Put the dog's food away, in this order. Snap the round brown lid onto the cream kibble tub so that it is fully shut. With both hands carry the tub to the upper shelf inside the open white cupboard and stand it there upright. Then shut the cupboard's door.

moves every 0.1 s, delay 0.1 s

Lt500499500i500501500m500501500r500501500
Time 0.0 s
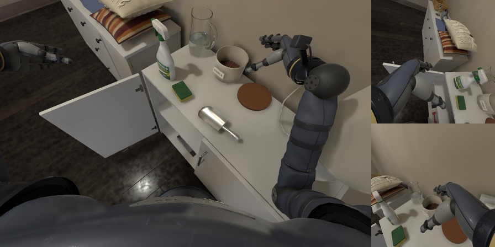C563 R557591356443565550546475585096t515488623i521606624m504606625r487607622l472604602e574626257 L413586349570559540566468432096t515512623i521394624m504394625r487393622l472396602e390607254

L506502501501502501500t500491501i500509501m500509500r500509500l500507504
L515505504503504504500t500488501i500514501m500512500r500512500l500509505
L525507506505507507500t500485501i500513501m500512500r500512500l501509504
L533509507506509508500t500487500i500512500m500512500r500512500l501510504
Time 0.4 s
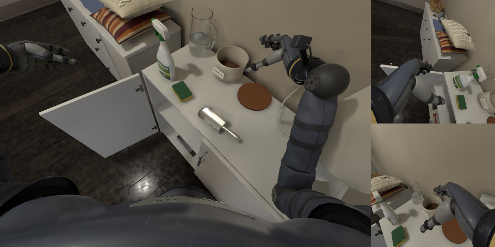C563 R557591356443565550546475585096t515488623i521606624m504606625r487607622l472604602e575626257 L419588350569561538563474427077t515499624i521408626m504406625r487405622l472405607e391608254

L538512509507510509500t500488500i500511500m500512500r500512500l500508502
L542513510507511510500t500488500i500510500m500512500r500512500l500514501
L543514510508512511500t500495500i500504500m500506500r500506500
L544514510508513511500t500497500i500505500m500505500r500505500l500504500
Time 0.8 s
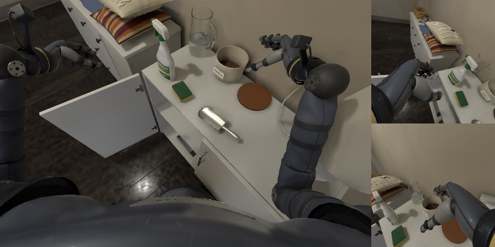C563 R557591356443565550546475585096t515488623i521606624m504606625r487607622l472604602e574626257 L434593354566567534554489417051t515486625i521420626m504419625r488419622l473419609e393610256

L544514510508513511500t500498500m500504500r500504500l500501500
L544513511509512511500t500497500m500502500r500503500
L544513510509512511500t501487498i500507499m500504499
L544514510508512511500t500497500i500502500m500501500
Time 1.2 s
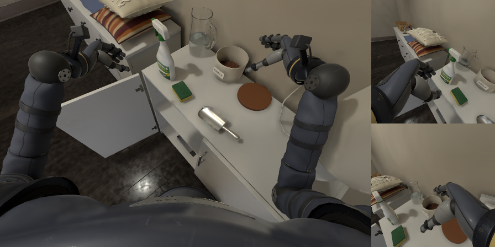C563 R557591356443565550546475585096t515488623i521606624m504606625r487607622l472604602e574626257 L454600358560574531537508407044t515483624i521424626m504423625r488423622l473421609e398612262

L544514510508512510500t500503500i500498500
L544514510508512510500
L544514510508512511500
L544513510508512511500
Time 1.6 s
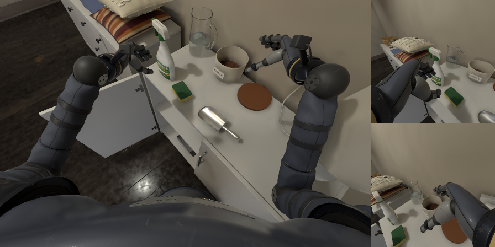C563 R557591356443565550546475585096t515488623i521606624m504606625r487607622l472604602e574626257 L473606363553580529516524404043t515482624i521424625m504424625r488423622l473421609e406615269

L544513510508512511500
L544514510508512511500
L544514509508513511500
L544514509508513510500
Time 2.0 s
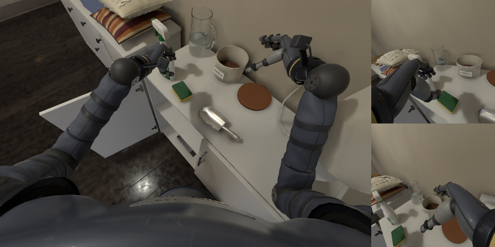C563 R557591356443565550546475585096t515488623i521606624m504606625r487607622l472604602e574626257 L492613367544585530493537407044t515483624i521424625m504424625r488423622l473421609e415616278

L544514510508512510500
L545515511508512511500
L546515512508512511500
L547515514507512511500
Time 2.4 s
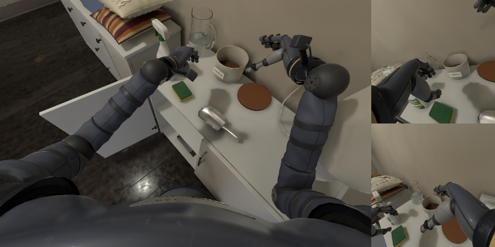C563 R557591356443565550546475585096t515488623i521606624m504606625r487607622l472604602e574626257 L512619372536588533469544416044t515483624i521424625m504424625r488423622l473421609e426615287

L545515516506510510500e530487525
L542515518504509508500
L539514521501507507500
L537513525499504506500
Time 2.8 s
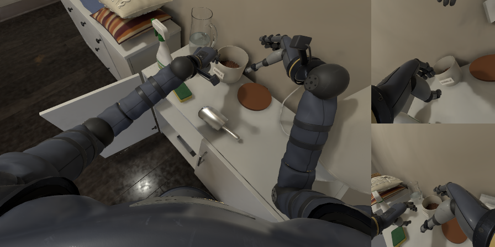C563 R557591356443565550546475585096t515488623i521606624m504606625r487607622l472604602e574626257 L531626379528590534450544426044t515483624i521424625m504424625r488423622l473421609e439610297

L533512527497502505500
L529511527496501504500
L522508522496500502500e531473518
L515506516497499501500e521474516
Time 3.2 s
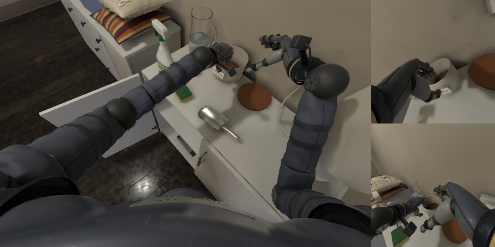C563 R557591356443565550546475585096t515488623i521606624m504606625r487607622l472604602e574626256 L545632390522593530444537426044t515483624i521424625m504424625r488423622l473421609e457600306

L508503511e513482510
L502500505499499500500
hold
hold
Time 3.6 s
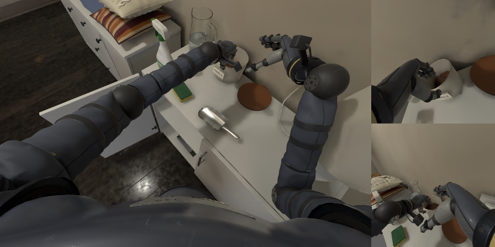C563 R557591356443565550546475585096t515488623i521606624m504606625r487607622l472604602e574626257 L548633394520594528444534425044t515483624i521424625m504424625r488423622l473421609e463592311

L500502500
L501512500e502499500
L502521500e504498501
L501525500e506498500
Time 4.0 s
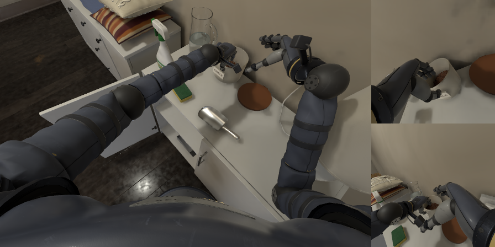C563 R557591356443565550546475585096t515488623i521606624m504606625r487607622l472604602e574626257 L549637394520594528444534424044t515483624i521424625m504424625r488423622l473421609e464591311

L500526499e507498499
L499525498e506499499
L498521497e503501499
L495514494e494503500
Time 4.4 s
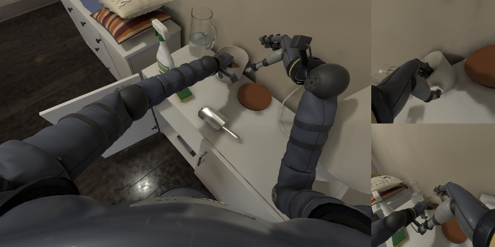C563 R557591356443565550546475585096t515488623i521606624m504606625r487607622l472604602e574626257 L548647394520594528444534424044t515483624i521424625m504424625r488423622l473421609e466591311

L492508491e484505501
L489504487e477509499
L487502483
L484500479
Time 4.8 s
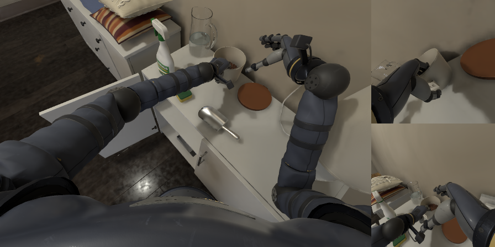C563 R557591356443565550546475585096t515488623i521606624m504606625r487607622l472604602e574626257 L545650389520594528444534424044t515483624i521424625m504424625r488423622l473421609e460593311

L481500476
L480500475
L480500474
L481501474
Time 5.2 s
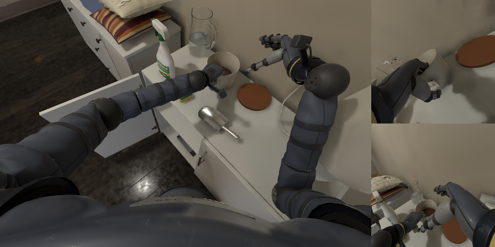C563 R557591356443565550546475585096t515488623i521606624m504606625r487607622l472604602e574626257 L537650378520594528444534424044t515483624i521423625m504424625r488423622l473421609e446600307

L481501474l500501500
L481501474
L481500475i500501500
L484500480l499501501
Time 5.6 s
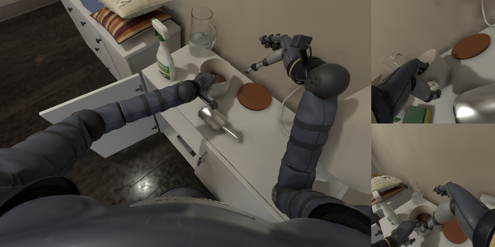C563 R557591356443565550546475585096t515488623i521606624m504606625r487607622l472604602e574626257 L528650367520594528444534424044t515483624i521423625m504424625r488423622l473421609e434605301

L489501485
L494501492
Ll500501500
L500500500
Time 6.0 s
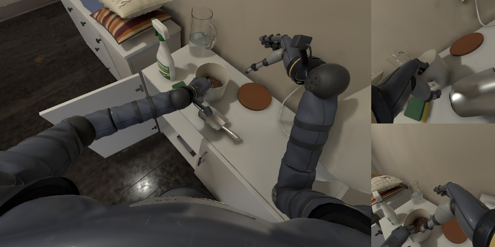C563 R557591356443565550546475585096t515488623i521606624m504606625r487607622l472604602e575626257 L524650362520594528444534424044t515483624i521424625m504424625r488423622l472421610e427607297

hold
hold
hold
L503493504l500500499
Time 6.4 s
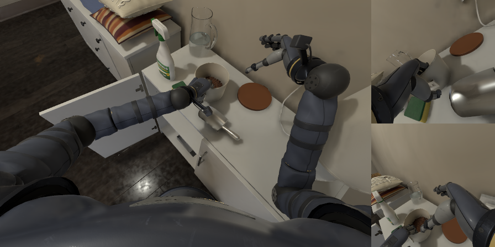C563 R557591356443565550546475585096t515488623i521606624m504606625r487607622l472604602e575626257 L524650362520594528444534424044t515483624i521424625m504424625r488423622l472422610e427607297

L506484507
L505474506l500499500
L503468502499501500500
L506467499
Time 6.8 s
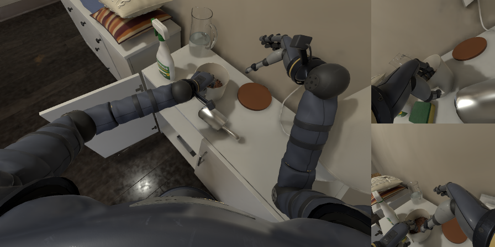C563 R557591356443565550546475585096t515488623i521606624m504606625r487607622l472604602e574626257 L526642364520594527444534424044t515483624i521424625m504424625r488423622l472421609e428605300

L514471496499502500500
L529484491498503501500e522492512
L541498487498504503500e534496511
L547505485497504503500e541499507
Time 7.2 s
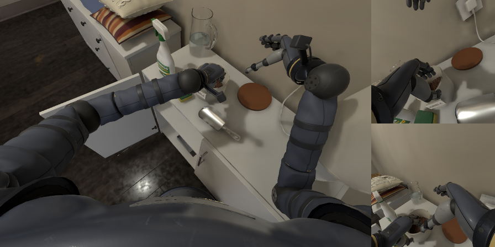C563 R557591356443565550546475585096t515488623i521606624m504606625r487607622l472604602e575626257 L535633361520595524441532426044t515483624i521424625m504424625r488423622l472421609e432600305

L547507485497505503500e542499504
L543513487497505503500e540499501
L537520490497504502500e537500498
L532527494497504502500e533500497
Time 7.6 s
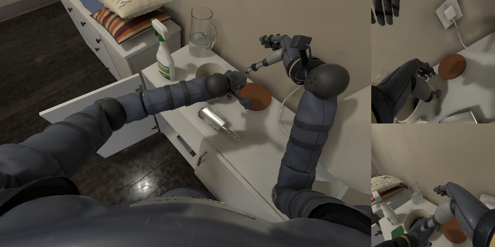C563 R557591356443565550546475585096t515488623i521606624m504606625r487607622l472604602e574626257 L554638355517597518434525429044t515483624i521424625m504424625r488423622l472421609e450600307

L527532497498504502500e530493501
L522532500499503502500e526487504
L518528501499502501500e524490501
L513521500499502500500e520497497
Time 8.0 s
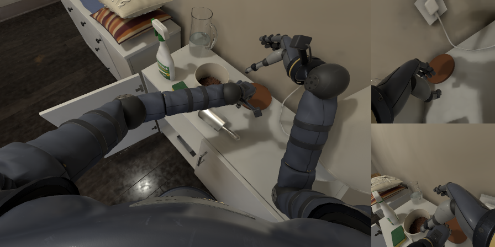C563 R557591356443565550546475585096t515488623i521606624m504606625r487607622l472604602e574626257 L566651354514598515430520432044t515483624i521424625m504424625r488423622l472421609e464597307

L509514500499501500500
L504508500
hold
hold
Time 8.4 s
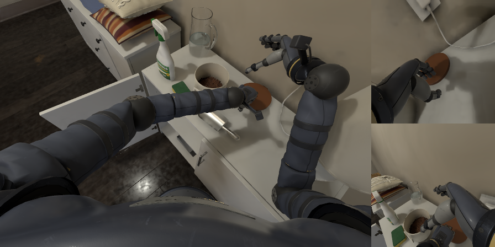C563 R557591356443565550546475585096t515488623i521606624m504606625r487607622l472604602e574626257 L569657354514598513429519432044t515483624i521424625m504424625r488423622l472421609e470596306

L500499500
Li500499500
Lt515492501i501489500m500495501r500499500
Lt540474494i502466495m500479503r499489501l499496499
Lt550452478i504450484m500447494r498466498l496488498
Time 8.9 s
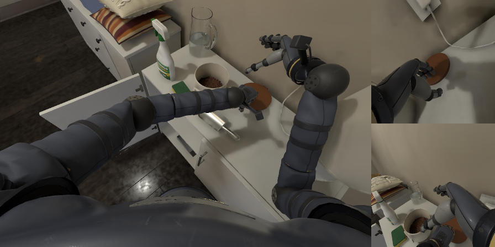C563 R557591356443565550546475585096t515488623i521606624m504606625r487607622l472604602e574626257 L569657354514598513429519432045t526479625i522416626m504420626r488422622l472421609e470596306

Lt535439462i504453476m500442485r496448487l491470488
Lt500438456i503472482m500457480r496450476l490467482
Li501490492r497470480l494476484
Lt487484489i501493493m500490491r499487488
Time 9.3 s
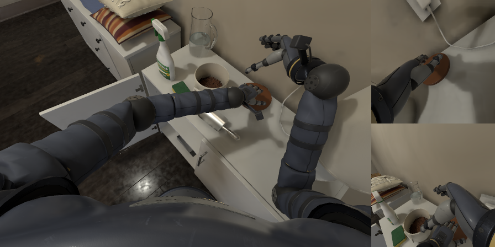C563 R557591356443565550546475585096t515488623i521606624m504606625r487607622l472604602e574626257 L569657354514598513429519432031t568405579i526362603m504357611r483363605l462387595e470596306

Lt492496499m500493494r500495495l498493493
L499502500500501500500t496498500m500495495r500498498
L498509501499502502500i500498498m500497497
L497515503497504503500
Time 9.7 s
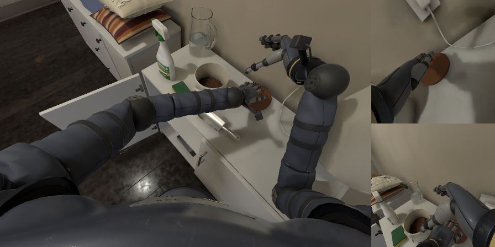C563 R557591356443565550546475585096t515488623i521606624m504606625r487607622l472604602e574626257 L569658354514598513428519433029t556396575i527357597m504348603r482355597l460378586e470596306

L497514504497505504500
L496512505498504504500t501500500
L497508503498503503500
L497506502498503502500t499500500
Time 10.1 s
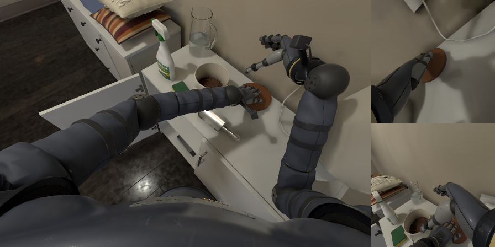C563 R557591356443565550546475585096t515488623i521606624m504606625r487607622l472604602e574626256 L567664355509599508423512437030t556396574i526356596m504347602r482355598l460377586e474594306

Lt497499500
hold
L500501500t499499500
L500502498t501500500
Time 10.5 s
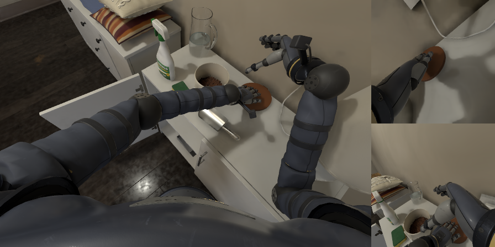C563 R557591356443565550546475585096t515488623i521606624m504606625r487607622l472604602e574626256 L567665356508599507422510438029t554395574i526356596m504347602r482355598l460377586e475593306

L499502489499500501500
L497501478499501501500t501500500
L495499468499502502500t501501500
L494499461498502503500t499500500
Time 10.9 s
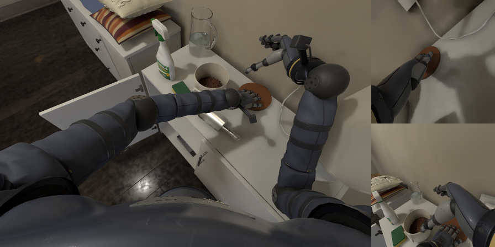C563 R557591356443565550546475585096t515488623i521606624m504606625r487607622l472604602e574626256 L566666349507600506421509439029t556396574i526356596m504347602r482355598l460377586e472595306

L494499457498502503500t497499500
L494499455498503503500t498499500
L494498455497503503500t498499500
L494498455497503503500t501501500
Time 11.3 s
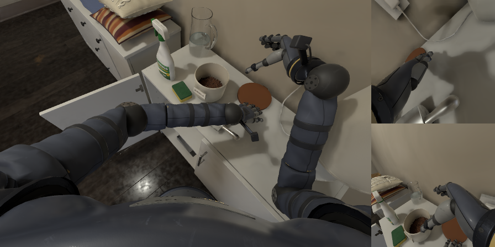C563 R557591356443565550546475585096t515488623i521606624m504606625r487607622l472604602e574626257 L563665330503600503419504442029t554396574i526356596m504347602r482355598l460377586e464601304

L493499455498503503500
L494499455499503502500
L494501455499504501500t501500500
L493502454499505500500
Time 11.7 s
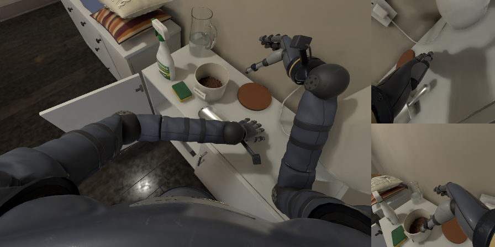C563 R557591356443565550546475585096t515488623i521606624m504606625r487607622l472604602e574626257 L560664310500600501416501445030t555396574i526356596m504347602r482355598l460377586e460606300

L493501454500506499500
L491501455501506498500
L486502457501505498500
L481503459501504497500
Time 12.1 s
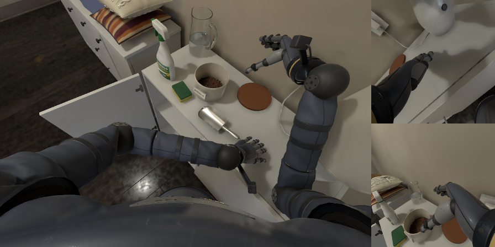C563 R557591356443565550546475585096t515488623i521606624m504606625r487607622l472604602e574626257 L556665288503600502412503453029t555396574i526356596m504347602r482355598l460377586e453613293

L475503462502503497500
L470503466502502497500
L470502471501501497500
L472502476501501497500
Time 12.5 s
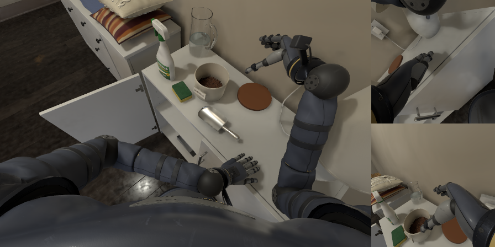C563 R557591356443565550546475585096t515488623i521606624m504606625r487607622l472604602e574626257 L545666274508600504410509456029t555396574i526356596m504347602r482355598l460377586e444618287

L478502482501501498500
L485503487501501499500
L492502493
L498501498500500500500
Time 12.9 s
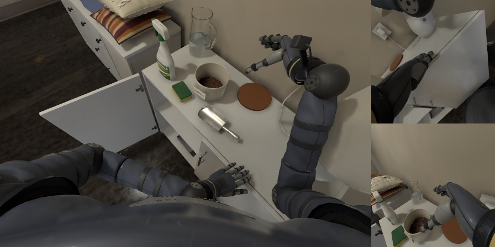C563 R557591356443565550546475585096t515488623i521606624m504606625r487607622l472604602e575626257 L537667267511599506410512458029t555396574i526356596m504347602r482355598l460377586e433620281

hold
hold
L504497510499499500500
L509494520499498500500
L514492530499498501500e514492518
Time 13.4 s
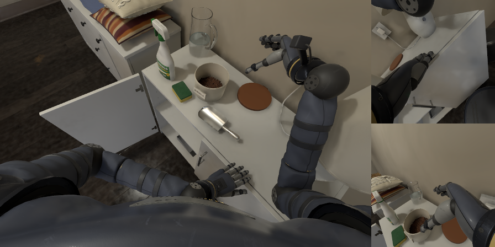C563 R557591356443565550546475585096t515488623i521606624m504606625r487607622l472604602e575626257 L538667268511599505411512457029t555396574i526356596m504347602r482355598l460377586e433620282

L518491536499497502500e518490522
L520489542499496502500e520488522
L521489544499496502500e520486521
L521489546499496501500e521485520
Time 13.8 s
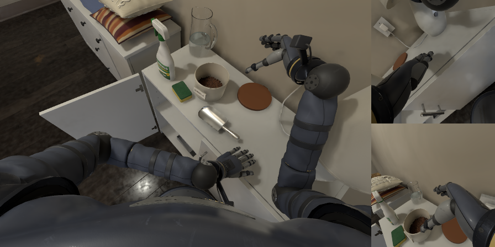C563 R557591356443565550546475585096t515488623i521606624m504606625r487607622l472604602e574626257 L546662286508600504413509452029t555396574i526356596m504347602r482355598l460377586e443614293

L521490546499496501500e520486519
L519492547500496501500e519486517
L518495547500496500500e518486514
L515499547500496500500e516487512
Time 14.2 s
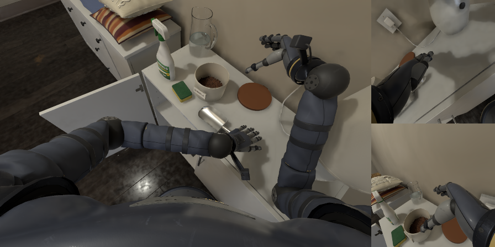C563 R557591356443565550546475585096t515488623i521606624m504606625r487607622l472604602e574626257 L554658304506600503415506447029t555396574i526356596m504347602r482355598l460377586e449609299

L513502547501497499500e515488510
L512504548501497499500
L511506548501497498500
L510508547501497498500
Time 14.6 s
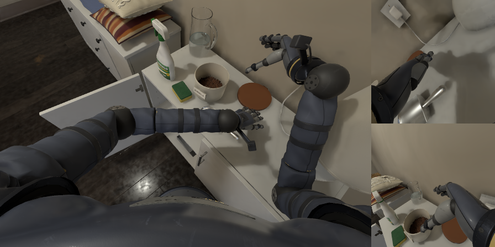C563 R557591356443565550546475585096t515488623i521606624m504606625r487607622l472604602e574626257 L561660328506600503418507443029t555396574i526356596m504347602r482355598l460377586e459602304

L510507547502497498500
L509506543502497498500
L508506538502497499500
L506508529501498499500
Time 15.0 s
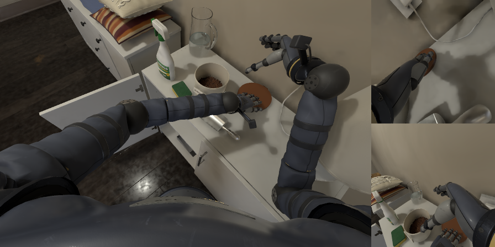C563 R557591356443565550546475585096t515488623i521606624m504606625r487607622l472604602e574626257 L564662345508600505421509440029t555396574i526356596m504347602r482355598l460377586e466599305

L505510521501499499500
L502514512
L501516505
L500516501
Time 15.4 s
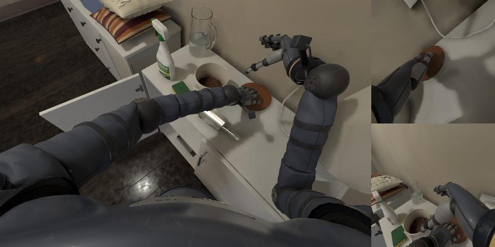C563 R557591356443565550546475585096t515488623i521606624m504606625r487607622l472604602e574626257 L567668356509599506422510438029t555396574i526356596m504347602r482355598l460377586e477596303

L500514500
L500509499
L499505499500499501500m501502503
Lm501503504
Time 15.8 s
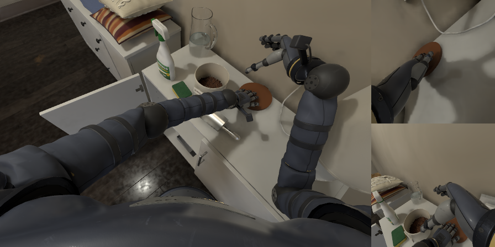C563 R557591356443565550546475585096t515488623i521606624m504606625r487607622l472604602e575626257 L567672356510599507422512438031t555396574i526356596m504344598r482354597l460377586e479597301

Li500501501m501504505
hold
Lr500502502
L498503497m501505505
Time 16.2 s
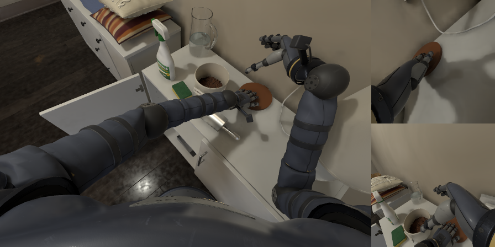C563 R557591356443565550546475585096t515488623i521606624m504606625r487607622l472604602e575626257 L567672356510599508422513438031t555396574i527356596m504344599r483354597l460377586e479597301

L497503489498501502500i500501501m501505506e492501504
L496502478497501503500m501506507
L494501467497502504500
L493501458497502504500i501501501m501507508
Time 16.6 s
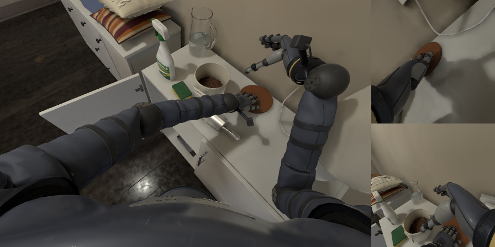C563 R557591356443565550546475585096t515488623i521606624m504606625r487607622l472604602e574626257 L567671350509599507422511439030t555396574i526357597m504344599r482355597l460377586e475598302

L493501454497502504500
L493501453496503504500m501507508
L493501453496503505500i500499500m501508508e486509496
L493501453496503505500e490507496
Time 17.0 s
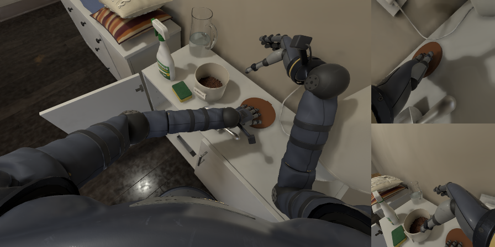C563 R557591356443565550546475585096t515488623i521606624m504606625r487607622l472604602e575626257 L564670331506600504419508442030t555396574i527357597m504345600r482356598l460377586e465605300

L493502452496503504500m501508508e491509493
L493502452497504504500i500499499r500499499e492510491
L493503452498505504500i500499498m501508509e493510491
L492504453498505503500m501508509e493510490
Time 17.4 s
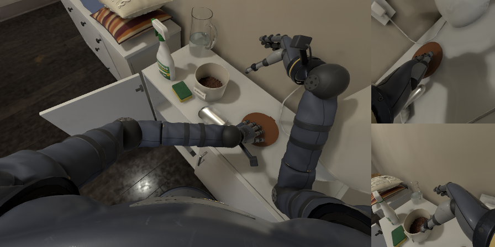C563 R557591356443565550546475585096t515488623i521606624m504606625r487607622l472604602e575626257 L562669311504600502416504446030t555396574i527356596m504346601r482355598l460377586e460609297

L491505453498505502500e492511489
L490505452499506501500i500499498e491511488
L484506454499505501500i500499498e486511487
L479506457499504501500m502509509e482511486
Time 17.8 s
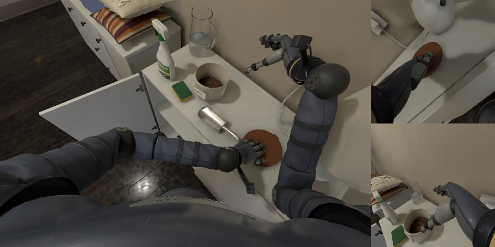C563 R557591356443565550546475585096t515488623i521606624m504606625r487607622l472604602e575626257 L559669291506600503412506452029t555396574i527358599m504346601r482355597l460377586e456614292

L472507460500503500500m502509509e475510486
L467508464500503500500i500498497
L466507470499502500500
L468507474499501501500i500498496
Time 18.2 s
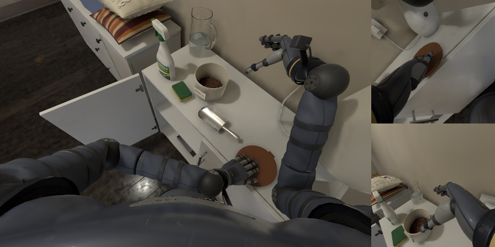C563 R557591356443565550546475585096t515488623i521606624m504606625r487607622l472604602e575626257 L547671275510599504411511456028t555396574i527358600m504347602r482355597l460377586e445619285

L475507480499500501500i500498495
L482506486499500502500i499497495
L489505492i500499497
L495504497499500503500i500499500
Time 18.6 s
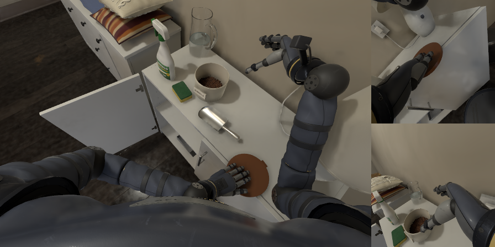C563 R557591356443565550546475585096t515488623i521606624m504606625r487607622l472604602e575626257 L539672268512599505411513457030t555396574i526356595m505346601r482355597l460377586e434621280

L497504499i500501502
Li500501502
L497503499m500509510
L496495499499500502500
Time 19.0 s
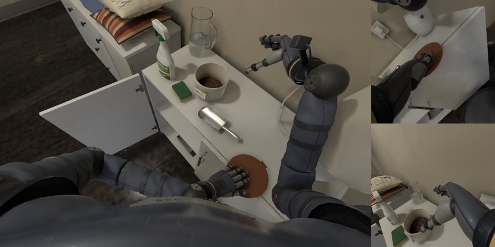C563 R557591356443565550546475585096t515488623i521606624m504606625r487607622l472604602e574626257 L538672267512599505411513457030t555396574i527356597m505346601r482355597l460377586e433621279

L495486499500500500500e497497506
L496485499502499495500m500508508
L496489499505499490500m500499499
L496493498507499487500m499493492
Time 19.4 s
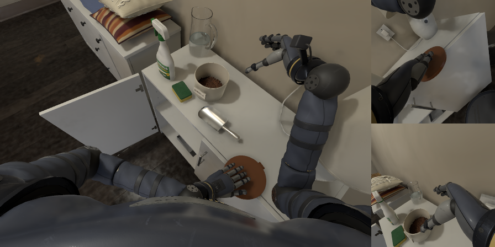C563 R557591356443565550546475585096t515488623i521606624m504606625r487607622l472604602e574626257 L537666267517598508412519457025t555396574i527356597m505355611r482355597l460377586e431620279

L496495497508499485500m499492491
L496496498508499484500
L496497499508499484500e479501478
L496498499508499484500
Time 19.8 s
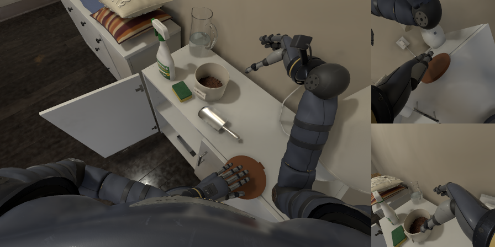C563 R557591356443565550546475585096t515488623i521606624m504606625r487607622l472604602e575626257 L536664267541589521421547460029t555396574i527356597m504347602r482355597l460377586e419622269

L496499498508499484500
L497500498508499484500
L497501498508499484500
L497501498508499484500
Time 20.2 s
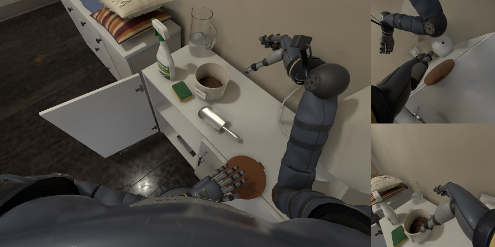C563 R557591356443565550546475585096t515488623i521606624m504606625r487607622l472604602e575626257 L535663267558575531433566465029t555396574i527356597m504347602r482355597l460377586e415622261

L498500498508499484500
L499499499509500484500
L498499499508500485500
L498500499507499487500
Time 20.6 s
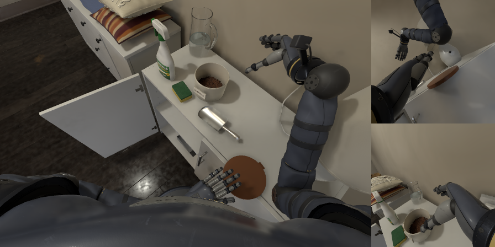C563 R557591356443565550546475585096t515488623i521606624m504606625r487607622l472604602e574626257 L535662266575552540454585475029t555396574i527356597m504347602r482355597l460377586e418623261

L499500499506499489500
L499500500504500491500
L500500500503500494500
L500500500502500497500
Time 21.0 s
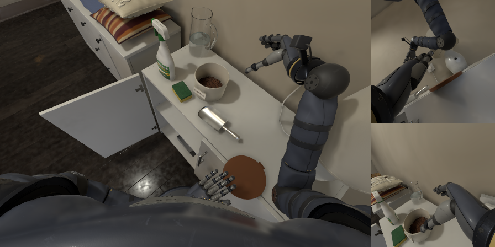C563 R557591356443565550546475585096t515488623i521606624m504606625r487607622l472604602e574626257 L534661266581538544467592481029t555396574i527356597m504347602r482355597l460377586e422625262

hold
hold
hold
Lt511508504i499505505m500502502r500500501
Lt523533520i498512512m500513511r501506506l501501501
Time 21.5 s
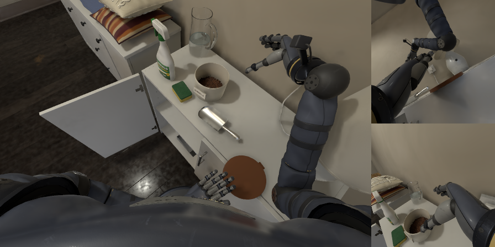C563 R557591356443565550546475585096t515488623i521606624m504606625r487607622l472604602e574626257 L534661266582537544467593482029t556396575i527357597m504347602r482355597l460377586e423625262

Lt514562538i496527521m500524517r502514513l504504505
Lt479583544i496527519m500535518r504528519l508511511
Lt441583529i497518511m500530511r504528516l509512512
Lt451552511i498513506m500520505r502516508l507513511
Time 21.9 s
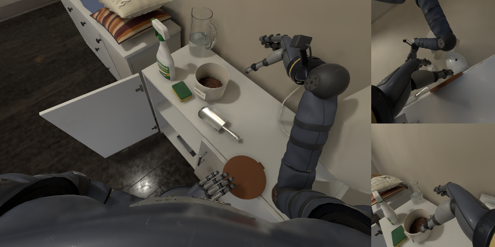C563 R557591356443565550546475585096t515488623i521606624m504606625r487607622l472604602e574626257 L534661266582537544467593482074t561472621i522385620m504380622r486377615l466385594e423625262

Lt469527498m500509502r501511504l504508506
Lt488510497
hold
hold
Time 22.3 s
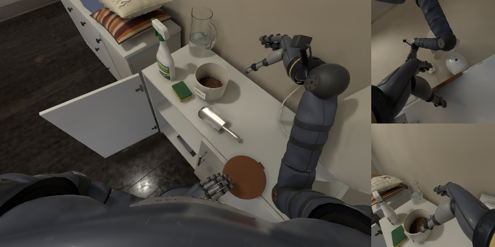C563 R557591356443565550546475585096t515488623i521606624m504606625r487607622l472604602e574626257 L534661266582537544467593482096t517511623i521394624m504393625r487393621l471397603e422625262

Lt499501500
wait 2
L508506503501500499500t500497501i500506502m500504500r500503500l500503502
L516512506501500498500t500488502i500517502m500512500r500512500l500510505
L520510509501499498500t500487501i500515501r500512500l500510505
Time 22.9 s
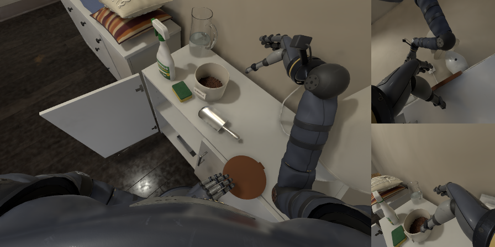C563 R557591356443565550546475585096t515488623i521606624m504606625r487607622l472604602e575626257 L537663267582536544468593483096t515511624i521398625m504396626r487396622l472399604e425625262

L520505510t499488500i500510499m500511499r500512500l500510504
L518502510t499490500i500509500m500511500r500512500l500511502
L515501508500500500500t500488500i500511500m500512500r500512500l500511501
L509500504t500488500i500512500m500512500r500512500l500511500
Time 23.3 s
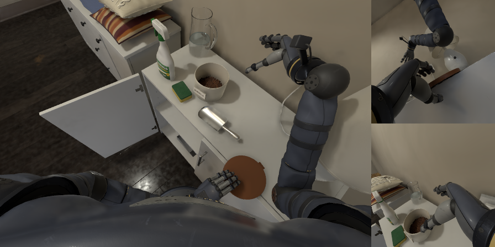C563 R557591356443565550546475585096t515488623i521606624m504606625r487607622l472604602e574626257 L545665271582534545470594483065t515494625i521416626m504412625r487413622l472415610e434627263

Lt500490500i500505500m500511500r500506500l500504500
Lt500497500i500503500m500505500r500505500l500503500
L499500500t500498500m500504500r500504500
Li500502500m500501500r500503500
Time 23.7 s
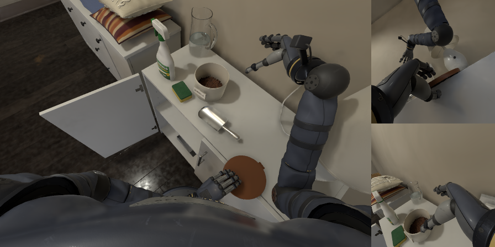C563 R557591356443565550546475585096t515488623i521606624m504606625r487607622l472604602e574626257 L547665272582535545470594483044t515484625i521425626m504424625r487424622l472423609e436627263

Lt501492499i500506499m500503500
Lt500495500i500506500m500505500r500505500l500504500
Lt500495500i500505500
Lt500496500i500504500m500505500r500505500l501504500
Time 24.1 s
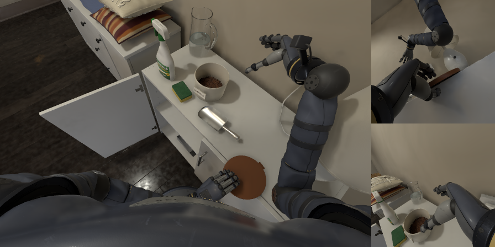C563 R557591356443565550546475585096t515488623i521606624m504606625r487607622l472604602e574626257 L546665272582535545470594483034t515478624i521430625m504428625r487428622l472425609e436627263

Lt500496500i500505500m500505500r500505500l501505500
Lt500496500i500505500m500505500r500505500l500505500
Lt500496500i500505500m500505500r500505500l500505500
Lt500496500i500505500m500505500r500505500l500505500
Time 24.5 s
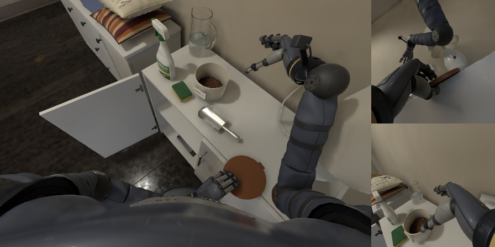C563 R557591356443565550546475585096t515488623i521606624m504606625r487607622l472604602e574626257 L546665272582535545470594483023t515474624i521436625m504435625r487434622l472431609e436627263

Lt500495500i500505500m500505500r500505500l500506500
Lt500495500i500505500m500505500r500505500l500506500
Lt499495500i500505500m500505500r500505500l500506500
Lt499500500i500501500m500505500r500505500l500506500
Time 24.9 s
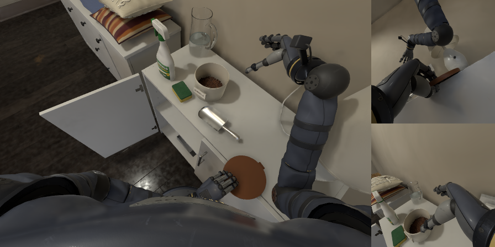C563 R557591356443565550546475585096t515488623i521606624m504606625r487607622l472604602e574626257 L546665272582535545470594483012t515468625i521441626m504441626r487440622l472439610e436627263

Lt500495498i500504498m500501499r500507500l500506500
Lt502483494i500509496m500503497r500505500
Lt503473490i499514495m500506497r501504498
Lt503474490i499515494m500507497r501507497
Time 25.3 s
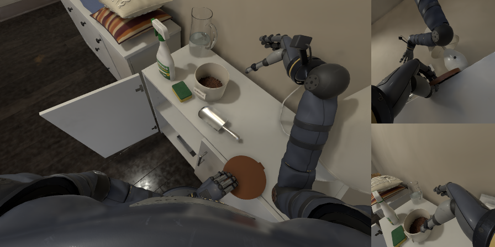C563 R557591356443565550546475585096t515488623i521606624m504606625r487607622l472604602e575626257 L547665272582534546471594484005t516463623i521442625m504442625r487444623l472445610e436627263

Lt502479491i499517493m500508496
Lt501483493i499519492m500509496r501508496
Lr501508496
hold
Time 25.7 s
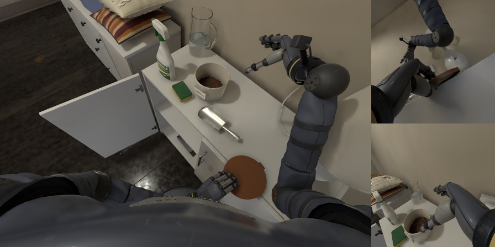C563 R557591356443565550546475585096t515488623i521606624m504606625r487607622l472604602e575626257 L547664272583532546472595485003t516460622i519442625m504442625r487444622l472445610e436627263

L498497501
L497488504
L495478506498499502500
L494469508499498502500
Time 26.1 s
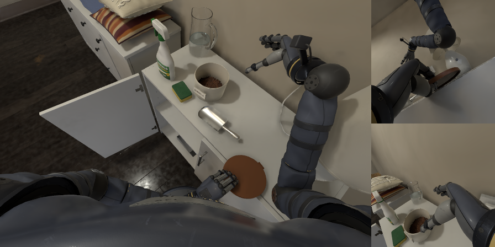C563 R557591356443565550546475585096t515488623i521606624m504606625r487607622l472604602e574626257 L546660273583533546471595484000t516459621i519444625m503444624r487447621l472445610e434627264

L493464509r501502499l500501500
L493461510500499501500
L493462511500498501500t501483493i501516493l500502500
L493463515500497500500
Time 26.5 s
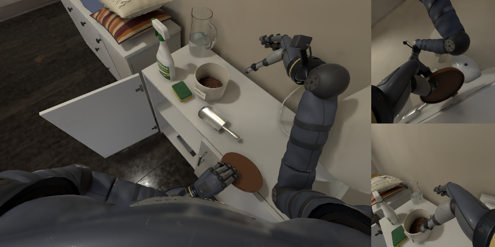C563 R557591356443565550546475585096t515488623i521606624m504606625r487607622l472604602e575626257 L543643277581535548469594483000t516458621i518445625m504447623r488449620l472447610e422623267

L493465521501496500500t500485494i501517493m501505498
L492468528501495500500
L490473535501494501500i503518492
L490478541501493501500
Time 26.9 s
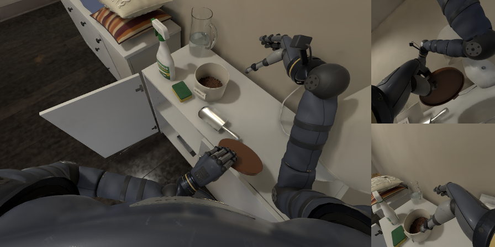C563 R557591356443565550546475585096t515488623i521606624m504606625r487607622l472604602e574626257 L539630287577535553470594482000t515458621i516445625m504447624r488449620l472448610e417621269

L490481545501493501500
L490483546501492501500i498516493
L490486546501492501500
L489487546502492501500
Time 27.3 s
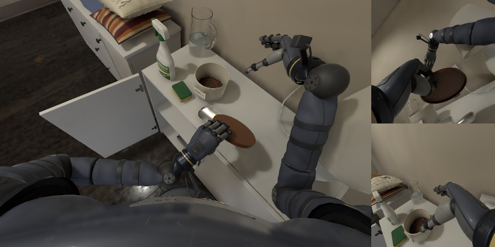C563 R557591356443565550546475585096t515488623i521606624m504606625r487607622l472604602e575626257 L535622307570536561470593479000t517458622i521446625m505447624r488448620l472447610e414617273

L488489547502492501500e498492514
L488490547501492501500e499492515
L487492548501491501500e500493513
L486494547501491502500t499485494i500517492m500504498e501493512
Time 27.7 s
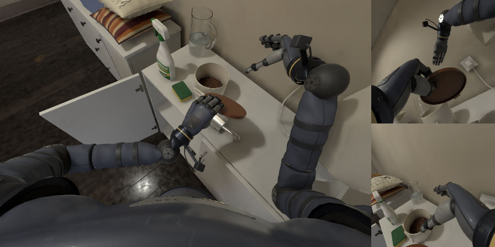C563 R557591356443565550546475585096t515488623i521606624m504606625r487607622l472604602e575626257 L529617329562536570471593478000t516458622i520446625m505447624r488448620l472447610e413614279

L486495546501492502500e502493512
L486497546501492501500e503494512
L487497543501492501500i497515493l501501499
L489497537501493501500
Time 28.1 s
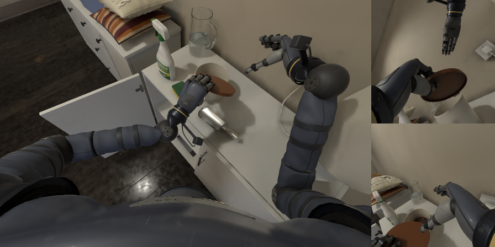C563 R557591356443565550546475585096t515488623i521606624m504606625r487607622l472604602e575626257 L523616350552536578472593476000t517459622i524447625m504447624r488448620l472447610e413611284

L491498529501495501500
L494498521501496501500
L496499513
hold
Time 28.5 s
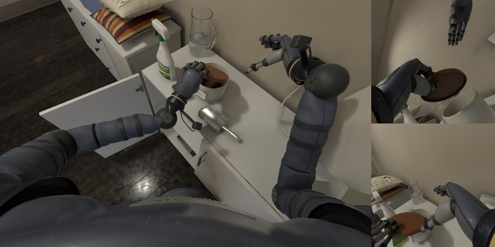C563 R557591356443565550546475585096t515488623i521606624m504606625r487607622l472604602e574626256 L519615361546536581472593475000t517459622i523447625m504447624r488448620l473447609e415610288

hold
hold
hold
L499508499
L499517499501499499500
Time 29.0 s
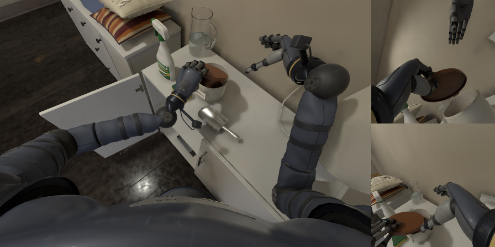C563 R557591356443565550546475585096t515488623i521606624m504606625r487607622l472604602e574626257 L519615362546536581472593475000t517459622i523447625m504447624r488448620l473447609e415610288

L499522498i496516492l501501499
L499522498
L499521499t499483494i499518492m500505498r500501500
L500521500i503518492l499499501
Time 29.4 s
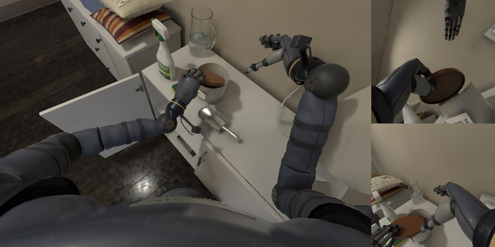C563 R557591356443565550546475585096t515488623i521606624m504606625r487607622l472604602e574626257 L518625361545535582473593476000t514459622i517446625m504447624r488448620l474448608e417612286

L500521500
L500520500t499481492i497515493r500502499
L500518499500500500500
L500516499
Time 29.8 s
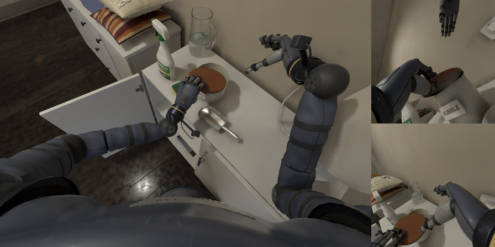C563 R557591356443565550546475585096t515488623i521606624m504606625r487607622l472604602e575626257 L518633362545533583474594476000t517460623i526447625m504447624r488449620l473447609e420613286

L501513500
Li492518492l500501500
hold
L501508500
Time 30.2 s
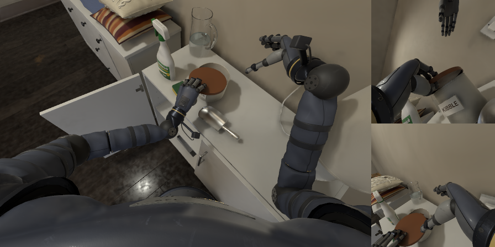C563 R557591356443565550546475585096t515488623i521606624m504606625r487607622l472604602e575626257 L518634362546531583476595478000t517461623i528446626m504447624r488448620l473448609e422614286

Li492519490l500501500
hold
hold
L500507502t500487495i498516493m501505498
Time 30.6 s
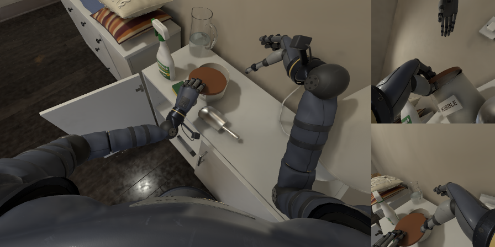C563 R557591356443565550546475585096t515488623i521606624m504606625r487607622l472604602e574626257 L518635361546531583476595478000t515460623i521445625m504446624r488447620l473449609e422614286

L499508502t501496498i500506498m500502499r500501500
L500508502t501501500i501500500m500499500r500499500l500499500
L500509502t500501500i500498500m500498500r500498500l500497500
L501508501t500501500i501498500m500497500r500497500l500496500
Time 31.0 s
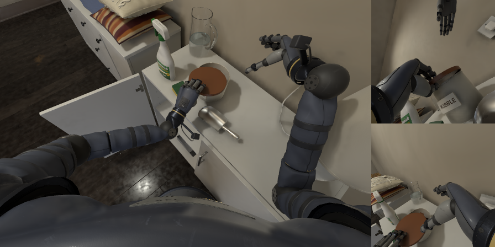C563 R557591356443565550546475585096t515488623i521606624m504606625r487607622l472604602e575626257 L518637362546532583475594477006t516464623i523442626m504444625r487446621l473448609e422614286

L501506500t500501499i500498499m500497499r500496500l500495500
L500505500t499511500i500488499m500491499r500487500l499483500
L500505501t499523500i499482499m500477500r500478501l499476500
L500504501t499522500i498480499m500480501
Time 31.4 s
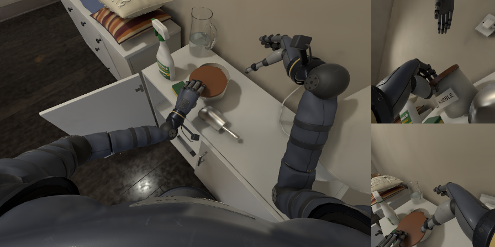C563 R557591356443565550546475585096t515488623i521606624m504606625r487607622l472604602e575626257 L518640361545534582474593476023t515472624i523433625m504436624r487436621l472435610e423614286

L499503499499500500500t500511500i498491500m500489501r500489500l501488500
L494502490496500499500t500501500m500499500
L488500482493500498500t500497501i499502501l500498500e481499490
L484501476489500499500m500501500e475498486
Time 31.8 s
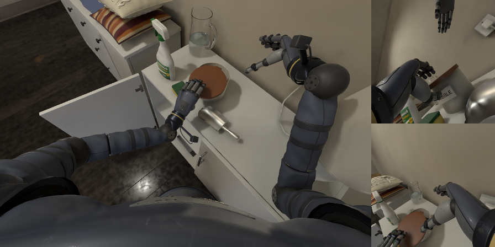C563 R557591356443565550546475585096t515488623i521606624m504606625r487607622l472604602e574626256 L516641358546537581475593472052t515487624i521420625m504420625r487421621l473418610e421615284

L484503473486499501500i500501500e473498482
L486506476485499504500
L489508480485500507500
L492508484487500508500
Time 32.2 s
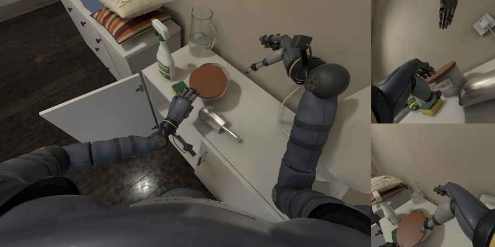C563 R557591356443565550546475585096t515488623i521606624m504606625r487607622l472604602e575626257 L510644348543555572472584453049t515485625i521421625m504421625r487420621l472418609e411614278

L494508487489500507500
L496506491491500506500
L497504494494500504500
L498502497497500502500
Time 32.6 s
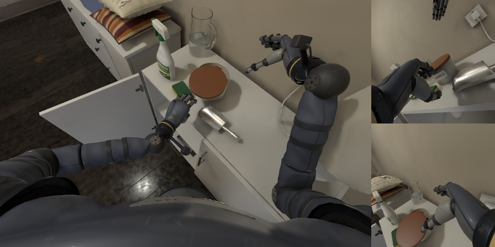C563 R557591356443565550546475585096t515488623i521606624m504606625r487607622l472604602e575626257 L507647342537569562464572441049t515485625i521421625m504421625r487420621l472418609e406612275

hold
hold
hold
L504499507
L509499514
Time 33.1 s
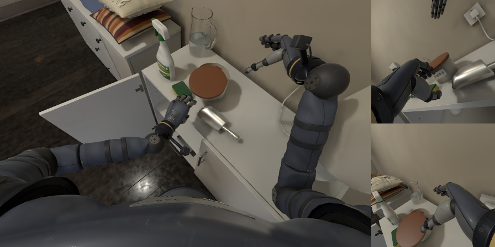C563 R557591356443565550546475585096t515488623i521606624m504606625r487607622l472604602e575626257 L507648342536571561463571440049t515485625i521421625m504421625r487420621l472418609e405611275

L510499517
L509498516499501500500
L509498514
L508499514e510499511
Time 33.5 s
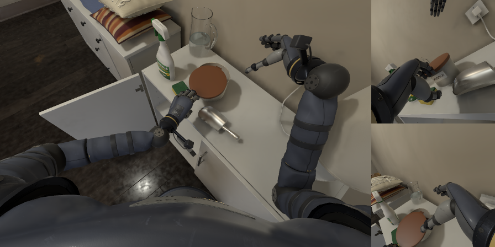C563 R557591356443565550546475585096t515488623i521606624m504606625r487607622l472604602e574626257 L511647348537571560463570439049t515485625i521421625m504421625r487420621l472418609e409612279

L509498514e510499511
L509498514e510499510
L508499513e510500508
L506498511e508499506
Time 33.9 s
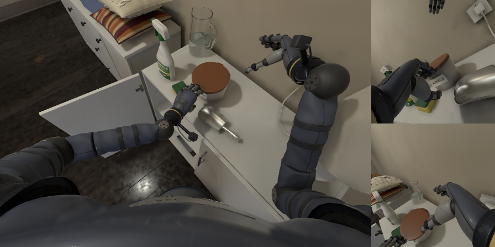C563 R557591356443565550546475585096t515488623i521606624m504606625r487607622l472604602e575626257 L515646354537571560463570439049t515485625i521421625m504421625r487420621l472418609e414612284

L501491502e500497504
L497482494e491494502
L496473493e488491505
L499466499e491488511
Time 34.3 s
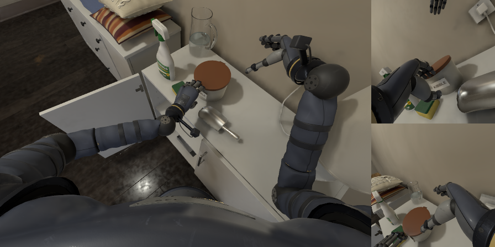C563 R557591356443565550546475585096t515488623i521606624m504606625r487607622l472604602e574626256 L515643356537571560463570439049t515485625i521421625m504421625r487420621l472418609e413610286

L506465512e501485520
L514468525499500501500
L521480535497500501500
L525491541497500502500
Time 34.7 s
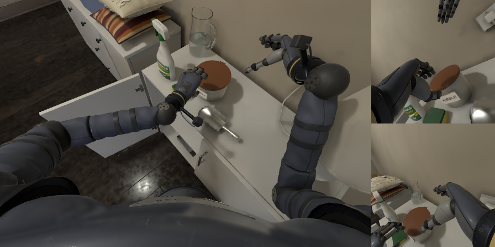C563 R557591356443565550546475585096t515488623i521606624m504606625r487607622l472604602e575626257 L519627363536572559462569438049t515485625i521421625m504421625r487420621l472418609e417603297

L525496543497500502500e533486528
L524497541497500502500e533485525
L521498535e530487519
L516500528499500501500
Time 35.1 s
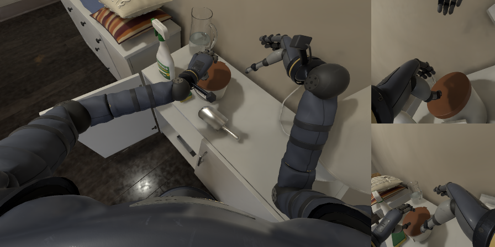C563 R557591356443565550546475585096t515488623i521606624m504606625r487607622l472604602e574626257 L529626379534576556461565435049t515485625i521421625m504421625r487420621l472418609e427598305

L509506517
L504511507
L501509501
hold
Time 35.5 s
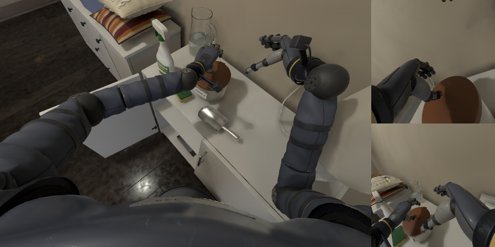C563 R557591356443565550546475585096t515488623i521606624m504606625r487607622l472604602e574626256 L533628387534577555460564435049t515485625i521421625m504421625r487420621l472418609e435597309

L500500500
hold
hold
L501503499
L502506499
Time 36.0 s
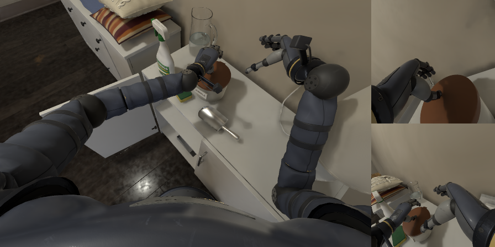C563 R557591356443565550546475585096t515488623i521606624m504606625r487607622l472604602e574626256 L534629387534576555460564435049t515485625i521421625m504421625r487420621l472418609e436597308

L501507499
L500507499499500500500t500501500
L500508500
L500508500t500503500
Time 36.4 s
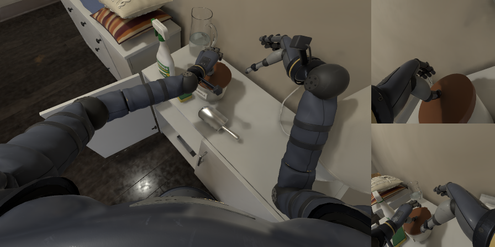C563 R557591356443565550546475585096t515488623i521606624m504606625r487607622l472604602e575626257 L534631387534577554460564434047t515483624i521421625m504421625r487420621l472418609e437599308

L500510500t500505500
L500511501t501508500
L500511502t501510501
L500511502t501514502
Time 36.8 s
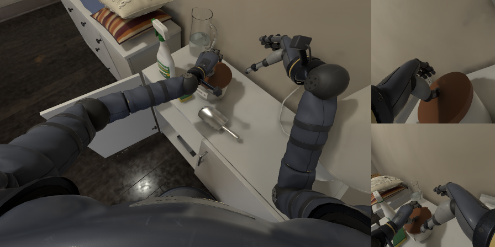C563 R557591356443565550546475585096t515488623i521606624m504606625r487607622l472604602e575626257 L534633387534577554460564435040t515476623i521421625m504421625r487420621l472418609e438600307

L500512502t501516502
L500513502t501519502
L500513502t501521502
L500513502t501524502
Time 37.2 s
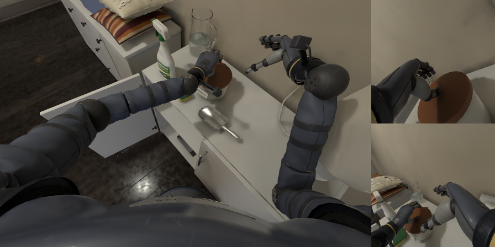C563 R557591356443565550546475585096t515488623i521606624m504606625r487607622l472604602e575626257 L534633387534576555460564435040t515476623i521421625m504421625r487420621l472418609e438600307

L500514502t501526501
L500515502t501528501
Lt502529501
Lt502531501
Lt502533500
L500516502t502534499
L500515502t502535499
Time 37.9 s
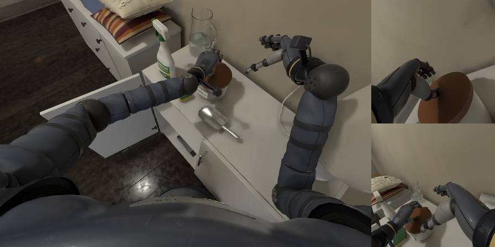C563 R557591356443565550546475585096t515488623i521606624m504606625r487607622l472604602e575626258 L534633387534576555460565435041t515477623i521421625m504421625r487420621l472418609e438600307

L500507501t502535498
L500497500
L500486500t502532497
L499478499t501524496
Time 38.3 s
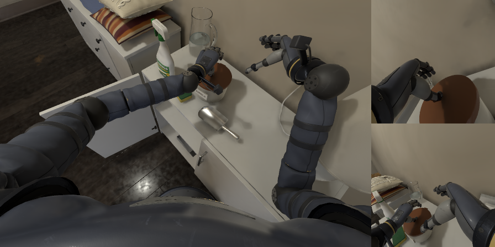C563 R557591356443565550546475585096t515488623i521606624m504606625r487607622l472604602e574626257 L534629387534577554460564434058t517494625i521421625m504421625r487420621l472418609e437599307

L499476499t501512497
L500479499t498484502e495488507
L500490499t498476503e497492505
L500497500t498479502
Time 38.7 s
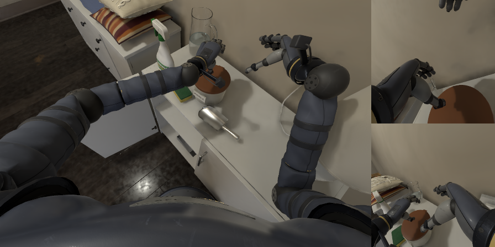C563 R557591356443565550546475585096t515488623i521606624m504606625r487607622l472604602e575626257 L534621386534577554460564434066t516502623i521421625m504421625r487420621l472418609e435594310

Lt499489500
hold
Lt500498500i500499500
Lt510494501i501488500m500495501r500499500
L500500500t538474495i505468495m500474502r499487501l498496499
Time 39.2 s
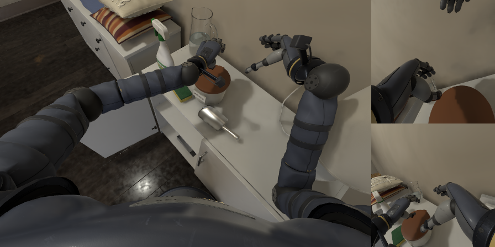C563 R557591356443565550546475585096t515488623i521606624m504606625r487607622l472604602e575626257 L534621386534577554460564434050t515486624i521421625m504421625r487420621l472418609e434593311

Lt551452480i509450482m501447493r496467498l492484495
Lt540441465i511451471m502436475r493450486l486473488
Lt515451467i507471479m502458477r492453477l483470481
Lt500472480i504486485m501480483l488478482
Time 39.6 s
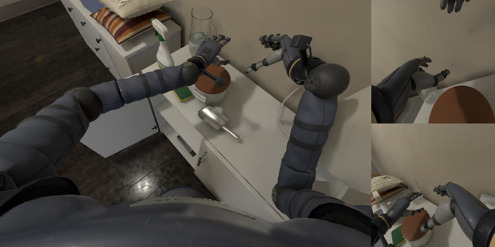C563 R557591356443565550546475585096t515488623i521606624m504606625r487607622l472604602e575626257 L534621386534577554460564434056t572431599i532363603m505357611r482375614l461395601e434593311

Lt497490494i502494493m500491490r497485484l493488487
Lt497497499l497493491
Lt499499500
hold
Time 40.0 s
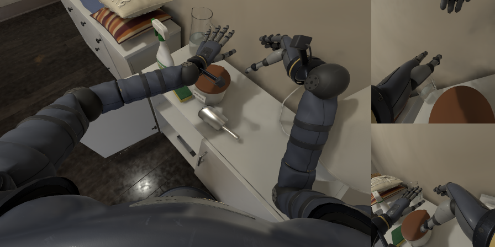C563 R557591356443565550546475585096t515488623i521606624m504606625r487607622l472604602e575626257 L534621386534577554460564434050t569414587i535354593m506343598r477353595l451378584e434593311

L499500501499499500500
L498501503497498498500e502503498
L497502506494497496500e504506497
L495504508490495495500e506508496
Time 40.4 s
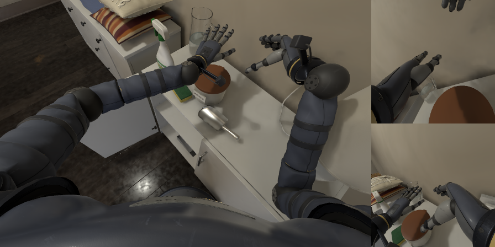C563 R557591356443565550546475585096t515488623i521606624m504606625r487607622l472604602e575626257 L534621387534578553462563432049t569413587i535354593m505343597r477352593l451376582e435594311

L494505511487494493500e508509495
L493507511483493490500e509511493
L491510510480493488500e510513492
L491512508479493486500e510514490
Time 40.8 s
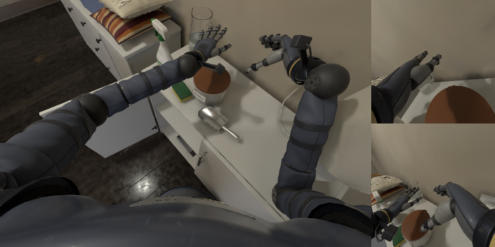C563 R557591356443565550546475585096t515488623i521606624m504606625r487607622l472604602e575626257 L532623391539583540475551418049t569413587i535354593m505343597r477352593l451376582e438598308

L492513505477494483500e511515489
L491514503476495481500e512515487
L492514501476495479500e512515486
L492514499477495476500e511515486
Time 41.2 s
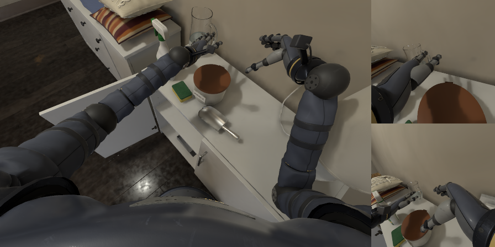C563 R557591356443565550546475585096t515488623i521606624m504606625r487607622l472604602e575626257 L528629392557581515492524403049t569413587i535354593m505343597r477352593l451376582e443604304

L492512498479496475500e510515485
L491509498482496475500e510513485
L490508498485496476500e509512486
L489507499487495477500e508511487
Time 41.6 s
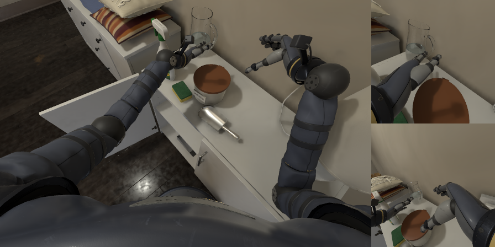C563 R557591356443565550546475585096t515488623i521606624m504606625r487607622l472604602e575626257 L526633391583556497501492400049t569413587i535354593m505343597r477352593l451376582e447610297

L489505499489495479500e507509488
L490505499492495483500e506507490
L492504500494496487500e505505493
L494502500496497492500
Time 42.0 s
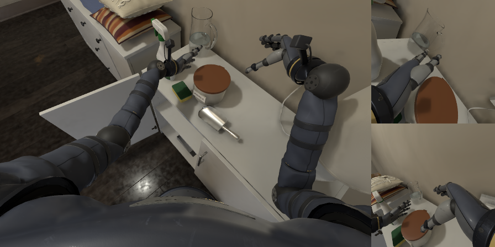C563 R557591356443565550546475585096t515488623i521606624m504606625r487607622l472604602e575626256 L521635390597525497503474404049t569413587i535354593m505343597r477352593l451376582e451615292

L497501500498499496500
hold
L500500500
hold
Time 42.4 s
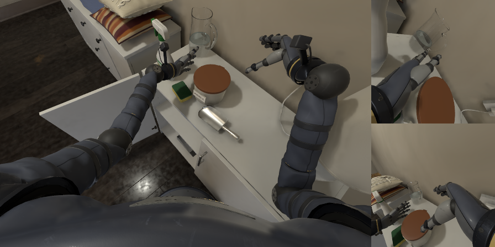C563 R557591356443565550546475585096t515488623i521606624m504606625r487607622l472604602e575626257 L520635391598519498503471404049t569413587i535354593m505343597r477352593l451376582e451615291

hold
L501509498i499507508m500508509r501509511l501506507
L502518495501500500500i498511512m500513514r501514515l502509511
L503522493i498511511m500514514r501513513l503510510
L504520493i498514512m500517513r502515511l503509508
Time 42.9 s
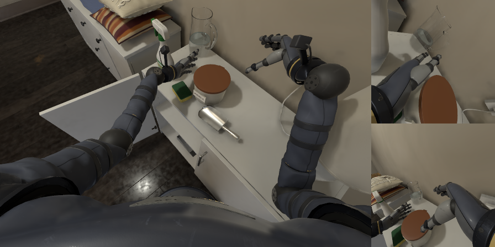C563 R557591356443565550546475585096t515488623i521606624m504606625r487607622l472604602e575626257 L521639390598519498503471404042t569413587i534360601m505350606r478360603l452381588e452615291

L505517492i499506505m500506505r501505504l503510507
L504513492i499507505m500507505r501506504l501506504
L502507495t499499500i500501500m500502502r500502501l500501501e497502497
Lt498498499i500502501m500504502r500503502l500502501
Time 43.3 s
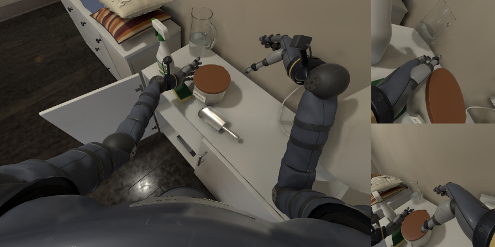C563 R557591356443565550546475585096t515488623i521606624m504606625r487607622l472604602e574626257 L522646386598519498503472404030t569413587i532372611m505363617r479372612l455393598e454617288

Lt500500499i500502502l500501501
Lt501500500
hold
Rt518509502i501507497m500503500r500501500
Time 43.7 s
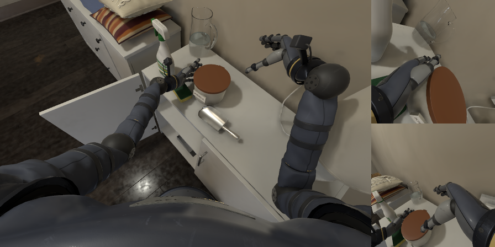C563 R557591356443565550546475585096t515488623i521606624m504606625r487607622l472604602e575626257 L522647386598519498503472404026t569412586i532375613m505368619r480375614l455394599e453617288

Rt548539497i502520490m500516497r499508497l499502499
Rt558569479i504529482m500529491r498521491l496506496 L500500500
Rt534586459i505530476m500536482r497525487l492512490
Rt496576457i503518483m501528481r496525482l491514488
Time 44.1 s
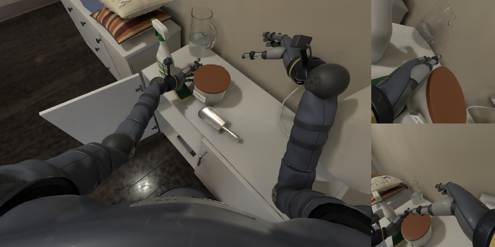C563 R557591356443565550546475585084t565525619i523625615m504624622r486617618l470607601e575626257 L522647386598519498503472404025t569412587i532375613m505367619r480375614l455394599e453617288

Rt481546472m501514489r497516487l492513487
Rt482519490i501504495m500506494r498509491
Rt488507498i501504495r499504496
Rt494504499r500500499
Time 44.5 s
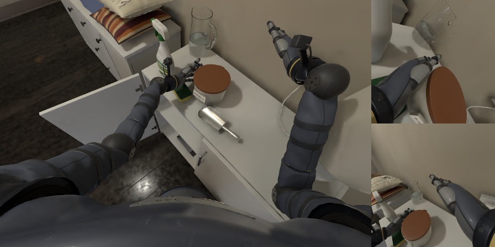C563 R557591356443565550546475585031t562600576i526640602m505652604r482644599l461622587e575626257 L522647386598519498503472404025t569412587i532375613m505367619r480375614l455394599e453617288

R498500500500500501500t497502498m500501499r500500499l500501499
R495499500500499504500t499501499r500501498
R490498499501498508500t497501500e501500497
R485496499501497513500t496502500e504501495
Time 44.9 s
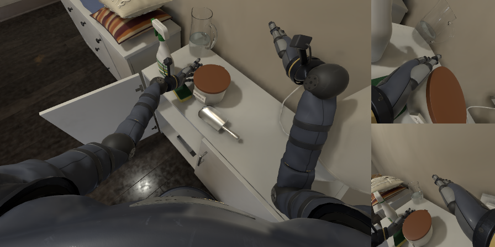C563 R556590356441564549546476586029t556604574i527641601m504654602r482643599l460623585e574626257 L522647386598519498503472404025t569412587i532375613m505367619r480375614l455394599e453617288

R481494498500495517500t501500500e503501494
R478493497500494522500e502501493
R475491495499494527500t499500500e503502490
R474489493497493531500t501500500e504502490
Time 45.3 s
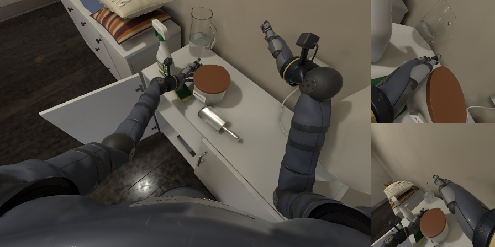C563 R546587355421542544544490589028t555604574i527641600m504654602r482645597l460623585e575626253 L523647386598519498503472404025t569412587i532375613m505367619r480375614l455394599e453617288

R475486491495493536500t501500500e504502489
R477485489492492541500e503502487
R481484489489491544500e504502486
R488483489485490548500t501499500e505501486
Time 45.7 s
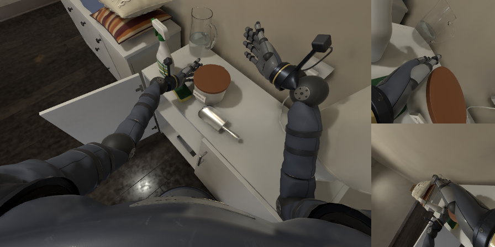C563 R535580351406502534534517593028t556604574i527641600m504654602r482645597l460623585e577627249 L523647386598519498503472404025t569412587i532375613m505367619r480375614l455394599e453617288

R494484491482490551500t501500500e505501485
R502488494478490553500t499500500e504501484
R509492497475489556500e505501483
R516499501473489558500e505501483
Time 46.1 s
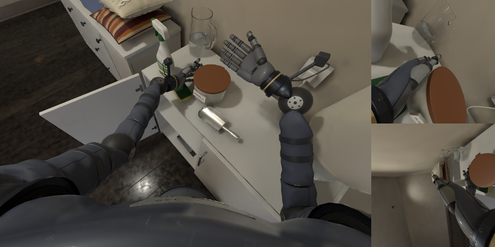C563 R533571347424442529492553584029t556604574i527641600m504654602r482645597l460623585e578628243 L522647386598519498503472404025t569412587i532375613m505367619r480375614l455394599e453617288

R521509505470490558500e505500482
R525520508468490559500e505500482
R526531509467490560500e505499482
R524542510466492559500
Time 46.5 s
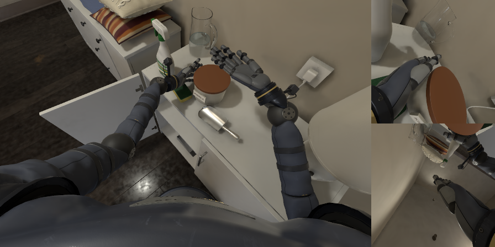C563 R544574350486418556430549553028t555604574i527641600m504654602r482645597l460623585e581628235 L523647386598519498503472404025t569412587i532375613m505367619r480375614l455394599e453617288

R521551508465494558500
R516559505465495557500
R511564500466498555500
R506567494467500552500
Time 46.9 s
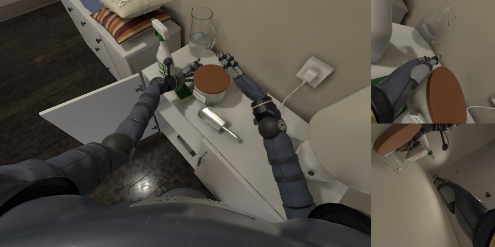C563 R556597355533470590406492532028t555604574i527641600m504654602r482645597l460623585e583627228 L523647386598519498503472404025t569412587i532375613m505367619r480375614l455394599e453617288

R501567489468502549500
R497565484469504545500
R494561480470506541500
R491554477473507537500e505497490
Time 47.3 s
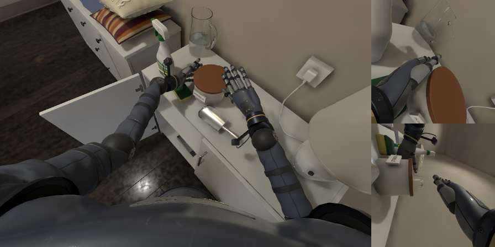C563 R557630350531541586431448550028t555604574i527641600m504654602r482645597l460623585e584626221 L523647386598519498503472404025t569412587i532375613m505367619r480375614l455394599e453617288

R489547476475507532500
R490540476478507527500
R490533478481506522500e503497493
R491526481484506517500e504497496
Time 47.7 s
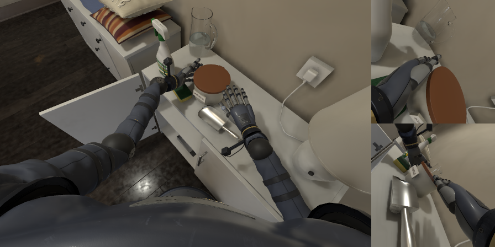C563 R551655337505582556469447579028t555604574i527641600m504654602r482645597l460623585e586624216 L522647386598519498503472404025t569412587i532375613m505367619r480375614l455394599e453617288

R493519485487505513500e503498497
R495513489492503509500
R498506494496501504500
hold
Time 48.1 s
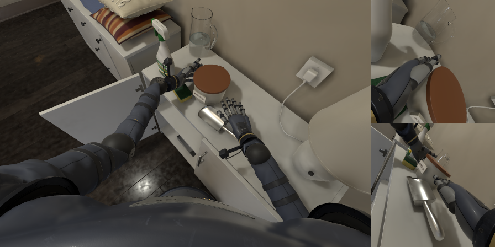C563 R548663331492590542483457589028t555604574i527641600m504654602r482645597l460623585e586624215 L522647386598519498503472404025t569412587i532375613m505367619r480375614l455394599e453617288

hold
R500500501500500500500
hold
R499500501 L500500499
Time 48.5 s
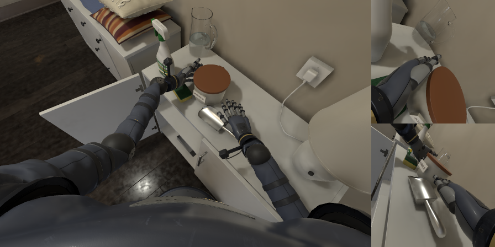C563 R548663331492591542483458589028t555604574i527641600m504654602r482645597l460623585e587624215 L523647386598519498503472404025t569412587i532375613m505367619r480375614l455394599e453617288

R497501503499500500500 L501500497
R495502506497500500500 L502500496
R494503509497500500500 L503500495
R493504510497500499500 L504500494
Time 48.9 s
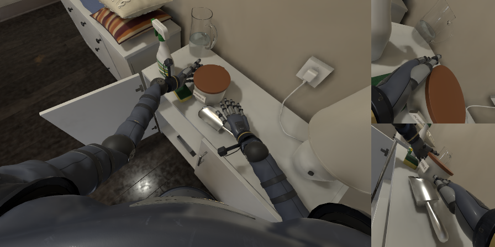C563 R546664333492592539483460590029t555604574i527641600m504654602r482645597l460623585e586625218 L523647385598519498503472404025t569412587i532375613m505367619r480375614l455394599e453617288

R494504509497500499500 L503500494
R495502507498500499500 L503500494
R495501506499500500500 L505500491500499501500
R496500506 L507500488e494506491
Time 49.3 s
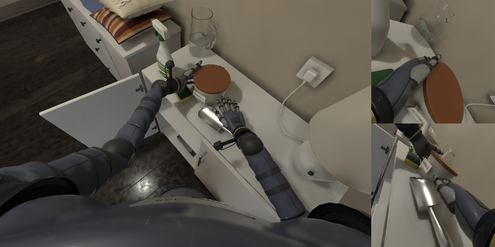C563 R544665336493593536483464592029t555604574i527641600m504654602r482645597l460623585e584626223 L525647382598519498504472404025t569412587i532375613m505367619r480375614l455394599e453619285

R496500505 L507500487500500500500t497498499e491505493
R496500505 L507501488e493504494
R496500505 L507501489t499500500l501505503e495504495
R496499504m505500499 L507501491t502502501e497502496
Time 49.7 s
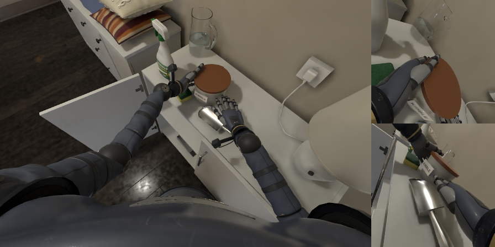C563 R543665338493593537484463592028t555604574i527641600m497653602r482645597l460623585e582627225 L526647378598521500505473404024t566410586i532375613m505367619r480372613l455388595e450621282

R496499503m508501499 L507501493r500504502l501509506e500501498
Rm510502499 Lr500505503l501512507
Rm512502499 Li500501500r500506504l501513508
R496500502498497499500m513502499 Lr500507504l501515508
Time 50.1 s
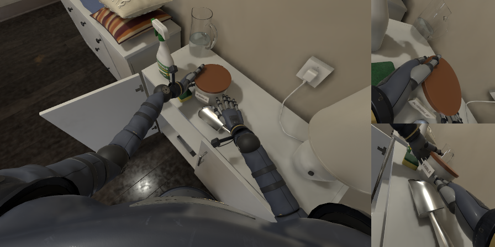C563 R543665339493593537486462591028t555604574i527641600m494652602r482645597l460623585e581627225 L527647377598521500506474404026t569412587i532375613m505367619r480371612l455388594e448621281

Rm514502499 Lr501507504l501515508
Rm516502499 Lr501507504l502516509
Rm517501499 Lr501507504l502516508
Rm518500500 Ll503516508
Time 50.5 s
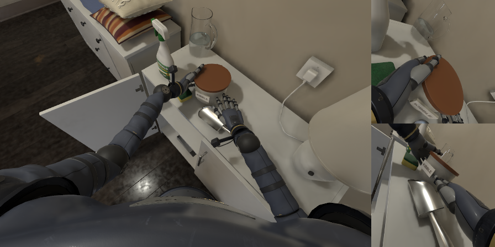C563 R543665339493592538486462591029t555604574i527641600m495655600r482645597l460623585e581627224 L526647377598522500506474404025t569412587i531376613m505367619r479374613l454391596e448621281

Rm519500500 Lr501506504l503516508
Rm520500500 Lr501506504
Rm521500499 Ll503516508
R495501502m521499499 L509500493l504516508
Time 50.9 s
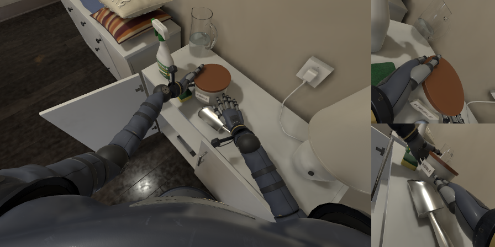C563 R543665339493592538487461591029t555604574i527641600m497655600r482645597l460623585e580627224 L526647378598522500506474404025t569412587i531376613m505367619r479375614l454393597e448621281

R494501503m522499499 L510500492l504516508
Rm521498499 Lr502505503l504517509
R493497502m522499498 L510495492
R493487502m522499498 L510485492l504518509e492499502
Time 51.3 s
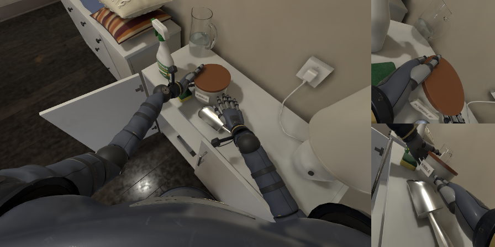C563 R543664339493592539488461591029t555604574i527641600m499653602r482645597l460623585e580627224 L526647377598522501506475404025t569412587i531376613m505367619r479375614l454392598e448621281

R493478502m523500495 L510475493r502506503e484496506
R492473501m524501494 L509467494l506518508e481494510
R492473500m525501493 L510467493t500500499l507517508e483493510
R492478500m525500495 L511471492e489494508
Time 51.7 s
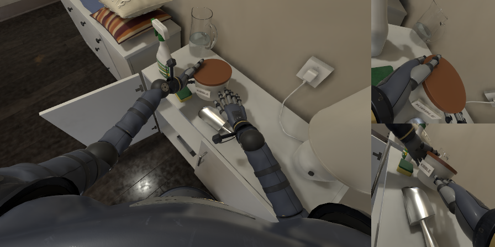C563 R543654339493592539488460591030t555604574i527642600m501657596r482645597l460623585e581627224 L525638377598522500507473404026t569412587i531375612m505367619r479376615l453396599e441620283

R492485501m526497498 L511479493
Rm526495502 Lr502503502l507514506
R493499502i500501499m527494504 L511493494t499500500
Rm527494505 Lt499500501i500502501
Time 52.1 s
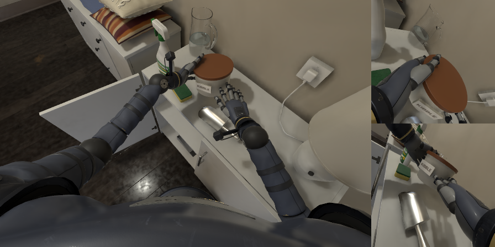C563 R543649339492592539489460591031t555604574i527642600m501658592r482645597l460623585e582627225 L525633376598521500506472404026t569412586i531375612m505367619r480377615l454397600e436618285

Ri500502497m528493506 Lt499500501r501502502l507513506
Ri500501498m529492506 Lt499499501i500503502
Rm529492506 Lt499499500r501503501l507513506
Ri500500499m529492505 Lt499500500r501503501l507513506
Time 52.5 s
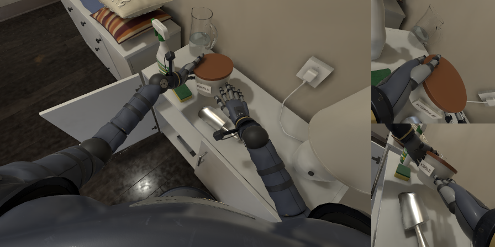C563 R543649339492592539489460591030t555604574i527641600m501656597r482645597l460623585e582627225 L525632376598522500506472404026t568412587i531375612m505367619r480375615l454395599e436618285

Rm529492505 L512495493
Ri500501499m528493504 Lt500501500l508514506
Ri500504495m528493504 Lt500499500
Rm528492504 Lt500499500
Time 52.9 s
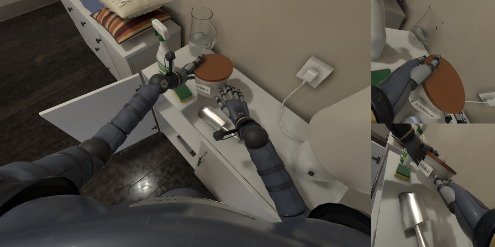C563 R543649339493592539489460591028t555604574i526640602m502654601r482645597l460623585e582627225 L525632376598522500506473404026t568412586i531375613m505367619r481374614l455393598e436618285

Rm527492504 Ll507516508
Rm527493503 Lt501500500
Rm525495502 Lr500505503l508518509
Rm524497499 Lt501501500l508520510
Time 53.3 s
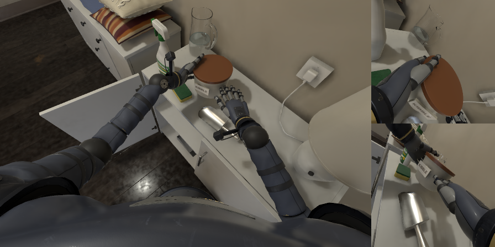C563 R543649338493592539488460591025t555604574i526640601m507648608r482645597l460623585e582627225 L525633376597522500507473404025t569412587i531376613m505367619r480374613l455390596e436618285

Rm522498498
Rm521500496 Lr500506504l508522511
Rm520502494 Ll508524511
Rm520503492 Ll508525512
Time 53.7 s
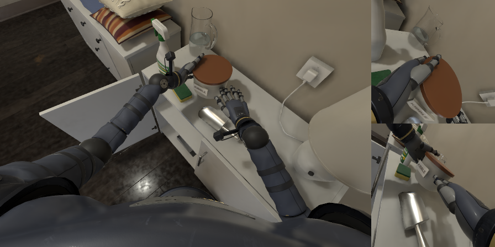C563 R543649338493592539488460591024t555604574i526640601m510645610r482645597l460623585e583627225 L525632377597523500507474404025t569413587i531377614m505367619r480374613l455389596e436618285

R488502501m519504492 L508495491i501500500r500507504l508526512
R481501499496493497500m519505492 L498494488497500496500l508527512
R471500496495491497500m518505491 L488493484497499496500i500499500l508527511
R464500494495490497500m518505489 L480492481498498496500
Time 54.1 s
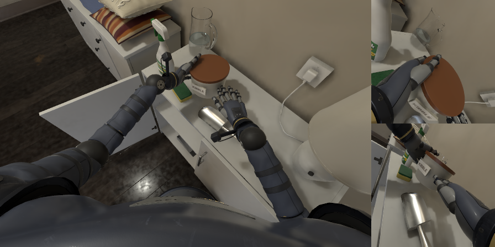C563 R539648337493592540487460591028t555604574i526640601m508653602r482645597l460623585e581627224 L520632375597522502508473404026t569413587i532376613m505367619r480376615l455394599e434619283

R460500494496489497500m517501495 L475493480499497497500t499499500
R458500493495488497500 L473493480499497497500
R458500492495488497500m519499498 L473493480499497497500i501503501r499502501l508520507
R458500492495488496500m520498499 L472493481499497497500r499502500l508519507
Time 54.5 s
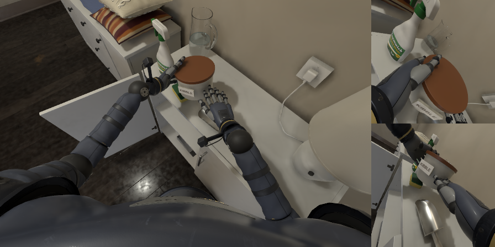C563 R524647333488591539480459589031t555604574i526640601m503658596r482645597l460623585e574629224 L502631369597522510516473405027t570413587i530374612m505367619r480377616l456398601e421621271

R458500492495488496500m521498500e498502525 L472494481499497497500t498498500i502503501r499501500
R458501493495488496500m522497501e507501532 L471494482499497497500r500501500l508518506
R459503493495488496500m523496502e509500535 L472495483500497497500t498499500i502503502l508517506
R460504492496489495500m524493504e504500533 L474497484500497497500r501500500l507516506
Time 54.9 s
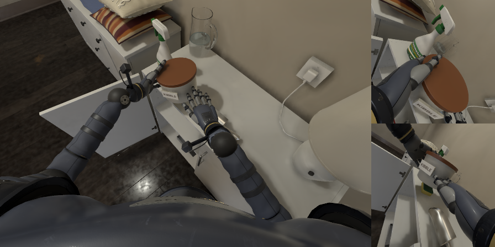C563 R511646331486591538474459588032t555604574i526640601m501661592r482645597l460623585e572629228 L487630365596522516522472407027t571413587i530375612m505367619r479377615l457398601e412620263

R460505492496489495500m525493505e501500533 L475499484500498497500l506515506
R460506492495489496500m525489509e495500531 L475500484500498498500t497499500r500499500l506514506
R460508492495490495500m526488511e488501525 L475501485500498498500t497499500i502504503r500499500l505514506
R460509492496490495500m526487512 L475502485500499497500l505514506
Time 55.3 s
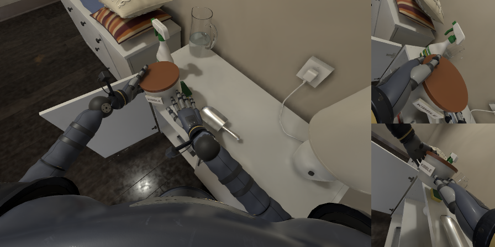C563 R496648327483591537469459586031t555604574i526640601m500658594r482645597l460623585e571630233 L471631360595522522528472408026t568412587i531375612m505367619r480376615l457396600e401616254

R461509492496490495500m527489509 L476502486500499497500t499499499l505515506
R462508492496490495500m527491507 L478502487500498497500t501500500
R467507494496490496500m528494502 L483501488499499497500t502501500
R474506496496491496500m528495501 L490500490499500497500
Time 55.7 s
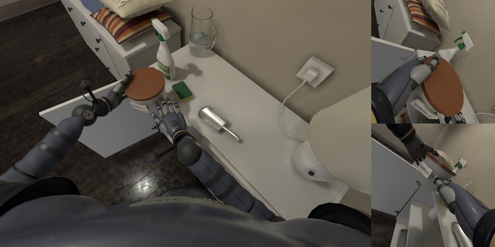C563 R483650324482591537464459584026t555604574i526640601m501649605r482645597l460623585e562631234 L456634356594522527532473409024t567412586i532377614m505367619r479374613l456391597e391608247

R481505497 L498499493l506520509
R488503499m528499498 Lt501500500r501503502l506521510
Rm528501496 L510497496i500501500l506523510
Rm526503494 Lr502504502l506524511
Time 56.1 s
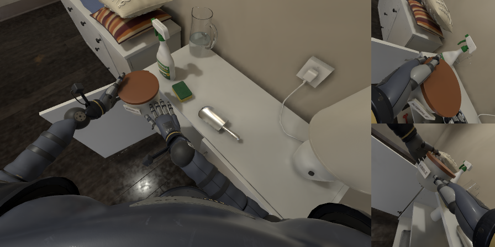C563 R479651323482592536462460584024t555604574i526641601m504645610r482645597l460623585e558631235 L451634354593522528533474409025t569412587i532378615m505367619r479373613l455390596e388605244

Li500500499l507525511
Rm526504491 L512497495498501496500i500499499r502505503l507526511
hold
Li499499500l508526511
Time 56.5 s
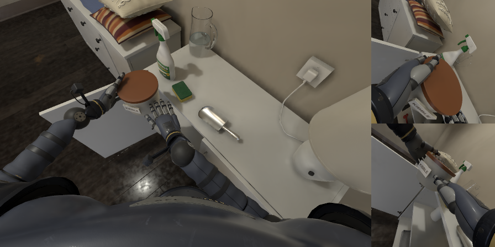C563 R479651323482592536463460584026t555604574i526641601m504649606r482645597l460623585e558631235 L451634354593523529534474410025t569412587i532377613m505367619r480374613l454391597e387605244

Rm526502493 Lr502505503l508526511
Rm526501494 Ll508526510
Li500502502
Rm528497499 Li500503502
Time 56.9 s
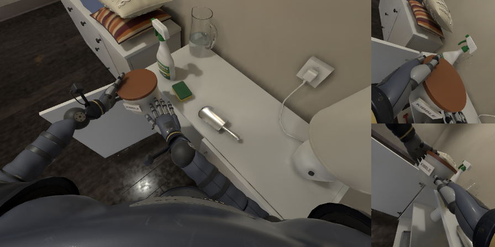C563 R479651323481591536464459584030t555604574i526641601m501658596r482645597l460623585e558631234 L451634354593522529534473410026t569412587i531374612m505367619r480377615l455397600e387605244

Ll508520507
Rm529493505 Li501505503r500501501l508518506
R492502499496493495500m529490509 Lt499500500l508516506
R492503499i501503496m529489510 L511498497r500499500l507515506
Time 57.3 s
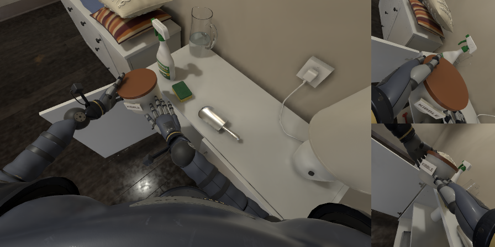C563 R479651323481591536464459584032t555604574i526641601m499660592r482645597l460623585e558631234 L451634354593521528534472410027t569413586i530374612m505367619r481377616l455400601e387605244

R493506499m529489510e502502519 L511501497i502505503l507514506e501505502
R493510499m529489509e502507519 L511504497r499500499l507514506e501509502
R493514500m529490508e502511519 L511507497l507514506e502513501
R493517500m529490507e501513518 L511510497i501504503r499500500e503517501
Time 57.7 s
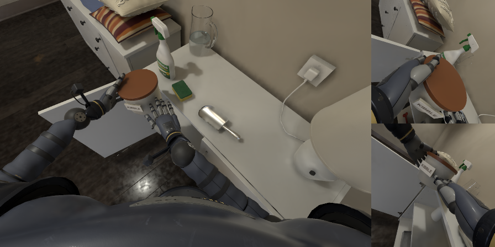C563 R479651323481591536463459584029t555604574i527641600m498655600r482645597l460623585e558631235 L451635354593522528534473410026t568412586i531376613m505367619r480375614l455395600e387605244

R493520499m529491506e501517517 L511514497i501504503e503520500
R493523499m529491506e501519517 L511517497l507516507e503524500
R493526500m528492505e501520516 L511520497e504526500
R493528500e502520515 L511523497r500502501e506527500
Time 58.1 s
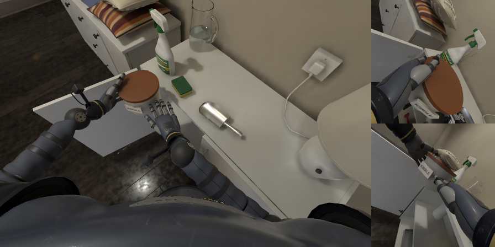C563 R479652323482592536463460584025t555604574i527641600m499647607r482645597l460623585e558629235 L451635354593522528534473410025t568412586i532377614m505367619r480374614l455392598e387604244

R493525500m528498499e502520515 L511520496l507520509e505525500
R494522500m528499498e502520515 L511518496i500501500l508522510e504524500
R494521500i500504495m527502494e501520515 L511517496i499500500r500503502l508523511e503523500
R493521501i499504494m526504492e501520515 L512518496i499499499r500504502l508525511e503524500
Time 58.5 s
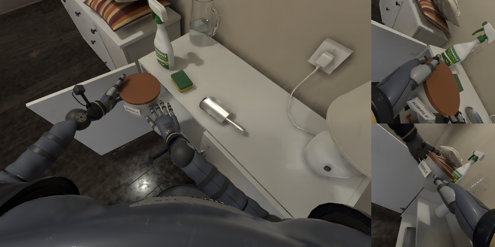C563 R479653323482592535462461584022t555604574i527640601m506641614r482645597l460623585e559629235 L451636354593523528534474410024t568412586i532379615m505367619r479374613l456389596e388604244

R493521501i499504494m522507490e501520515 L512518496l507526512e503524500
R493521501i500504494m521510488e501520515 L512519495i500498499r501502501l507528512e503524500
R493521501i500504494m519513486e500520514 L512519495e503524499
R493520502i500503493m518514485e500520514 L512519495i501498499l506530512e503524499
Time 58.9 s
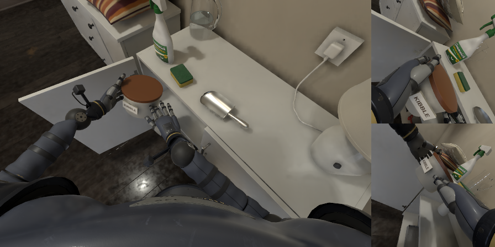C563 R479654322483592535461461584021t555604574i526642599m512637616r482645597l460623585e559629235 L451636355593523529534475409025t568412586i531377614m505367619r480376614l456389595e388605244

R492521502i500501497m517516481e499520514 L512520494e503524499
R492520502m515517479e499520514 L513519494l506531513e503523499
R492520501i500499502m515514479e499520515 L514518494e502523500
R492521501m514510482e500520516 L514520494i502504502e503523500
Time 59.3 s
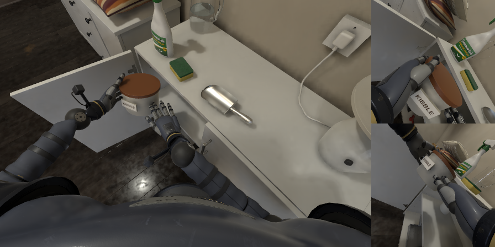C563 R479653323482592535462460584029t555604574i526644595m509653603r482645597l460623585e559629235 L451636355593523529534475410027t569412586i529372611m505367619r480375614l455392597e388605244

R492521501m516507486e500520516 L513520494e503523500
R492520501m518505488e500520517 L512519495i504506503r500499499e503523500
R492521501m521503492e500520517 L512520496t498500502r500498499l507521506e503523500
R492520501m522500496e500519517 L512520496i505507504l507518505e503523501
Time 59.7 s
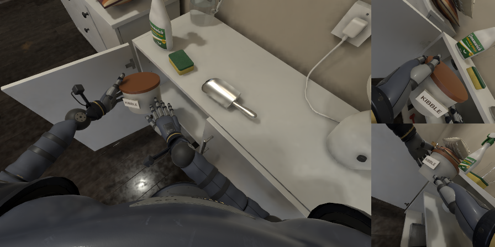C563 R479654323481592535463460584034t555604574i526644596m501663589r482645597l460623585e559631234 L451636354593521529534473410028t571413585i528372611m505367619r480376614l455400602e388606244

R493519501m523499497e500519518 L512518495i505507504l506517505e502522500
R492520501i501499501m523498500e501519518 L512519495t496498502i505508505l506515505e502522500
R492520500i501500500m524496503e501519517 L510519496t497499501i505509505l504512504e502522501
R493519500m525495505e501519517 L511518496i506510506l504511504e501521501
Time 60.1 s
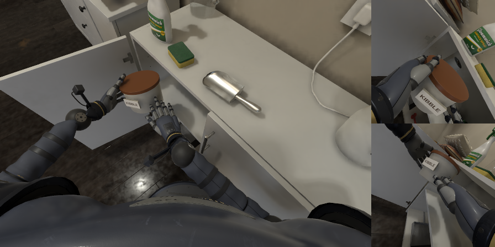C563 R479654323481591535463460584034t555604574i527643597m501663588r482645597l460623585e559631234 L451636354594521528533472410028t570413587i529372610m505367619r480375614l458402603e388606244

R493520500m525493506e501519517 L511518496t498499501i506511506l503509503e502522501
R493521500m526493506e501519517 L511518496t499499500i505512507l502508503e502522501
R493521500m526491507e501519517 L511519496l501507503e502522501
R493520501m526488509e501519518 L511518496t498499499i504513508l501508504e502522501
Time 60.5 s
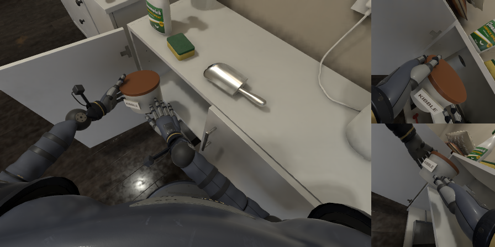C563 R479654323481591536463460584032t555604574i527643597m501659593r482645597l460623585e559630234 L451636354594521529534472410028t569413588i532372610m505367619r480375614l458398601e388605244

R493519501m527489507e501519518 L511517496t499499500i503514508l500509504e502522500
R493519501m526493503e501519517 L511517496t501500500i503514507e502522500
R493519501m521502496e500519516 L511518496i502511505r500502501e503523500
R494519502i499500500m516508492e500519515 L510519495l501517509e503523500
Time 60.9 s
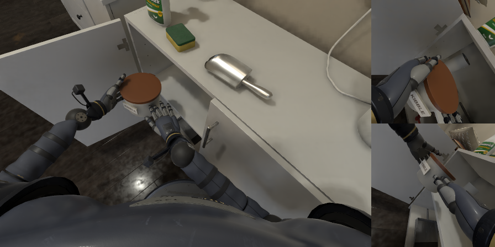C563 R478654322482592535461461584022t555604574i527643597m514639612r482645597l460623585e559630235 L451636355593522529534473410023t568412587i533379615m505367619r480373613l456389596e388605244

R495519503m514508491e500519515 L510519495t501501499i501506503l501519509e502522500
R495519503m511511489e499519514 L510520495i501505502r500503502l501520510e502522500
R494517503m509513488e499519513 L510519495t501501500i501504502l502521510e501521500
R494515503m507516486e498519513 L510516494l502522510e500519500
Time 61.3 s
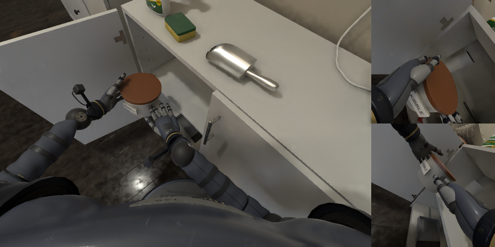C563 R478654322482592534460462583020t555604574i527642598m516637614r482645597l460623585e559631236 L451635355593522529534474409024t569413587i532380615m505367619r479374613l455389596e388606245

R495511503m506519481e498518512 L510512494i501503501r500504502l502523511e498517500
R494507502i499502499m505521478e498512512 L510508494i501502501l503524511e500513500
R494503502i500501499m506522476e498505511 L511505495i501502501r501504503l503525511e502508500
Rm509520477 Li501503502l504525510e503504500
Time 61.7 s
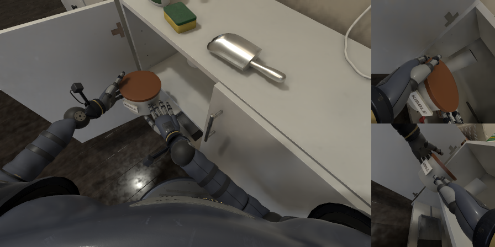C563 R478652322483592534460462583025t555604574i526644596m509643611r482645597l460623585e559630236 L451634355593522529534475409026t569413587i532376613m505367619r479374613l455391597e387605245

Ri501501499m510516480 Lr501504503
R493500502i501502497m513511482 Li501508505r501504502l504521508
Rm515504492 Li501512507r501503501l504515505
Ri500502498m516501497 Li502514508l503511504
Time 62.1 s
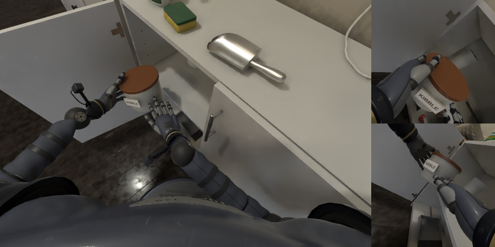C563 R478652323481592535462460584034t555604574i527643598m499662589r482645597l460623585e559631236 L452634354593521529534473410029t569413587i531370609m505367619r480378616l455405603e387605245

Ri500502497m517498502 Lt499499500i502515508r500499500l503509503
Rm518496506 Li502516509r500497499l502506502
Li502517510r500497498l502505502
Rm519493510 Lt500501500i502519510l502503501
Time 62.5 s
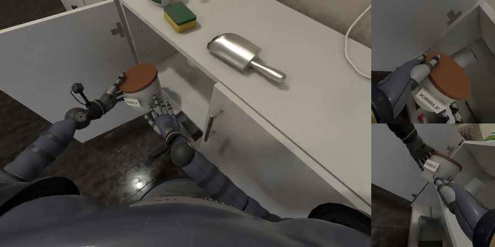C563 R478652323481592535462460583034t555604574i527642599m499664586r482645597l460623585e559631235 L452634354594520529534472410029t569412587i530370609m505367619r480376615l456405604e387605245

Ri500502497m519492510 L509498496i502520511l502501501
Rm520492510 Lt499500500i502522511l502500500
Rm521493507 Li501522511l502500500
Rm521496503 Lt500499500i500522511l503502501
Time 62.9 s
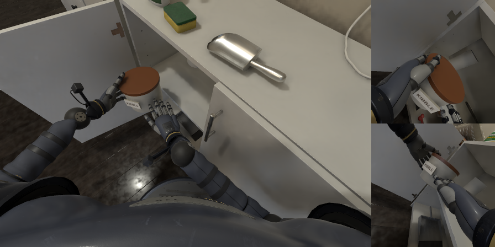C563 R478652322481592535462460583027t555604574i526641600m503651604r482645597l460623585e559631235 L451634354593521529534472410028t568413587i533373611m506367619r480373613l455395599e387605245

Rm520499499 Li499521511m500501501r499502502l503505503
Li498519509m500500501r499504503
Rm514509490 Ll503510506
Ri500502497 Li498512505r498505503l503512507
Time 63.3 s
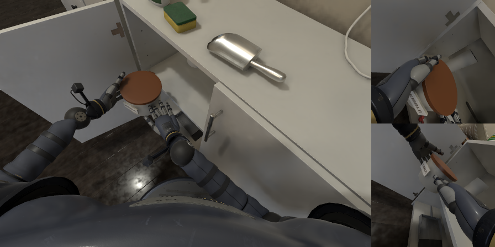C563 R478653322483593533460462583020t555604574i527641600m513636616r482645597l460623585e559631236 L452634355593521529534474410023t569412587i534381616m506367620r481372613l455389595e387605245

Rm509515485 Li497511505l503514508
Ri500503496m508518483 Li497510504r498505503l503515509
Rm507520481 Li497508504r499506503l504516509
Ri500504494m506522479 Li496507503r499506503l504517509
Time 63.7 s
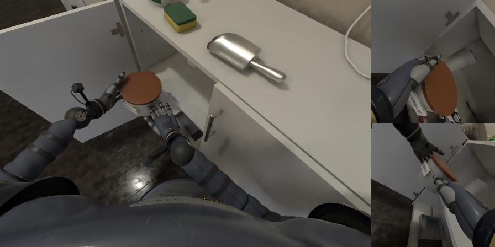C563 R478653322483593533459463583019t555604574i527640601m513636617r482645597l460623585e559631237 L452634355593521529534474410022t569412587i533382616m506367620r480373613l454390596e387605245

Rt501500500i500503496m504523476 Li496506503r499506503l504518510
Ri500503496m503523473 Li496506503r499507504l505518510
Ri500502497m505521473 Li496507503l505518509
Rm507519473 Lr500507504l506517508
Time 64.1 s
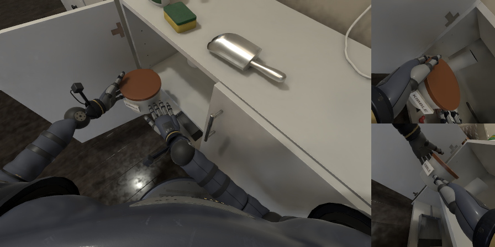C563 R478652322483593534460462584028t556604574i527641600m501652604r482645597l460623585e559631236 L451634355593521529534474410027t569412587i531373611m506367620r479374614l455396600e387605245

Rm511515476
Rm512510481 Li498515509r501505503l504509504
Rm515505489 Lt500501500i500517510l503505502
Rm516502495 Li500518510r501501500l502503501
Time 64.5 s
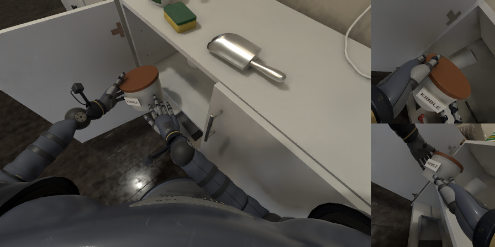C563 R478652323482592535461461583035t556604574i526641600m497667579r482645597l460623585e559631236 L452634354594520529534472410028t569412587i528370609m505367620r479379617l458405604e387605244

Ri500502497m516499502 Li500519511r501499499l501498499
Rm517497506 Li501520511r501498499l500497499
Ri500503496m518496508 Li501522511r500497499l500497499
Ri500503496m520496507 Li501523512r500498499l499496498
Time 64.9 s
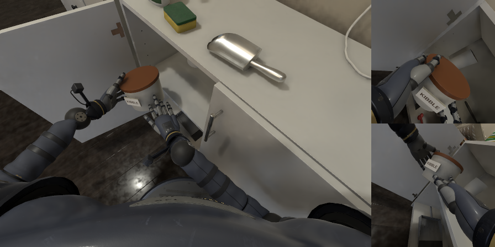C563 R478652323481592535461461583034t556604574i526641601m497665583r482645597l460623585e559631236 L452634354594520529534471410029t569413587i530371610m505367620r480377615l458402603e387605244

Rm520495507 L509499496i501524512l499496498
Rm520495506 Li500525512r501500500l499497498
Rm520495504 Li500525512m500501500r500501501l500498499
Rm520497501 Li499525512
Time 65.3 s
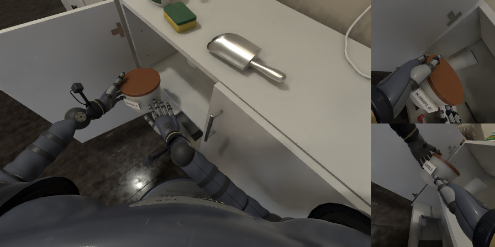C563 R478652322482592535461461583029t556604574i526641600m504654602r482645597l460623585e559631235 L451634355593520529534472410028t569413587i532373611m506366619r480372613l455393598e387605245

Rm517500496 Li499525511r500504503
Rm513504492 Lr500506504l501506504
Rm511509487 Lr499507504l501509506
Rm507513483 Li498517507r499508504l501511507
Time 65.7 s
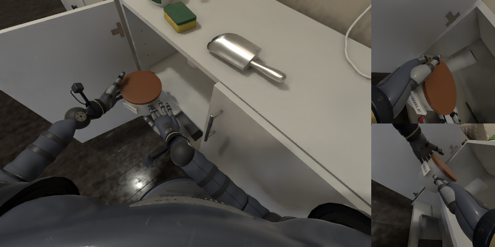C563 R478653322483593533459463583020t556604574i526641600m515636618r482645597l460623585e559631236 L452634355593521529534474410023t569413587i532382617m506367619r481372612l455387594e387605245

Ri501502497m505522473 Li498514505l501513508
Rm503523472 Li498512505r498508504l501514509
Ri500504495m501523473 Li498510504l502515509
Rm501524473 Li498509504r499507504l502515508
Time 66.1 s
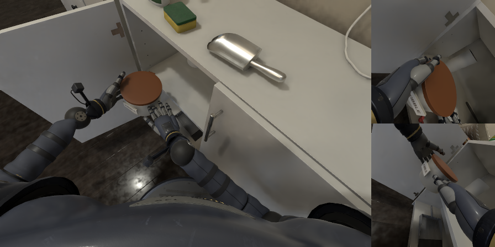C563 R478653322483593533459463583020t556604574i527640601m513638612r482645597l460623585e559631237 L452634355593521529534474410023t569413587i532383617m506367619r480374613l455389596e387605245

Rm506524473 Li498508503r499507504l502515508
Rm505524472 Li499509504l503515507
Rm505521477 Li499510504r500508505l503514507
Rm506516481 Ll503513506
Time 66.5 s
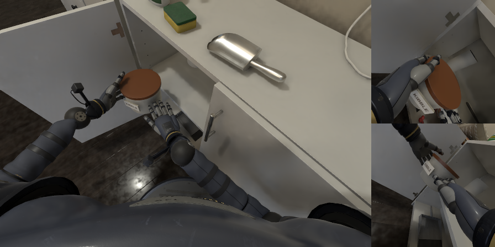C563 R478652322483592534460462583028t556604574i526641600m503653597r482645597l460623585e559631236 L451634355593521529534474410027t569413587i531374612m506367619r479374613l455395599e387605245

hold
Rm511502496 Li500518510l502505502
Rm512499503 Li501519511r501503501l501501501
Rm513497507 Li501520511r501501501l500498500
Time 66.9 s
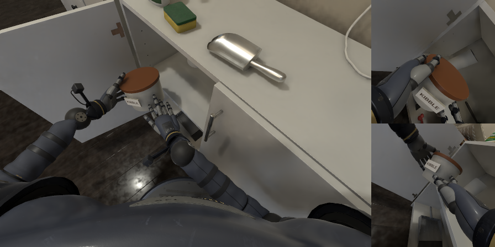C563 R478652323481592535461460583035t556604574i526641600m497666580r482645597l460623585e559631236 L452634354594520529534472410029t569413587i529371610m506367619r479379617l457404603e387605244

Rm518495509 Lt500499500i501522511r501500500l500497499
Rm516495510 Li501523511l500496498
Rm521494509 Li501524512r501501500l500497498
Rm518496507 Li501524512l500497499
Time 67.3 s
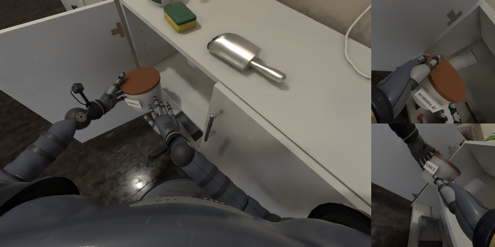C563 R478652323481592535461460583032t556604574i526641600m497661591r482645597l460623585e559631236 L452634354594520529534471410028t569412587i531372610m506367619r480375614l456398601e387605244

Rm519499501 Li500525512l500499500
Rm519499500 Li499525511r500505503l500501501
Rm520502496
Rm520503494 Lr500507504
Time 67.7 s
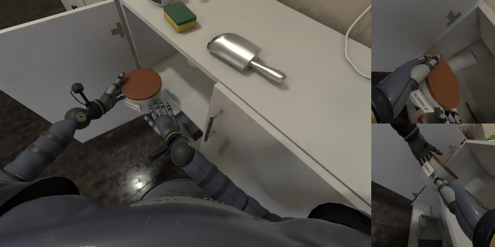C563 R478653322482592534461462584025t556604574i526641600m503647609r482645597l460623585e559631236 L451634355593521529534473410025t569412587i533377614m506367619r480372612l455391597e387605245

Rm517507490 Li498520508r499508505l501506504
Rm514512486 Li498517507r499509505l501508505
Ri500502497m512516483 Li498513505r499509505l501509506
Ri500503496m511518481 Li498511505r499509505l501511506
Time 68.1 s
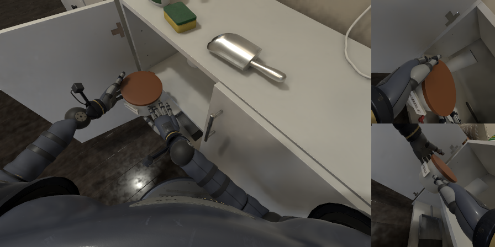C563 R478653322483593533459463583020t556604574i527641600m512637616r482645597l460623585e559631236 L452634355593521529534474410022t569412587i532383617m506367619r481373613l455388595e387605245

Rm509520479 Li498510504l502512507
Ri499504495m507522477 Li499509504r499510506l502513507
Ri499504495m507523475 Li499507503l503514508
Rm505524474 Li499506502l503515508
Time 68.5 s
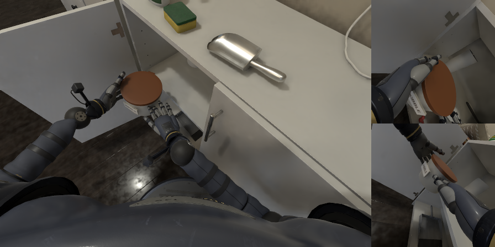C563 R478653322483593533459463583022t556604574i527642599m512639614r482645597l460623585e559631237 L452634355593521529534474410022t569412587i531381616m506367619r480373613l454390595e387605245

Rm505525472 Li499506502r499511506l503516508
Ri500502497m504523472 Li499506503l503516509
Rm505520473 Lr500512506l504516508
Rm508514477 Lr501512506
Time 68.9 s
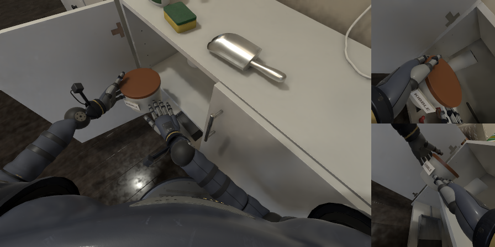C563 R478652322482592534460461583031t556604574i526642599m501658596r482645597l460623585e559631236 L451634355593521529534474410027t569412587i530372611m506367619r479374614l455397600e387605245

Rm511508484 Li500515508l503508503
Ri501502497m512502494 Lt497498499i501517509
Rm513499503 Li502517509r501503502l501500500
Rm513497507 Lt499500500i502518510r501501501l500498500
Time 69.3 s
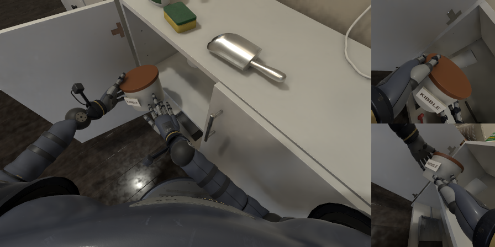C563 R478652323481592535461460583037t556604574i526641600m498670573r482645597l460623585e559631236 L452634354594520529534471410026t567410586i529371610m506367619r479381618l458406604e387605244

Rm514495512 Lt502502501i502519510r501500500l499496499
Ri500503496m515494513 Lt503503501i502520510r501499500l499495498
Ri500503496m515493515 Li502521511r501499499l498493497
Rm516493514 Li501522511r501500500l498493497
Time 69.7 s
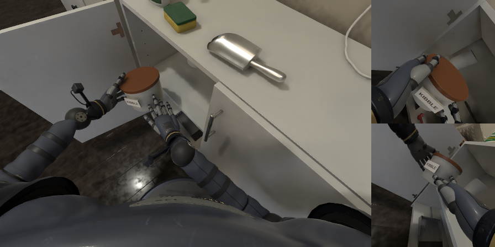C563 R478652323481592535461460583035t556604574i526641600m498665583r482645597l460623585e559631236 L452634354594520529534471410028t569413587i531371610m506367619r480376615l456399601e387605245

Rm517493512 Li501524512l499495497
Rm517493510 Li500525512r501503502l499497498
Ri500502497m518493508 Lt499499500i500525512l500499499
Rm518496503 Li499525511r500507504
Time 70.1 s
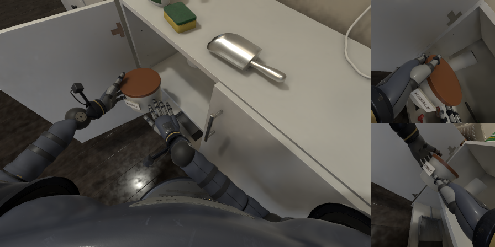C563 R478652322481592535461461583029t556604574i526641600m502654602r482645597l460623585e559631235 L452634355593520529534472410028t569413587i533373612m506366619r480371612l455391597e387605245

Rm517497501 Ll501504502
Li498519508r499510505l501507504
Rm511510490 Li498514506r499510505l501509506
Ri500504495m510514486 Li498512505r499510506
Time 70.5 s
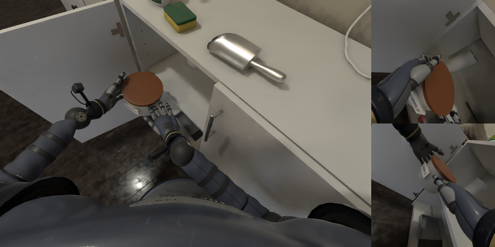C563 R478653322483593533459462583019t556604574i526640602m510635618r482645597l460623585e559631237 L452634355593521529534474410022t568412586i532383617m506367619r481372612l454387594e387605245

Rm509517484 Li499510504r499510506l502510507
Ri500505494m508518483 Li499509503r499511506l502512508
Ri500505493m507520481 Li499507503r499512506l503514509
Ri501505493m506521479 Li499506502r499512507l503515509
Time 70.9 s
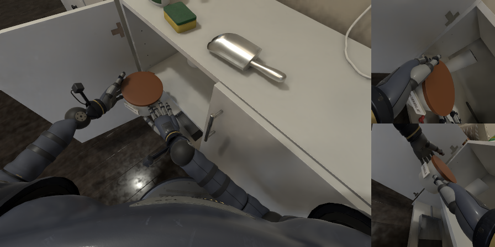C563 R478653322483593533459463583020t556604574i526641600m511636616r482645597l460623585e559631237 L452634355593521529534474410022t568412586i531383617m506367619r480373612l454389595e387605245

Ri501504493m505522478 Li499504502r499512507l504516509
Ri501502496m506523476 Li499503501r499513507l504516509
Ri500500499m505523475 Li499503502l505517509
Rm508520476 Li499504502r500514507l505516509
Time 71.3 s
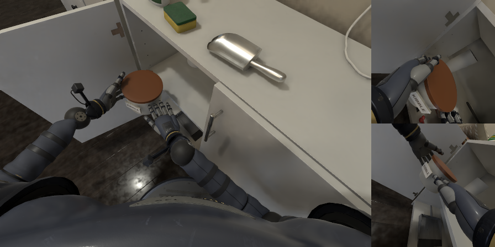C563 R478652322483593533460462584025t556604574i527642599m502645610r482645597l460623585e559631237 L451634355593522529534474410024t568412586i531378614m506367619r479373613l454392597e387605245

Ri500500499m511517475
Ri500500499m516511481
Ri500500499m516506487 Li501513508l503506503
Ri500504495m515501498 Li502515508r502507504l502504502
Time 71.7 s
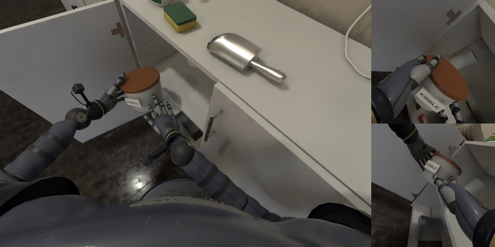C563 R478652323482592535461461583035t556604574i526639603m497668577r482645597l460623585e559631236 L452634354594521529534472410028t568412586i529371610m505367619r479380617l457405604e387605244

Rm516498504 Li502516509r502504503l501501500
Rm517496508 Li502517509r502503502l501499499
Rm518494513 Li502518509r501502501l500497498
Rm518492515 Lt500501500i502519510r501501500l500495498
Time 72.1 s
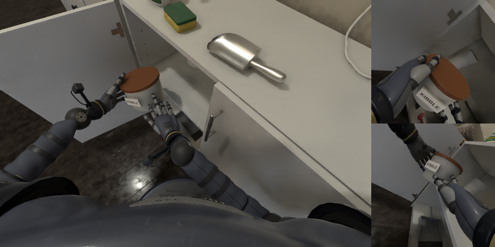C563 R478652323481592535461460583036t556604574i526640601m499669575r482645597l460623585e559631236 L452634354594520529534471410028t568412586i530371610m505367619r480380617l458404604e387605244

Rm519491516 Li502520510r501501500l499493497
R497501502m519490515 L511498498501504500500t501501500i501521511r501502501l499493497
R500501504496500496500m520490514 L518498502501507500500i501522511r501503502l499495497
R504500506496503496500m518492510 L526499506500511499500i500523512r501505503l499498498
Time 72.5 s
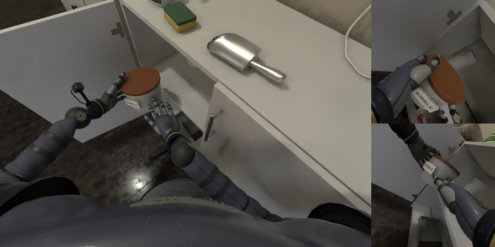C563 R479652323481591536462460583031t556604574i526640601m504660593r482645597l460623585e559631235 L452634355594520528533472410029t569413586i532371610m506366619r480373613l456394599e387605245

R507500509496506496500m516492508 L534499511500515499500t500499500i500523511
R510499512497509496500m513496503 L540499514500517499500i499522510r500510505
R511499514497511497500m510501498 L544500515499519499500r500511506l501507505
R513498514497511498500m508508492e493500511 L544501515498519499500i499513505r500511506
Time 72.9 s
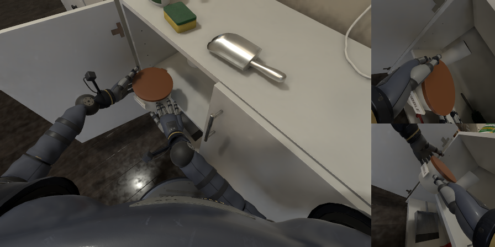C563 R484653325488592536474462589019t556604574i527640601m515635619r482645597l460623585e556631232 L464634362597521510515473405022t569412587i532383617m506367619r481372612l455387593e394610256

R515498514498511498500i500504495m506514487e501500516 L545501513498519499500i499510504r500512507l501510507
R518499514499511498500i500505494m504518482 L546501511498518499500i499508503r499512507l501512508
R519500513499510499500i499505493m501521478 L545502508498517498500i499506503r499513507l501514509
R519501512498509499500i499505493m499523475e503500511 L543503505497515498500i499505502l502515509
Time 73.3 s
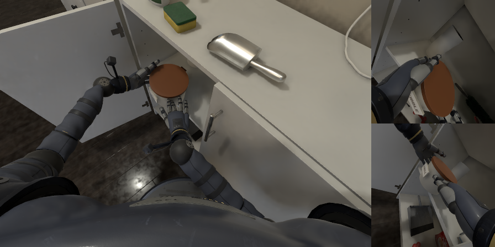C563 R493653329496593537492463592020t556604574i527641600m515636619r482645598l460623585e554630232 L482635370596521483489474404022t569412587i532383617m506367619r480372613l454388594e410613278

R517501512498508499500m500521478e508500517 L539504502497513499500i499504502r500513507l503516509
R514503512499506499500i500500499m503522474e505500513 L533506499497511499500i499503502r500514507l503517509
R508508509m503521474e502500508 L523510495497508499500i499504502r500514508l503517509
R503513507i501500500m502519474e502500507 L515514492i499505503r501515508l504517509
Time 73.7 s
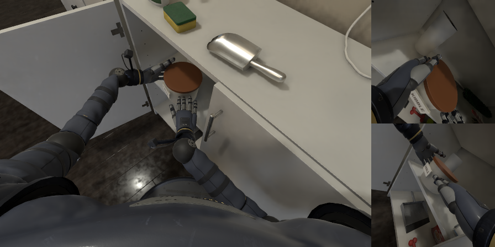C563 R499655331500592538502462592025t556604574i526641601m507646610r482645597l460623585e556631234 L492637374593522472478474406025t569412587i531376614m506367619r479372612l454392597e419612287

R501515507i501504495m503514479 L511515491i500508504
R500516506496498499500i501504495m507508485 L509515491497503498500i500511506r502514507l504512506
R499517505m509504490 L508514492i501513507l503508504
R499515505m511502494 L507511492i501514508r502510505l502504502
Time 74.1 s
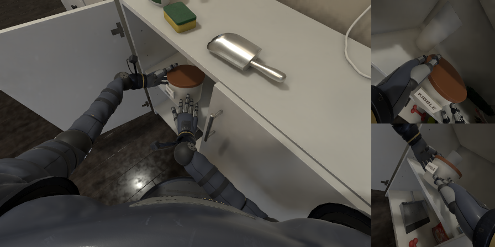C563 R499662332500591540504460591035t556604574i526641600m498666581r482645597l460623585e557631233 L494644374593521471477473407027t569412587i531372610m506367619r480379617l457403603e424613289

R500509505m512498502 L507509492t500501500i500515508r501508504
Rm512493512 L507506492i499515508r500506503l500501500
Rm512490518 Li498516509r500505502l500499500
Rm512488521 Li497516509r500504501l499497499
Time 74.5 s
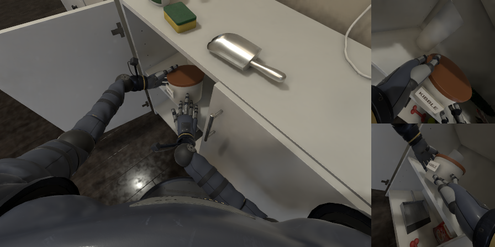C563 R499663332500591541503459591036t556604574i526641600m500668574r482645597l460623585e557631233 L494645374593520471477473407027t569412586i533373611m506367619r481380617l458403604e425613289

Rm513486523 Li497517509r500503501l499496498
Rm512486522 Lt499500500i496518509r499503501l499497498
Rm511485521 Lr499504502l499497498
Li495518509l499499499
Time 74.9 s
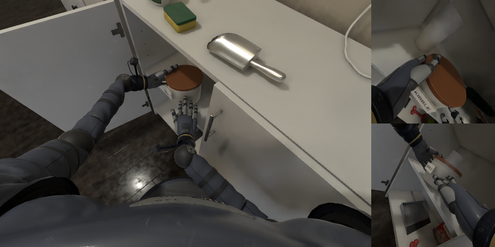C563 R499663332499591542503458591031t556604574i526641600m508659591r482645597l460623585e557631233 L494645374594520471477474406027t568413586i534374611m506367619r481374613l456394599e425613290

Rm506491510 Li494517509
Rm504497504 Lt501500500r498509505l500506503
Rm503498504 Li494513507r498510506l500507504
Rm502499503 Ll501508505
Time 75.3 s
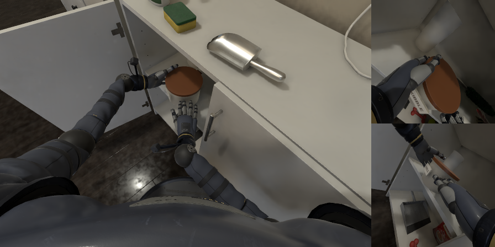C563 R499663332500591541502459591024t556604574i526641600m512644609r482645597l460623585e557631233 L494645374593521471476475406025t569413586i532378614m506367619r480373613l454390596e425613290

Rm500501501 Li495512506r498510506l501508505
Rm499504498 Li495511506r498510506l501509505
Rm498507496 Li495510505r498510506l502509506
Rm496509493 Lr498510506l502510506
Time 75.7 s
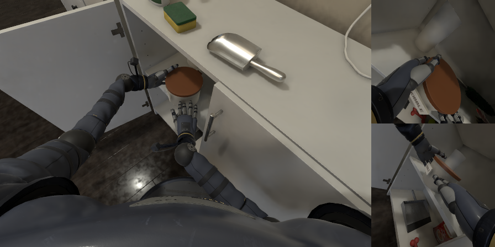C563 R499664332500592539501461592021t556604574i527641600m511639615r482645597l460623585e557631234 L494645374593521471476475406025t569413586i532379615m506367619r480374614l454392597e425613289

Rm498514488 Li495509504r499511505
R501502506m497516485 Li495508504l502510506
Rm497516484 Li496507503l502510506
Rm497516482 Li496507503r498511505
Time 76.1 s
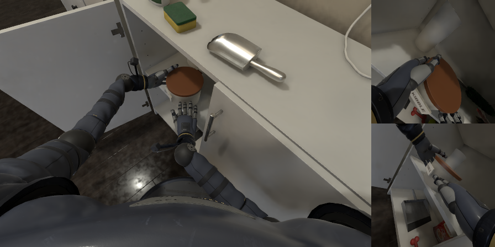C563 R499664331500592538501462592023t556604574i527641600m504642614r482645597l460623585e557631234 L494645374593521471476475406025t569413586i530378615m506367619r480374614l455393598e425613289

Rm501516481 Li497507503l502510505
Rm503516481 Li497507504r498511506
Rm509516481 Ll502507503
Rm512514482
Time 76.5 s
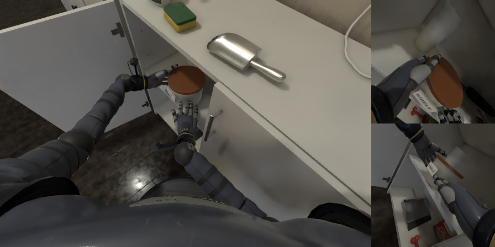C563 R500665332500593538503462593026t556604574i527641600m493649607r482645597l460623585e557631234 L494645374593521471476475406027t569413586i530375613m506367619r480375614l456397601e425613289

Rm514512484 Ll501504502
Rm516511485
Rm516509487 Li498512507l501502501
Rm515509487 Li498514507l501502501
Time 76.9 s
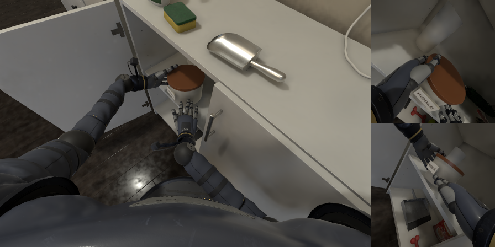C563 R500664332500593538504462592029t556604574i527641600m496655599r482645597l460623585e557631233 L494645374594521471477474406028t569413586i530372611m506367619r480375614l456398601e425613289

Rm516507489 Li498515508l500501500
Rm516506489 Li498516509l499500500
Rm516504491 Li499518509
Rm515503492 Li499519510l500499500
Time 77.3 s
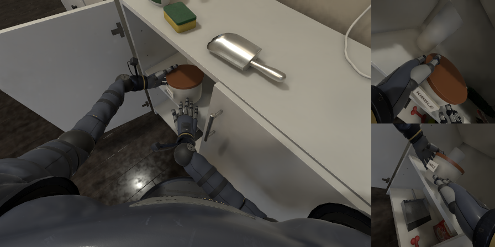C563 R499664331500592539504461592031t556604574i527641600m501659595r482645597l460623585e557631233 L494645374594520471477474406029t569413586i530371610m506367619r480375614l456397600e425613289

Rm515503492 Li499519510l500499499
Rm513502492 Li498520510l500499499
Ri500500499m511503491 Li498520511
Lt499499500i498521511l500499500
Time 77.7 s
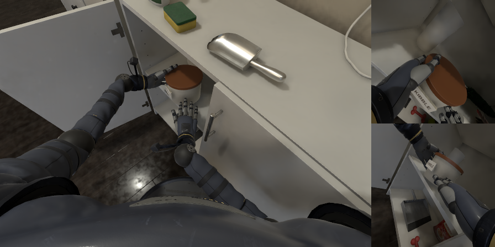C563 R499664331500592540503460592029t556604574i527641601m510655598r482645597l460623585e557631233 L493645374594520471477473406027t569413586i531374611m506367619r480375614l455395599e425613289

Ri500500499m508504493 Li498520510
Ri500504495m507506492 Li498519509
Rm501507491 Ll501503502
Rm499511488
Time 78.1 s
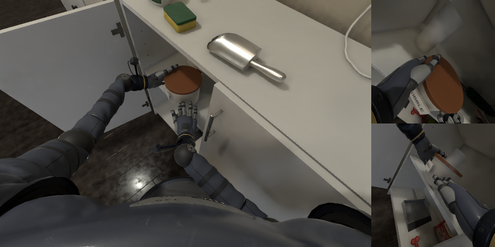C563 R499665331500592539502461592024t556604574i527639602m516647603r482645597l460623585e557631233 L494645374593521471476474406024t568412586i532378614m506367619r480375614l455392597e425613289

Ri500504495m497515484 Lr498512505l501505503
Rm495516486 Li497514506
Rm494517485 Li497513506r497512506l501506504
Rm494518482 Li497512506l501507504
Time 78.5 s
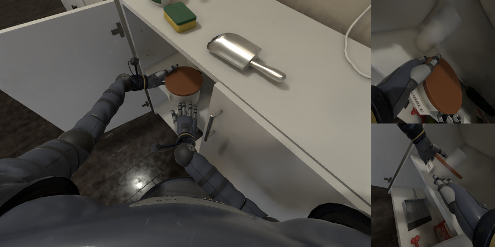C563 R499665331500593538501462593024t556604574i526640601m512645608r482645597l460623585e557631233 L494645374593521471476474406024t568412586i532379615m506367619r480374613l455392597e425613289

Rm498517480 Li497512506l502507504
Rm499514482 Li497513506l502507504
Rm503513483 Li497514507
Rm505511484 Lr498513506
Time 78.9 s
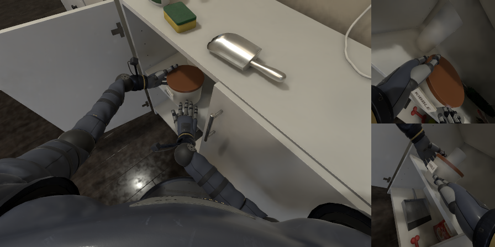C563 R499665331500593538503462592028t556604574i526640601m498653602r482645597l460623585e557631233 L494645374593521471477474406026t568412586i531374612m506367619r479374614l456396600e425613289

Rm508511483 Li498517508r498513506
Rm510510485 Ll501502501
Rm512507488 Li498519509
Rm514504493 Li498520510l500498499
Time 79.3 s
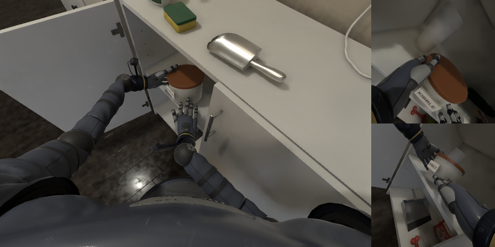C563 R499664331500592539503461592031t556604574i526640601m495660592r482645597l460623585e557631233 L494645374594520471477473406027t568412586i531372610m506367619r479377615l457399601e425613289

Rm511503495 Lt501501500i498521510r499510505l499496498
R499499504m512502496 L506503492498503500500i498522511r500510505
R500499502m513502497 L505503495498502500500i498523511r500509505
R500499500m514502497 L504503498498500500500
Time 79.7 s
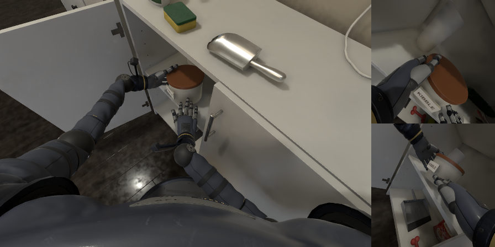C563 R499664331500592539503461592030t556604574i526640601m500658596r482645597l460623585e557631233 L494645374594520472478473406026t569413586i531375613m506367619r479378616l456395599e425613289

R500499498m514502495 L503503501498499499500i498521509r500507504
R501499496m511502495 L502502503498498499500r500505503
R501499494m507501495 L500502505499497500500i497513505r500502501
R501499492m506501495 L498501508499496500500i498506502r500499499
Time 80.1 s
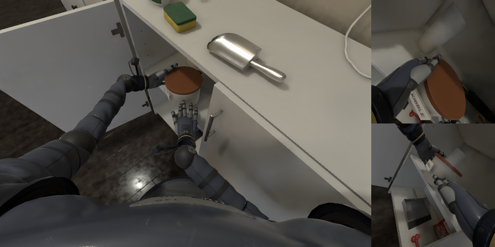C563 R499664329500593538502462593029t556604574i526640601m515655599r482645597l460623585e558631232 L494646376595519475481472406019t569413586i531391620m506367619r479383619l456395599e426613289

R501500489m495501498 L496500511499495500500i499498500r500496498
R501500488m494498503 L496499511500494500500i501488495r500493496
R501500489m490499502 L497500509500495500500i502484493r501494497
R501500492m492500500 L498500507500497500500i502487494
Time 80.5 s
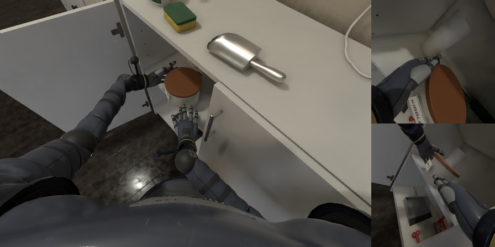C563 R500664324500593536501464593028t556604574i526641601m511652603r482645597l460623585e559631228 L493646381597519483488472405021t569413586i530386618m506367619r479378616l456395599e427613290

Rm495500499 Lr500498499
hold
Rm499501499
Rm499501499
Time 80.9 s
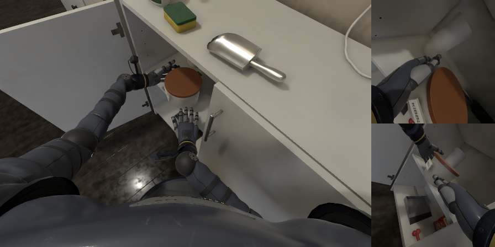C563 R500664323500593536501464593026t556604574i526641601m505649607r482645597l460623585e559630227 L492646382597519484490472405026t569413586i531376614m506367619r480375614l456395599e427613290

Rm500504495 L498493499
L495483498
L491473497501500501500
Rm500503496 L490465495504500503500e471493494
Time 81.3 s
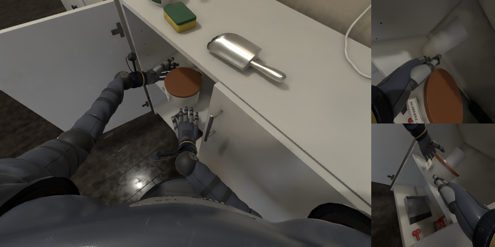C563 R500664323500593536501464593027t556604574i526641601m504650606r482645597l460623585e559630227 L491641381597520484490472405026t569413586i531376614m506367619r480375614l456395599e425613289

L494465495508500506500
L499471495511501509500
L503477496513502511500
L504481496515502511500
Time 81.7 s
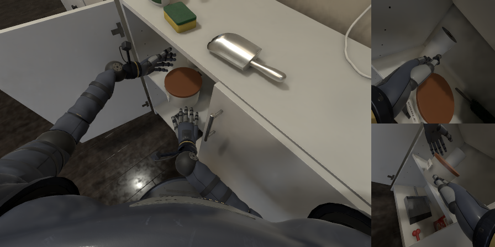C563 R500664323500593536501464593027t556604574i526641601m505650606r482645597l460623585e559630227 L489628379594532487492483402026t569413586i531376614m506367619r480375614l456395599e414609287

L506485496515502511500
L506488497514501511500
L507489497514501511500
L507490497514501511500
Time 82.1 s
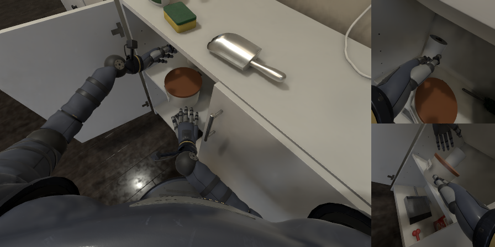C563 R500664323500593536501464593027t556604574i526641601m505650606r482645597l460623585e559630227 L491622378586550494491504400026t569413586i531376614m506367619r480375614l456395599e409607287

L508490498514502511500
L508491499514502512500
L508493499514501512500
L509495498515501511500
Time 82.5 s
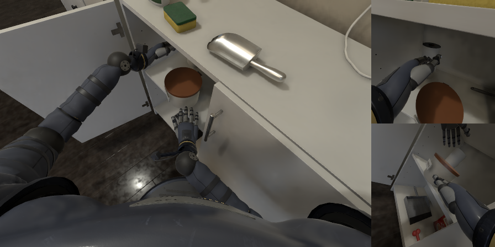C563 R500664323500593536501464593027t556604574i526641601m505650606r482645597l460623585e559630227 L494619378576565505486523404026t569413586i531376614m506367619r480375614l456395599e408605288

L509496499515501511500
L509497500514501511500
L510498500514502511500
L511500500514502512500
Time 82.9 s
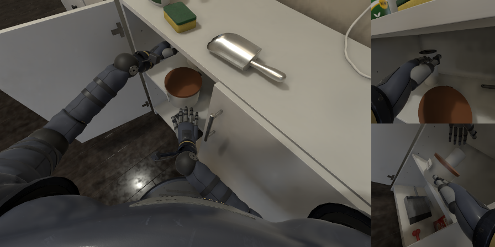C563 R500664323500593536501464593027t556604574i526641601m505650606r482645597l460623585e559630227 L498617378563575521478543413026t569413586i531376614m506367619r480375614l456395599e411607288

L511501501514501512500
L511502501514501511500
L511502501514501511500
L511502501514501511500
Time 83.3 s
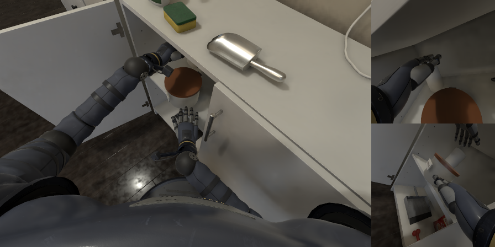C563 R500664323500593536501464593027t556604574i526641601m505650606r482645597l460623585e559630227 L502618379551579535469555422026t569413586i531376614m506367619r480375614l456395599e414610287

L510502501513501510500
L508502501511501509500
L507502501509501507500
L505502501507501505500
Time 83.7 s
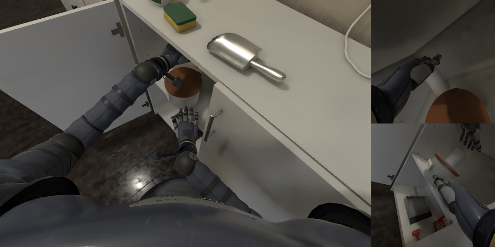C563 R500664323500593536501464593027t556604574i526641601m505650606r482645597l460623585e559630227 L505619380540578549459563434026t569413586i531376614m506367619r480375614l456395599e419612287

L503501500504500503500
L501500500
hold
hold
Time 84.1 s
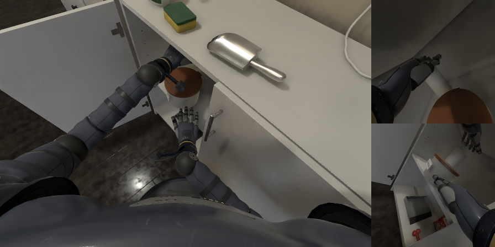C563 R500664323500593536501464593027t556604574i526641601m505650606r482645597l460623585e559630227 L506619381537577552456564437026t569413586i531376614m506367619r480375614l456395599e421614286

hold
Lt501503502i499501500
Lt505525517i496505504m500505502r501502501
Lt491558534i493508506m499513505r503507503l503500501
Lt457583534i492515509m499517505r506511505l509501503
Lt444571519i494512507m499517504r506513505l512498501
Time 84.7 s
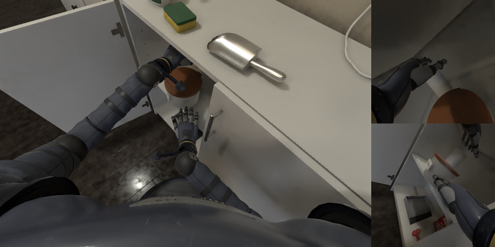C563 R500664323500593536501464593027t556604574i526641601m505650606r482645597l460623585e559630227 L506619381537577552456564437048t573440605i527380617m505374622r481378616l457395599e421614286

Lt458540503i497509504r504511504l510499500
Lt482518496m499508500r502507502l507502501
Lt493507498
hold
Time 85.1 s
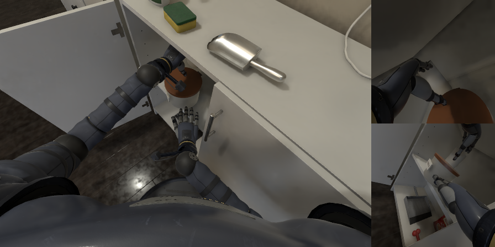C563 R500664323500593536501464593027t556604574i526641601m505650606r482645597l460623585e559630227 L506619381537577552456564437096t518509624i521395624m504391626r487392621l470396603e421614286

hold
hold
L500501500
L500507500
L500512500
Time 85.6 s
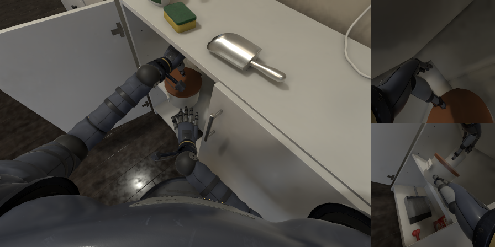C563 R500664323500593536501464593027t556604574i526641601m505650606r482645597l460623585e559630227 L506620381537577552456564437096t515512623i521395625m504394625r487393621l472399604e421614286

L500513501
L500511501
L500507500500500501500
hold
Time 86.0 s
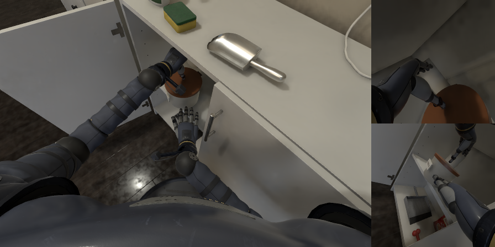C563 R500664323500593536501464593027t556604574i526641601m505650606r482645597l460623585e559630227 L506624381537577552456564437096t515512623i521395625m504394625r487393621l472399604e422615285

hold
L500500500
L500502500
L500505500
L500507500
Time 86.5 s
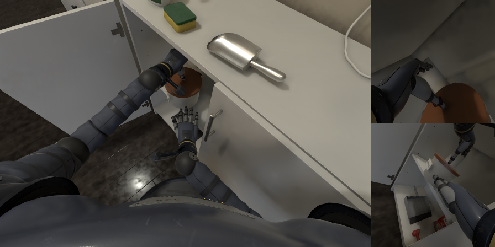C563 R500664323500593536501464593027t556604574i526641601m505650606r482645597l460623585e559630227 L506625381537577552456564437096t515512623i521395625m504394625r487393621l472399604e422615284

L500510500
L500512500t501501500
L500514501
L500515501
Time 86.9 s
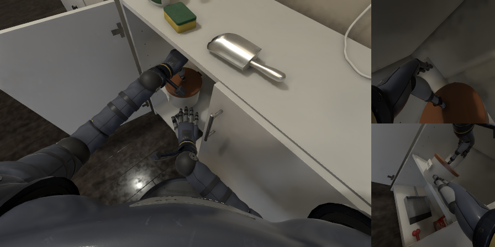C563 R500664323500593536501464593027t556604574i526641601m505650606r482645597l460623585e559630227 L506626381537577552456564437096t514510624i521395625m504394625r487393621l472399604e422615285

L500515501t502504499
hold
L500516502t502505498
L500516502501500499500t503506498
L500517502t503506498
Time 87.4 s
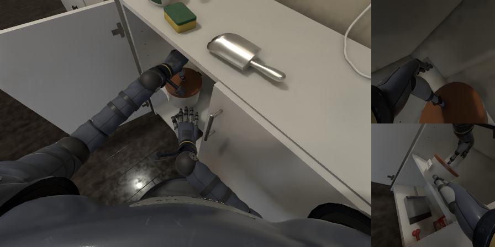C563 R500664323500593536501464593027t556604574i526641601m505650606r482645597l460623585e559631228 L506626381536578552455563437096t514510624i521395625m504394625r487393621l472399604e422615286

L500517502t503507498
Lt503507498
Lt503508498
Lt504509497
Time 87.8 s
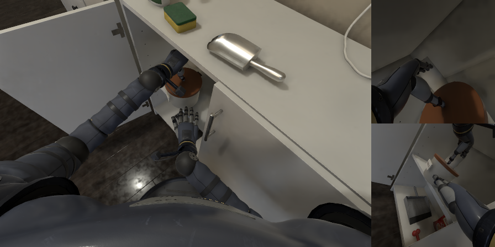C563 R500664323500593536501464593027t556604574i526641601m505650606r482645597l460623585e559631228 L506626381537578551455563437096t514509624i521395625m504394625r487393621l472399604e421615286

hold
Lt504510496
L500516501t504511496
L501509502
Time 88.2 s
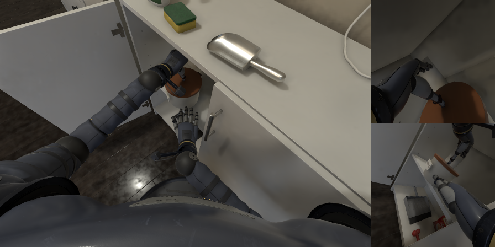C563 R500664323500593536501464593027t556604574i526641601m505650606r482645597l460623585e559631228 L506626381537578552455563437096t515509624i521395625m504394625r487393621l472399604e421615286

L501502502t504512496
L502493503
L502486502t503510496
L502483502t499500500
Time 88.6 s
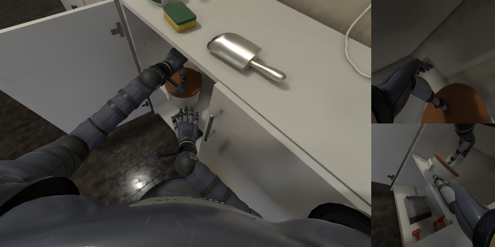C563 R500664323500593536501464593027t556604574i526641601m505650606r482645597l460623585e559630227 L507624382536578552455563437096t518519621i521395625m504394625r487393621l472399604e422614286

L501487501t497494502l500497498
L500493501t497492503
hold
hold
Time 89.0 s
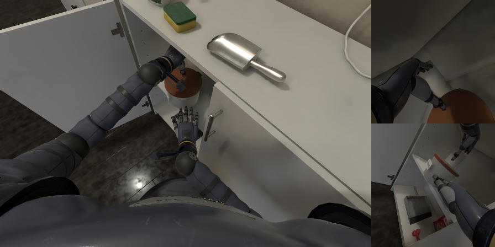C563 R500664323500593536501464593027t556604574i526641601m505650606r482645597l460623585e559630227 L507620382537577552456564437096t515514622i521395625m504394625r487393621l473399604e422613287

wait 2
Lt510491503i501491497m500496500r500499500
Lt540467500i506477488m501483497r499492497l497495497
Lt555435484i509470481m501469490r496481491l492489493
Lt540419466i511470474m502462480r492470482l486483486
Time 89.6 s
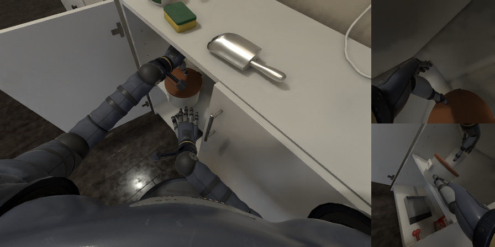C563 R500664323500593536501464593027t556604574i526641601m505650606r482645597l460623585e559630227 L507620382537577552456564437096t532501626i523385620m504387625r487390621l472399604e422613287

Lt513435466i507482482m501473481r492474482l483482481
Lt497464478m501485485r494483485l487489487
Lt496486491i501496495m500492491r497490489l492494492
Lt496495498l496497495
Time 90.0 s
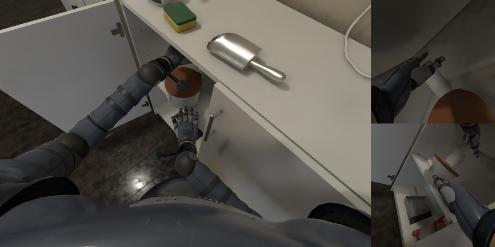C563 R500664323500593536501464593027t556604574i526641601m505650606r482645597l460623585e559630227 L507620382537577552456564437051t572418590i534356596m505348603r478358600l455381589e422613287

Lt498498499l498497495
Li500503504m500505506r501505506l500501501
L498499499497500498500i499511512m500512513r502512513l502509510
L496498498493500496500m500512513r502512513l503510511
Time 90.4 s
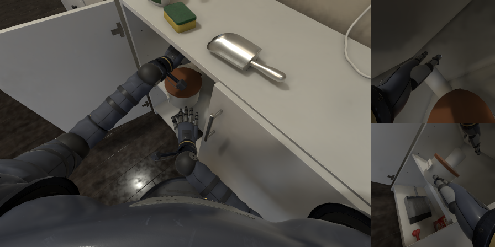C563 R500664323500593536501464593027t556604574i526641601m505650606r482645597l460623585e559630227 L507620382537577552456564437048t569413587i534355594m505345600r477354595l451378584e422613287

L493497499490500494500i499510509m500514512r502514512l502510508
L492498499488501492500i499504503m500504503r500499499l500502501
L491498498486501490500t499499499i500501501r500500499l500501500
L490497498485501490500t497498499i499504503m500504503r500504503l501504503
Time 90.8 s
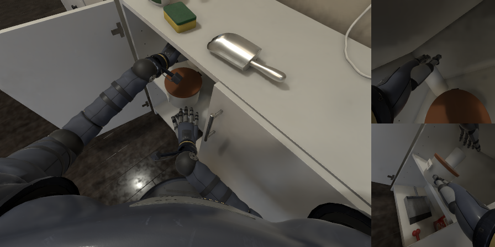C563 R500664323500593536501464593027t556604574i526641601m505650606r482645597l460623585e559630227 L505619381544580541461558429034t569413587i533367607m505360615r479368610l454389595e417610289

L490498498484501490500t496497499i499507505m500509506r501509507l502506505
L490498498484500490500t495496498m500509506r501508505l502506504
L490499499484500490500t495497498i499507504m500508505r501506504l502505503
L490499499485501490500t504503501i500502502m500501500r500501500l500500499
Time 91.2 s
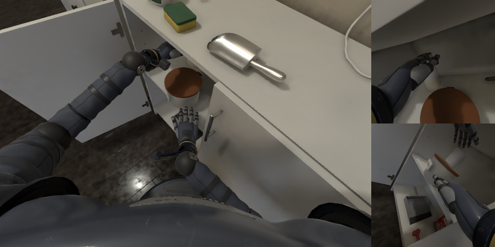C563 R500664323500593536501464593027t556604574i526641601m505650606r482645597l460623585e559630227 L501618379557579522469545417024t565410586i532373611m505367619r480374614l455394599e411605291

L490501500485501490500m500498499l499498499
L491503500484501490500l499498499
L492504500484501490500
L492505501484500490500
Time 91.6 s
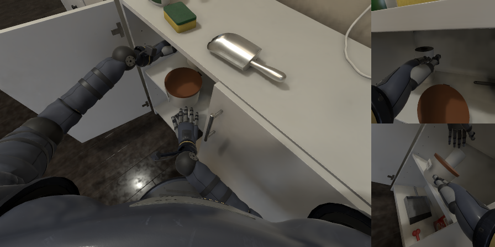C563 R500664323500593536501464593027t556604574i526641601m505650606r482645597l460623585e559630227 L497618379569572503473529408026t568412586i532375613m505367620r480375614l455394599e408601293

L493506501484500490500
L493507501485501490500
L494509502485501490500
L494510503485500490500
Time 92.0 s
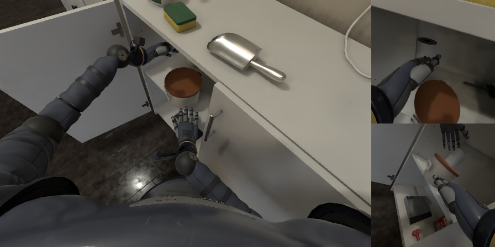C563 R500664323500593536501464593027t556604574i526641601m505650606r482645597l460623585e559630227 L494621378580558484475508403026t569412586i532375613m505367620r480375614l455394599e410602294

L495512503484501490500
L494514503484501490500
R501501501 L496515504485500490500
R501503502 L497517504485500491500
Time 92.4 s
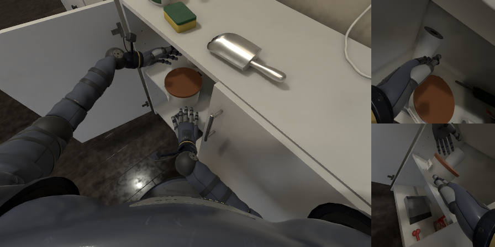C563 R500664323500593536501464593027t556604574i526641601m505650606r482645597l460623585e559630227 L492625379587541473474491404026t569412586i532375613m505367620r480375614l455394599e414603295

R502503503500501500500 L499522505485501491500
R502503503e502500504 L501527505487501492500
R502503503 L506531505492500495500
R502503502 L509532504496500498500
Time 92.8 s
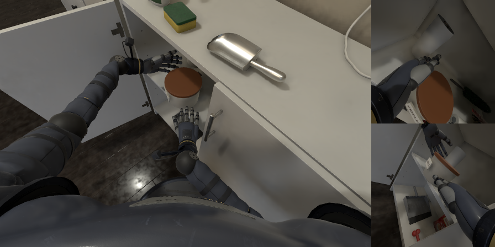C563 R501665324500593536502464593027t556604574i526641601m505650606r482645597l460623585e560630228 L492634381591522465471474408026t569412586i532375613m505367620r480375614l455394599e423604299

R502502502500501500500 L509527503
R502502502 L506520502
L503510502
R500501501
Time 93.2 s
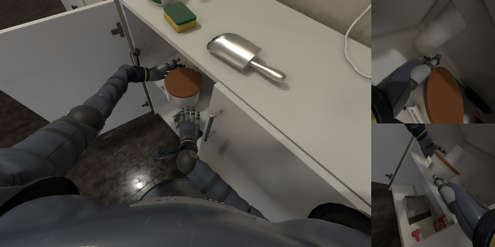C563 R502667325501593536502464593027t556604574i526641601m505650606r482645597l460623585e560631229 L495646382591519464470471409026t569412586i532375613m505367620r480375614l455394599e435602304

hold
hold
R500499501 L500501496
R499499503 L500501492
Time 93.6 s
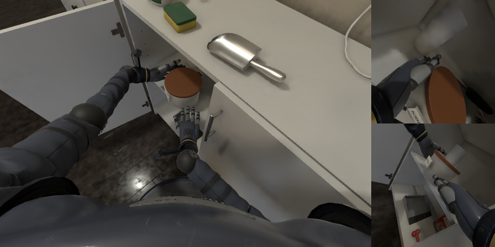C563 R502667325501593536502464593027t556604574i526641601m505650606r482645597l460623585e560631229 L495646382591519464470471409026t569412586i532375613m505367620r480375614l455394599e434603303

R498499504 L500500491
R499500505 L500500491
R499500506 L501500488
R498500507 L502500485
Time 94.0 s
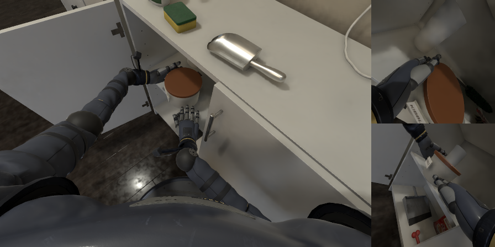C563 R501666327501593536502464593027t556604574i526641601m505650606r482645597l460623585e559631230 L495646379591519464470471409026t569412586i532375613m505367620r480375614l455394599e431606300

R498500507 L502500485
R499500506 L502500487e488507488
R499499506 L503501489l500504503e491504490
R498499506m504505494 L504501489l501507505e494504492
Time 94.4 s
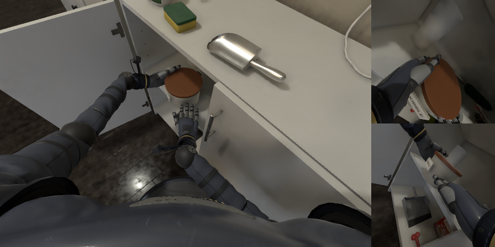C563 R500666329501593536503464593026t556604574i526641601m501649607r482645597l460623585e558631232 L496646374592520465471472408026t569412586i532375613m505367620r480374613l455388595e426610294

Rm505505493 Lr500504503l501510507
Rm505506492 L505501493498501499500i500501500l501513508
R499500503498498499500m506507491 L505501494i500502500r500507505l502514509
Rm512507490 Li499503501m500501500r500508505l502514509
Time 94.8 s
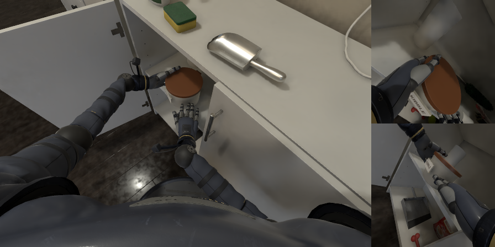C563 R500666330501593538504462593026t556604574i526641601m496648608r482645597l460623585e557631232 L495646372592521466472473408027t569412586i532374612m505366619r479370611l454387594e424611291

Rm514507489 Lr501508505l502515509
Rm512508489 Lr501508505l503516509
R497499504m513506490 Li500503502r501509505l503516508
R497498505m514508490 L506500493l503517508
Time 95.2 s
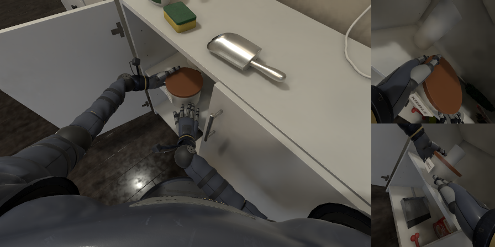C563 R501666330502593538505462592026t556604574i526641601m495650604r482645597l460623585e557631232 L495646372592522467473474407026t569412586i531375612m505367619r479373613l454390596e423611291

R498492505m515509489 L507492493r501508505l504517508
R499484504m520505494 L509484493
R500479504m517504496 L510478493
R500480505m523502498 L512478494497503498500i500505503r503507504
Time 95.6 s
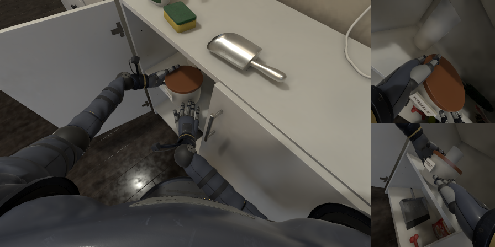C563 R501663330502592539506461592029t556604574i526641601m495655596r482645597l460623585e557631231 L495643372592522467473473407027t569412586i531374611m505367619r479375614l454394598e422610291

R501486507496500499500m520502499 L518483497498506498500l505514507
R503493509496503499500m521502499e494499513 L524490499498509498500i501506504
R503500510496503498500m523501499e497499515 L526498498497509498500i501506504r503507504
R502506509496502498500m522501499e499500517 L523504498498508498500l506515507
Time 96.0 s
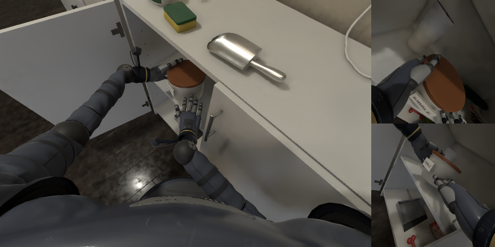C563 R503656331503592539512461591029t556604574i526641600m498655598r482645597l460623585e555631232 L499637374590522463469473409027t569412586i531374612m505367619r479375614l454394598e423608295

R500510508m523500498e504500516 L518508495498506498500i500507504
R499513506495497499500m523500497e507500516 L513510493l505515508
R498514505m524500497e506500513 L510512491
R498515506m524502495 L508512491i500506503r502508503l505516508
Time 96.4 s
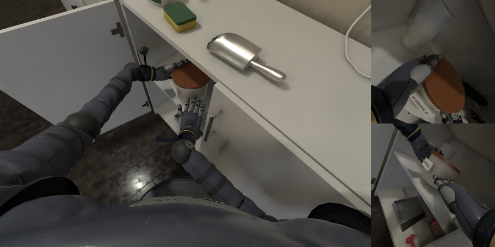C563 R504661332506592539518461590028t556604574i526641600m504653601r482645597l460623585e556631235 L503641376588522458465473411026t569412586i531376613m505367619r480375614l455393598e431606300

R498514506m521502495 L508512491l506518509
R498512506m519502495 L509511491
R498507506 L509506490l506519509
Rm517503494 L509502490r501507504l506520509
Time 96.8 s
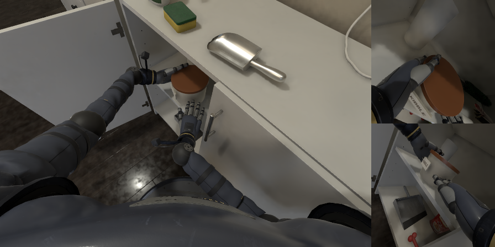C563 R504666332506592539518460590028t556604574i526641600m509652603r482645597l460623585e556631235 L503646376588522459464474410025t569412586i532377614m505367619r481376614l455391597e434606301

Rm516503493 L509502490496503498500i499503502l505521509
R498501507 L509501490
Rm515503493 Li498502502r500506504l505521509
Rm514503494 Lr500506504l505522509
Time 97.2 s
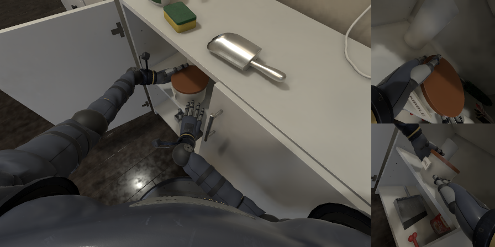C563 R504666332506592539518460590028t556604574i526641600m509653602r482645597l460623585e556631235 L503646376588522458464474410025t569412586i532377614m505367619r481376614l455392598e435605301

Li499502501
R498500504m513503494 L508501491496502498500r500506503l506522509
R498500501m512502495 L508501494496501498500i500502501l506522509
R498500498 L507500498496499498500i500501501r499504502
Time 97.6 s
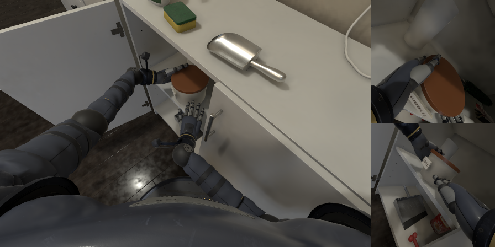C563 R504666332505592540518460590029t556604574i526641600m509655601r482645597l460623585e557631235 L503646376588522458464474410025t569412586i531377614m505367619r481377615l455394598e435605301

R498501496m511501496 L506499502496497498500
R497501494m510500498 L504498506497496499500t499499501i500499499r499498499
R496501494m506500499 L502498509497495499500i500498499r500495498l504514505
R495500493m502501498 L500497512498494499500i501498498r500495497
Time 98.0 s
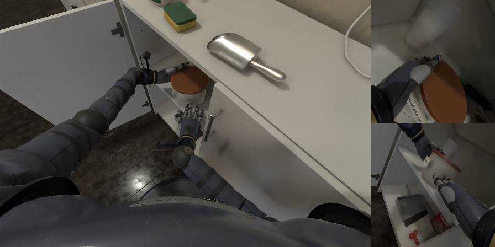C563 R504666329505592538516462591029t556604574i526641600m516655598r482645597l460623585e557631233 L504646379590521462468473409025t569413587i531378615m505367619r480380617l458404604e436605302

R494499492m499501499 L498497513499493499500l501502501
R492499491m493499503 L489497509499493499500t500500499l499495499
R490500491m490498504 L480496503499493500500l497488496
R489501490m491498503 L473495492500495500500l496487494
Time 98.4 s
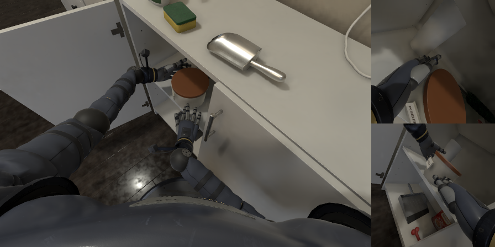C563 R501666326505593536514464592029t556604574i526641600m516655598r482645597l460623585e556631232 L502645384594519470476472407025t568412587i532376613m505367619r480375614l460410606e435605301

R489502489m493499502 L470495482l497489494e462510476
R487502488499499500500 L466494475e458507473
R485503486498498500500e495499498 L463493471500500501500
R485503485498499500500e499499502 L461493470500500502500
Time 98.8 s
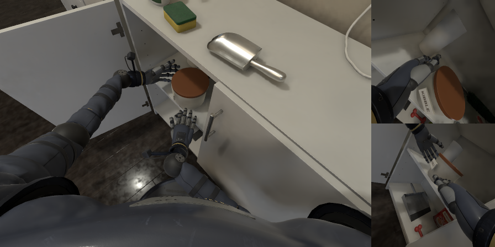C563 R496667321505594535513465593029t556604574i526641600m505654602r482645597l460623585e553630229 L489642377595520475481472406025t568412586i532376613m505367619r480375614l456396599e420609291

R485503486498499500500e501500507 L461493471500500504500l500499500
R485504486498499500500e502501509 L460493471500500507500
R485504486498499501500e501500508 L459492471501501509500
R485504485497498501500e498500504 L460492471501501511500
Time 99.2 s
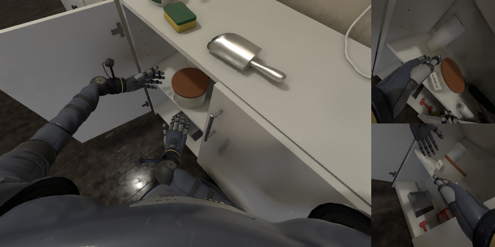C563 R489669315505595532511467594029t556604574i526641600m505654602r482645597l460623585e553630232 L472640364593527476484471406025t568412586i532376613m505367619r480375614l455394599e401607277

R485503486e497500505 L461492472501501512500
R486503487498499500500e498500509 L465492476501500511500
R488503488498499500500e499499510 L471494480501500509500
R491502491498499500500e499499509 L479496484501501507500
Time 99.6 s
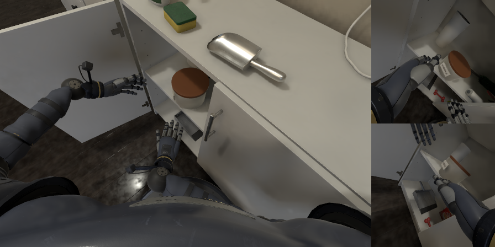C563 R483670309503596529510470595029t556604574i526641600m505654602r482645597l460623585e552630235 L454637352587543476489470405025t568412586i532376613m505367619r480375614l456394599e384596266

R493501493e499500507 L485496489500501505500
R496501496 L492498495
hold
L501500500500500500500
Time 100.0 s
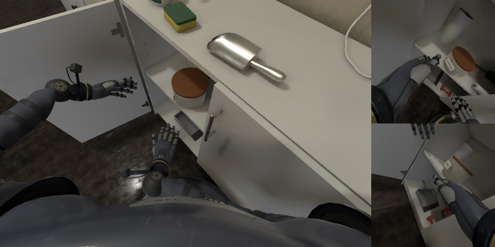C563 R479671305503596528509472596029t556604574i526641600m505654602r482645597l460623585e551630237 L447636347583550476491470405025t568412586i532376613m505367619r480375614l456394599e378590262

L501500500
hold
L501501499
L508505496502503500500
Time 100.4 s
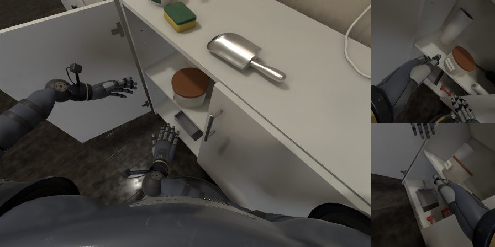C563 R479671305503596528509472596029t556604574i526641600m505654602r482645597l460623585e551630237 L447636347583550476491470405025t568412586i532376613m505367619r480375614l456394599e378590261

L517509492504506500500
L526514487506508501500
L532517484508510501500
L535519483508511501500
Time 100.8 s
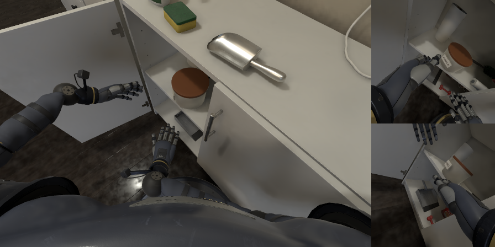C563 R479671305503596528509472596029t556604574i526641600m505654602r482645597l460623585e551630237 L454640344581552472484475405025t568412586i532376613m505367619r480375614l456394599e380594261

L536520483508511501500
L534517487507510501500
L530513491506508501500
L527508500504505501500
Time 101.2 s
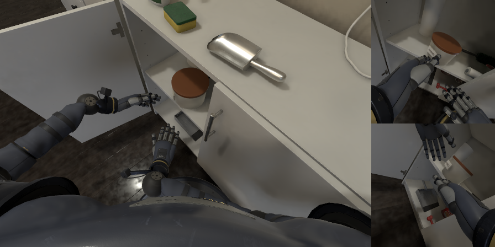C563 R479671305503596528509472596029t556604574i526641600m505654602r482645597l460623585e551630237 L469648337575556466468486406025t568412586i532376613m505367619r480375614l456394599e387602262

L525504507
L519502510
L515500509
L513500508
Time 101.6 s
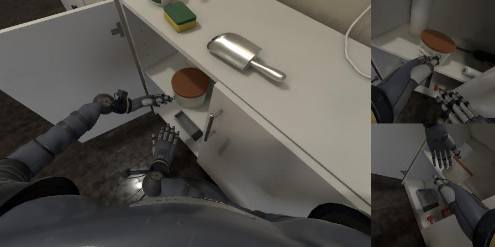C563 R479671305503596528509472596029t556604574i526641600m505654602r482645597l460623585e551630237 L480651338573558465464489407025t568412586i532376613m505367619r480375614l456394599e394607266

L512500507
L511499508
L512499508
L512500507m501499500
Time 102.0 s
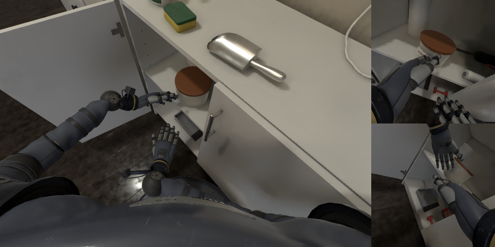C563 R479671305503596528509472596029t556604574i526641600m505654602r482645597l460623585e551630237 L485651342573558465464489407025t568412586i532376613m505368619r480375614l456394599e398608270

L509500505
L498500498
L485500491
L474500484
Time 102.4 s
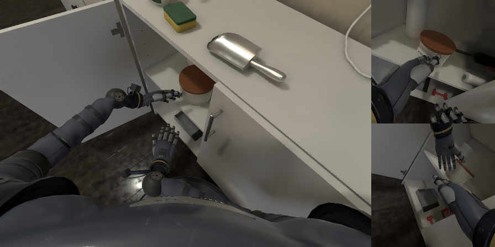C563 R479671305503596528509472596029t556604574i526641600m505654602r482645597l460623585e551630237 L487651343573558465464489407025t568412586i532376613m506367619r480375614l456394599e398609270

L469499481
L466496484499499501500e474482482
L463492489498497503500
L460486496496495504500
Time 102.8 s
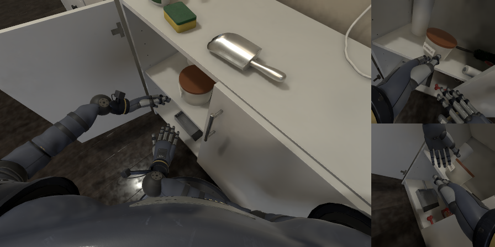C563 R479671305503596528509472596029t556604574i526641600m505654602r482645597l460623585e551630237 L475650336573559465465488407025t568412586i532376613m506367619r480375614l456394599e390604264

L459481502495493505500
L458477508494491507500
L458475511493490508500
L459474512493490508500
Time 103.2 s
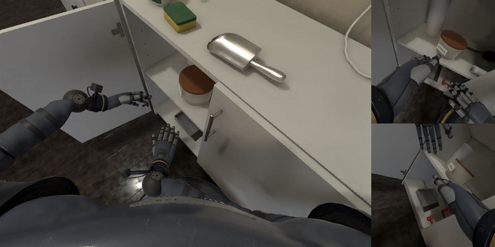C563 R479671305503596528509472596029t556604574i526641600m505654602r482645597l460623585e551630237 L457643337572563469477479405025t568412586i532376613m506367619r480375614l456394599e378591260

L461476512494491507500
L466479511495492507500
L471482509495493506500
L478486506496495504500
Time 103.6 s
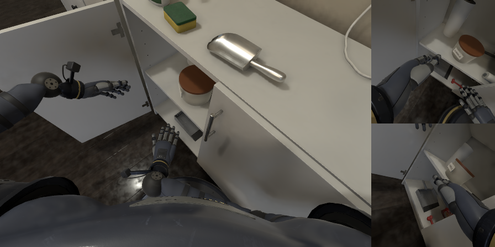C563 R479671305503596528509472596029t556604574i526641600m505654602r482645597l460623585e551630237 L438631343568568473495468405025t568412586i532376613m506367619r480375614l456394599e371575260

L485490504498496503500
L493495502
hold
hold
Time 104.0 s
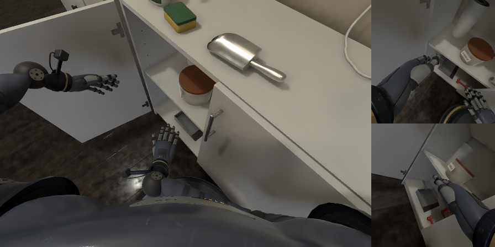C563 R479671305503596528509472596029t556604574i526641600m505654602r482645597l460623585e551630237 L432628344567570475501465406025t568412586i532376613m506367619r480375614l456394599e370572260

R500499500 L500500500
R500497500 L500498500
R500494500e500494501 L500494500e500493501
R500489500e500488501 L500489500e500488501
R500485500e500483500 L500485500e500484501
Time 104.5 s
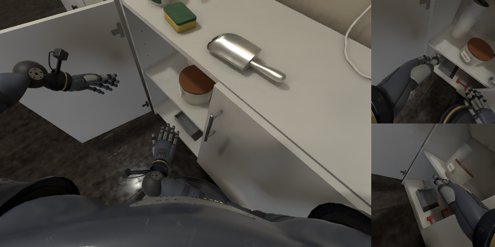C563 R479671305503596528509472596029t556604574i526641600m505654602r482645597l460623585e551630237 L432628344567570475501465406025t568412586i532376613m506367619r480375614l456394599e370572260

R500482500e500481500 L500481500e500481500
R500478500e500480500 L500477500e500479500
R500474500e500480499 L500474500e499477500
R500475500e500480499 L500475500e499478500
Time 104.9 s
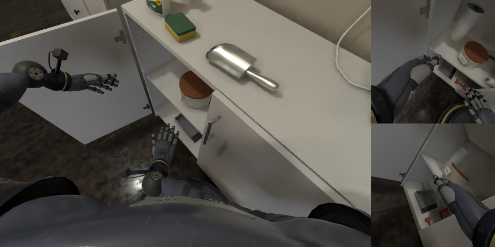C563 R479671305503596528509472596029t556604574i526641600m505654602r482645597l460623585e551630237 L432627344567570475501465406025t568412586i532376613m506367619r480375614l456394599e370572260

R500478500e500480500 L501478500e500480500
R500480500i500500499e501480500 L501481500e500481501
R500482500e501480500 L500482500e500481501
R500481500i500500499e501480500 L500480500e500480500
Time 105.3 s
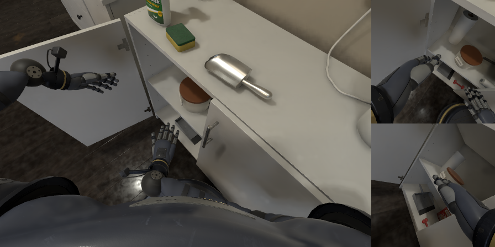C563 R479669305503596528509472596028t556604574i526641601m505654602r482645597l460623585e551630237 L432626344567570475501465406025t568412586i532376613m506367619r480375614l456394599e369571260

R500481500i501504495e501480500 L501480500e500481500
R500480500e500480500 L500480500e500480500
R500480500e500480500 L500481499e500480500
R500479500i500504495e500480500 L500479500e500479500
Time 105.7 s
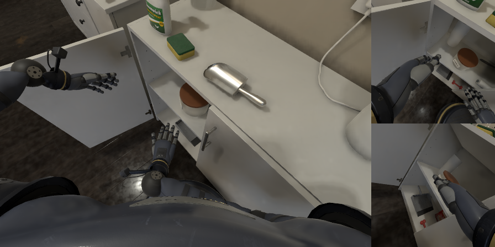C563 R479669305503596528509472596028t556604574i527640602m505654602r482645597l460623585e551630237 L432626344567570475501465406025t568412586i532376613m506367619r480375614l456394599e369571260

R500480500e501480500 L500479500e500480501
R501481500e501480500 L500481500e500481500
R501480500e501480499 L500480500e500481500
R500480500e500480499 L500480500e500480500
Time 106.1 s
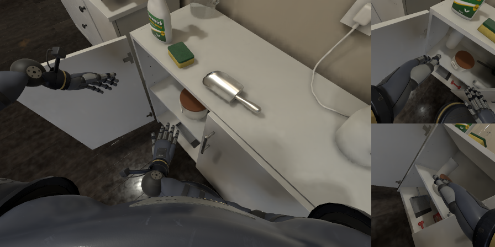C563 R479669305503596528509472596028t556604574i526641600m505654602r482645597l460623585e551630237 L432626344567570475501465406025t568412586i532376613m506367619r480375614l456394599e369571260

R500480500e500480500 L501480499e500480501
R500481500e500480500 L501481500e500481501
R500480500e500480500 L500480500e500480501
R500480500e500480500 L500480500e500480500
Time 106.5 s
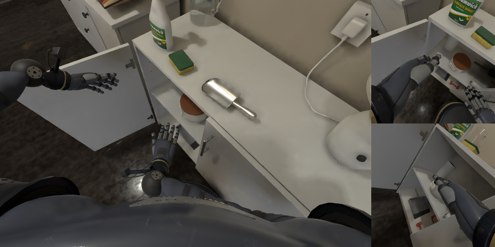C563 R479669305503596528509472596028t556604574i526641600m505654602r482645597l460623585e551630237 L432626344567570475501465406025t568412586i532376613m506367619r480375614l456394599e369571260

R500480500e500480500 L500480500e500481500
R500480500e500480500 L500480500e500481500
R500480500e500480500 L500480500e500480500
R500480500e500480500 L500480500e500480501
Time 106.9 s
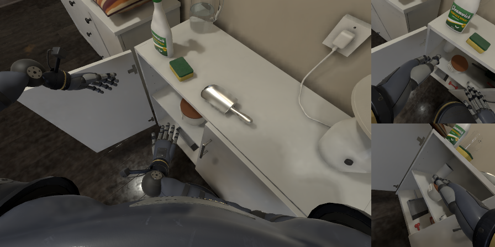C563 R479669305503596528509472596028t556604574i526641600m505654602r482645597l460623585e551630237 L432626344567570475501465406025t568412586i532376613m506367619r480375614l456394599e369571260

R500480500e500480500 L500480500e500480501
R500481500e501480500 L500481500e500480500
R500483500e501480500 L500483500e501482500
R500487500e501481500 L500487500e501484500
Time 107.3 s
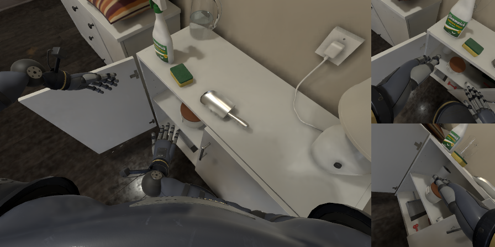C563 R479670305503596528509472596028t556604574i526641600m505654602r482645597l460623585e551630237 L432626344567570475501465406025t568412586i532376613m506367619r480375614l456394599e369571260

R500492500e501487500 L500491500e501490500
R500496500 Le500495500
hold
L500499500
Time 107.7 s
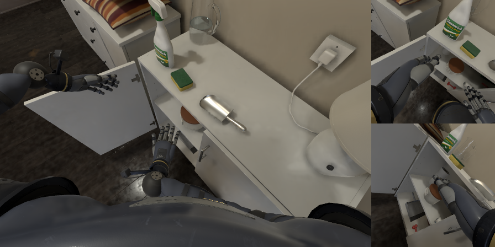C563 R479672305503596528509472596028t556604574i526641600m505654602r482645597l460623585e551630238 L432628344567570475501465406025t568412586i532376613m506367619r480375614l456394599e370572260

hold
hold
R503505492497500502500 L490499503498500502500
R505511483494501503500 L478499506497499504500
R506515477493502504500 L467499509496499505500
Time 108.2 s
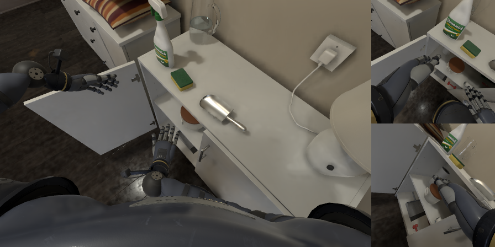C563 R480672304502597526509474596028t556604574i526641600m505654602r482645597l460623585e552630237 L430628345566571474501464407025t568412586i532376613m506367619r480375614l456394599e370572260

R506518474492502505500 L459500512495499507500
R507520473491502505500 L454500514495498508500
R508520473491502505500 L452500515494498509500
R508520472490502506500e513499486 L451499515494499509500
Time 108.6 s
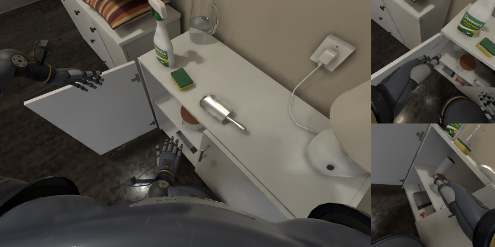C563 R482680293496599514513486598028t556604574i526641600m505654602r482645597l460623585e556631229 L413628350559575470507458409025t568412586i532376613m506367619r480375614l456394599e370572263

R508520472490502506500e513499487 L450499514494499509500
R508520472491502505500e512498486 L449500515494498509500
R507520471491502505500e512498486 L450501515494498509500
R507520471490502505500 L455504513494499509500
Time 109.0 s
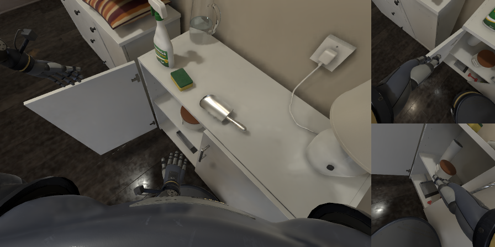C563 R485689280488599500517502599028t556604574i526641600m505654602r482645597l460623585e561630223 L390628356551579464516451414026t568412586i532376613m506367619r480375614l456394599e374574272

R508520472490502506500 L462508511495499508500
R508519474491501505500 L474517508497499506500
R507518476492501504500 L486527504
R505514481494501504500 L495531500500500502500
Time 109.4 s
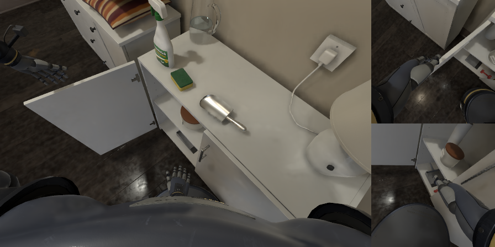C563 R488698267480597486519518597028t556604574i526641600m505654602r482645597l460623585e566629217 L374632360544580459522447418026t568412586i532376613m506367619r480375614l456394599e380575284

R504510486495501503500 L499530497
R502505493 L505520492
L509509486500499499500
L512502481500498498500
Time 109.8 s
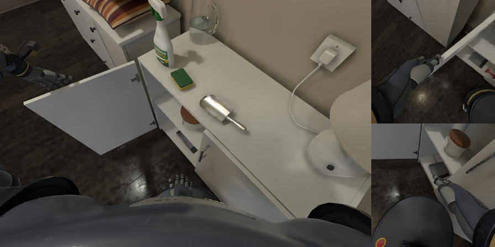C563 R490702260475595480519525595028t556604574i526641600m505654602r482645597l460623585e568628214 L374645358542581459523447419026t568412586i532376613m506367619r480375614l456394599e381580281

L515500478500498497500
L520500475500496496500i499501502l500502501
L524499472500495495500i499501502l500501500e481486466
L528498471499495494500i500502502e482480469
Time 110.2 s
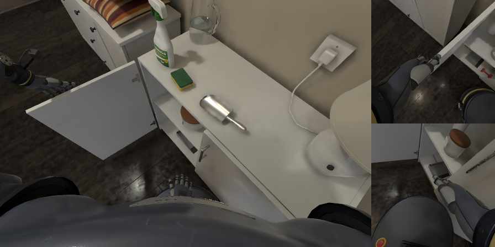C563 R490702260476595480519525595028t556604574i526641600m505654602r482645597l460623585e568628215 L380645350547579461524446419026t568412586i531375612m506367619r480375614l456394599e376578271

L531499471499494493500
L534499474499494492500i501504502
L535498476499495493500
L535499477500495493500
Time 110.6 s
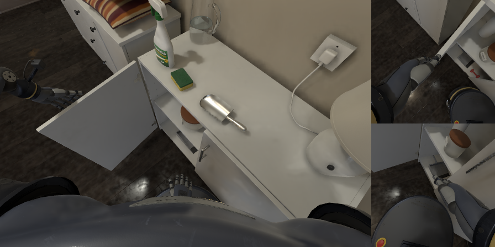C563 R490702261475595480519525595028t556604574i526641600m505654602r482645597l460623585e568628215 L394644338557574465526443422026t568412586i531376614m506367619r480375614l456395599e369569259

L536499479500496493500i500499499
L536500480500497494500
L537501482501498494500
L538501484501499494500
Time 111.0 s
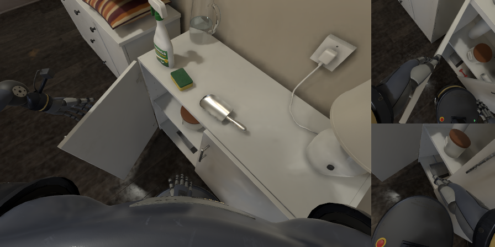C563 R490702261476595480519525595028t556604574i526641600m505654602r482645597l460623585e568628215 L410644328566569469525441423025t568412586i531376613m506367619r480375614l456395599e366560255

L539500486500499494500
L541501488501500494500
L541502489501501494500
L540502488502502496500
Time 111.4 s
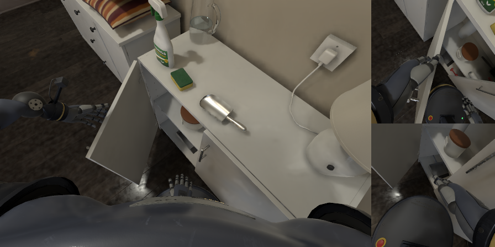C563 R490702261476595480519525595028t556604574i526641600m505654602r482645597l460623585e568628215 L427644322572563471521440423026t568412586i531375613m506367619r480375614l456395599e366560254

L541502488503504497500
L541502490504505497500
L541502492504506497500
L539502495504506497500
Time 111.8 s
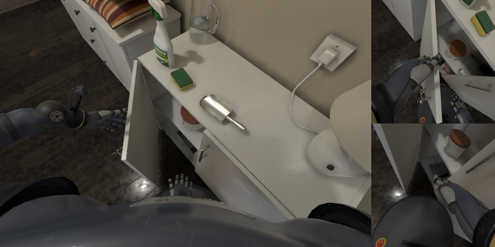C563 R490702261476595480519525595028t556604574i526641600m505654602r482645597l460623585e568628215 L445645317574560470514442420026t568412586i531376613m506367619r480375614l456395599e367568254

L536502497504505498500
L533502500503504498500
L530502501503505499500
L527502502503505499500
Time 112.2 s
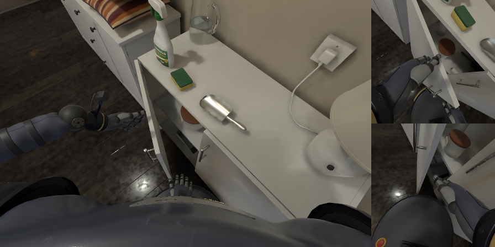C563 R490702261476595480519525595028t556604574i526641600m505654602r482645597l460623585e568628215 L463646316574559467504447415026t568412586i531376613m506367619r480375614l456395599e374585256

L525502502503505499500
L522501504503504500500
L519501504503504500500
L517501504502504500500
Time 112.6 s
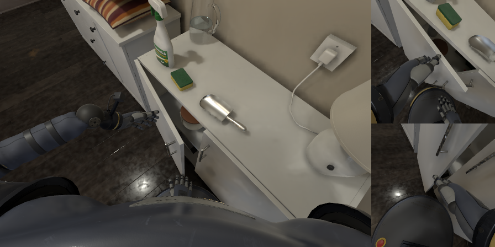C563 R490702261476595480519525595028t556604574i526641600m505654602r482645597l460623585e568628214 L472646317572560464499450413026t568412586i531376613m506367619r480375614l456395599e378591259

L516501504502503500500
L514501504502502500500
L513501504502502499500
L511501504501502500500
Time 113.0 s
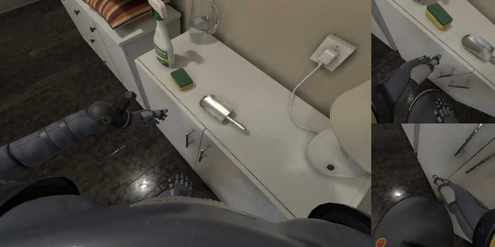C563 R490702261476595480519525595028t556604574i526641600m505654602r482645597l460623585e568628214 L479647318570561463494453412026t568412586i531376613m506367619r480375614l456395599e383597262

L509501504501502500500
L508500504501502500500
L508500503501502500500
L507501502501501500500
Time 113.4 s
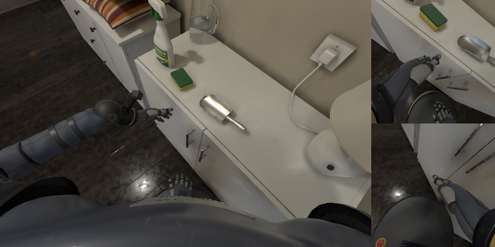C563 R490702261476595480519525595028t556604574i526641600m505654602r482645597l460623585e568628214 L484647320569561462491454411026t568412586i531376613m506367619r480375614l456395599e386600264

L506501502501501500500
L505500503501501500500
L505500503
L505500502501501500500
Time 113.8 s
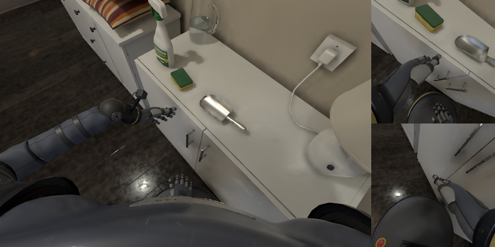C563 R490702261476595480519525595028t556604574i526641600m505654602r482645597l460623585e568628215 L486648321568562461489456411026t568412586i531376613m506367619r480375614l456395599e389602266

L505500502
hold
hold
hold
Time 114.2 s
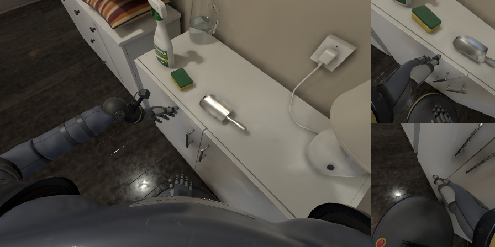C563 R490702261476595480519525595028t556604574i526641600m505654602r482645597l460623585e568628214 L488648322568562461489456411026t568412586i531376613m506367619r480375614l456395599e390603267

L492500496i502489492m500489491r499489492l497491493
L484499491i502483486m500480483r498482485l496485487
L476499487i502482483m500480481r498480482l496484485
L471499484i501489488m500488487
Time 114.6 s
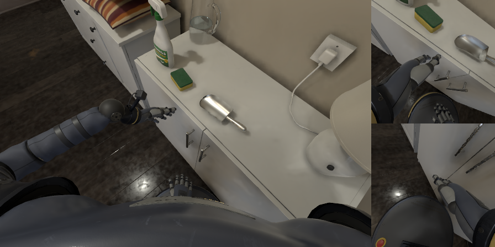C563 R490702260475595480519525595028t556604574i526641600m505654602r482645597l460623585e568628214 L483647320568562461489457411041t568412586i533362602m506350606r478360603l452383589e385599263

L467499482
L466498481
L469499483
L475499486
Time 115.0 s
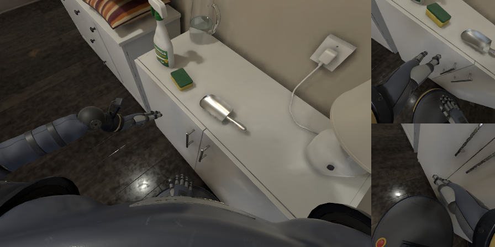C563 R490702261475595480519525595028t556604574i526641600m505654602r482645597l460623585e568628214 L471647313568562461489457411048t568412586i534354594m506343598r477352594l451376582e376588257

L481499489
L487499492
L493500496
hold
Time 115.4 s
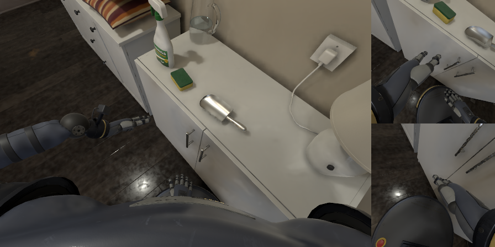C563 R490702261475595480519525595028t556604574i526641600m505654602r482645597l460623585e568628215 L462647308568562461489457411048t568412586i534354593m506343598r477352594l451376582e370578254

hold
hold
hold
hold
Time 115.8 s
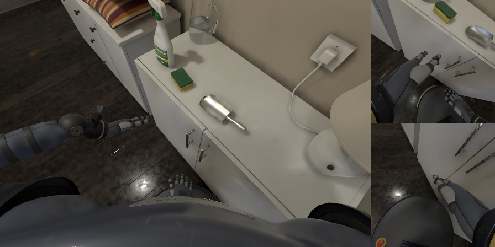C563 R490702261476595480519525595028t556604574i526641600m505654602r482645597l460623585e568628214 L461647307568562461489457411048t568412586i534354593m506343598r477352594l451376582e370577253

hold
hold
hold
hold
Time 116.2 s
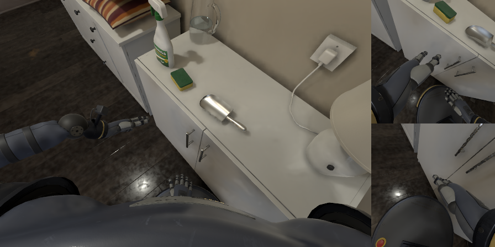C563 R490702261476595480519525595028t556604574i526641600m505654602r482645597l460623585e568628214 L461647307568562461489457411048t568412586i534354593m506343598r477352594l451376582e370577253

done
